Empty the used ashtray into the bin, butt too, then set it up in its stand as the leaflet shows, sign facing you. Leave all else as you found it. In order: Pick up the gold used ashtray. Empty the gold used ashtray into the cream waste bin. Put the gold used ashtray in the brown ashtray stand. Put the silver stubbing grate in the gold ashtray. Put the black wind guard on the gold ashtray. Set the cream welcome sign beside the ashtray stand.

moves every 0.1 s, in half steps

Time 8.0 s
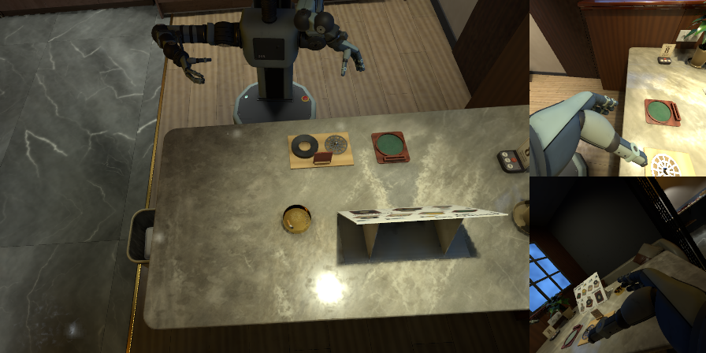C560 R430738504598498480479495402081t513490603i518589604m503590605r489590602e364772598 L567735488515574434419471449080t513510603i518411604m503411605r489410602e534705568

R502498502 L502500502
B503501503
B512502511
B524505521
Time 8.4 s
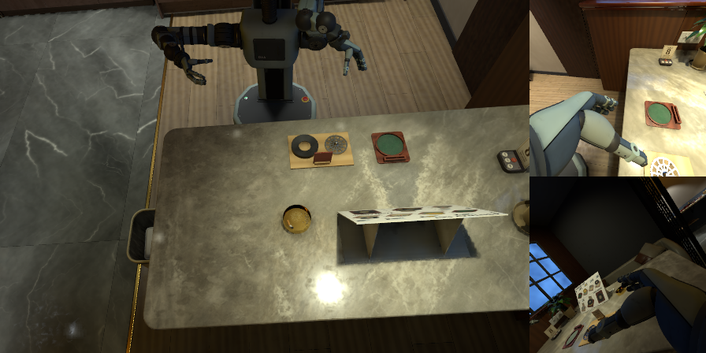C560 R432738500598498482482495402081t513490603i518589604m503590605r489590602e364771594 L570735487517574434420471447080t513510603i518411604m503411605r489410602e534705566

B536507530
B545509538
B551511545
B555513549
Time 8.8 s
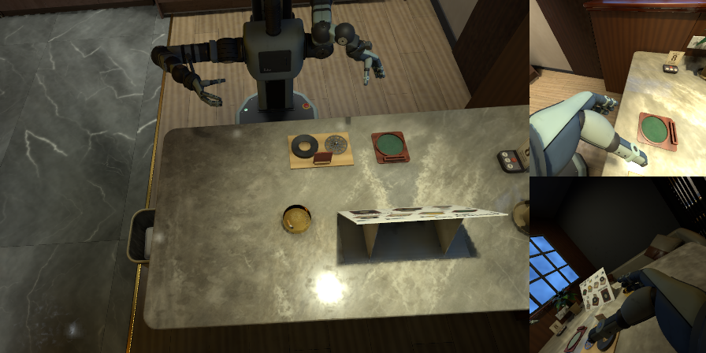C560 R449738472600498494494495400081t513490603i518589604m503590605r489590602e370771560 L587735475524574437427471438080t513510603i518411604m503411605r489410602e541705552

B557513550
B556513549
B553512546
B547510541
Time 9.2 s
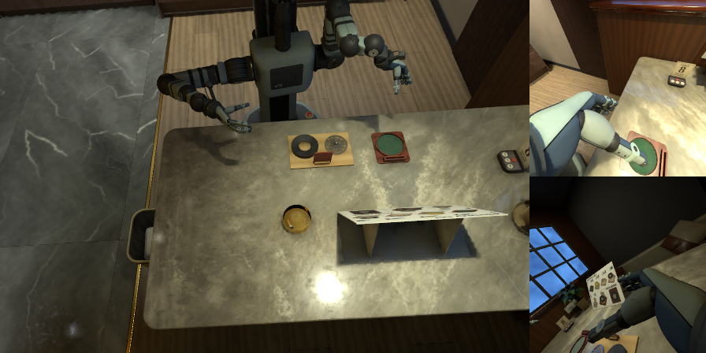C560 R474738442600498509509495400081t513490603i518589604m503590605r489590602e382771518 L610736466533574442437471428080t513510603i518411604m503411605r489410602e553705535

B539508534
B528506525
B517504515
hold
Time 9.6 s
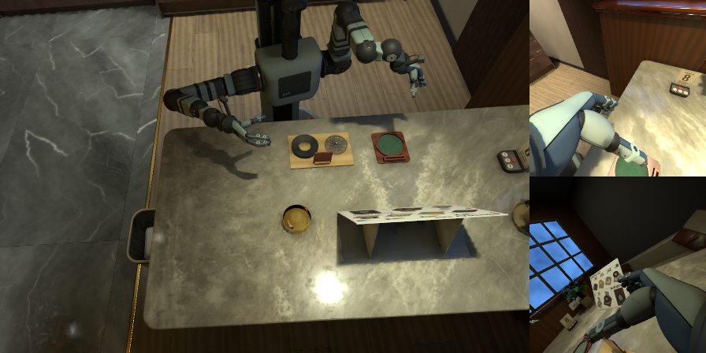C560 R487738431599498515515495401081t513490603i518589604m503590605r489590602e392772496 L621736463537574444442471424080t513510603i518411604m503411605r489410602e561705528

hold
hold
hold
hold
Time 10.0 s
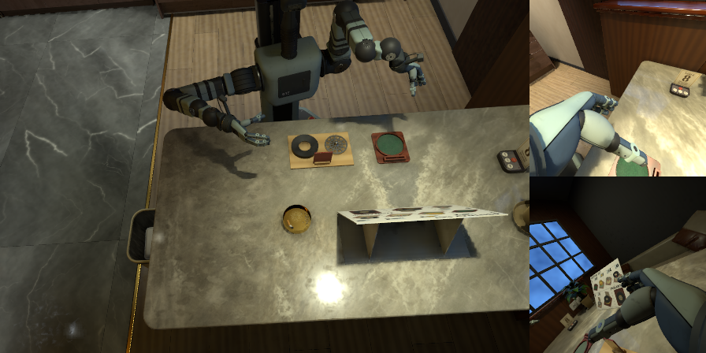C560 R486738431599498515515495401081t513490603i518589604m503590605r489590602e392772496 L620735464537574444442471424080t513510603i518411604m503411605r489410602e561705527

hold
hold
R501504492501504506500
R503510480502510512500
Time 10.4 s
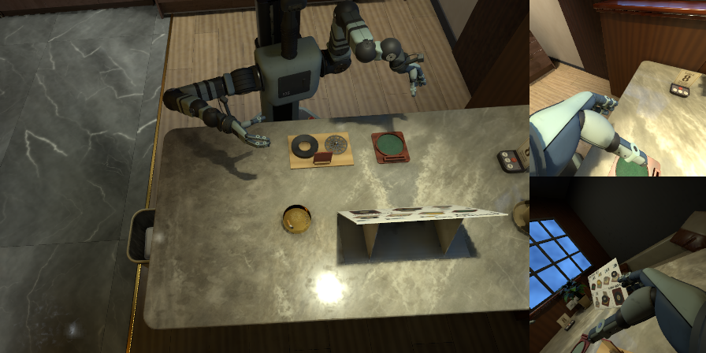C560 R486739429599501513513496401081t513490603i518589604m503590605r489590602e392771495 L620735464537574444442471424080t513510603i518411604m503411605r489410602e561705527

R506516467505516521500
R506522456507520525500
R507524450508520527500
R507526450508520529500
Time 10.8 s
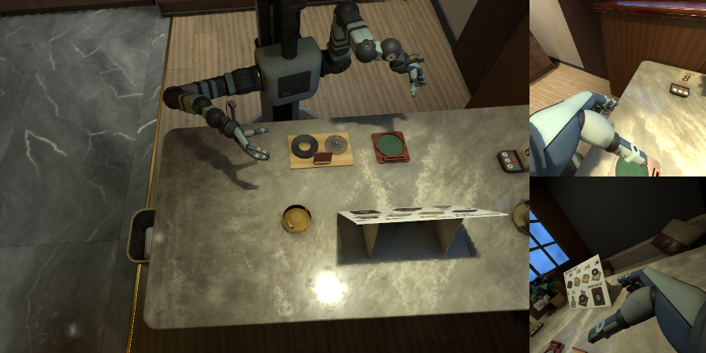C560 R488745419598519499499503400081t513490603i518589604m503590605r489590602e395763491 L620735464537574444442471424080t513510603i518411604m503411605r489410602e561705527

R507526450508522531500
R507524450506522529500
R509522451506522529500
R509524451508522529500
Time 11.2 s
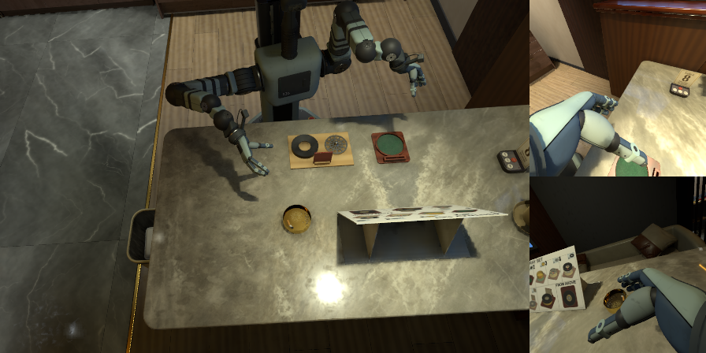C560 R489751407590541486482506402081t513490603i518589604m503590605r489590602e402752484 L620735464537574444442471424080t513510603i518411604m503411605r489410602e561705527

R509524451508522529500 L502500502
R509526451506522529500
R509526449506522529500
R509526449506522529500t500502501i500498501m500498500r500498500
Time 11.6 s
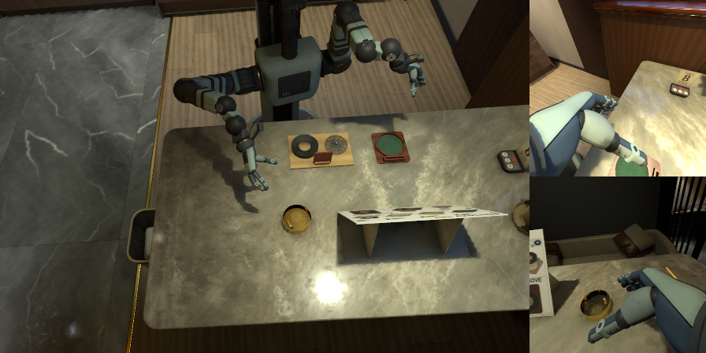C560 R490758394576560475465506407081t513490603i518589604m503590605r489590602e413740478 L620735464537574444442471424080t513510603i518411604m503411605r489410602e561705527

R509530445506522529500t500504501m500499500r500497500
R510536439507522527500t500515503i500492502m500495500r500494500
R511544429507520525500t500501500i500498500m500497500r500498500
R510552425505516523500t500501500i500497500m500495500r500496500
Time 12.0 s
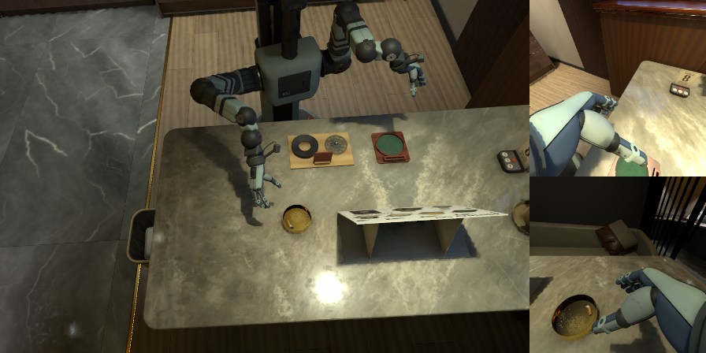C560 R492768379558575469450502413075t513497605i518583606m503586605r490585602e432732469 L620735464537574444442471424080t513510603i518411604m503411605r489410602e561705527

R509556429502512514500t500501499i500496499m500493500r500494500
R508552437501506508500t500507500i500492500m500490500r500491500
R504538454499502504500t500510500i500490500m500489500r500490500
R501522474t500510500i500489500m500489500r500489500
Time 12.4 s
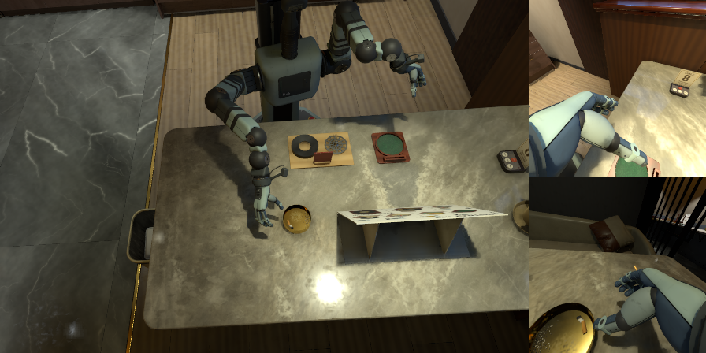C560 R494778366552579467447500416057t513504605i518574605m503574605r490575602e444736461 L620736463537574444442471424080t513510603i518411604m503411605r489410602e561705527

R501508490t500510500i500489500m500489500r500489500
Rt500510500i500493500m500495500r500493500
Rt500504500i500495500m500495500r500495500
Rt500503500i500496500m500496500r500496500
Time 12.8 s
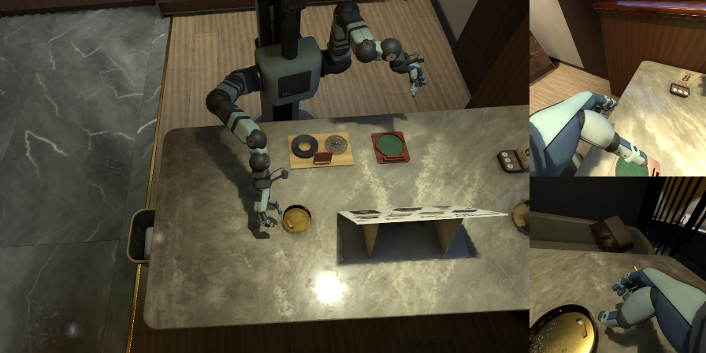C560 R494779366552579467446500416039t513513605i518565605m503566605r490565602e445737460 L620735464537574444442471424080t513510603i518411604m503411605r489410602e561705527

Rt500500499i500499500m500499500
Rt501512498i500493499m500497499
R499498504t500501500i500499500m500499500
R499496504t500504500i500497500m500498500
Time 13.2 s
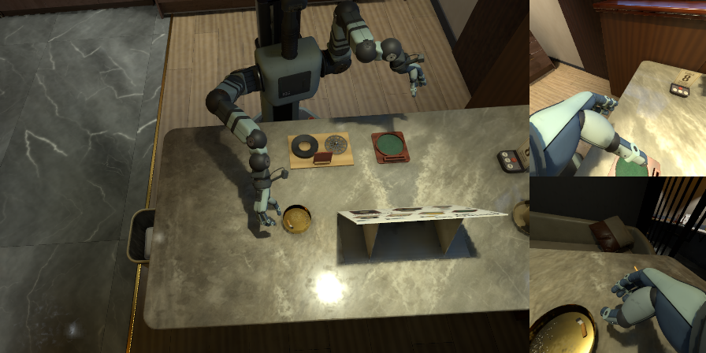C560 R494779366552579467446500416031t513518604i518561605m503563605r490563602e445737460 L620736464537574444442471424080t513510603i518411604m503411605r489410602e561705527

R501496504t499497501i500502501m500500501
Ri500502500
Rt500498500
R500498502
R506502501
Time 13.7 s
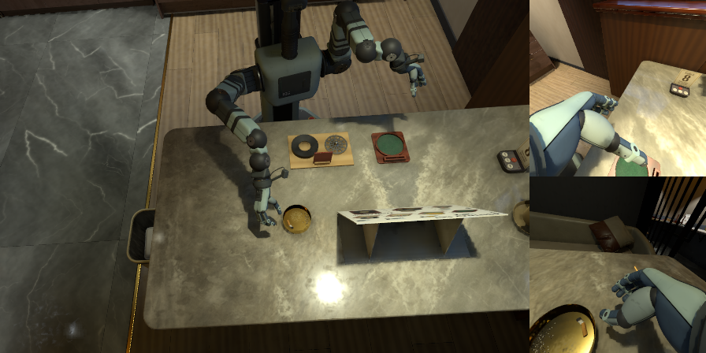C560 R494779366552579467446500416034t513516605i518563605m503563606r490563602e445737460 L620736464537574444442471424080t513510603i518411604m503411605r489410602e561705527

R515506496
R532514488
R547522482
R549528480
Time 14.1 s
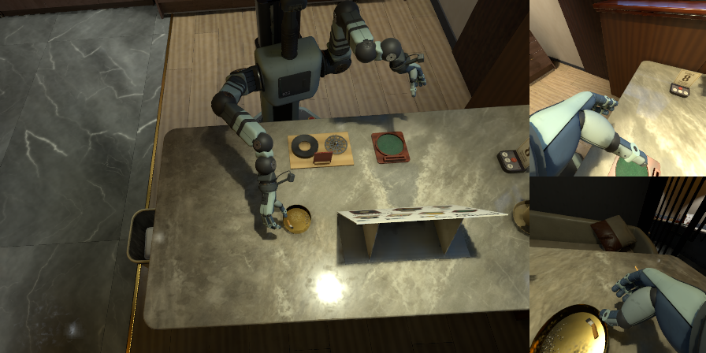C560 R500782363552579467446500416034t513516604i518563605m503563606r490563602e452739458 L620735464537574444442471424080t513510603i518411604m503411605r489410602e561705527

R540532485
R525534491
R513532496
R504528501
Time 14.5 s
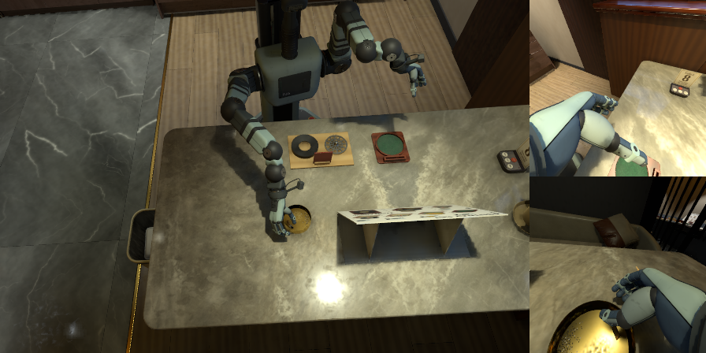C560 R506790360552579467446500416034t513516604i518563605m503563606r490563602e458743455 L620736464537574444442471424080t513510603i518411604m503411605r489410602e561705527

R502522502
R500512502
R500504502
hold
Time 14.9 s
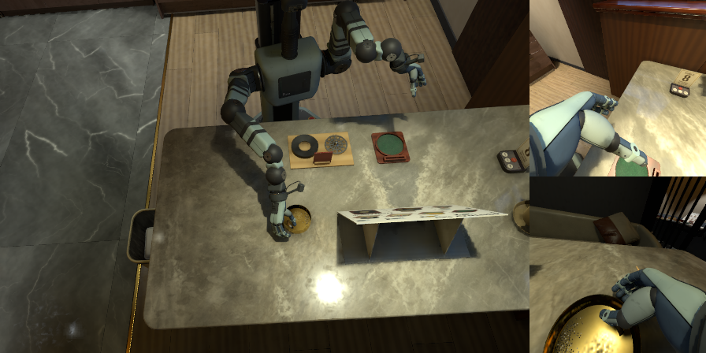C560 R507793360552579467446500416034t513516604i518563605m503563606r490563602e458745454 L620736464537574444442471424080t513510603i518411604m503411605r489410602e561705527

hold
Rt500504500i500497500m500496499r500496500
Rt500505500i500495500m500494499r500495500
Rt500505500m500494500r500495500
Rt500504500i500495500m500495500r500495500
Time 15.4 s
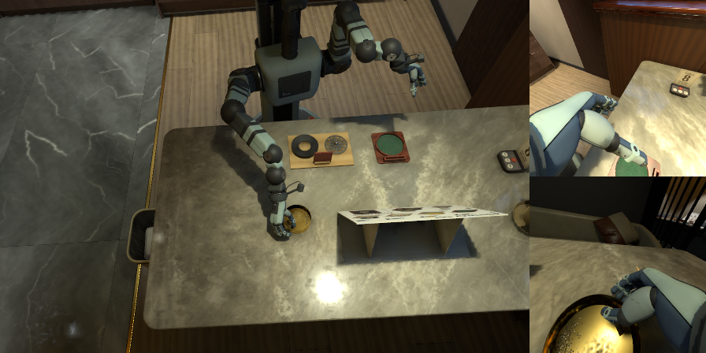C560 R507793360552579467446500416024t513521604i518558605m504557605r490558602e458745454 L620736464537574444442471424080t513510603i518411604m503411605r489410602e561705527

Rt500504500i500495500m500495500r500495500
Rt500504500i500495500m500495500r500495500
Rt500504500i500495500m500495500r500495500
Rt500504500i500495500m500495500r500495500
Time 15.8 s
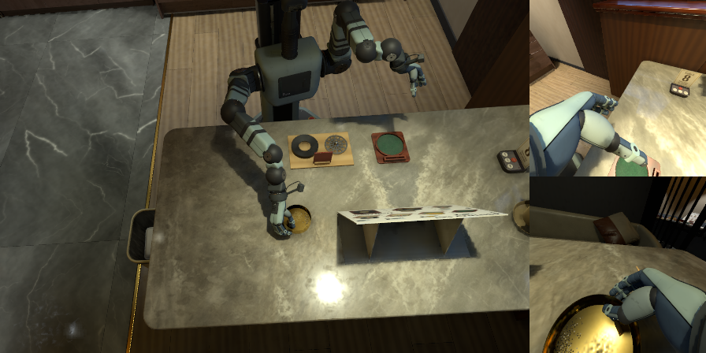C560 R507793360552579467446500416014t513525604i518552605m504551605r490552602e457745454 L620736464537574444442471424080t513510603i518411604m503411605r489410602e561705527

Rt500504500i500495500m500495500r500495500
Rt500504500i500495500m500495500r500495500
Rt500504500i500495500m500495500r500495500
Rt500505500i500495500m500495500r500494500
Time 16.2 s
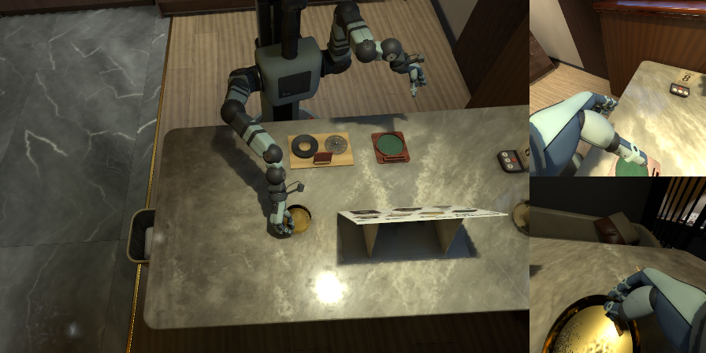C560 R506793360552579467446500416003t513530605i518546606m503546606r490546602e457745454 L620736464537574444442471424080t513510603i518411604m503411605r489410602e561705527

Rt500505500i500495500m500500499
hold
Rt501514494i499492496m500494497r500496500
Rt503528485i498484491m501489496r501495497
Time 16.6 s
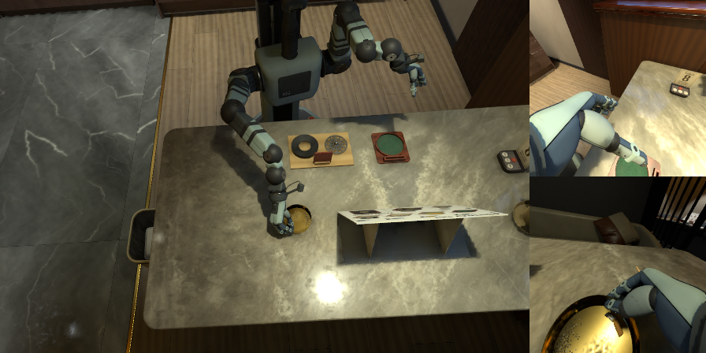C560 R507793360552579467446500416000t513533604i517543605m503544605r489542603e457745454 L620736464537574444442471424080t513510603i518411604m503411605r489410602e561705527

Rt506537475i498478486m501487494r501492496
Rt506536476i498479487
Ri497478487m500488493r501496498
Rt505535477m502489494
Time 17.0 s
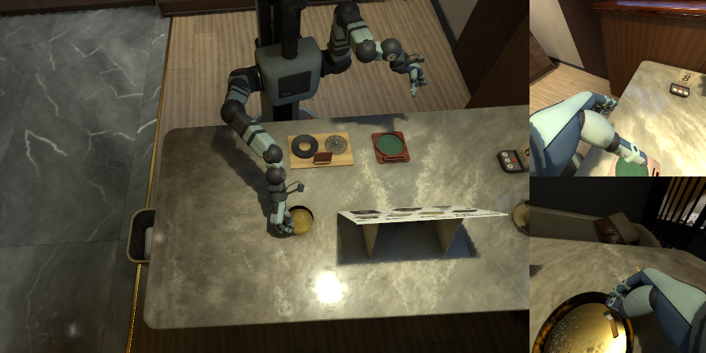C560 R507793360552579467446500416000t514535604i518544605m504543604r490539601e458745454 L620736464537574444442471424080t513510603i518411604m503411605r489410602e561705527

hold
hold
R500486502
R499474504i498476486r500499500
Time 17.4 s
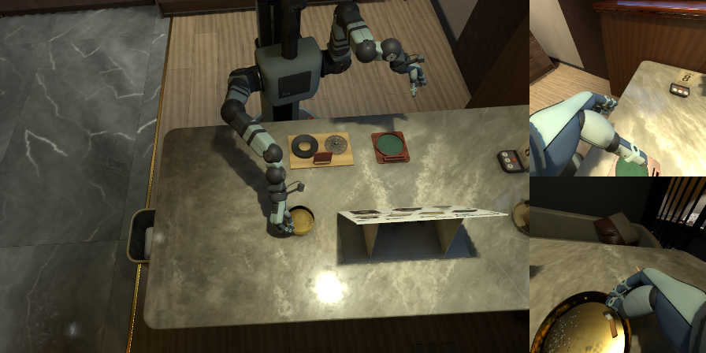C560 R507792360552579467446500416000t514535604i518544605m501542604r490538601e458744454 L620736464537574444442471424080t513510603i518411604m503411605r489410602e561705527

R494456511500502500500e497488506
R487444524
R478448545500502500500
R469458565502504500500
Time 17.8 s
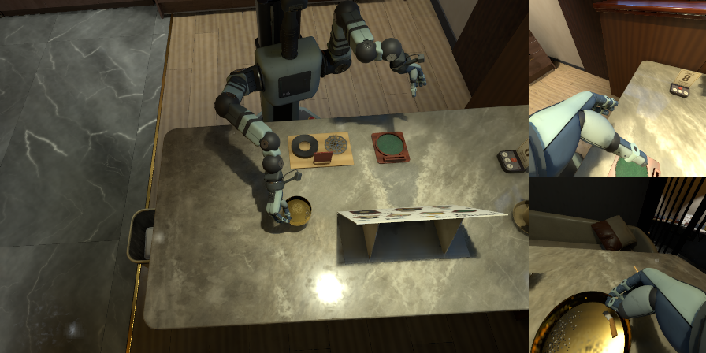C560 R503782367551579466445500416000t514535604i517544605m501542604r490538601e453739457 L620736464537574444442471424080t513510603i518411604m503411605r489410602e561705528

R462470576502506498500
R459478581
R458482585500504500500t503534477m503489494r500498499
R458482585502506500500
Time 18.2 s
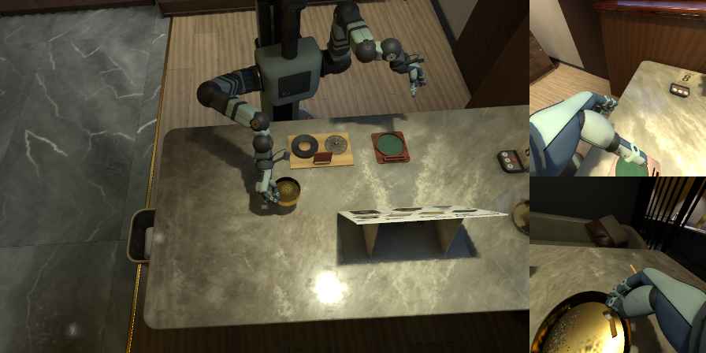C560 R493777385550579464442500419000t514535604i517544605m502542604r490538601e438733466 L620735464537574444442471424080t513510603i518411604m503411605r489410602e561705527

R464484576502504500500
R469486565502504500500
R478490547
R488492531
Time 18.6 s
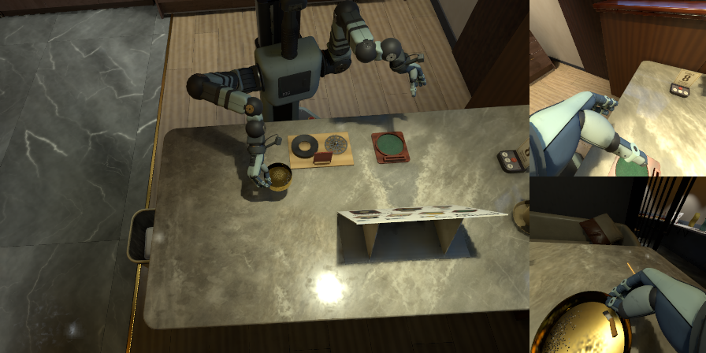C560 R487774397549579463440500420000t514535603i517544605m503542605r489538601e428730473 L620735464537574444442471424080t513510603i518411604m503411605r489410602e561705527

R494496513
R499498504
hold
hold
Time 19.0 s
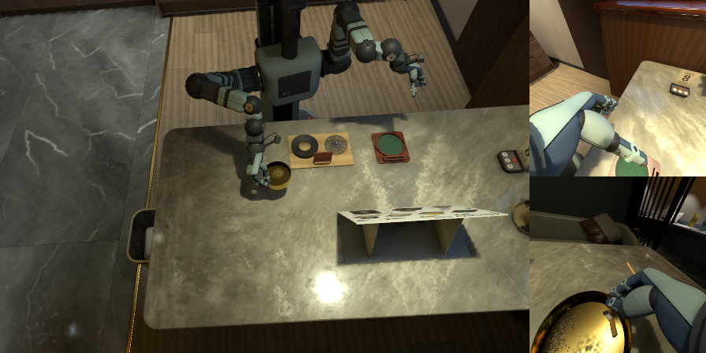C560 R487774398549579463440500420000t514535603i517544605m503542605r489538601e427730473 L620736464537574444442471424080t513510603i518411604m503411605r489410602e561705527

hold
hold
Rt503534478m502488493r501499500
B500495499
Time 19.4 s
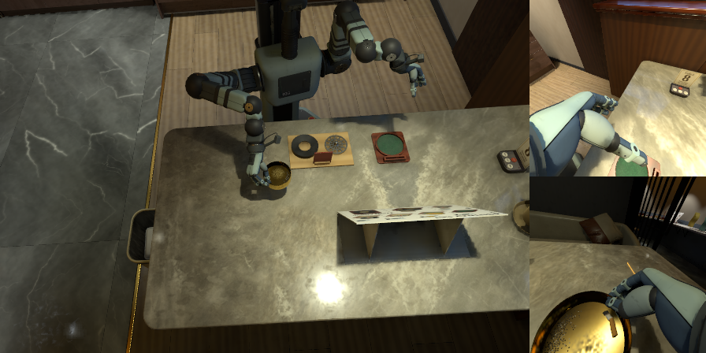C560 R487774398549579463440500420000t514535604i517544605m502542605r490539602e427730473 L620736464537574444442471424080t513510603i518411604m503411605r489410602e561705527

B500487497
Rm502487492r500498499 B500479495
B501471493
B501463491
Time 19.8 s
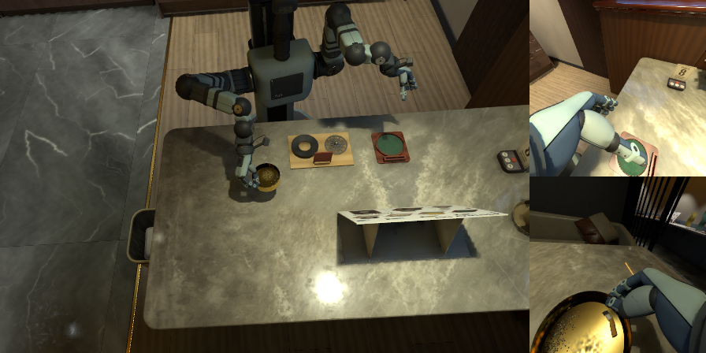C560 R474774395548579462438500421000t514534604i517544605m504542605r490538602e418730472 L609736459536574443441471425080t513510603i518411604m503411605r489410602e552705524

Rt502534478m501488493 B501456489
B501450488
B501444487
Rm502487492 B501439485
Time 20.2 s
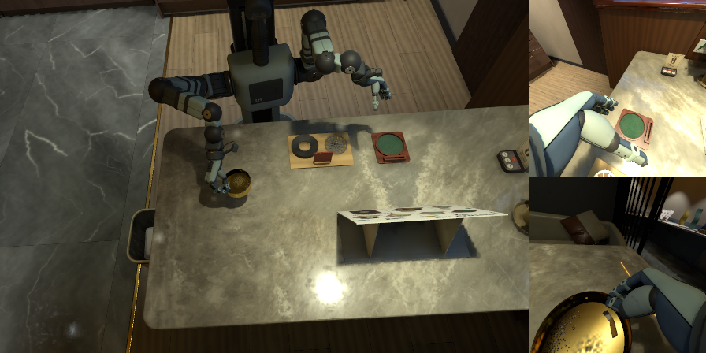C560 R446774390547579461436500424000t513535604i517544605m502542605r490538602e394730470 L583736449534574442438471427080t513510603i518411604m503411605r489410602e530705517

B501436484
B501434484
B501431483
B501430483
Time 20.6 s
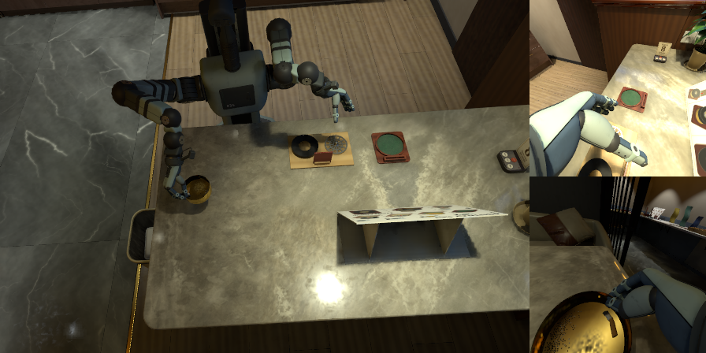C560 R409774386545579458432500427000t513535604i517544605m503542605r490538602e362730468 L549736437531574440434471431080t513510603i518411604m503411605r489410602e500705508

B501431483
B501433484
B501435484
B500438485
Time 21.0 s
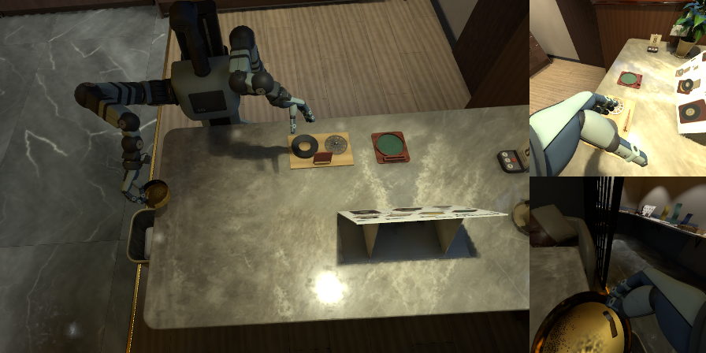C560 R372774383543579456428500430000t513535604i517544605m503542605r490538602e329730467 L514735427528574439431471434080t513510603i518411604m503411605r489410602e469705500

B500442486
B501447487
B501453488
R504498502 B501460490
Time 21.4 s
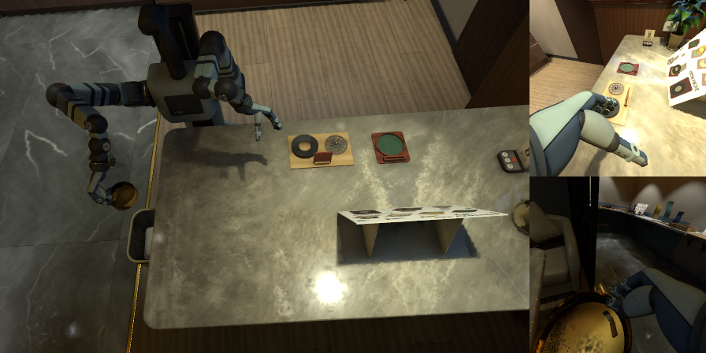C560 R344775383541579455425500433000t513534604i517544605m503542605r490538602e303730468 L487735421525574438428471437080t513510603i518411604m503411605r489410602e444705496

B501467492
B501475494
B500483496
B500492498
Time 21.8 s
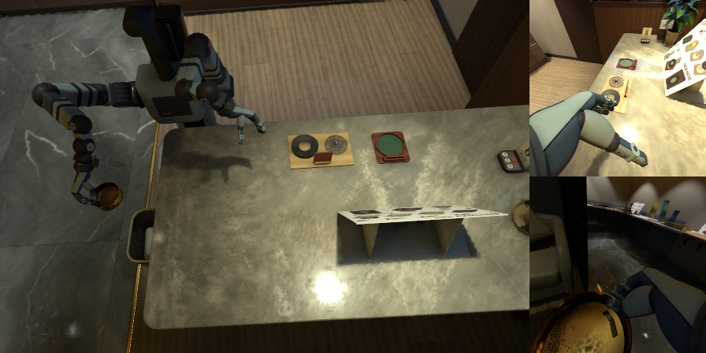C560 R331775383540579454424500435000t513534604i517544605m503542605r490538602e290730469 L476735419524574437427471438080t513510603i518411604m503411605r489410602e432705494

hold
hold
hold
hold
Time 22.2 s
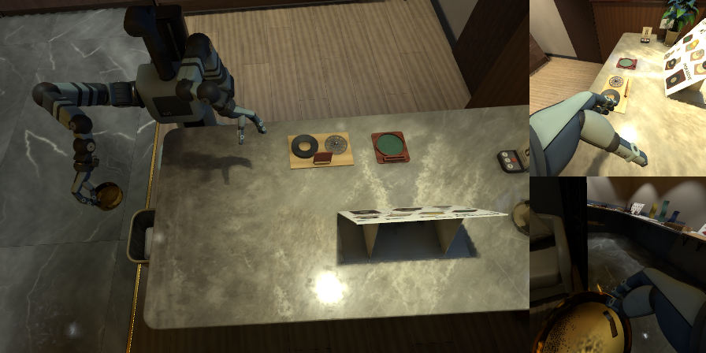C560 R332774383540579454424500435000t513534604i517544605m503542605r490538602e290730469 L476736419524574437427471438080t513510603i518411604m503411605r489410602e432705494

hold
hold
Rt501534478m502486491r500499500
hold
hold
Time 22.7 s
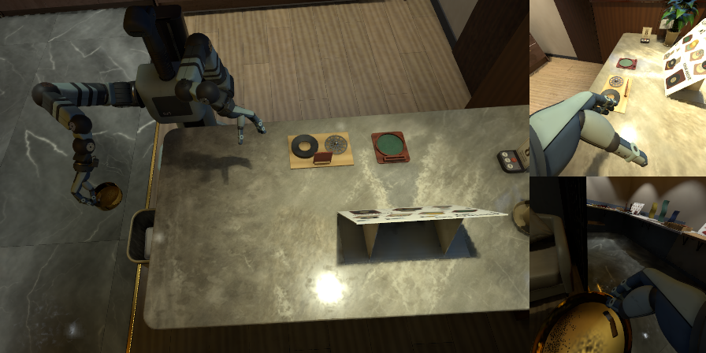C560 R332774383540579454424500435000t513534604i517544605m503542605r489539602e290730469 L476736419524574437427471438080t513510603i518411604m503411605r489410602e432705494

R499508508504504500500
R495522514508508501500
R492546525516516503500e526482494
R489566535524524504500e544470492
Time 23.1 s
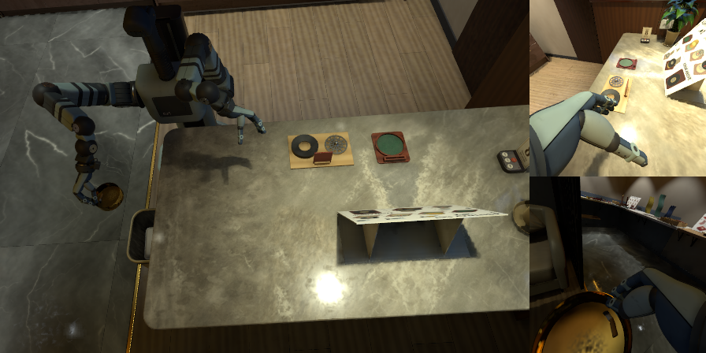C560 R330781386536583457420504440000t513534604i517544605m503542605r489539602e292729469 L476735419524574437427471438080t513510603i518411604m503411605r489410602e432705494

R483584543531530506500e557470483
R480600550535534505500e568474474
R478606552537538505500e567490464
R476606552537538505500e562508453
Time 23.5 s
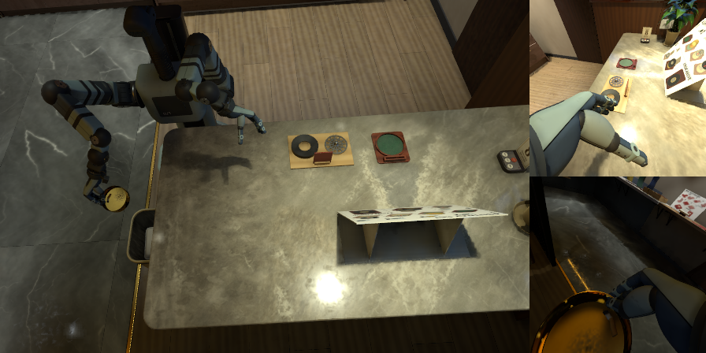C560 R326802396523593472407512464000t513534604i517544605m503542605r489538602e306724464 L476736419524574437427471438080t513510603i518411604m503411605r489410602e432705494

R476608550537536505500
R478606550537536505500e547542440
R480606548536538501500e543550442
R485602543536538497500e528564444
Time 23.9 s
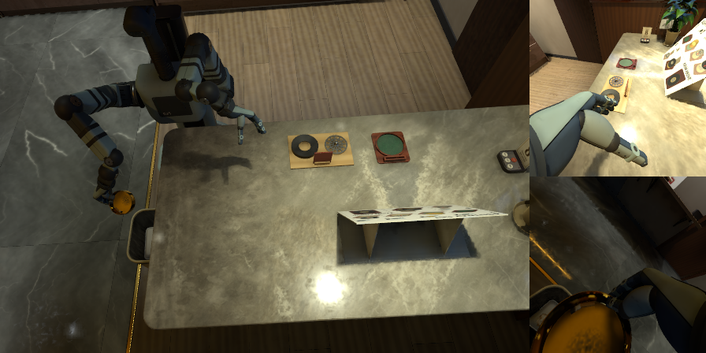C560 R320827407515599494401515496000t513535604i517544605m503542605r489538602e316731452 L476736419524574437427471438080t513510603i518411604m503411605r489410602e432705494

R491594535535538489500
R496586526531540481500
R504576520526540476500
R509568513524538470500
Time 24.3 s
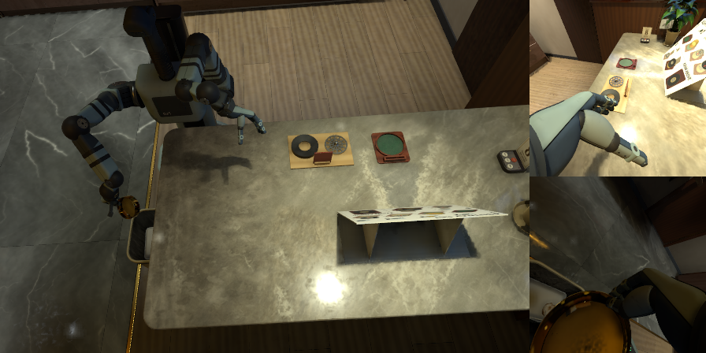C560 R320847414528595512408523530000t513535604i517544605m503542605r489538602e315747443 L476736419524574437427471438080t513510603i518411604m503411605r489410602e432705494

R515558507521538466500t501533479m502485490r501498499
R518552503517538464500
R520550500515538465500
R518550503515538463500
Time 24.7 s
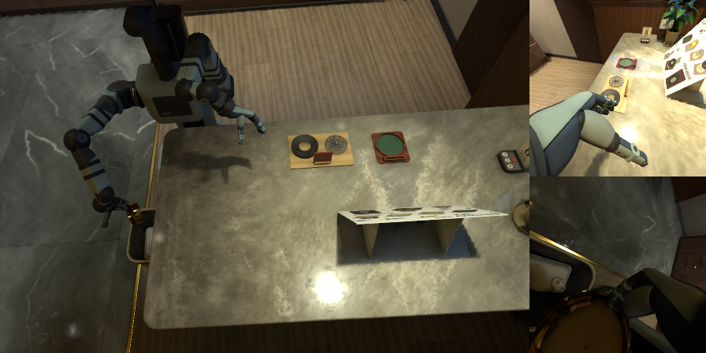C560 R324859414555582513429538559000t513534604i517544605m503542604r490538602e309762440 L476736419524574437427471438080t513510603i518411604m503411605r489410602e432705494

R520548502515538463500
R520546502513538463500m501486491r499500500
R520544504509536463500
R518540505503538464500
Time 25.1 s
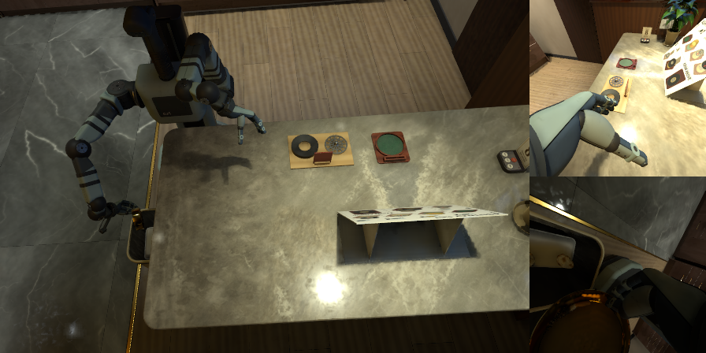C560 R330869414578562502461546580000t513534604i517544605m504542604r489537602e302777442 L476736419524574437427471438080t513510603i518411604m503411605r489410602e432705494

R516532505495538466500m501487491r502496498
R514526505489536469500
R514520503486536471500
R514514503482536471500
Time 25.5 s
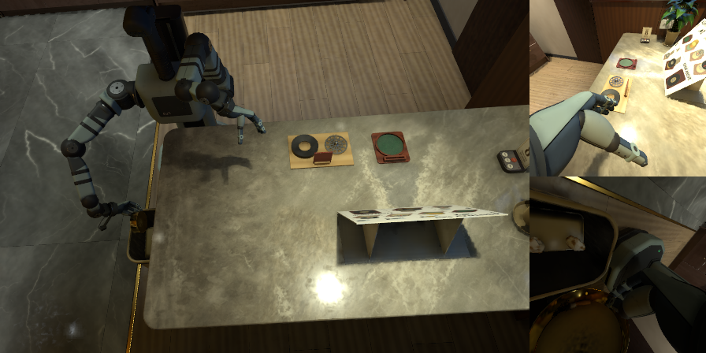C560 R333875414588541476497555583000t514534604i517544605m503541604r491535601e287789452 L476735419524574437427471438080t513510603i518411604m503411605r489410602e432705494

R516512501480536474500i498475485r500500499
R516512501478536474500
R516510501478536474500
R516510501478536474500
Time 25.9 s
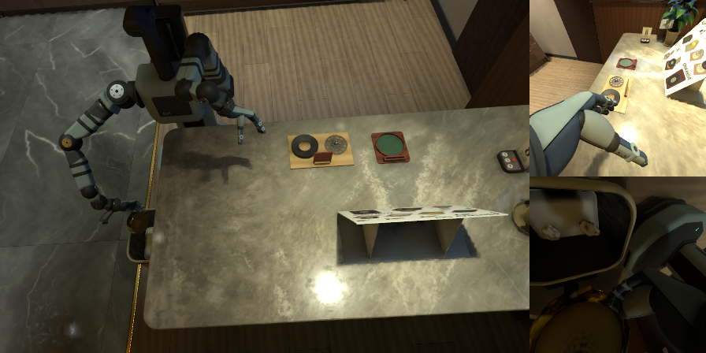C560 R335877413583518448530564571000t514535604i517544605m503541604r491536600e276798467 L476735419524574437427471438080t513510603i518411604m503411605r489410602e432705494

R518510499478536474500r499501500
R518510499480536474500
R518510501480534474500r500499500
R520510500480532476500
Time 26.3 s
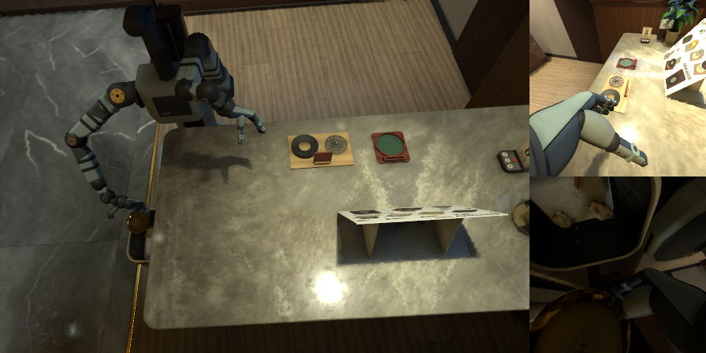C560 R338879412568494427559564550000t514535604i517544605m503541604r490536600e274809478 L476735419524574437427471438080t513510603i518411604m503411605r489410602e432705494

R516506499484526481500
R512502499489518489500
R508500499494510495500
hold
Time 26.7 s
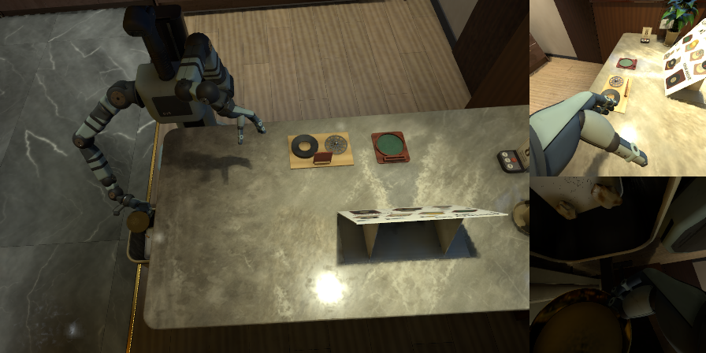C560 R339881411556482419571561535000t514535604i517544605m503541604r491535600e277816483 L476735419524574437427471438080t513510603i518411604m503411605r489410602e432705494

hold
hold
hold
Rt499533479r500498499
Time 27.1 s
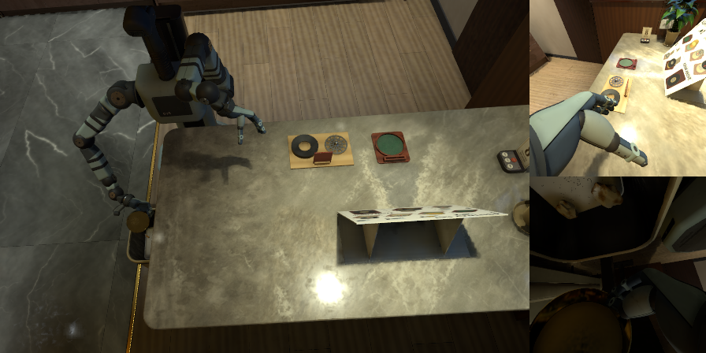C560 R339881411555482419572560535000t514535604i517544605m503541604r491535600e277817483 L476736419524574437427471438080t513510603i518411604m503411605r489410602e432705494

hold
R504498500
hold
hold
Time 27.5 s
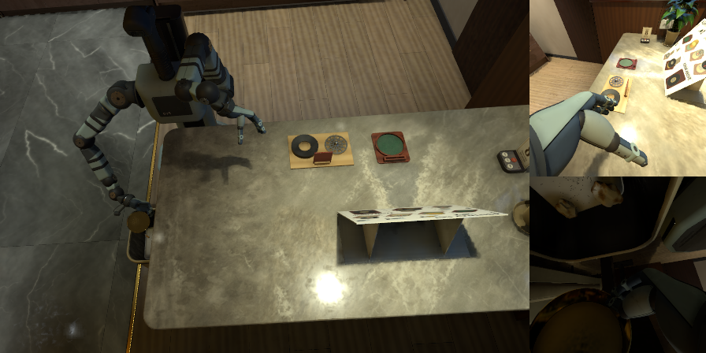C560 R340881411555481419572560535000t514535604i517544605m503541604r490535600e277817482 L476735419524574437427471438080t513510603i518411604m503411605r489410602e432705494

hold
R496492500500494506500
R492484501503488512500
R488472501508480521500
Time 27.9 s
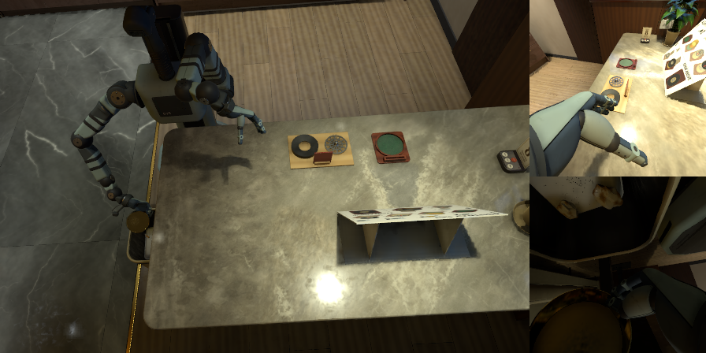C560 R339879411560485421567563539000t514535604i517544605m503541604r490535600e276814481 L476735419524574437427471438080t513510603i518411604m503411605r489410602e432705494

R482462501513470531500
R476452502515462539500
R474448502518458545500t498533480m501489493r501498499
R474444500518456547500
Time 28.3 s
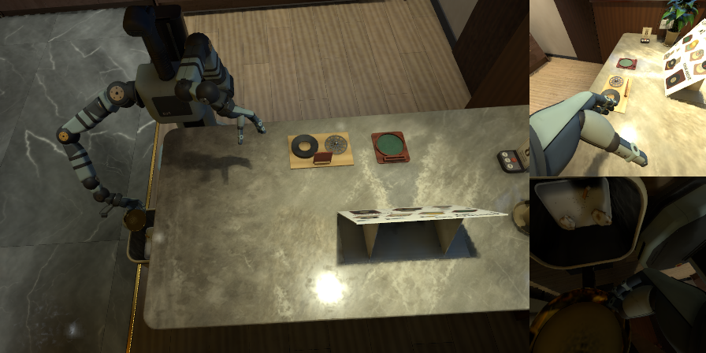C560 R335871412579512439535572560000t514535604i517544605m503541604r490534600e271796474 L476735419524574437427471438080t513510603i518411604m503411605r489410602e432705494

R476442500518456547500
R480438498514456547500
R484432495510456547500e541436432
R489424491504454548500
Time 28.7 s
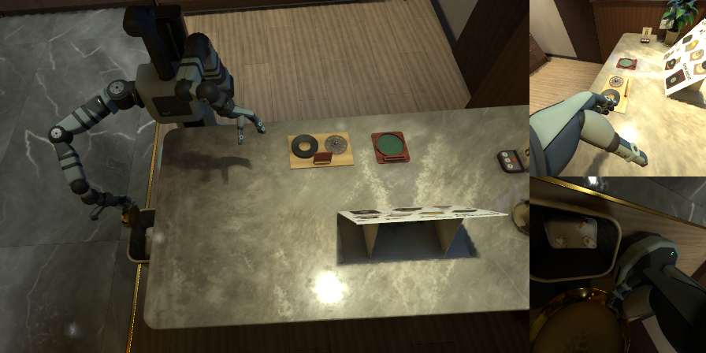C560 R331859413584545469489570571000t514534604i517544605m504541604r491534600e276781462 L476735419524574437427471438080t513510603i518411604m503411605r489410602e432704494

R497414486498454548500
R503402482488456547500e562396451
R510396479479456544500e562380469
R516390475471458538500e561376489
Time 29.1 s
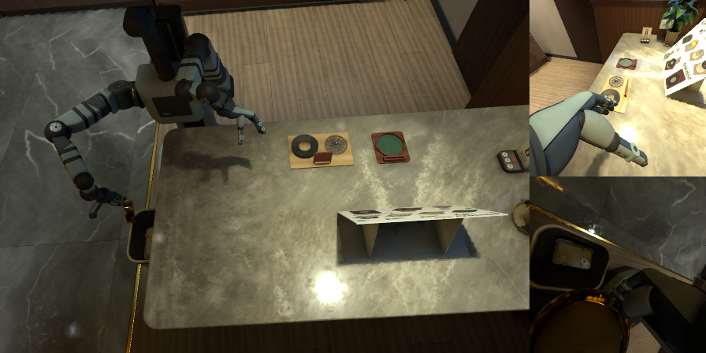C560 R330840410570571490444563553000t514534604i517544605m504541604r491534600e288760452 L476736419524574437427471438080t513510603i518411604m503411605r489410602e432705494

R522386472465458533500e557380507
R526384472458460529500e548394522
R530384471456460526500
R530386469456460524500
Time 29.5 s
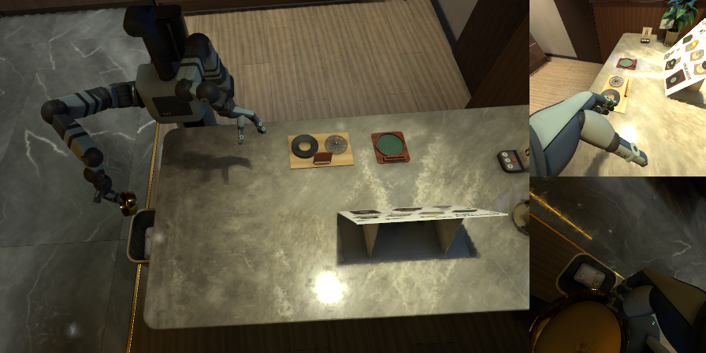C560 R335816404556582486419557513000t514534604i518544605m504541604r491534600e298736457 L476736419524574437427471438080t513510603i518411604m503411605r489410602e432705494

R530386469456460524500
R530386471454460524500
R530386471454462524500t498534479m501490494
R528386472456462524500
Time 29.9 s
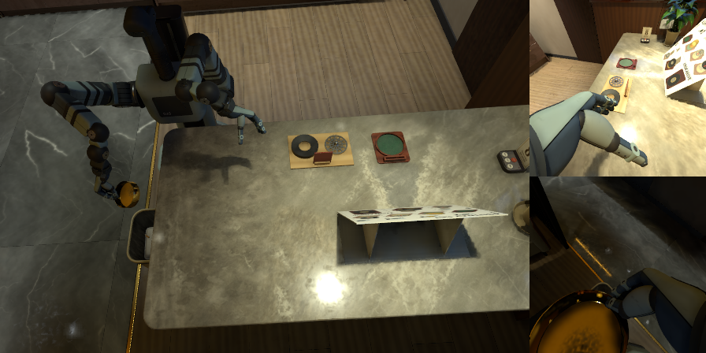C560 R341791397547584472413539470000t513534604i518543605m503541604r491535600e303723466 L476736419524574437427471438080t513510603i518411604m503411605r489410602e432705494

R528390472456462524500m501489493
R526402474460466521500m502488492e502480528
R520416478467470517500e493492517
R513440485477480510500m501489493r501497498e491496511
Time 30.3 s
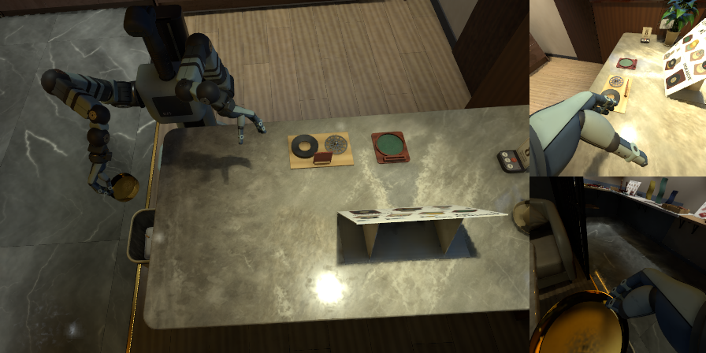C560 R347770390543581459421511440000t513533604i518543605m504541604r491535600e304718472 L476736419524574437427471438080t513510603i518411604m503411605r489410602e432705494

R507464493484488505500
R506484498492494503500
hold
hold
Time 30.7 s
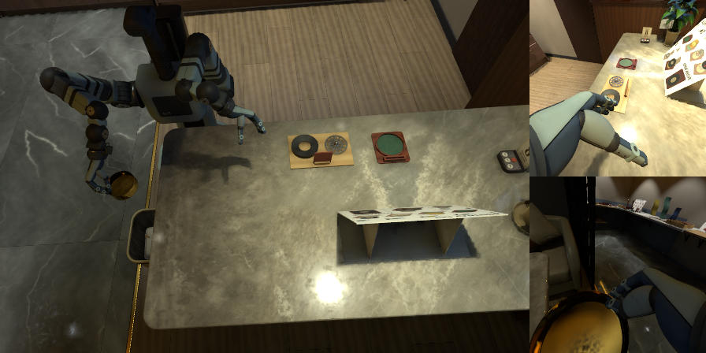C560 R348765389543579456424504435000t513533604i518543605m504541604r491536600e304717474 L476736419524574437427471438080t513510603i518411604m503411605r489410602e432705494

hold
Ri498477486r500497497
hold
R498498504
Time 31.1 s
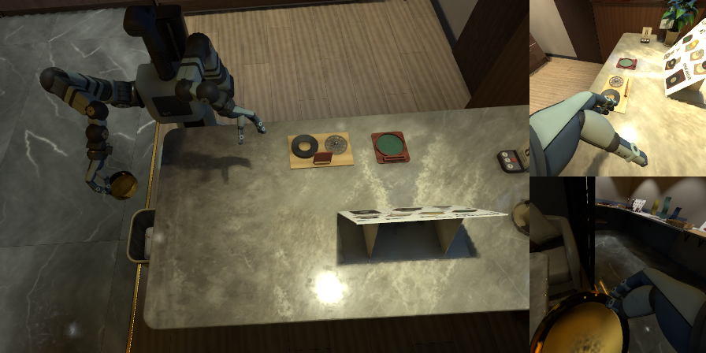C560 R348765389543579456424505435000t513533604i517543605m504541604r491536600e304717474 L476736419524574437427471438080t513510603i518411604m503411605r489410602e432705494

hold
R498498502m501489494r500498498
hold
hold
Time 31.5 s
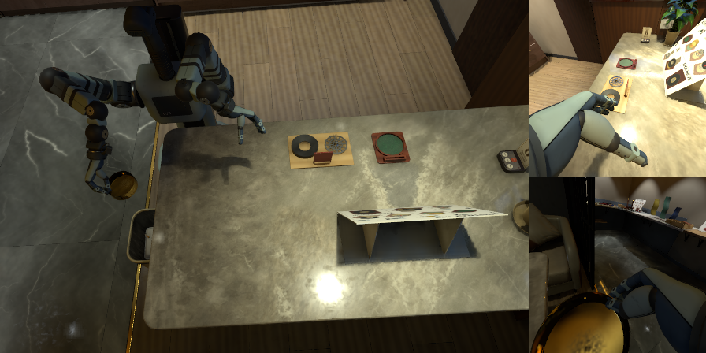C560 R347765389543579456424505435000t512534604i517543605m502541604r491537599e303717474 L476736419524574437427471438080t513510603i518411604m503411605r489410602e432705494

Rt500534479m502487492
B499503500
B499508501
Ri498478487m501488493r500498499 B498514502
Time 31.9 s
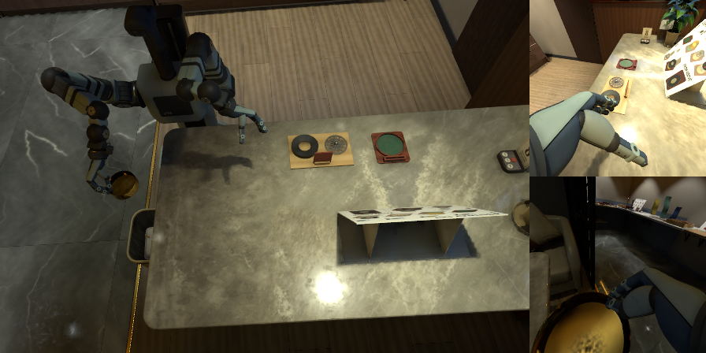C560 R349766389543579456424505435000t512533604i517543605m504542605r491537599e305717474 L478735420525574437427471438080t513510603i518411604m503411605r489410602e433705494

B496519503
B495525504
B494530505
B493535506
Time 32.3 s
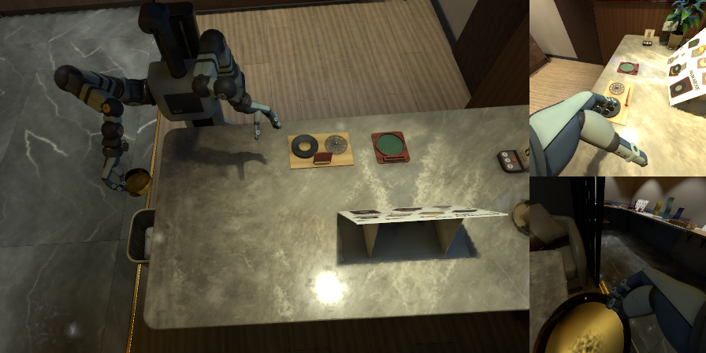C560 R363765392543579456425505434000t512533604i518543605m504542605r490538600e316717476 L491735424525574438428471437080t513510603i518411604m503411605r489410602e444705497

B492540507
B492545507
B491549507
B490553508
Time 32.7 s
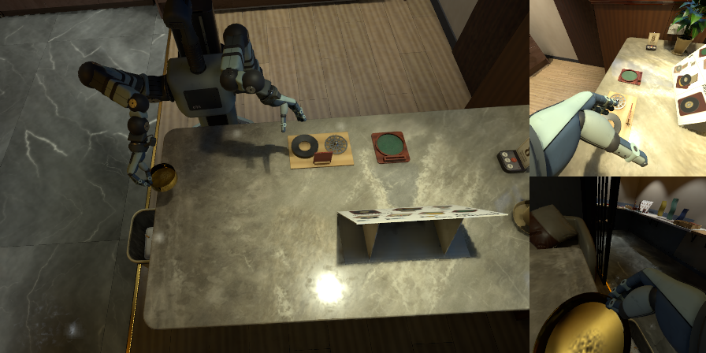C560 R386766396544579457427505432000t512533604i518543605m504542605r490538600e336717479 L514736431527574438430471435080t513510603i518411604m503411605r489410602e464705503

Rt501534479r501496498 B489556509
B488560510
B488563510
B487565510
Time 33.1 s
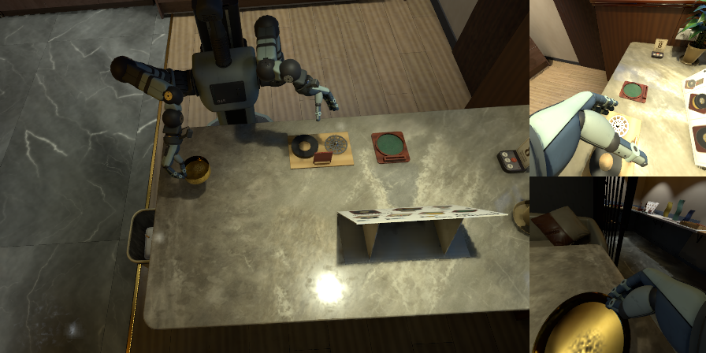C560 R417765403546579459429505430000t512533604i518543605m504542605r491537600e364717484 L544735442528574439431471433080t513510603i518411604m503411605r489410602e490705512

B487567511
B487569511
B486571511
B486571512
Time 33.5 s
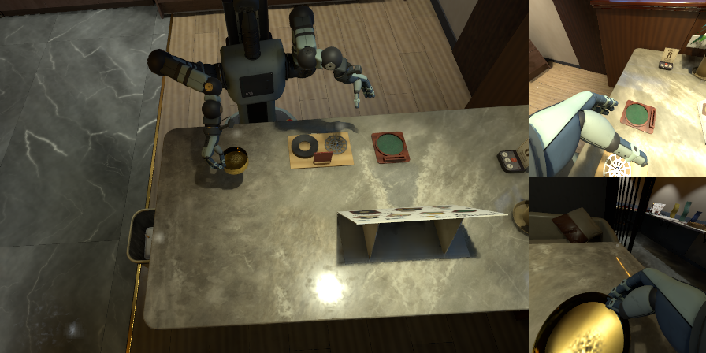C560 R452766412547579460431505428000t512533604i518543605m504542605r491537600e395717491 L577736455530574440434471431080t513510603i518411604m503411605r489410602e521705523

B486572512
B486572511
B486571511
Rt502534479m501488492r500497498 B486569511
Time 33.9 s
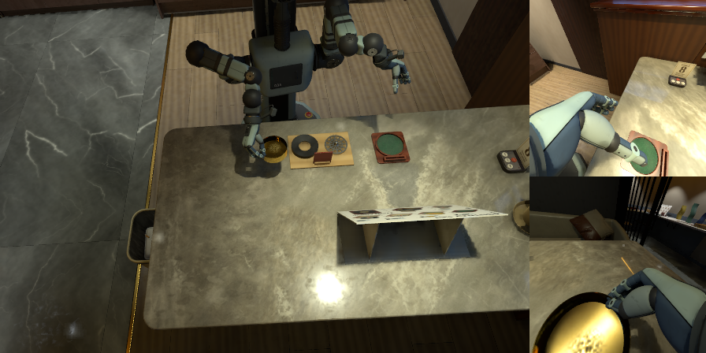C560 R487765422548579462434505425000t512533604i518543605m504542605r491537600e428717499 L611736470533574441436471428080t513510603i518411604m503411605r489410602e553705536

B487568511
B487567511
Ri498479488m502487492 B487564510
B488561510
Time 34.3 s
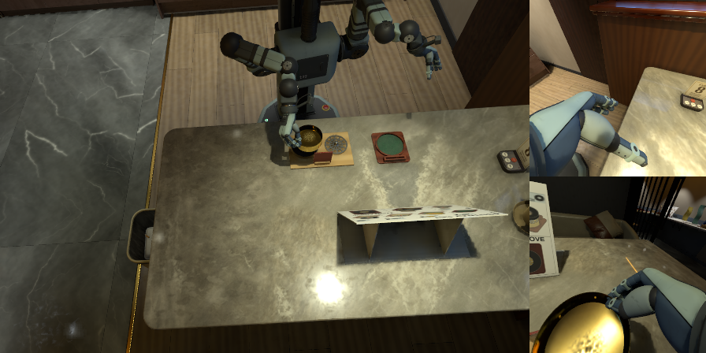C560 R520765433549579464436504423000t512533604i518543605m503542604r490537599e458717508 L642736484534574442439471426080t513510603i518411604m503411605r489410602e581705549

B489558509
B490555509
B490552508
B491547507
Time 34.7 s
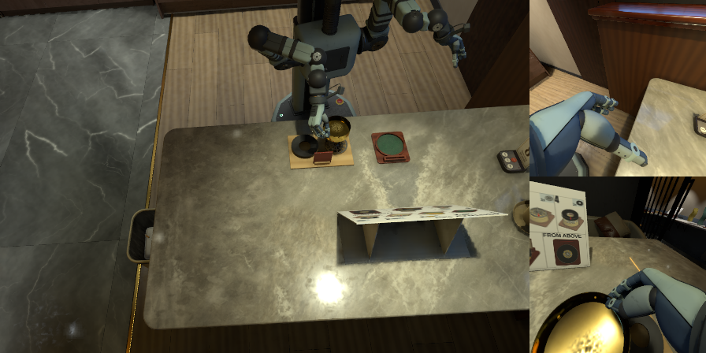C560 R546765442550579465438504421000t512533604i517543605m503542604r490537599e483717516 L666736497536574443441471425080t513510603i518411604m503411605r489410602e605705560

B492542507
B493538506
B493533505
B494528504
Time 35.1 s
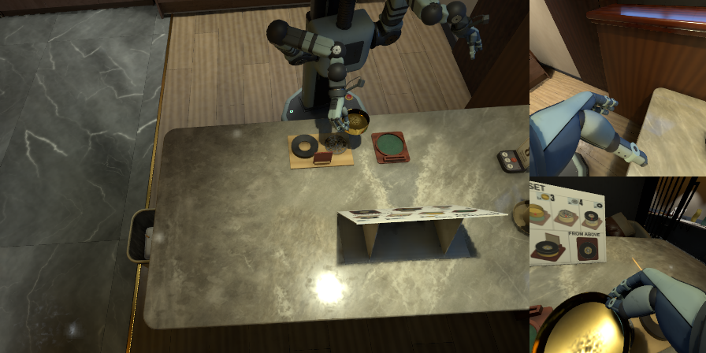C560 R563765449551579466440504420000t513533604i517543605m503542604r490537599e500717522 L683736506537574444442471424080t513510603i518411604m503411605r489410602e621705569

B496522504
B497517503
B498511502
B499506501
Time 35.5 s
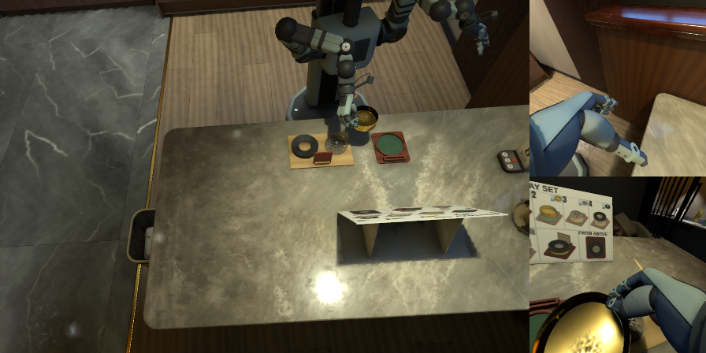C560 R570765452551579466440504420000t512533604i517543605m503542604r490537599e508717525 L689736510537574444443471423080t513510603i518411604m503411605r489410602e629705573

hold
hold
hold
hold
hold
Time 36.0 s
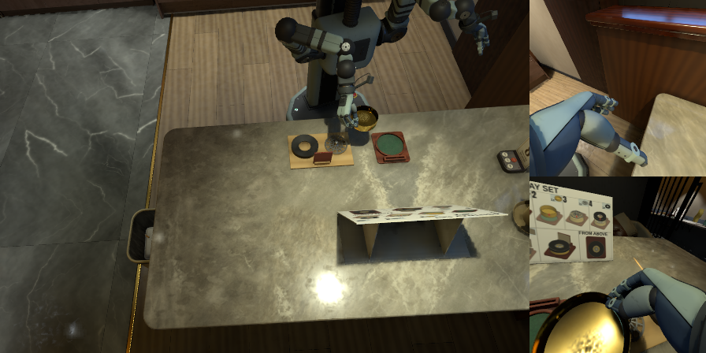C560 R570765452551579466440505420000t512533604i517543605m503542604r490537599e508717525 L689736510537574444443471423080t513510603i518411604m503411605r489410602e629705573

R505506505
R513516506500500502500
R525530508499500504500
R535544511499502506500
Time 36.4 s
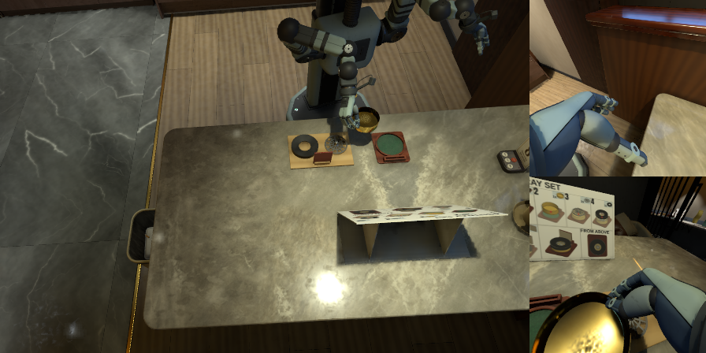C560 R573769453550580466440504420000t513533604i517543605m503542604r490537599e511717524 L689735510537574444443471423080t513510603i518411604m503411605r489410602e629705573

R538550514499502506500
R537548513499502504500
R527536510499500504500t503534479m502487491r500498499
R517520506
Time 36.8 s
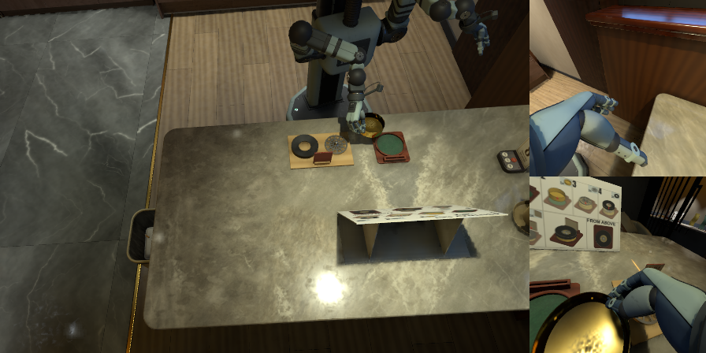C560 R580780455546581465439500421000t513533604i517543605m503542604r490537599e521718520 L689736510537574444443471423080t513510603i518411604m503411605r489410602e629705573

R507508505
hold
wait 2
R500498502
hold
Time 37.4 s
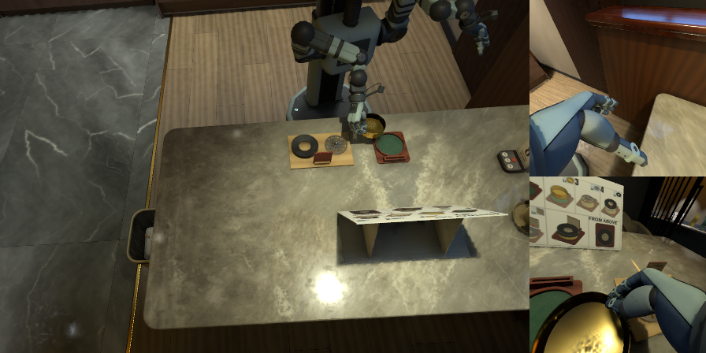C560 R581781456546581465439500420000t513533604i517543605m503542604r490537599e523718520 L689736510537574444443471423080t513510603i518411604m503411605r489410602e629705573

R507498495
R518500486498502502500
R534502473495502503500
R548502462494500503500
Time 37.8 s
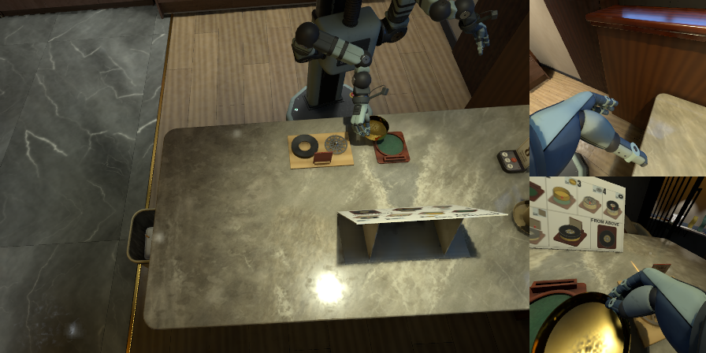C560 R586782452545582463439498421000t513533604i517543605m503542604r490537599e528719518 L689736510537574444443471423080t513510603i518411604m503411605r489410602e629705573

R555500457494500503500
R555502455492500503500
R548510462493500503500
R536516473495500503500
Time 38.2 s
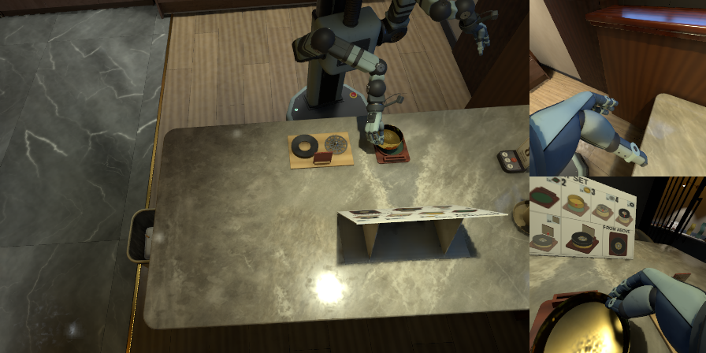C560 R597783442543581460439493421000t513533604i517543605m503542604r490537599e542723515 L689736510537574444443471423080t513510603i518411604m503411605r489410602e629705573

R518518486
R504516499
R499512504
R501508506500500498500
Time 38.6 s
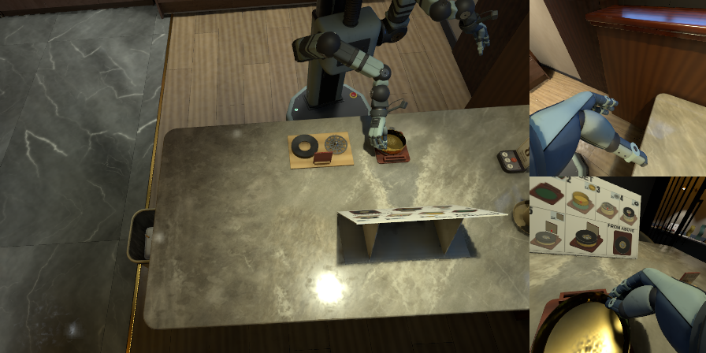C560 R600787441542581459439492421000t513533604i517543605m503542604r490537599e546726514 L689736510537574444443471423080t513510603i518411604m503411605r489410602e629705573

R501508506503500496500
R499506504505500495500
R498506502505500495500
R498504500505500497500
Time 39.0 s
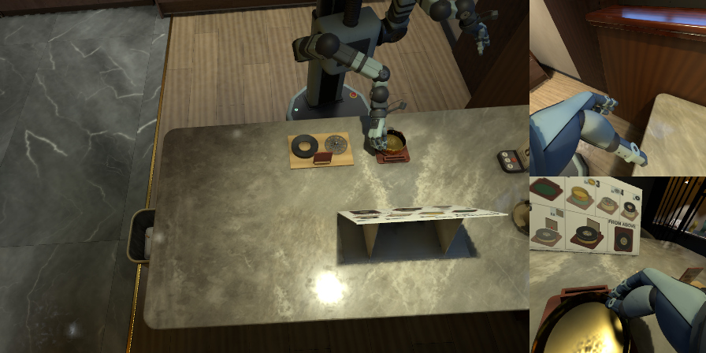C560 R600789441544581461439495421000t513534604i517543605m503542604r490537599e545726513 L689736510537574444443471423080t513510603i518411604m503411605r489410602e629705573

R498504500505500497500
R498504500
R498502502502500498500
hold
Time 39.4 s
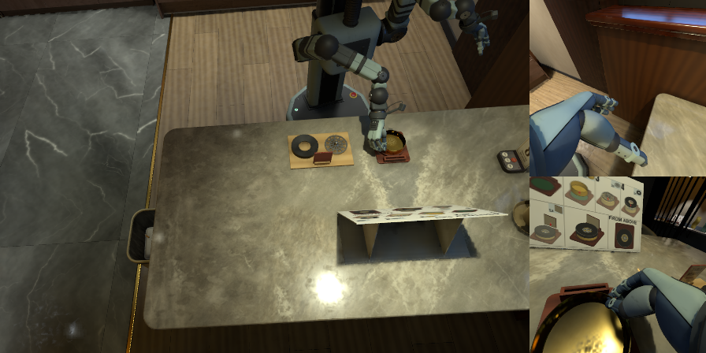C560 R600790441545581463439498421000t513534604i517543605m503541604r490537599e544727512 L689736510537574444443471423080t513510603i518411604m503411605r489410602e629705573

hold
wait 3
R498496502
hold
hold
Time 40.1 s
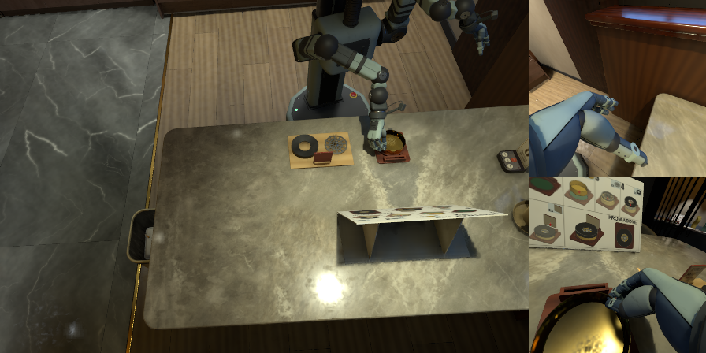C560 R600790441545581463439499421000t513534604i517543605m503541604r490537599e544727512 L689736510537574444443471423080t513510603i518411604m503411605r489410602e629705573

hold
R500498500t500519491i499489495m501493496r500499500
Rt500499500i500499500m500499500r500499500
R500498502i500501500m500501500r500501500
hold
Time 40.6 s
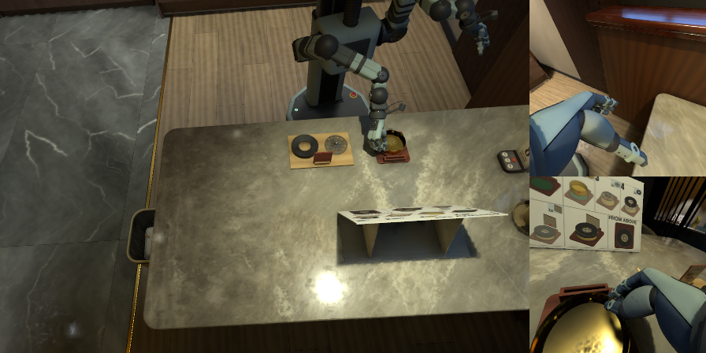C560 R600790441546581463439499421000t513531605i517544605m503542604r490537599e544727512 L689736510537574444443471423080t513510603i518411604m503411605r489410602e629705573

Rt500501500i500501500m500501500r500502500
Rt500500499i500501500m500501500r500502500
Rt500496499i500505499m500506499r499506500
Rt500492499i500510499m500512500r499512501
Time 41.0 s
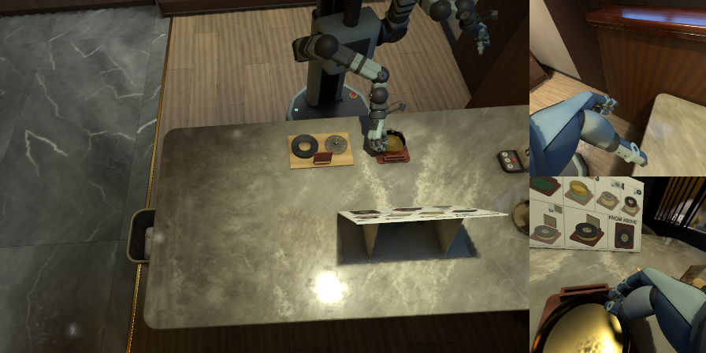C560 R600790441546581463439499421005t513529604i517547605m503546604r489542599e544727512 L689736510537574444443471423080t513510603i518411604m503411605r489410602e629705573

Rt500489500i500512500m500513501r499516502
Rt500492501i500510501m500510502r500512502
Ri500505501m501505501r501509502
Rr501505501
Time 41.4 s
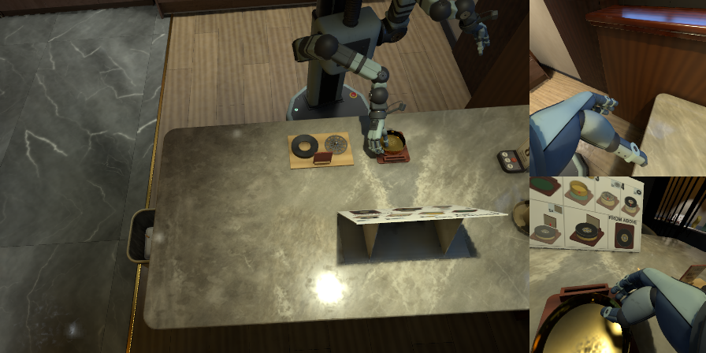C560 R600790441546581463439499421026t513520605i517558605m503558606r489557602e544727512 L689736510537574444443471423080t513510603i518411604m503411605r489410602e629705573

hold
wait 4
R500496502
R500490502
R498480502
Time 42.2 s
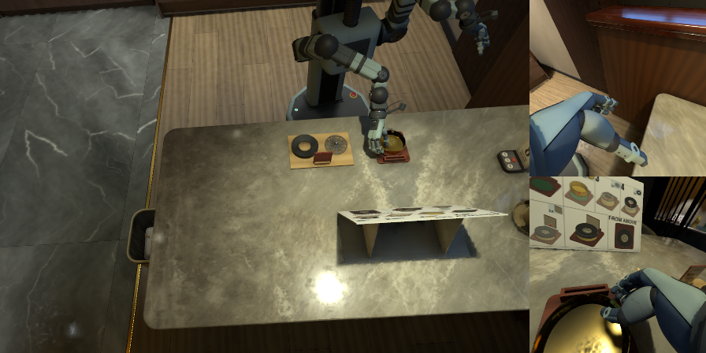C560 R600789441546581463439499421026t513519605i517559606m504558606r490559602e544727512 L689736510537574444443471423080t513510603i518411604m503411605r489410602e629705573

R489466505500498500500
R472452510500496500500
R447456517500494500500
R420474523502490502500e406482511
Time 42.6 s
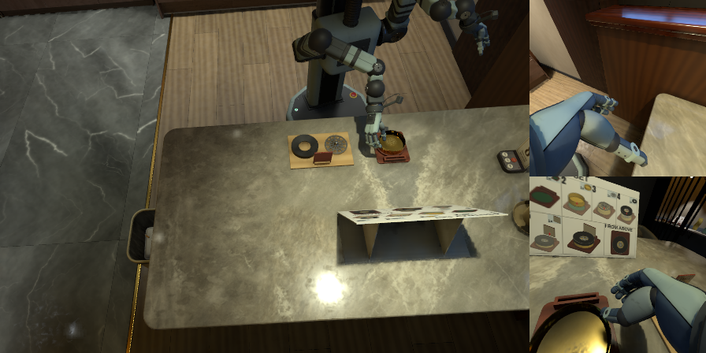C560 R594781443546581464441498419026t513519605i517559606m504558606r490559602e536722515 L689736510537574444443471423080t513510603i518411604m503411605r489410602e629705573

R405488527502488502500
R403492529502488500500
R403492529502488500500
R403492529502488500500
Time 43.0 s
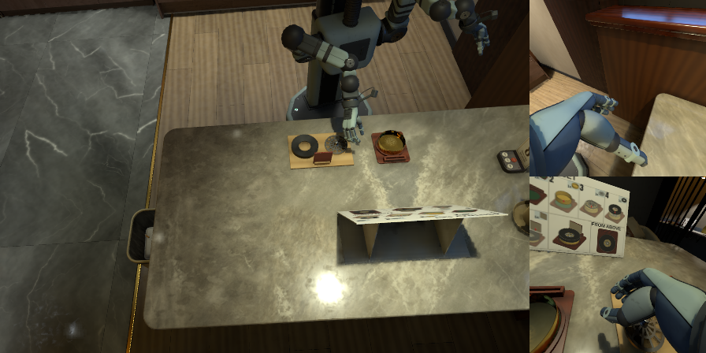C560 R573778448549582469449499414026t513519605i517559606m504558606r490559602e511721520 L689736510537574444443471423080t513510603i518411604m503411605r489410602e629705573

R403492529502488500500
R405492529504488503500
R409492528504488503500e398554534
R418494525502488500500e404572525
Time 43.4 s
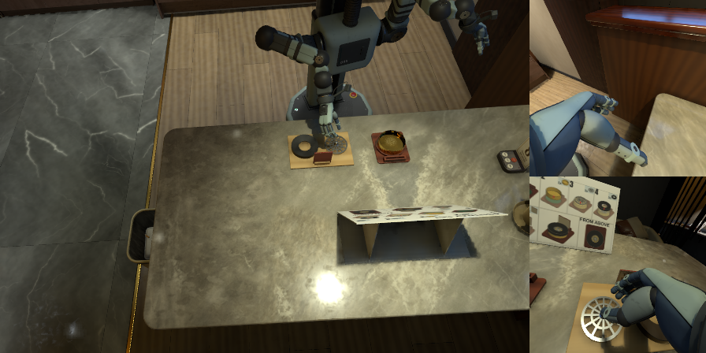C560 R552777454551582475457499410026t513519605i517559606m504558606r490559602e486729528 L689735510537574444443471423080t513510603i518411604m503411605r489410602e629705573

R435496519502490500500e429566516
R460496514e458544510
R479498509500498502500e481524503
hold
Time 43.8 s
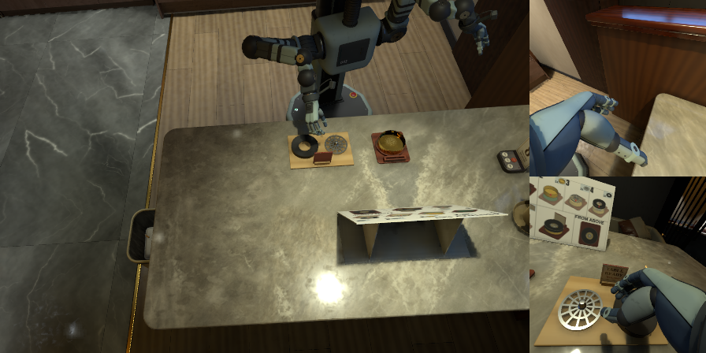C560 R541776457552583478461500408026t513519605i517559606m504558606r490559602e475739531 L689735510537574444443471423080t513510603i518411604m503411605r489410602e629705573

hold
R502498502
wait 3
R504498503
hold
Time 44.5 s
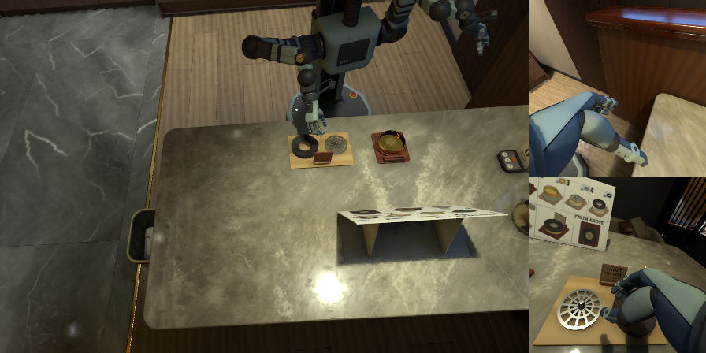C560 R541776457551583478461499408026t513519605i517559606m504558606r490559602e475739531 L689735510537574444443471423080t513510603i518411604m503411605r489410602e629705573

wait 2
Ri500502500
Rt499493501i501509502m500505501r500496498
Rt499483501i501519501m500515501r501482487
Rt500475499i502523499m501525500r501477473
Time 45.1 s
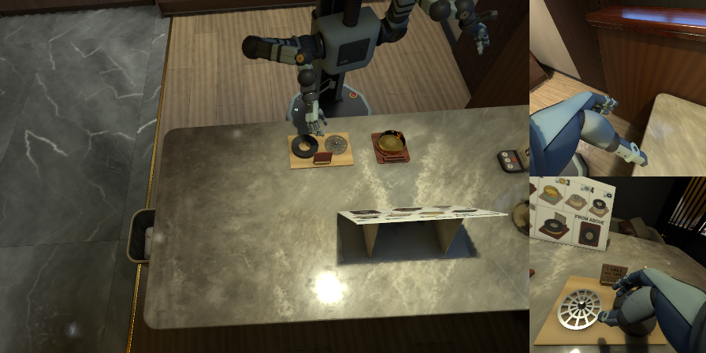C560 R541776457551583478461499408049t512509606i518572607m504568607r490546594e475739531 L689735510537574444443471423080t513510603i518411604m503411605r489410602e629705573

Rt500477498i502521497m502525499r502481461
Rm502517498r501492467
Rm501508499r501499482
Rt500498499r500500494
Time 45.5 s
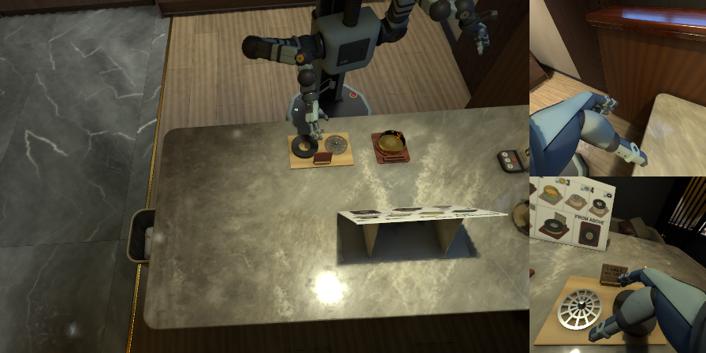C560 R541776457551583478461499408081t512491604i520589604m505589605r492534557e475739531 L689735510537574444443471423080t513510603i518411604m503411605r489410602e629705573

Rr500500498
hold
Rt500503501i500498501
R506502501i500496501m500496500
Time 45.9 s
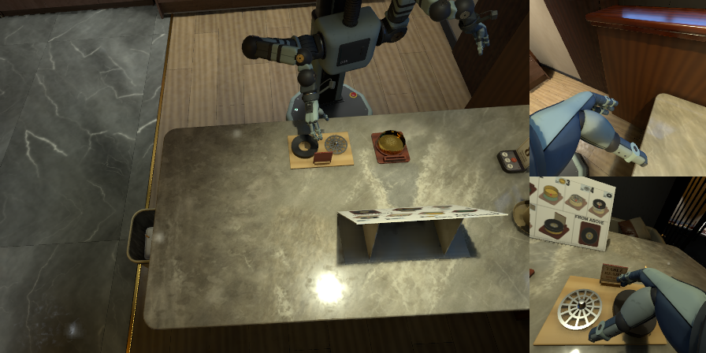C560 R542776457552583478461499408081t512491604i520588605m505590605r492533556e475739531 L689735510537574444443471423080t513510603i518411604m503411605r489410602e629705573

R512508498t500507502m500498500
R523520491t501511502i500496501m500497500r500501498
R534530487t500504500i500501499m500498500r500501500
R539536483t500505500i500499499m500495500
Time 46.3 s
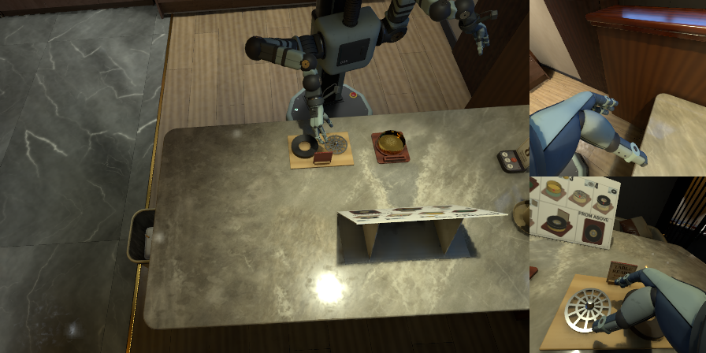C560 R547782454551583478461500408071t513500605i520581607m505586605r492534555e479738527 L689735510537574444443471423080t513510603i518411604m503411605r489410602e629705573

R536536485t500505499i500497498m500492500r500500501
R530534488t500509500i500496499m500490500
R523530491t500510500i500497498m500489500
R517526494502500500500t500510500i500495499m500489500
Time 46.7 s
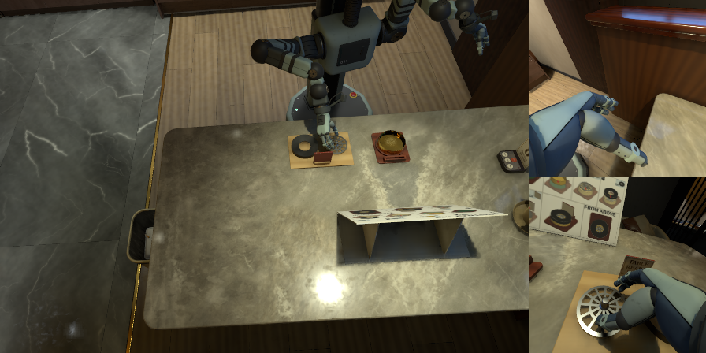C560 R553790452551583478461500408053t513509605i519575606m505574605r492534556e484737522 L689735510537574444443471423080t513510603i518411604m503411605r489410602e629705573

R512520498t500509500i500492500m500489500
R508512499t500502500i500490500m500490500
Rt500502500i500490500m500495500
Rt500502500i500496500m500496500
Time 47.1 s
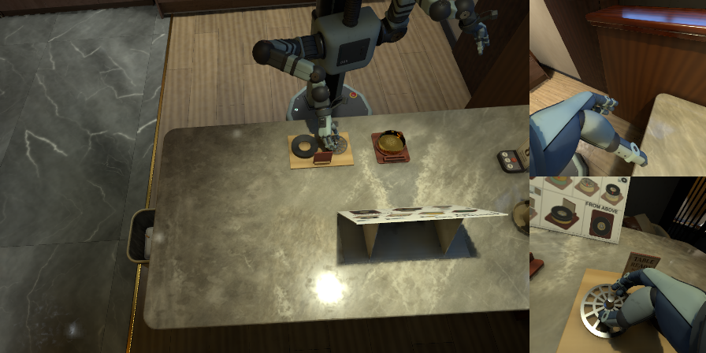C560 R555791451551583478461500408037t513514605i519564606m506564605r492534556e486737520 L689735510537574444443471423080t513510603i518411604m503411605r489410602e629705573

Rt500503500i500496500m500495500
Rt500504500i500494500
Rt500505500m499495500
Rt500504499i500498499m499498499
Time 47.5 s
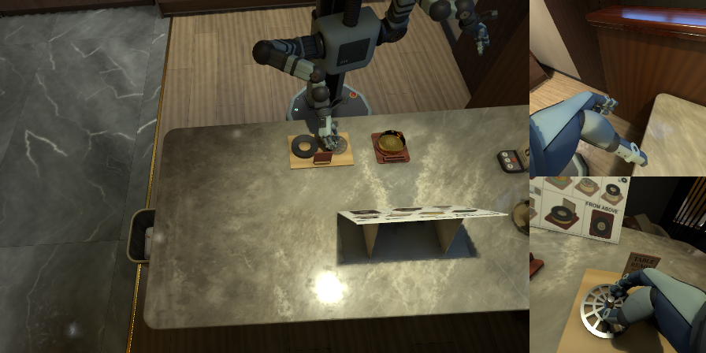C560 R555792451551583478461500408028t513519605i519558606m506560605r492534556e486737520 L689735510537574444443471423080t513510603i518411604m503411605r489410602e629705573

Rt501510498i500496499m499495499r500500498
Rt501515496i500493498m499492498
R499500504t501516495i500492498m500491498r500500497
Rt499494501i500502501m500501501r500500501
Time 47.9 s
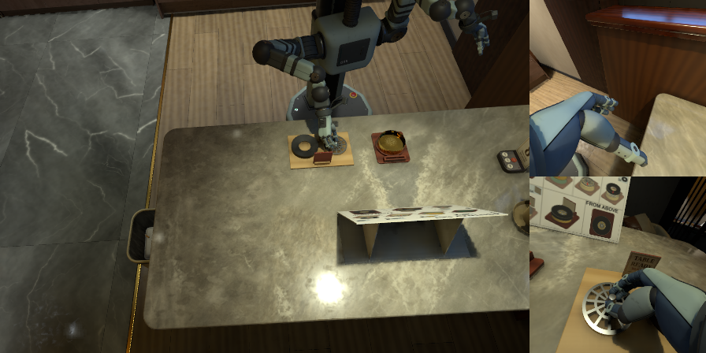C560 R555792451551583479461500408008t513532602i520553604m505552603r492534553e486737520 L689736510537574444443471423080t513510603i518411604m503411605r489410602e629705573

Rt499488503m500505503
Rt499490503m500503503
Rt500497501m500498501
Rm500496501
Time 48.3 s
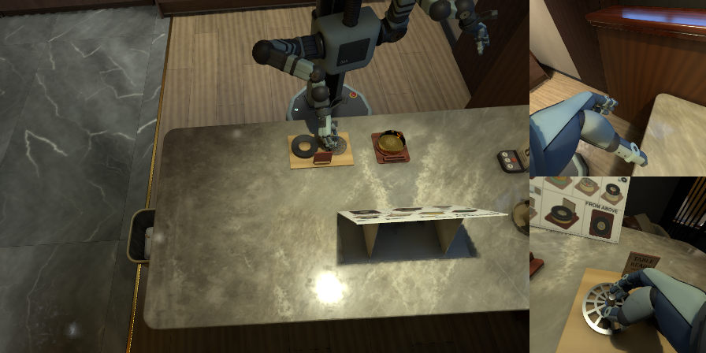C560 R555792451551583479461500408022t512521605i519557605m505554605r492534555e486737520 L689735510537574444443471423080t513510603i518411604m503411605r489410602e629705573

Rm500496500
Rm500495500
Rm500497500
Rt501507498i500496499m500498499
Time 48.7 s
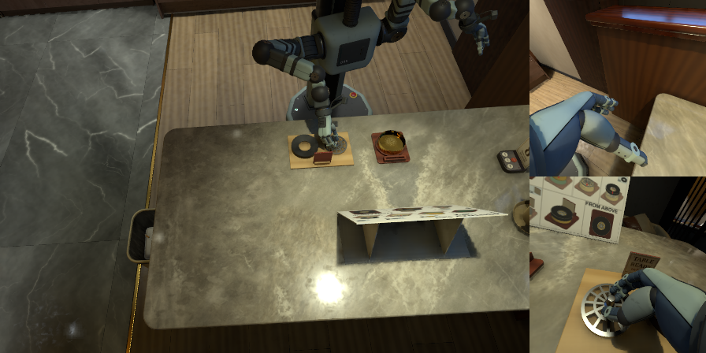C560 R555792451551583479461500408019t513522605i519557605m506549605r492534555e486737520 L689736510537574444443471423080t513510603i518411604m503411605r489410602e629705573

Rt501508498r500500498
Rt500508498i500496499m500499499
Rr500500498
Rm500498500r500500498
Rt500502500
hold
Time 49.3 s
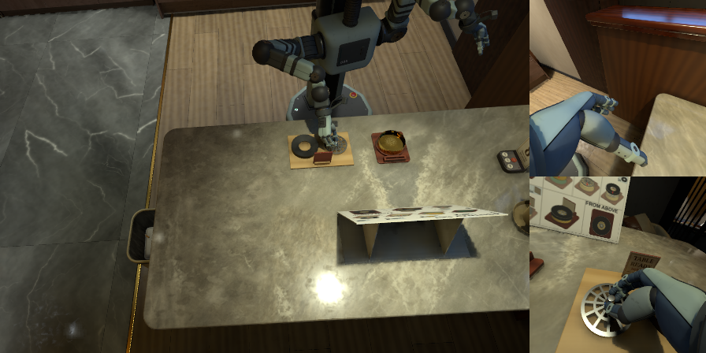C560 R555792451551583479461500408010t513528603i519552604m505549604r492534552e486737520 L689735510537574444443471423080t513510603i518411604m503411605r489410602e629705573

Ri500499500m499497499
Rt501503499
R502498502i500499500
R502490502
R506478503
R520462503498498500500t500504499i500499500m500497499r500500499
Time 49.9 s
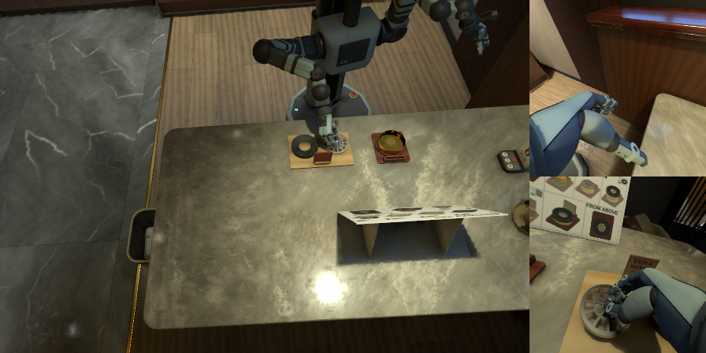C560 R556789451552583479462501408008t514529603i520552604m505548604r492534552e486736521 L689736510537574444443471423080t513510603i518411604m503411605r489410602e629705573

R540454506t500505499i500498499r500501498
R563460511500496500500t500506499i500497499m500497499
R581472513500496500500t500507498i499496499m500496498r500501498
R589480513500496500500m500495498r500501498
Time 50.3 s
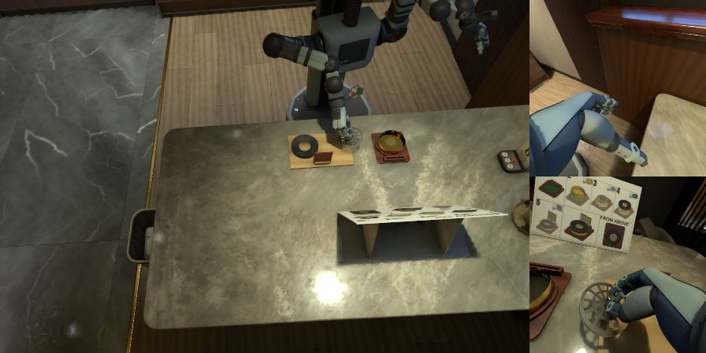C560 R570782453552583480464500407007t514530603i520552604m505547604r492535549e496728519 L689735510538574444443471423080t513510603i518411604m503411605r489410602e629705573

R589482515500496500500t500507498i499496499e572476480
R579484513498496500500r500501498
R565488511498496500500i500495499
R545490508
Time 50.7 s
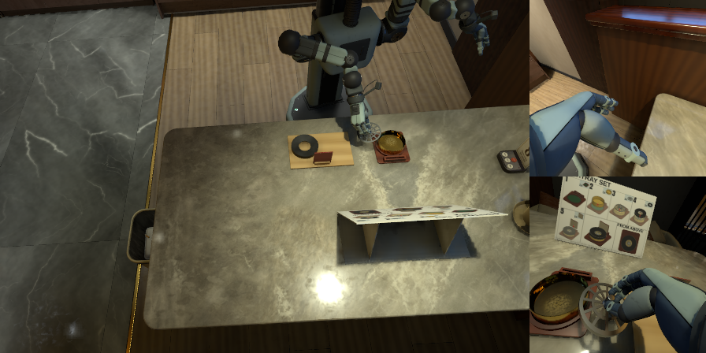C560 R586779456552583482467500406006t513530603i520551605m505547604r492537547e511724516 L689736510537574444443471423080t513510603i518411604m503411605r489410602e629705573

R525492506t500508498
R512496504
hold
Rt500508497i499494498m500496499
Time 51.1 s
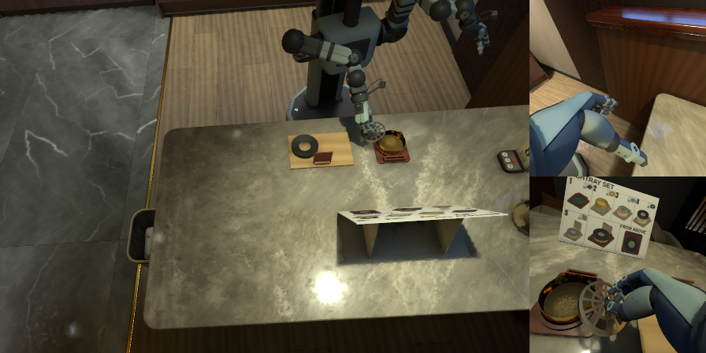C560 R588778456553583482467500406005t513531604i520551605m505545604r492537547e514723516 L689736510537574444443471423080t513510603i518411604m503411605r489410602e629705573

hold
hold
hold
R498498502
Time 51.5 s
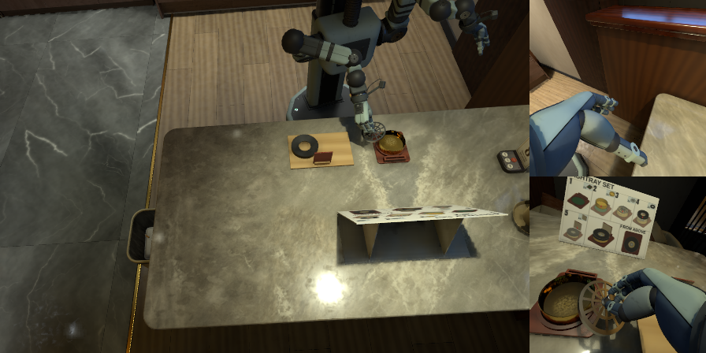C560 R588778456553583482467500406003t513531603i520551605m505543604r492537547e514723516 L689736510537574444443471423080t513510603i518411604m503411605r489410602e629705573

Rt501508498i498493498m500499500
hold
hold
Rt502509497i499492498
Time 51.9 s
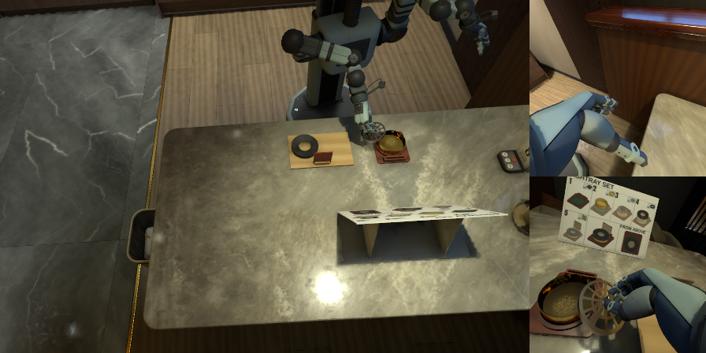C560 R588778456553583481467500406003t513532604i520551605m505543604r492537547e514723516 L689736510537574444443471423080t513510603i518411604m503411605r489410602e629705573

hold
R506498499499500504500
R519498495501500508500t501510497i498491497m500499500
R538500489502500516500
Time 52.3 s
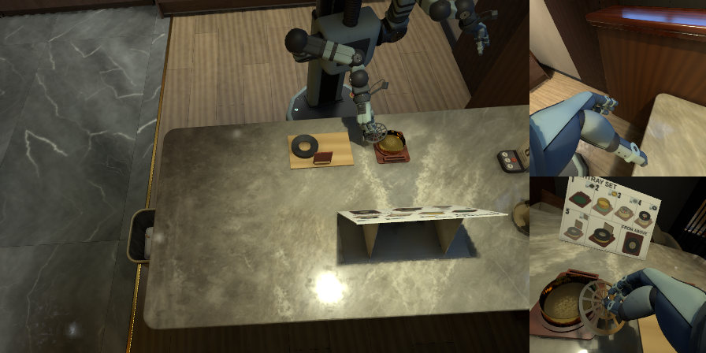C560 R591778455549585482467499406003t513532604i520551606m505543604r492537547e517722516 L689735510537574444443471423080t513510603i518411604m503411605r489410602e629705573

R555500483500502526500
R563500483498502530500
R567500483498502530500
R557500486498502526500
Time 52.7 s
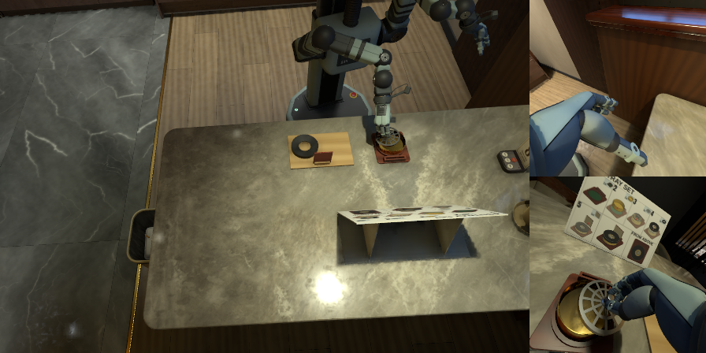C560 R604779451528594481467491406003t513532604i520551606m505543604r492537547e541721517 L689736510537574444443471423080t513510603i518411604m503411605r489410602e629705573

R540500489499500518500
R521498495501500510500
R508498499499500504500
hold
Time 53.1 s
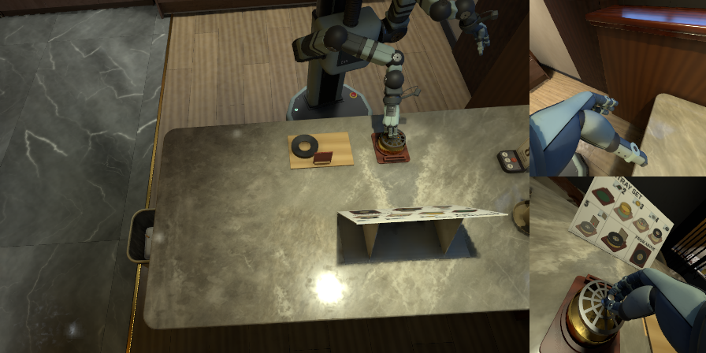C560 R608780450522596481467489406003t513532604i520551606m505543604r492537547e553723519 L689736510537574444443471423080t513510603i518411604m503411605r489410602e629704573

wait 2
R498498502
Rt502510496i499490496
R496498501
hold
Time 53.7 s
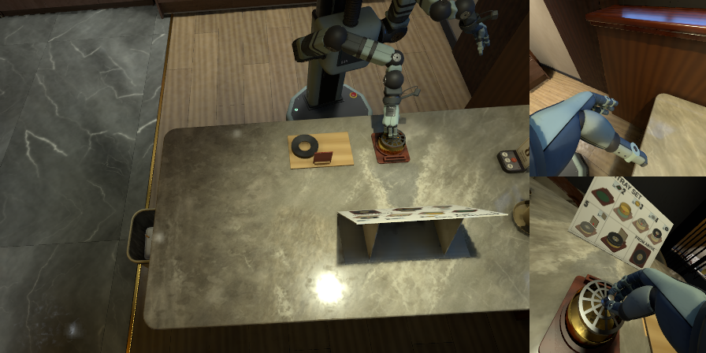C560 R608780450522596481467489406003t513532604i520551605m505543604r492537547e553723519 L689736510537574444443471423080t513510603i518411604m503411605r489410602e629704573

hold
R498500502
R500506502504502503500
R502514500508502503500
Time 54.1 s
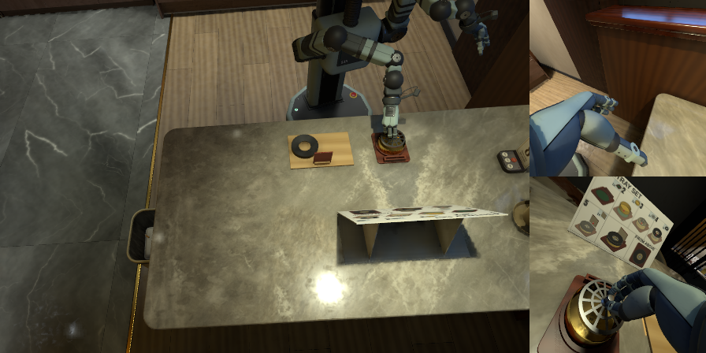C560 R608780450521596482467490406003t512531604i521550605m505543604r492537547e553724519 L689736510537574444443471423080t513510603i518411604m503411605r489410602e629704573

R502524500506500503500
R498528502502500502500t504511496
R498526502
R500522502
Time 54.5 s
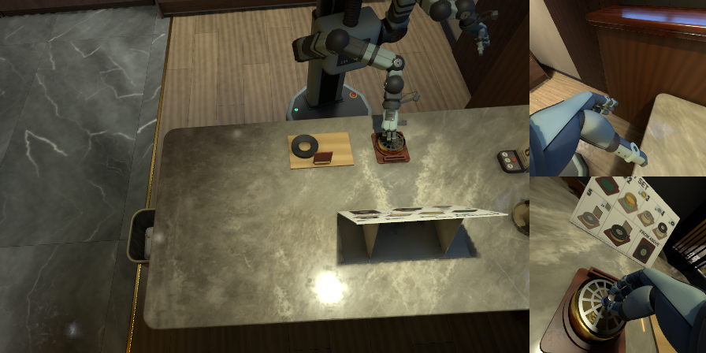C560 R608786450519597484467491406003t513532604i521550605m505543604r492537547e555726517 L689736510537574444443471423080t513510603i518411604m503411605r489410602e629704573

R500514502
R498510502
R498508502m500500501
R498506502
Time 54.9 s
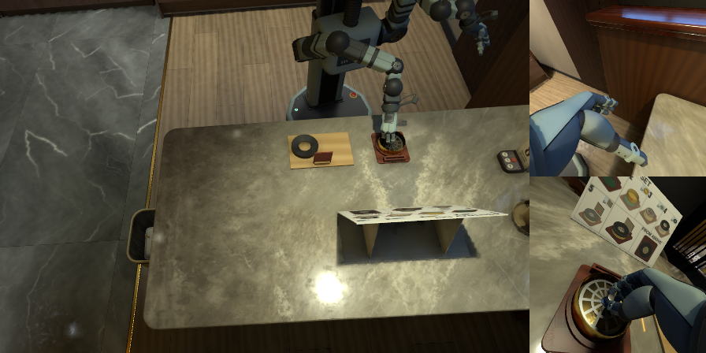C560 R608789450519597484467491406002t513532604i521551605m505543604r492537547e555727516 L689736510537574444443471423080t513510603i518411604m503411605r489410602e629704573

hold
hold
hold
Rt502505499i499495499
Rt499500500i500499500
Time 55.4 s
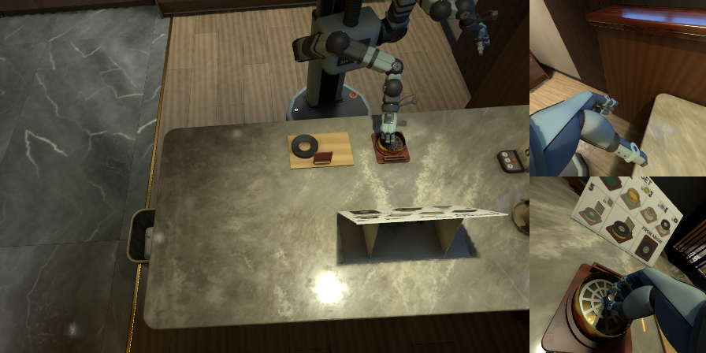C560 R608790450519597484467491406003t513531604i521551605m505543605r492537547e555727516 L689736510537574444443471423080t513510603i518411604m503411605r489410602e629704573

Rt500499500i500501500m500501500
hold
Rt501499500i500501500m500502500
Ri500501500m500502500
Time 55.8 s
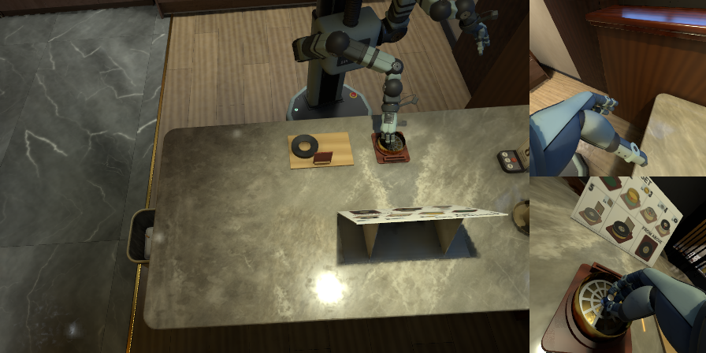C560 R608790450519597484467491406006t513530604i521553605m505544605r492537547e555727516 L689736510537574444443471423080t513510603i518411604m503411605r489410602e629704573

Rt500495500i500505500m500506500
R500498502t500491500i499508499m500512500r500499504
Rt500491500i499508499m500514500
Ri499504500r500499504
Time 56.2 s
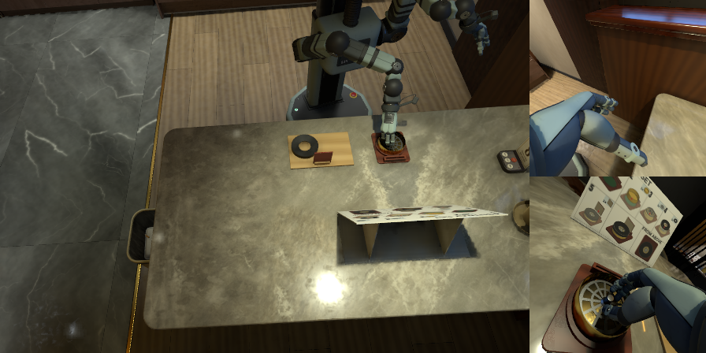C560 R608790450519597484467491406022t513522604i520560605m505554605r492536550e555727516 L689736510537574444443471423080t513510603i518411604m503411605r489410602e629704573

Rr500499504
Ri500499500r500499504
Rr500499503
R498498502i500499500r500499502
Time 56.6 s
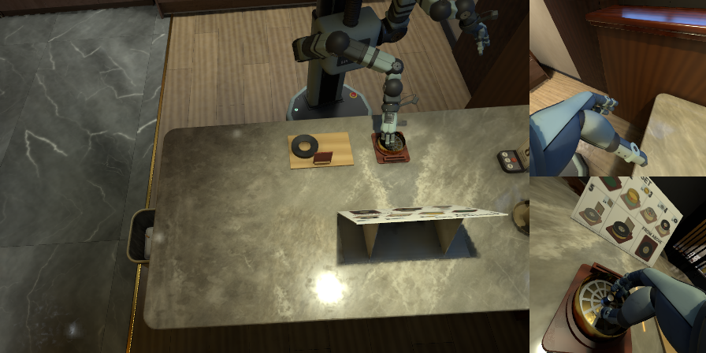C560 R608790450519597484467491406028t513520604i520560605m505560605r492534555e555727516 L689736510537574444443471423080t513510603i518411604m503411605r489410602e629704573

hold
R498496502
R497490504
R494480503
R481466505t500499500
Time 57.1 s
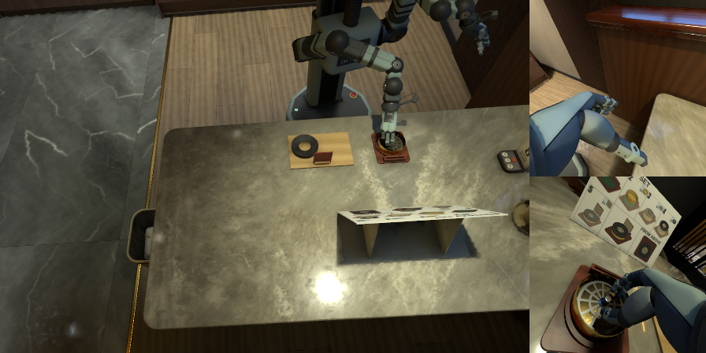C560 R608787450519597484467491406028t513519604i520560605m505560605r492534555e554726517 L689736510537574444443471423080t513510603i518411604m503411605r489410602e629704573

R465450507500500498500
R441452506499502496500t500498500i500501500m500501500
R415474502497502495500
R397492500497502494500t500498500i500502500m500502500e394488493
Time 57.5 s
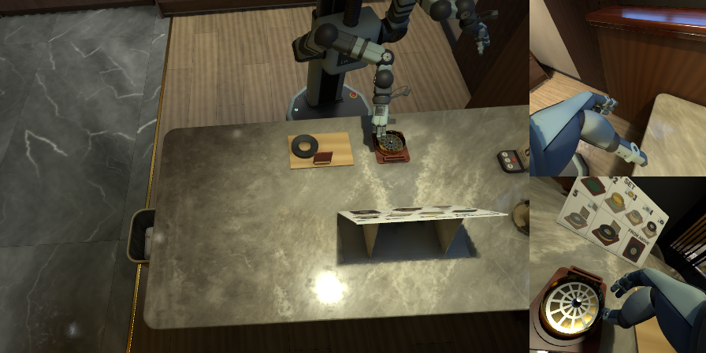C560 R595779451521596483466491406030t513518604i520560605m505560605r492534555e541720518 L689736510537574444443471423080t513510603i518411604m503411605r489410602e629704573

R391498499497502492500e386498494
R391500499497502492500t500498500i500502500m500502500
R393500499497502494500
R395500499497502494500t500498500i500502500m500502500
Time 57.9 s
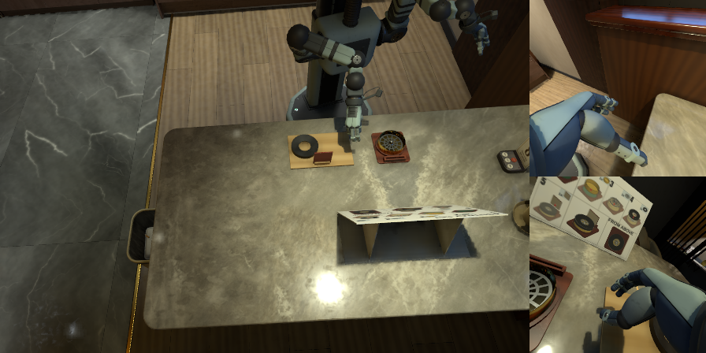C560 R572779450527594480464490407034t513516604i520563605m505562605r492534555e516720519 L689736510537574444443471423080t513510603i518411604m503411605r489410602e629705573

R393500499497502494500
R393500499497502494500t500498500i500502500m500502500
R393500499495504493500i500501500e401540526
R395500499495504493500t500498500i500502500m500502500e403550529
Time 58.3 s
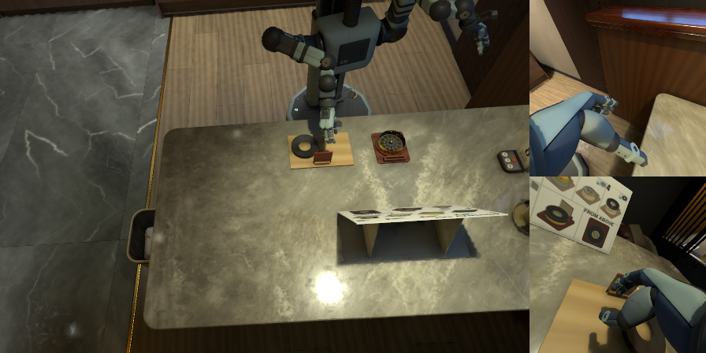C560 R548779448532592476462490408037t512514604i520564605m505564605r492534555e493726524 L689735510537574444443471423080t513510603i518411604m503411605r489410602e629705573

R395500499497502494500i500501500e409558532
R395498499497502494500t500498500i500502500m500502500e415572530
R395498499497502494500e421586527
R399500498497502494500t500498500i500502500m500502500e434586525
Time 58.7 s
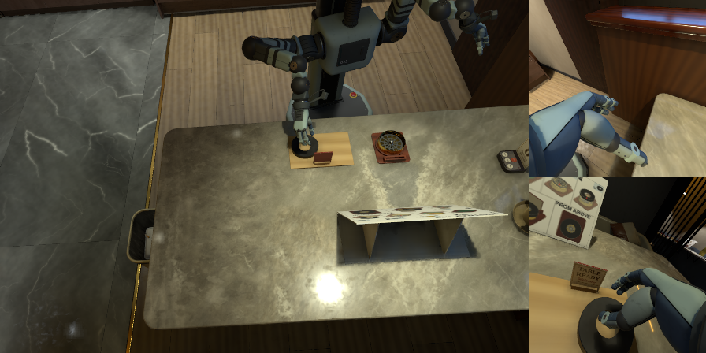C560 R525779447537589473460489409041t512513604i520566605m505566605r492534555e473743531 L689735510537574444443471423080t513510603i518411604m503411605r489410602e629705573

R407500499497502493500m500501500e451580521
R427498500497502495500e468564516
R451500501498502498500e482540510
R476498501e491522505
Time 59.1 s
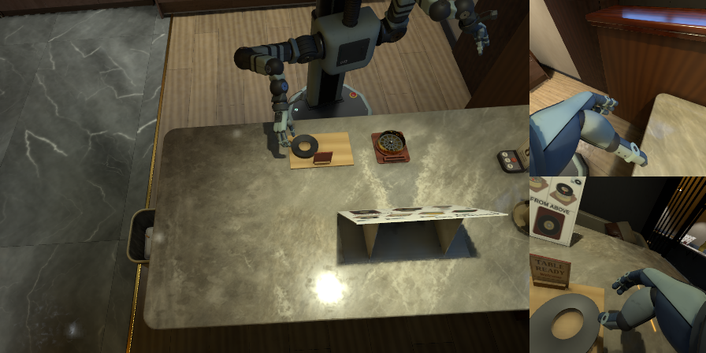C560 R508779447540587471458489410043t512511604i520567605m505567605r492534555e465757535 L689735510537574444443471423080t513510603i518411604m503411605r489410602e629705573

R492498501e496510501
R500498502
hold
hold
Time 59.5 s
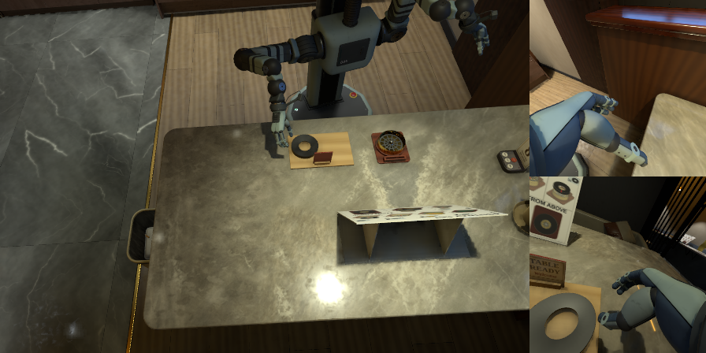C560 R507779447540587471458489410043t512511604i520567605m505567605r492534555e465758535 L689736510537574444443471423080t513510603i518411604m503411605r489410602e629704573

R502498502498500500500
R504498503
R510504497
R519510493
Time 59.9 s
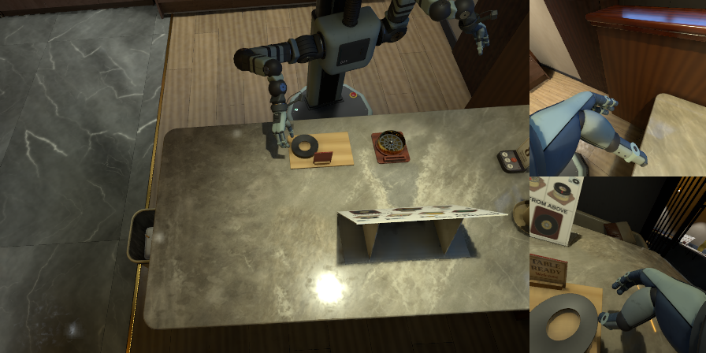C560 R509780446540587470458489410043t512511604i520567605m505567605r492534555e465758535 L689735510537574444443471423080t513510603i518411604m503411605r489410602e629704573

R530520486
R541528482
R541534482
R536534485
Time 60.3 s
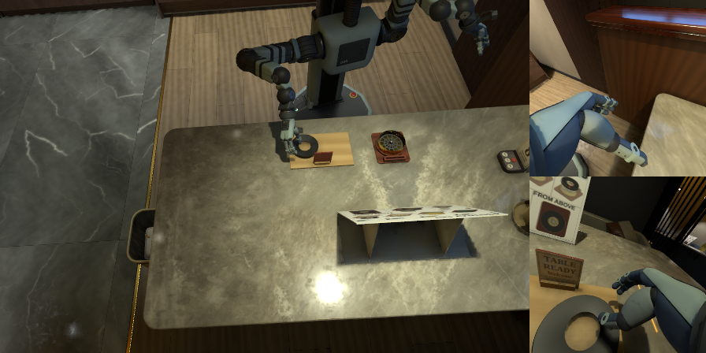C560 R517787442540587471458489410043t512511604i520567605m505567605r492534555e468755531 L689736510537574444443471423080t513510603i518411604m503411605r489410602e629704573

R525534491
R513532496
R506524499
R502518502
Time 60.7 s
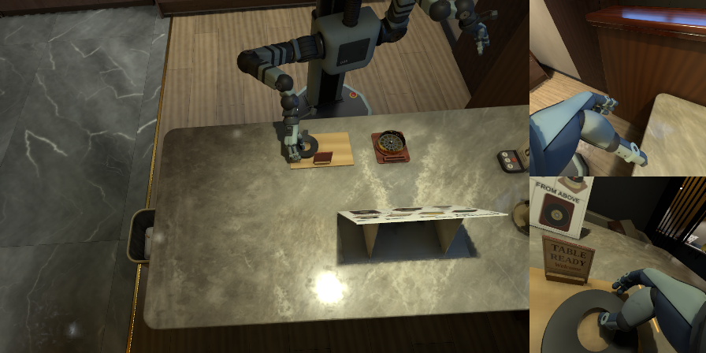C560 R519793440540587470458489410043t512511604i520567605m505567605r492534555e469755529 L689735510537574444443471423080t513510603i518411604m503411605r489410602e629704573

R502510502
hold
hold
Rt500501500i500498500m500499500
Rt500505500i500495500m500495500
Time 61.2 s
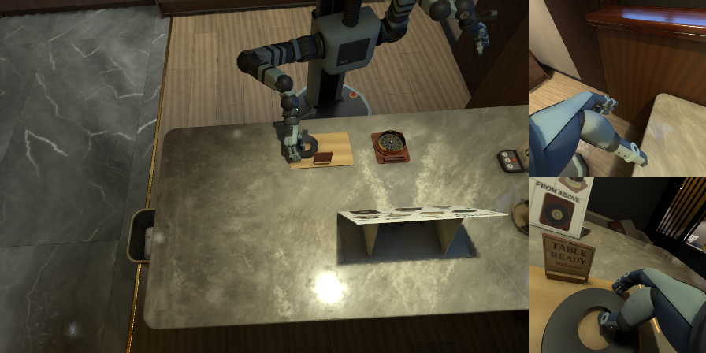C560 R519794440540587470458489410042t513512604i520566605m505567605r492534555e468756529 L689735510537574444443471423080t513510603i518411604m503411605r489410602e629704573

hold
Ri500495500m500495500
Rt499504500i500495500m500495500
Rm500496500
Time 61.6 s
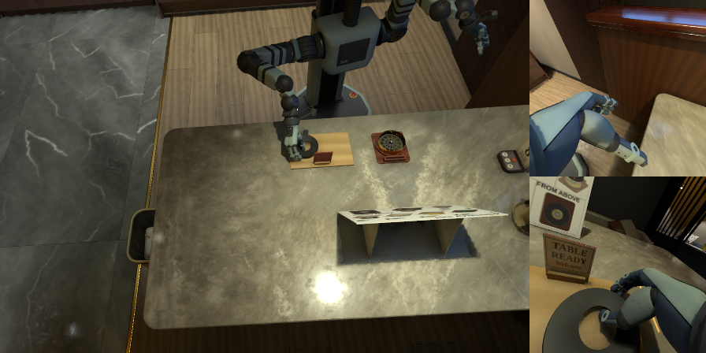C560 R520794440540587470458489410032t514515604i520560605m505560605r492534555e468756529 L689735510537574444443471423080t513510603i518411604m503411605r489410602e629704573

Rt499504500i500496500m500496500
Ri500496500m500496500
Rt499504500i500496500m500495500
Rt499501500i500495500m500501500
Ri499500500m500499500
Rt499506499i499498499m500497499r500500499
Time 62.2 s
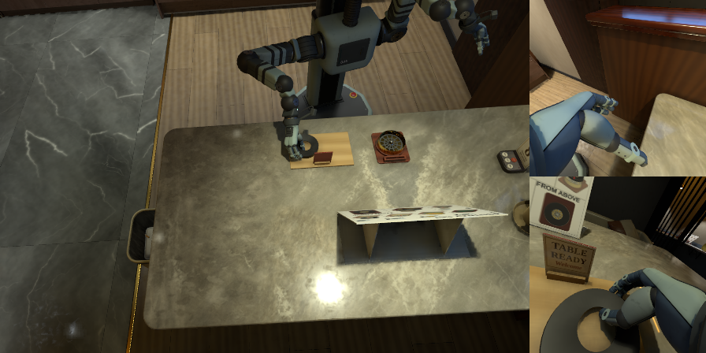C560 R520794440540587470458489410027t514517604i520556606m505557605r492534555e468756529 L689735510537574444443471423080t513510603i518411604m503411605r489410602e629704573

Rt499511498i499496498m500494498r500500497
Rt500514497i500494498m500494498
hold
Rr500500498
Rr500500498
Rr500500498
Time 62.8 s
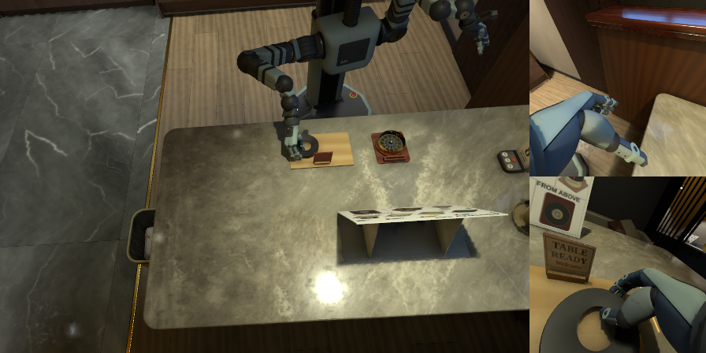C560 R520794440540587470458489410025t514518604i520555605m505556605r492534551e468756529 L689735510537574444443471423080t513510603i518411604m503411605r489410602e629704573

hold
R500500502r500500498
R500490502
R504476503
R520458505t499508499i499496500m500496499r500501498
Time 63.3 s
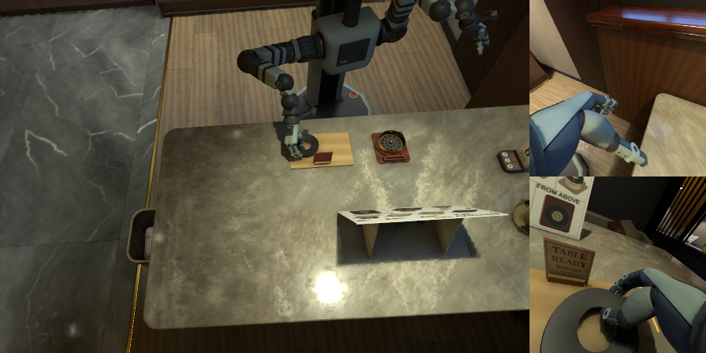C560 R520791441540587471458489410025t513518604i520555605m505556605r492534549e469755529 L689735510538574444443471423080t513510603i518411604m503411605r489410602e629705573

R541448508t500508499
R567460511
R589478517500498500500t501510499r500501499
R596488518500496500500t502511498i499496499
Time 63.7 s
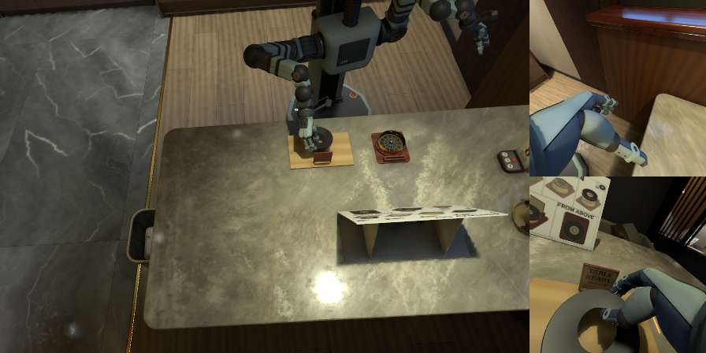C560 R536784443540587471459489410025t513518605i520555606m506556605r492535547e476745524 L689735510537574444443471423080t513510603i518411604m503411605r489410602e629704573

R598490518t502513497i499495498m499495498r500501500
R598490518500498500500t501509498i500497499m499496499
R598490518500496500500
R598488518m500496499
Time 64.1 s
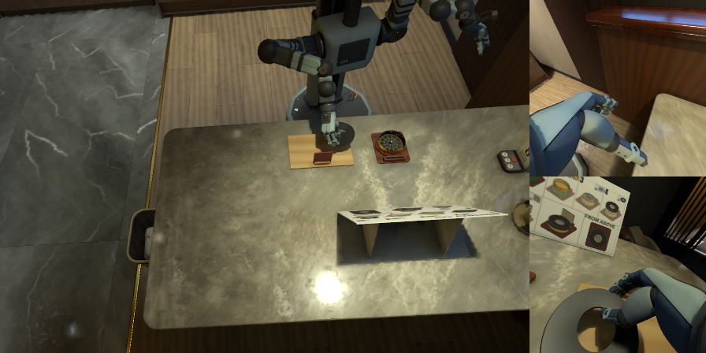C560 R557782447541587472461489409025t513518604i520555605m505556605r492536547e491734518 L689736510537574444443471423080t513510603i518411604m503411605r489410602e629704573

R595488515498498500500e579470473
R589490515498498500500e574478476
R577492515
R555494512500498500500t501510498i499495499m500495498
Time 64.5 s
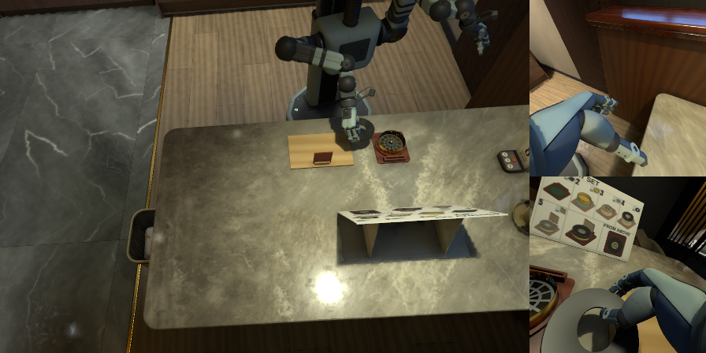C560 R576781450541587472462488408025t513518604i520555605m505556605r492536547e508728514 L689736510537574444443471423080t513510603i518411604m503411605r489410602e629705573

R533494509t501511498
R514496504t502513497i499494498m500494498
R504498503
hold
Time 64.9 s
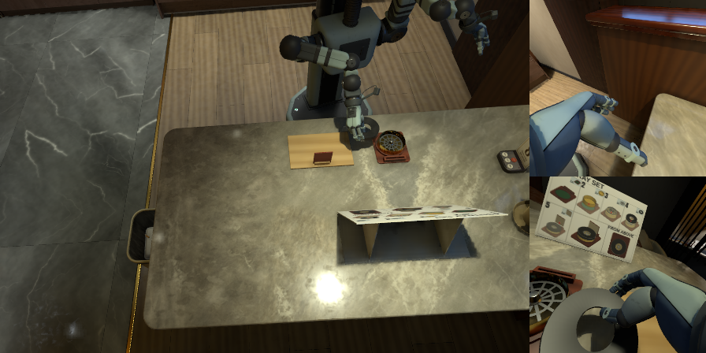C560 R579781451541587472462488408024t514518604i520555605m505556605r492536547e512727513 L689736510537574444443471423080t513510603i518411604m503411605r489410602e629705573

hold
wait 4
R502496500
hold
R500498502
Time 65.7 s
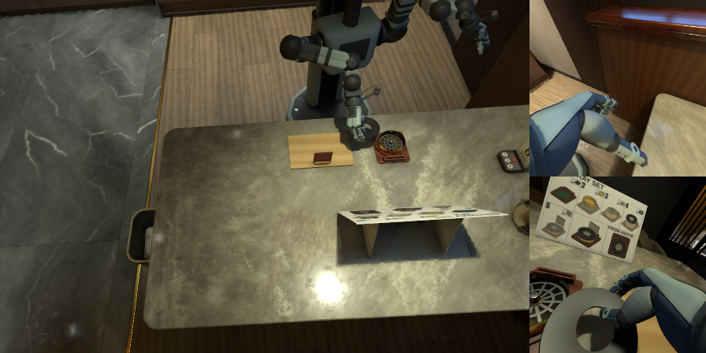C560 R579780451541587472463488408024t514518604i520555605m505556605r492536547e512726513 L689736510537574444443471423080t513510603i518411604m503411605r489410602e629705573

hold
R506498501
R519496497498500502500
R538494489495500503500
R559492482495500505500
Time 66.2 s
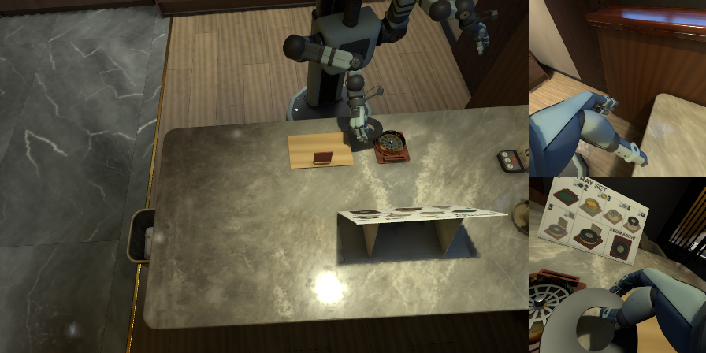C560 R583780449540587471463486408024t514518604i520555605m505556605r492536547e517726512 L689735510537574444443471423080t513510603i518411604m503411605r489410602e629705573

R572490478493500505500
R578488477493500505500
R574492476493500505500
R568496479493500505500
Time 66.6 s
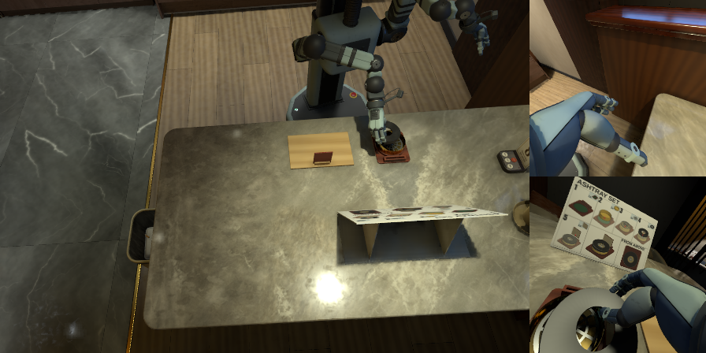C560 R599778444536587467463481409024t514518604i520555605m505556605r492536547e536726511 L689736510537574444443471423080t513510603i518411604m503411605r489410602e629705573

R546506486494500503500
R521516495
R502520500
R496518501
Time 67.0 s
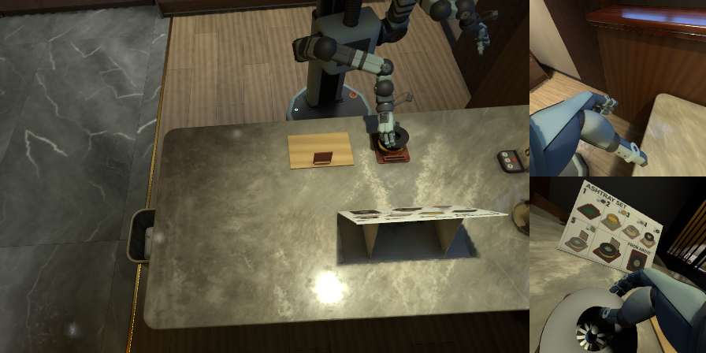C560 R606781442535587465464478410024t514518604i520555605m505556605r492536547e543728511 L689736510537574444443471423080t513510603i518411604m503411605r489410602e629705573

R496512497
R497506494
R495502493502500498500t500513497i499495499
R495504495506500497500
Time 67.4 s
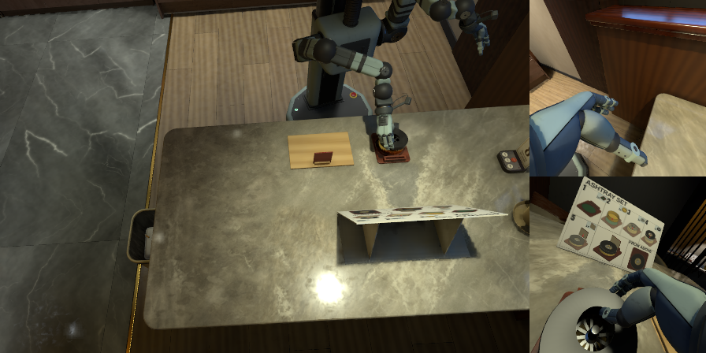C560 R605784440535587465463479409024t514518604i520555605m505556605r492536547e543729509 L689736510537574444443471423080t513510603i518411604m503411605r489410602e629704573

R496506497508500497500
R498508498510500497500t500511498i500496499m500496499
R498508498511500495500t500509498m500497499
R498508500511500493500i500497499
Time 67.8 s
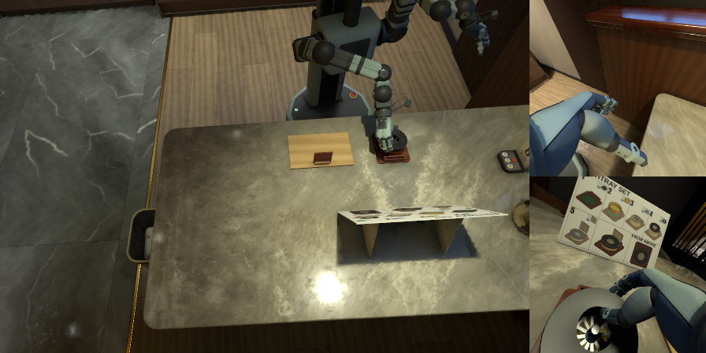C560 R605786440538588472463487408025t513518604i520555605m505556605r492536547e542731508 L689736510537574444443471423080t513510603i518411604m503411605r489410602e629704573

R498508500511500495500
R498506500508500497500
hold
R498500502502500498500
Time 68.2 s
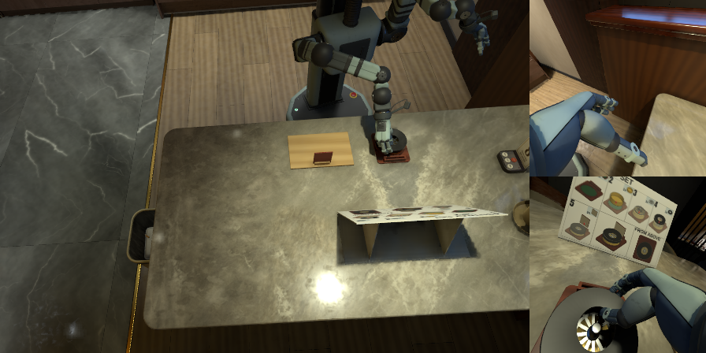C560 R605787440540589477463493407025t513518604i520556605m505556605r492536547e541732507 L689736510537574444443471423080t513510603i518411604m503411605r489410602e629704573

hold
hold
hold
Rt500504499i500498499m500498499
R500496502t501500500i500499500m500499500
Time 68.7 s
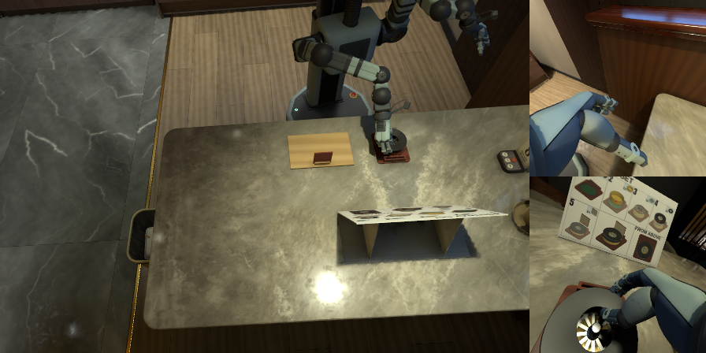C560 R605787440540589478463494407025t513518604i520556605m505556605r492536547e541732507 L689736510537574444443471423080t513510603i518411604m503411605r489410602e629704573

Rt500499500i500501500m500501500
hold
Rt500499500i500502500m500502500
Ri500502500
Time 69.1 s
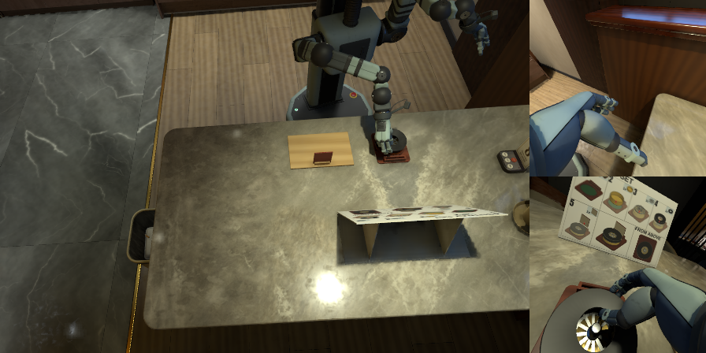C560 R605787440540589478463494407029t513516604i520557605m505558605r492536547e541732507 L689736510537574444443471423080t513510603i518411604m503411605r489410602e629704573

Rt500496500i500505500m500505500
Rt500495500i500507500m500508500r500499504
Rt499497500i500506500r500498505
Ri500504500r500498506
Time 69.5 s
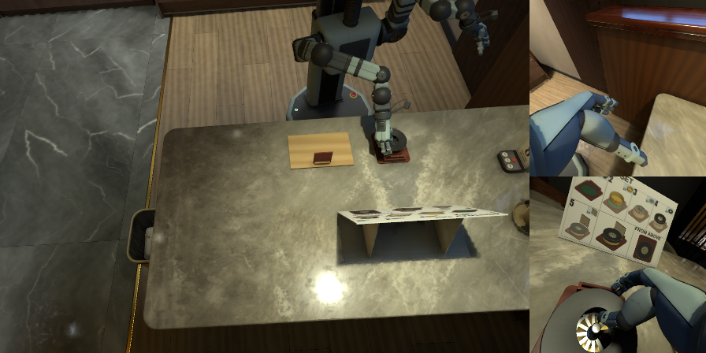C560 R605787440540589478463494407040t513512605i520564605m505565605r492534551e541732507 L689736510537574444443471423080t513510603i518411604m503411605r489410602e629704573

Rm500501500r500499504
Rr500500503
Rt500501500
hold
Rr500500501
hold
R500492502
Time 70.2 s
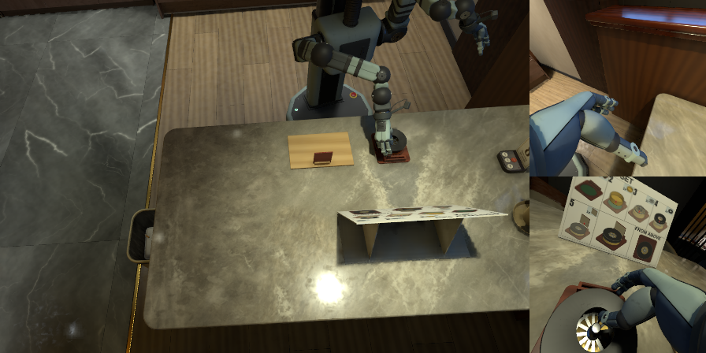C560 R605787440540589478463494407040t513513605i520565605m505566605r492534555e541732507 L689736510537574444443471423080t513510603i518411604m503411605r489410602e629704573

R498480502
R486466500500498498500m500499500e482494501
R464458499501494496500
R434462495499492494500t500502500i499499500
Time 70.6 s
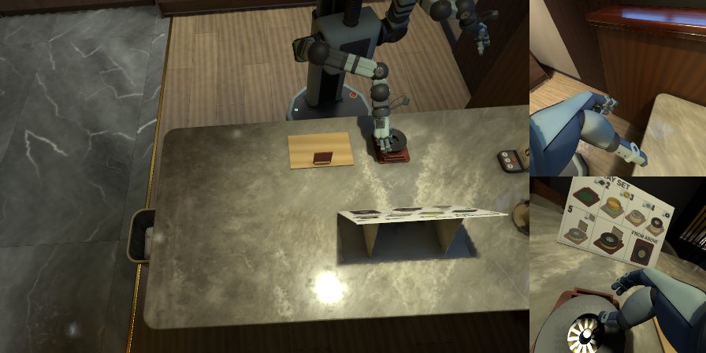C560 R601781439542588479464494407040t513513605i520565605m505565605r492534556e536730508 L689736510537574444443471423080t513510603i518411604m503411605r489410602e629704573

R412474494499488490500t500507499i499497500m500497499r500500499
R400484492501486490500t500503500m500498500r499500500
R398488490501484490500t500503500i500499500m500498500r500500499
R400488490502484488500t500499500r500500501
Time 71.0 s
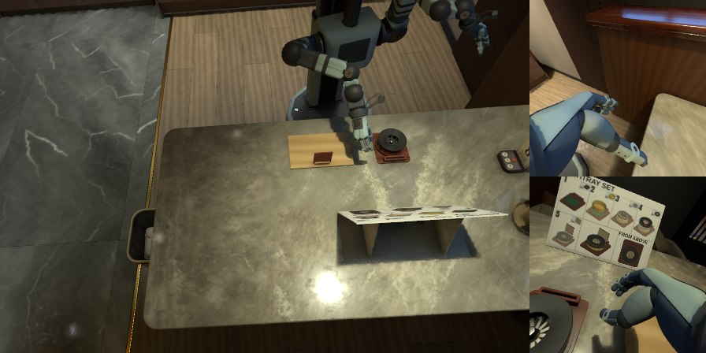C560 R581776437550585483474497404033t513517604i520563605m505563605r491534555e511731510 L689735510537574444443471423080t513510603i518411604m503411605r489410602e629704573

R400486492500486488500t500501500i500499500m500499500e396540520
R400486492499486490500t500506499i500497500m500497499r500500499
R400486492501484490500t500501500i500498500m500498500r500500499
R400486490502484488500t500501500i501500500m500499500
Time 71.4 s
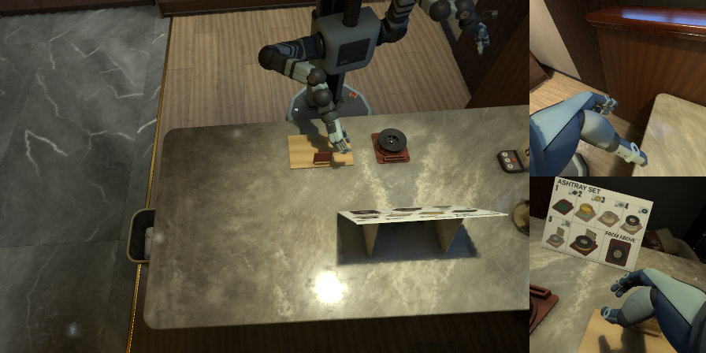C560 R559773434559580490485499401028t513520604i520561605m505561605r492534555e489739515 L689735510537574444443471423080t513510603i518411604m503411605r489410602e629705573

R400486490500486488500t500504500i500498500m500497500
R402486490499486490500t500501500m500498500r500500501
R402486492501484490500t500501500i500499500m500499500
R406484491499486490500t500505499i500497499m500497499r500500499
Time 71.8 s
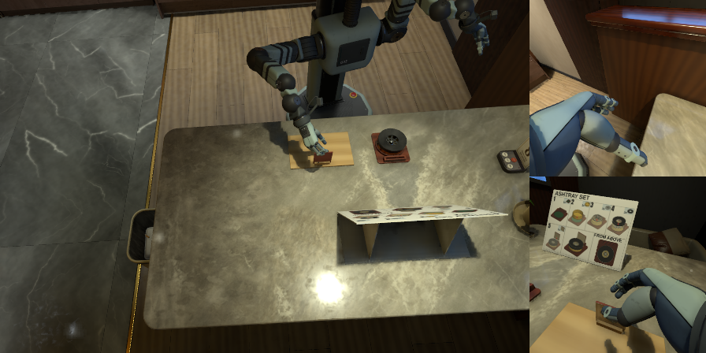C560 R537770432566575498497500400025t513521604i520559605m505559605r492534555e479746521 L689735510537574444443471423080t513510603i518411604m503411605r489410602e629705573

R414486492499488492500t500500501i500498500m500498500r500500501
R432490494501490494500t500501500i500500501m500499500r500501500
R456492498501494496500t500504499i500498500m500498500r500500499
R478494501500496498500t500499500i500499500m500500501r500499500
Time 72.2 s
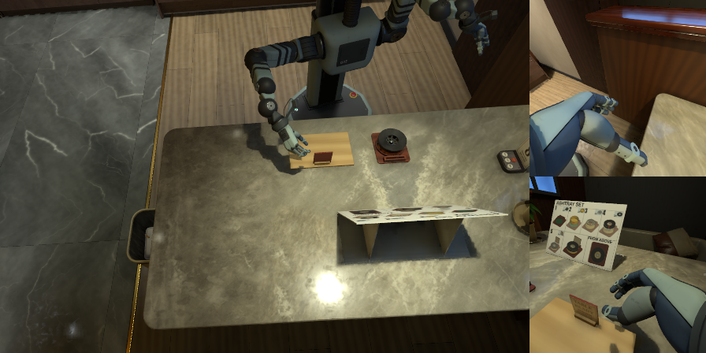C560 R522768430570571503504500400021t513524604i520558605m505557605r492534555e477747522 L689735510537574444443471423080t513510603i518411604m503411605r489410602e629705573

Rr500499500
Rr500500501
hold
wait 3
R504498503
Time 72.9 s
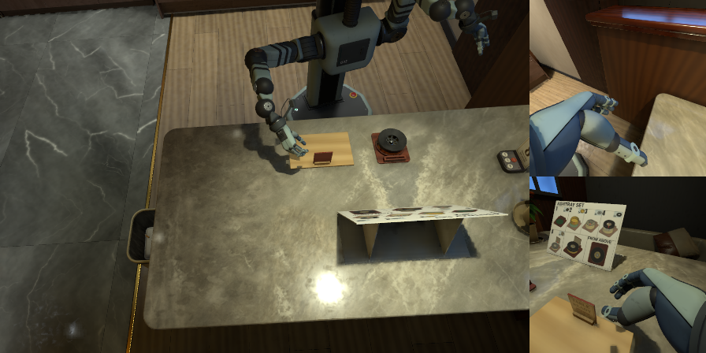C560 R521768430571571503505500400022t513522604i520557605m505557606r492534556e478747521 L689735510537574444443471423080t513510603i518411604m503411605r489410602e629705573

hold
hold
hold
R510504501
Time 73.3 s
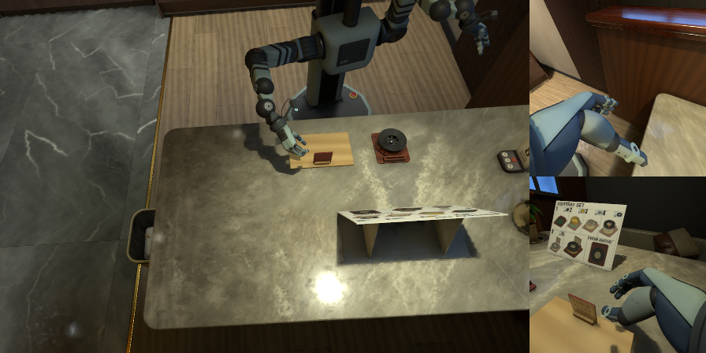C560 R522768430571571503505500400022t513522604i520557605m505557606r492534556e478747521 L689735510537574444443471423080t513510603i518411604m503411605r489410602e629705573

R522512503
R534522503
R544530502
R548532503
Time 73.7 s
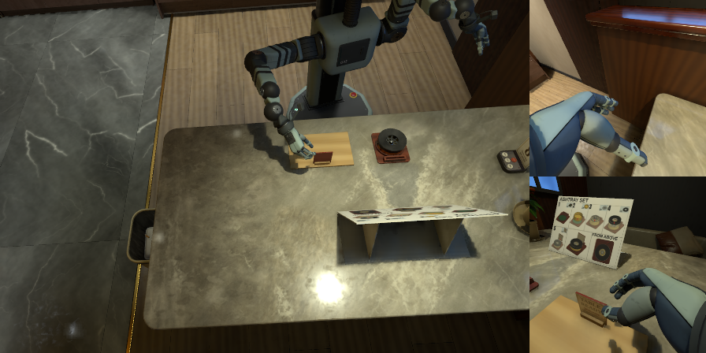C560 R530774430570571503505500400022t513522604i520557605m505557606r492534556e477749521 L689735510537574444443471423080t513510603i518411604m503411605r489410602e629705573

R548530503
R542528504
R532524504500502498500
R524518503
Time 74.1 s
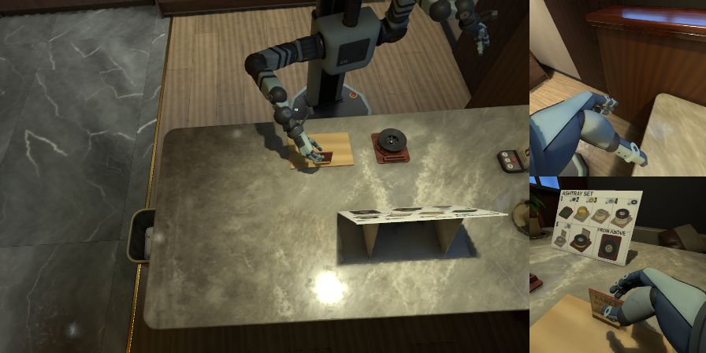C560 R538780431571570503504500400022t513522604i520557605m505557606r492534556e477752519 L689736510537574444443471423080t513510603i518411604m503411605r489410602e629705573

R518510503
R512504502
hold
hold
Rt500501500i500499500m500497499
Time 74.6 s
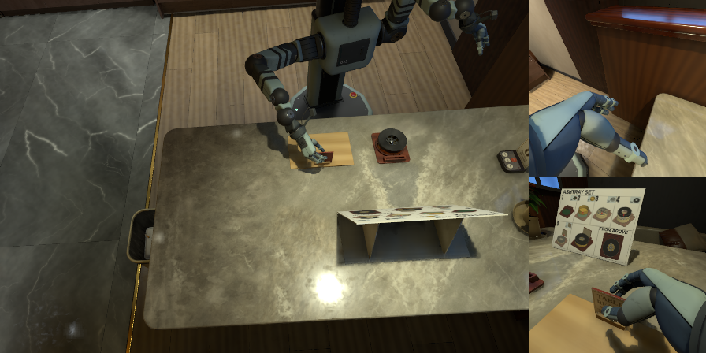C560 R539781430571570503504500400022t513522604i520557605m505557606r492534556e477752519 L689735510537574444443471423080t513510603i518411604m503411605r489410602e629705573

R500498502t500505500i500496500m500494499
hold
Rt500504500i500496500m500496500
Rt500504500i500496500m500496500
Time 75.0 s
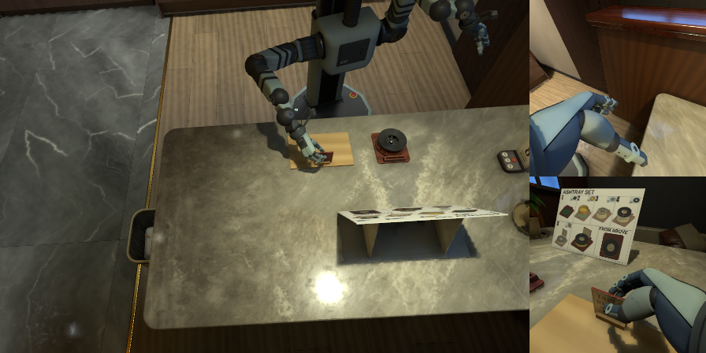C560 R539781430571570503504500400012t513527604i520553605m505551605r492534556e477752519 L689735510537574444443471423080t513510603i518411604m503411605r489410602e629705573

Rt500504500i500496500m500496500
Rt500504500i500496500m500496500
Rt500504500i500495500m500496500
Rt500504500i500495500m500496500
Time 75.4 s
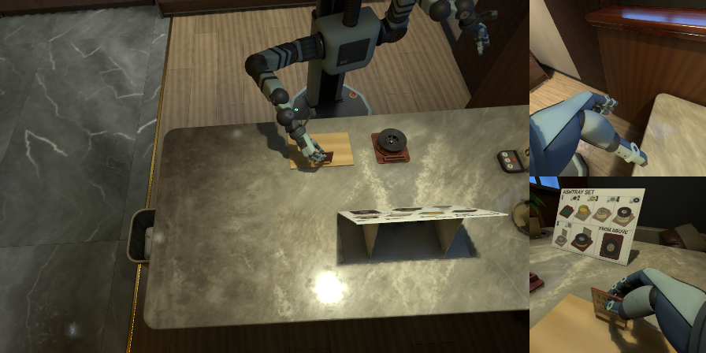C560 R539781430571570503504500400003t513531605i520547605m505546605r492534556e477752519 L689735510537574444443471423080t513510603i518411604m503411605r489410602e629705573

Rt500504500i500495500m500495500
Rt500501500i500496500m500499500
Rt500505498i499499499m500498499r500500499
Rt501510496i499498498m499497497r500500498
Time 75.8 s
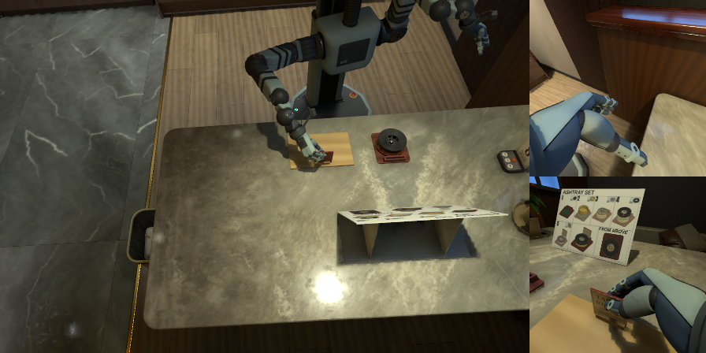C560 R539781430571570503504500400001t513532605i520545606m505545606r492534555e477752519 L689735510537574444443471423080t513510603i518411604m503411605r489410602e629705573

Rt501513495i499497498m499495497r500500497
Rt501511496i499495498
Rr500500498
Rr500500498
Rr500500498
hold
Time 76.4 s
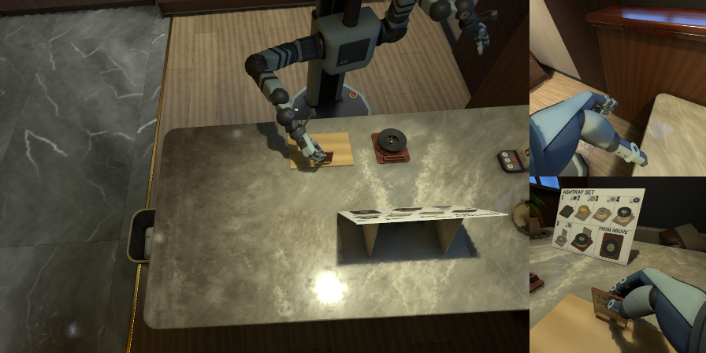C560 R539781430571570503504500400000t513533604i520545605m505546605r492534551e477752519 L689735510537574444443471423080t513510603i518411604m503411605r489410602e629705573

R502496502m500494497r500500498
R502486502
R502472502
R506458503r500501498e511488493
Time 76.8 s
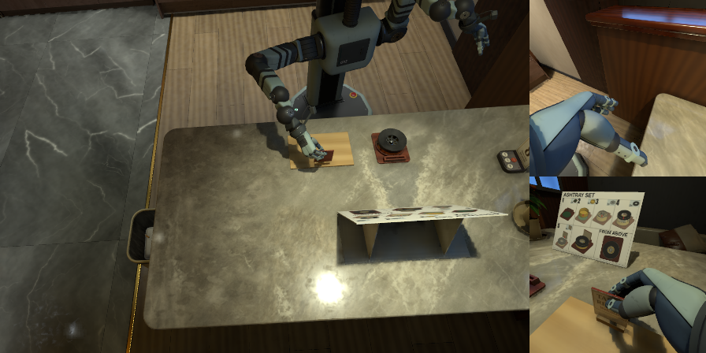C560 R540778430571570503504500400000t513533604i520545605m505545605r492534549e478751519 L689735510537574444443471423080t513510603i518411604m503411605r489410602e629705573

R516448502500500502500
R546456502499500508500
R578468503498500512500
R599482502500500512500r500501499
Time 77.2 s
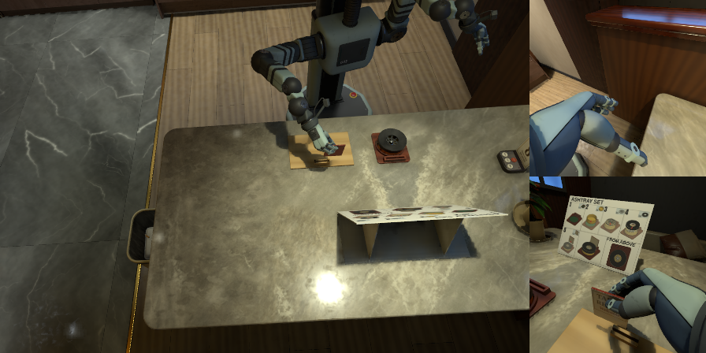C560 R552770431567574503504500400000t513533604i520546605m505545605r492535548e484745516 L689735510537574444443471423080t513510603i518411604m503411605r489410602e629705573

R605490501500500512500
R605494501498500514500
R603492502498500514500
R597492502498500512500
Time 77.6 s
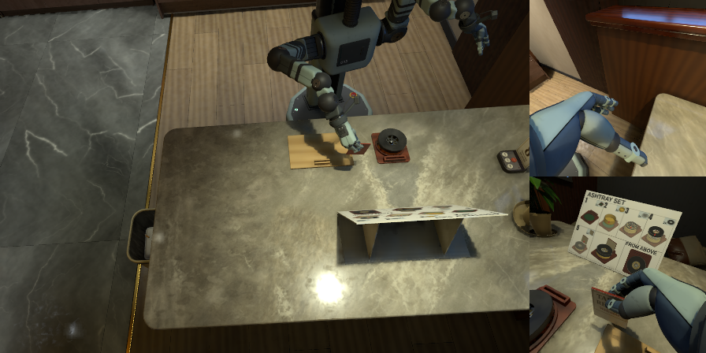C560 R574769431559581503504500400000t513533604i520546605m505545605r492536547e500737510 L689735510537574444443471423080t513510603i518411604m503411605r489410602e629705573

R587494502499500510500
R562496503499500508500
R538496503
R516498502
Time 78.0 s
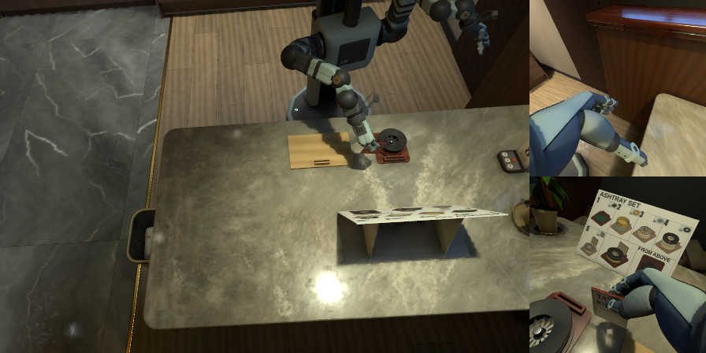C560 R586768431555584502504500400000t513533604i520546605m505545605r492536547e513733508 L689736510537574444443471423080t513510603i518411604m503411605r489410602e629705573

hold
R500498502
hold
R502498502500500502500
hold
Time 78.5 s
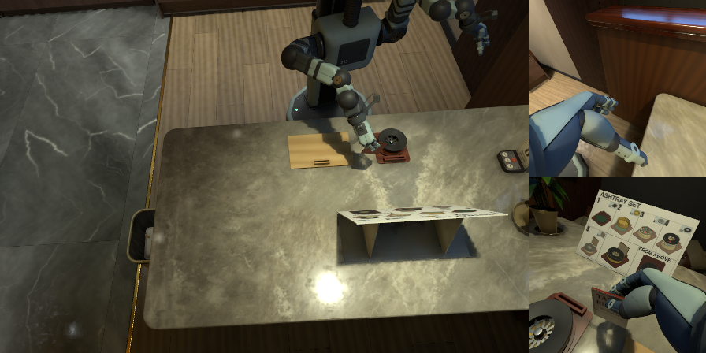C560 R586768431555584502504500400000t513533604i520546605m505545605r492536547e513733508 L689735510537574444443471423080t513510603i518411604m503411605r489410602e629705573

R506498503
R514498502500502502500
R532498501497502506500
R554498502497500508500
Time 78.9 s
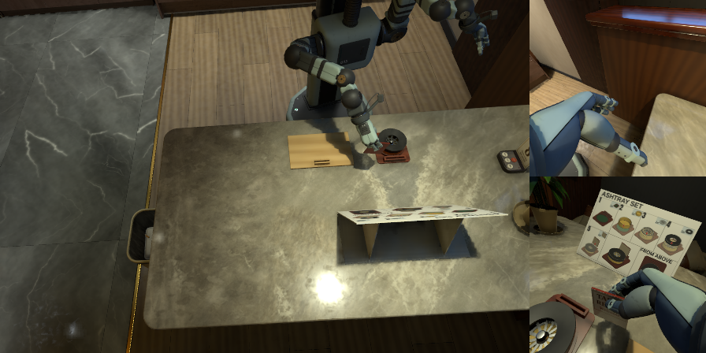C560 R590768431553585501504499400000t513533604i520546605m505545605r492536547e517732507 L689735510537574444443471423080t513510603i518411604m503411605r489410602e629705573

R568498502497500510500e574500490
R574500502496502512500
R574504502496500512500
R566508503497500510500
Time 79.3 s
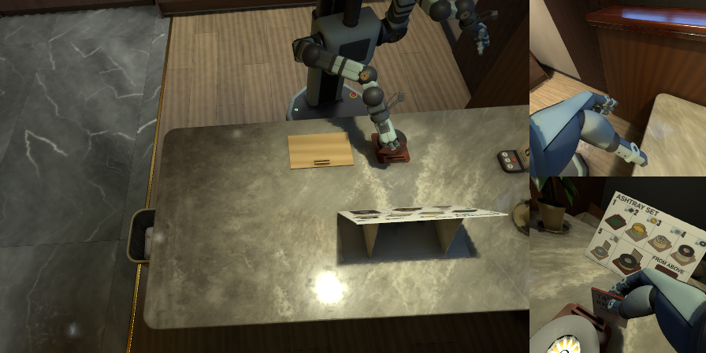C560 R605769431546589499504498400000t513533604i520546605m505545605r492536547e535731507 L689736510537574444443471423080t513510603i518411604m503411605r489410602e629705573

R548514503
R530516502
R514510502
R504504503
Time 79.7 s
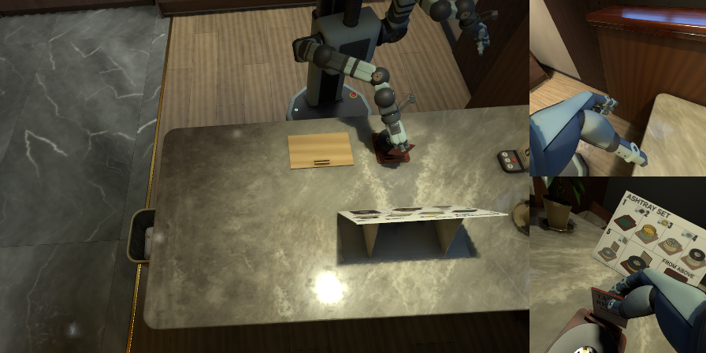C560 R613772431544590499503497400000t513533604i520546605m505545605r492536547e543733507 L689736510537574444443471423080t513510603i518411604m503411605r489410602e629705573

hold
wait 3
R498498502
R496498501
R496498501500500502500
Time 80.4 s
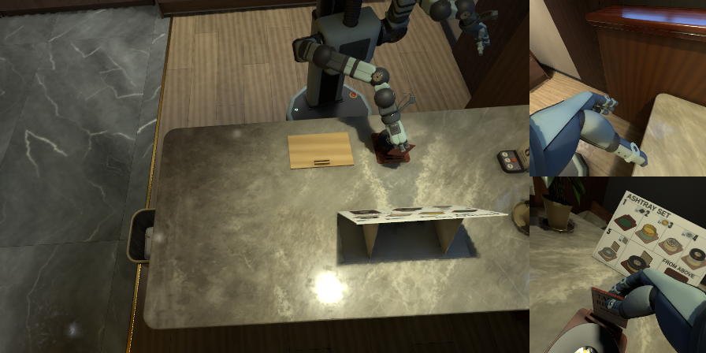C560 R613773431544590499503497400000t513533604i520546605m505545605r492536547e543733506 L689736510537574444443471423080t513510603i518411604m503411605r489410602e629705573

hold
hold
hold
R499500504
R499502504
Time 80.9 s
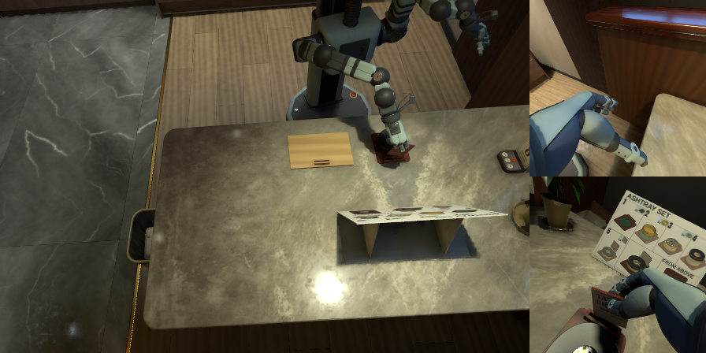C560 R613773431543590499503497400000t513533604i520546605m505545605r492536547e543733507 L689736510537574444443471423080t513510603i518411604m503411605r489410602e629705573

R500504502500500498500
R500508502
R498510502
R498510502
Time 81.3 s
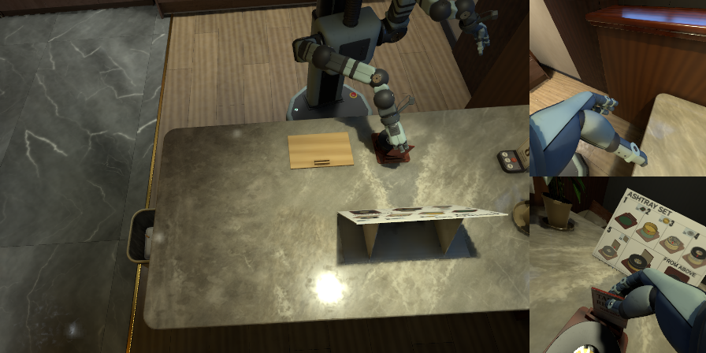C560 R613775431544590499503497400000t513533604i520546605m505545605r492536547e542734506 L689736510537574444443471423080t513510603i518411604m503411605r489410602e629705573

R498510502
R498508502
R498508502499500494500
R495506503500500486500
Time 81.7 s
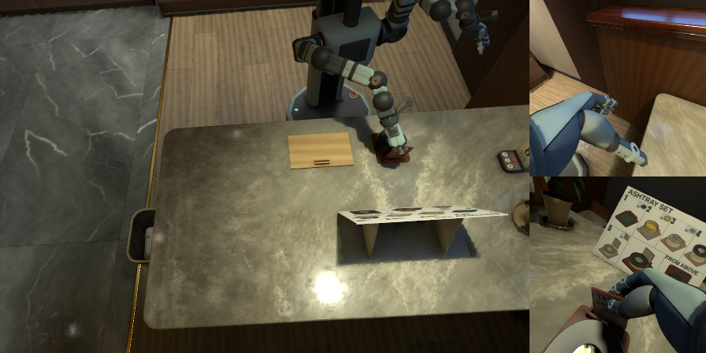C560 R613777431546589499503497400000t513533604i520546605m505545605r492536547e540735505 L689736510537574444443471423080t513510603i518411604m503411605r489410602e629705573

R494506503501500480500
R494506501501500478500
R492506501501500480500
R492506503501500480500
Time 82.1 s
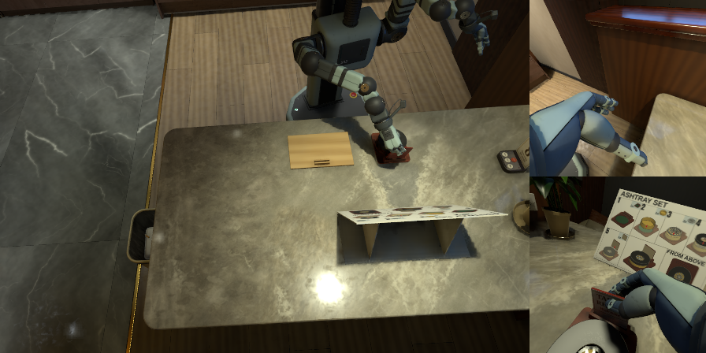C560 R612778431558581499503497400000t513533604i520546605m505545605r492536547e530738502 L689736510537574444443471423080t513510603i518411604m503411605r489410602e629705573

R490506503501500482500
R490506501501500482500
R492506501500500484500
R492508503500500488500
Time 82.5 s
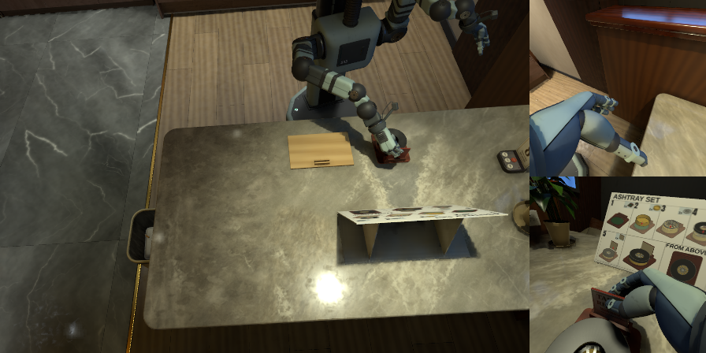C560 R610779431569573500502497400000t513533604i520546605m505545605r492536547e522742500 L689736510537574444443471423080t513510603i518411604m503411605r489410602e629705573

R494506503
R496506501500500498500
R498508502
R498508502
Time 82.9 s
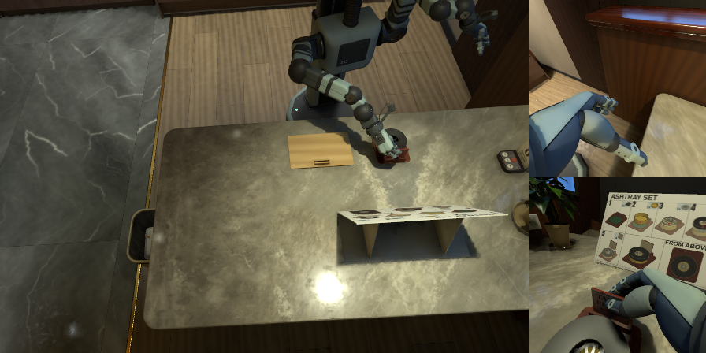C560 R609781431571571500502497400000t513533604i520546605m505545605r492536547e520743500 L689736510537574444443471423080t513510603i518411604m503411605r489410602e629705573

R498504502
R498506502t500509497i499494498r500501500
R498506502
hold
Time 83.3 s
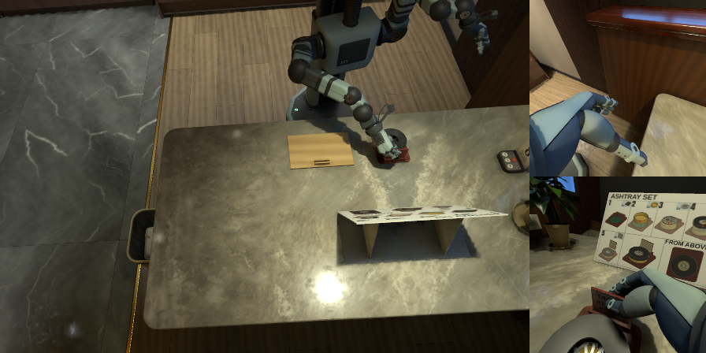C560 R609781431571570499502497400000t513533604i520545605m505545605r492536547e519744500 L689735510537574444443471423080t513510603i518411604m503411605r489410602e629705573

hold
R500500502500500500500
hold
R500500500
hold
R499498504500500500500
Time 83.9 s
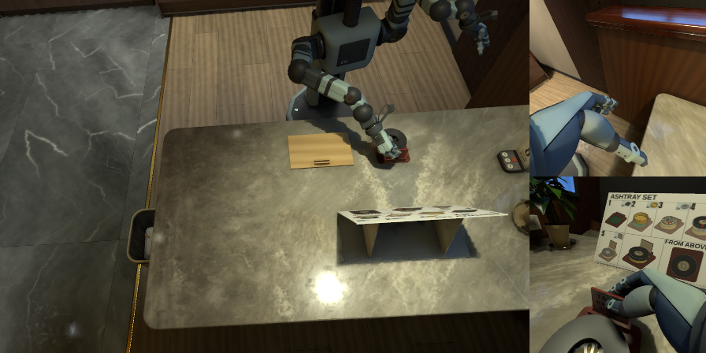C560 R609781431571570499502497400000t513533604i520545605m505545605r492537547e519744500 L689736510537574444443471423080t513510603i518411604m503411605r489410602e629705573

R499498504
hold
hold
R500500502t500507498i499496499m500497499
R500502502t500502500i500499500m500499500
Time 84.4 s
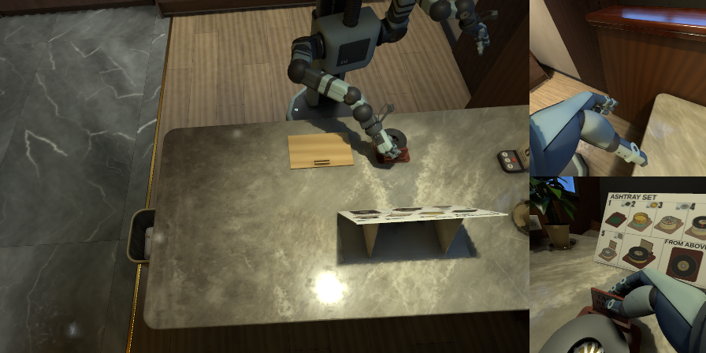C560 R608781431571570499502497400000t513532604i520545605m505545605r492537547e519743500 L689736510537574444443471423080t513510603i518411604m503411605r489410602e629705573

R500506502500500502500t500499500i500501500m500501500
hold
Rt500499499i500501499m500501499
Ri500501500m500501500
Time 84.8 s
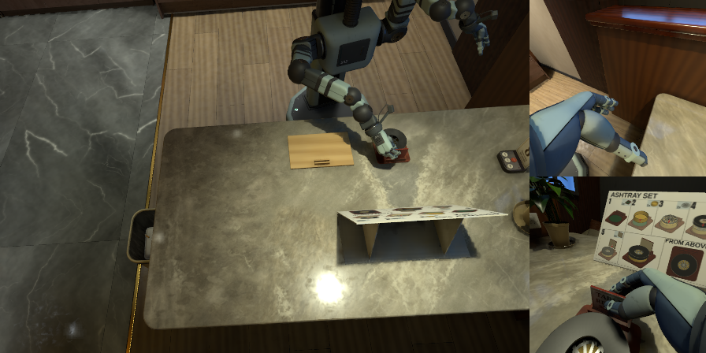C560 R608782431571571500502497400003t513531604i521546605m505546605r492537547e519744500 L689736510537574444443471423080t513510603i518411604m503411605r489410602e629705573

Rt500497500i500504500m500503500
Rt500493500i500508500m500507500r500499503
Rt500492500i500509500m500509500r500499504
Rr500499504
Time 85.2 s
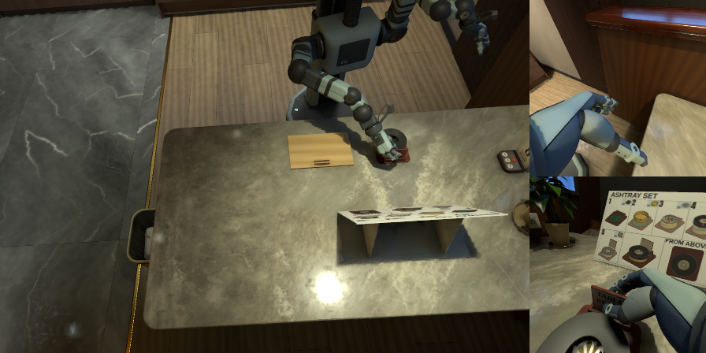C560 R608782431571571500502497400018t513524604i521555605m505554605r492536550e519744500 L689736510537574444443471423080t513510603i518411604m503411605r489410602e629705573

Rr500499504
Ri499501500r500499504
Rr500499504
hold
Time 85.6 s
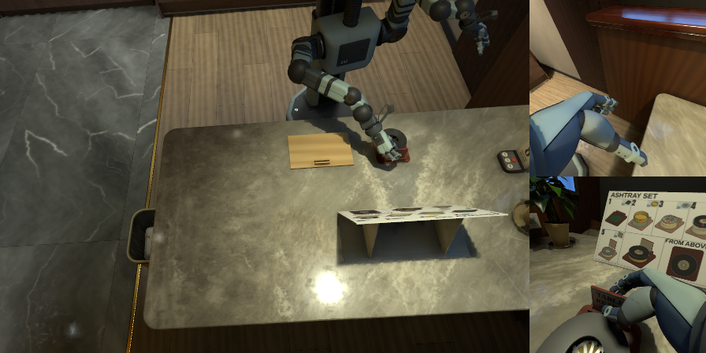C560 R608782431571571499502497400021t513522604i520556605m505556605r492534555e519744500 L689736510537574444443471423080t513510603i518411604m503411605r489410602e629705573

hold
hold
R498494502t499499500i500501500m500501500
R492488501
R482482501t500497500i500503500m500503500
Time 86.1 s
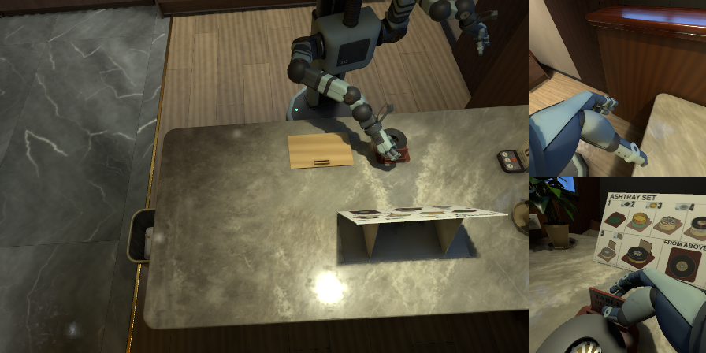C560 R607780431571571499502497400023t512522604i520557605m505557605r492534555e519743500 L689736510537574444443471423080t513510603i518411604m503411605r489410602e629705573

R467472505t500496500i500504500m500504500
R452460511500504500500t500497500i500502500m500503500
R442456526500508500500t500495500i500504500m500505500
R436456541500512500500t500498500i500502500m500502500
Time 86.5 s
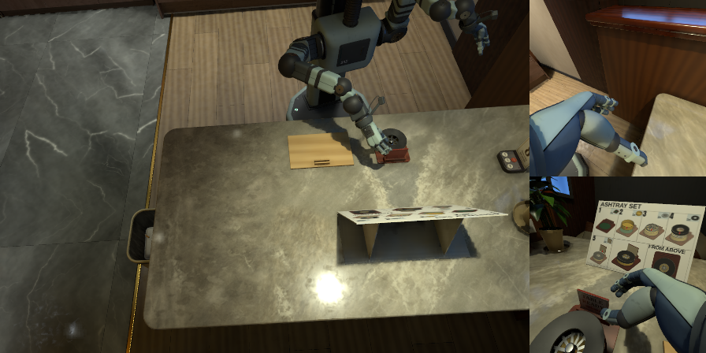C560 R596772435571571496498497400032t512517604i520561605m505562605r492534555e510739504 L689736510537574444443471423080t513510603i518411604m503411605r489410602e629705573

R432458549500516500500t500495500i500505500m500505500
R432460553502516500500t500498500i500502500m500501500
R432460553502516500500t500495500i500505500m500504500
R434460551500516500500t500498500i500502500m500502500
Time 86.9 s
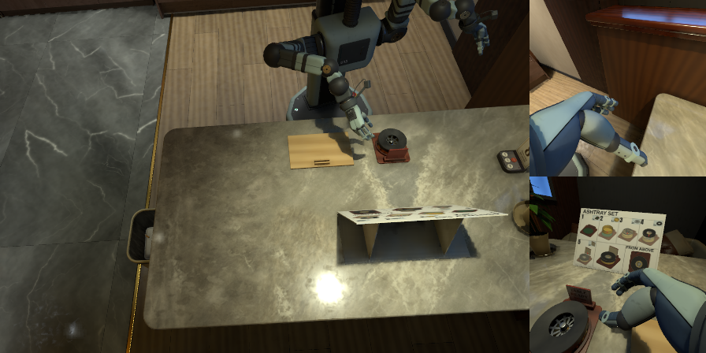C560 R581764445570570488485497401040t512513604i520566605m505566605r492534555e496735513 L689735510537574444443471423080t513510603i518411604m503411605r489410602e629705573

R441464548500516500500t500495500i500505500m500505500
R450470541500512500500t500498500i500501500m500502500e466498529
R466478529500508502500t500495500i500504500m500504500e477502517
R479488517502506502500t500493500i500506500m500506500e490500511
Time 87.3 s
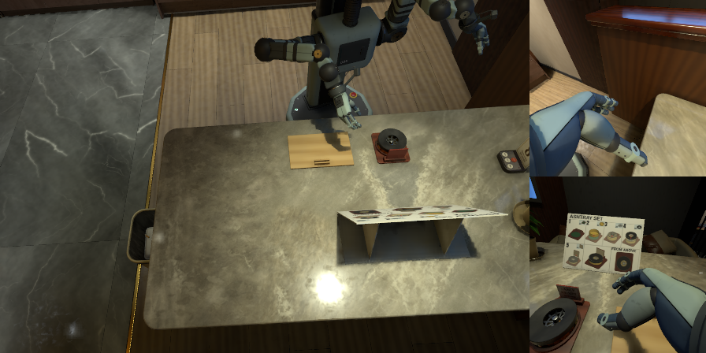C560 R571758452568570481477497403048t512509604i520569605m505570605r492534555e488734520 L689735510537574444443471423080t513510603i518411604m503411605r489410602e629705573

R493494507t500493500i500507500m500507500e497498506
R499496504500500500500
hold
hold
hold
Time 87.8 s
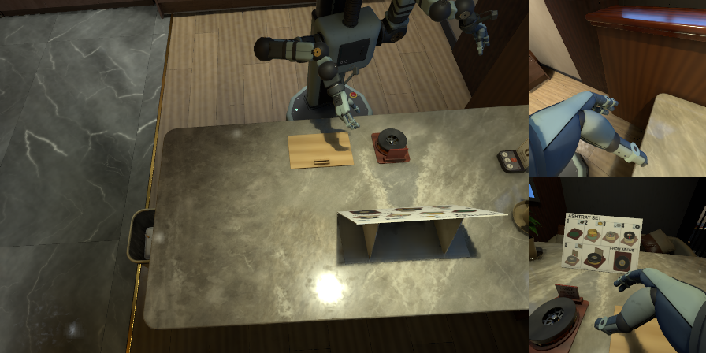C560 R570758453568570481476497403059t512503604i520575605m505576605r492534555e487734521 L689735510537574444443471423080t513510603i518411604m503411605r489410602e629705573

hold
R504498501
hold
hold
hold
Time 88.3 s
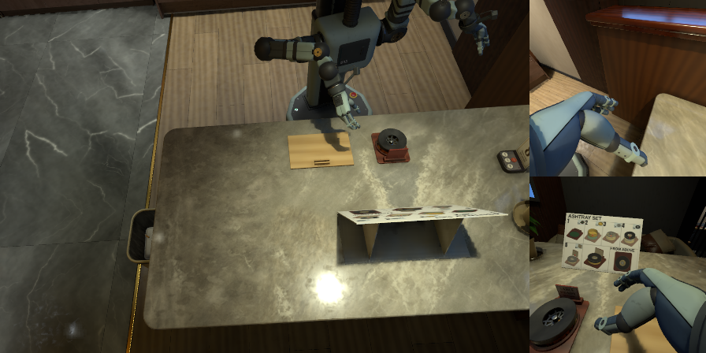C560 R570758453568571481476497403059t512503604i520575605m505576605r492534555e488734521 L689736510537574444443471423080t513510603i518411604m503411605r489410602e629705573

hold
hold
hold
hold
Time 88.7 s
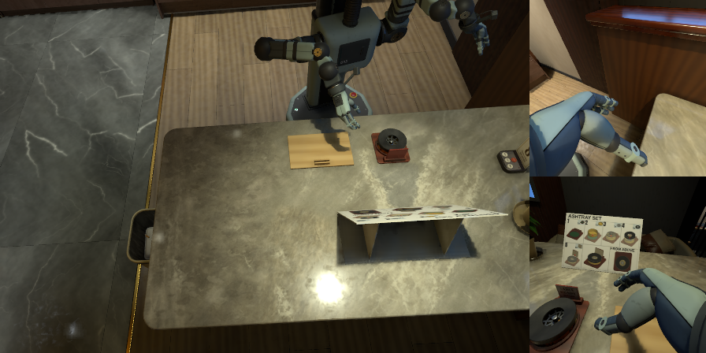C560 R570758453568571481476497403059t512503604i520575605m505576605r492534555e488734521 L689735510537574444443471423080t513510603i518411604m503411605r489410602e629705573

hold
hold
hold
hold
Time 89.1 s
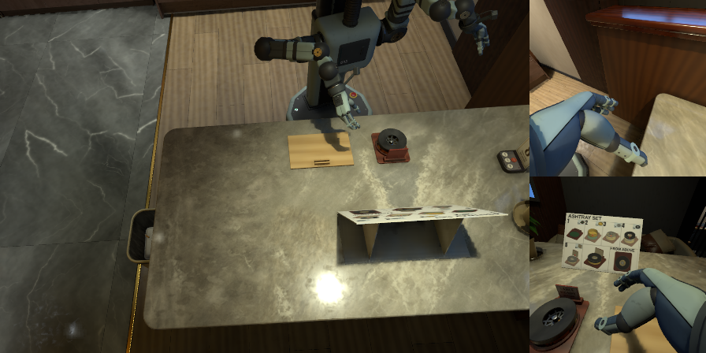C560 R570758453568571481476497403059t512503604i520575605m505576605r492534555e488734521 L689735510537574444443471423080t513510603i518411604m503411605r489410602e629705573

done
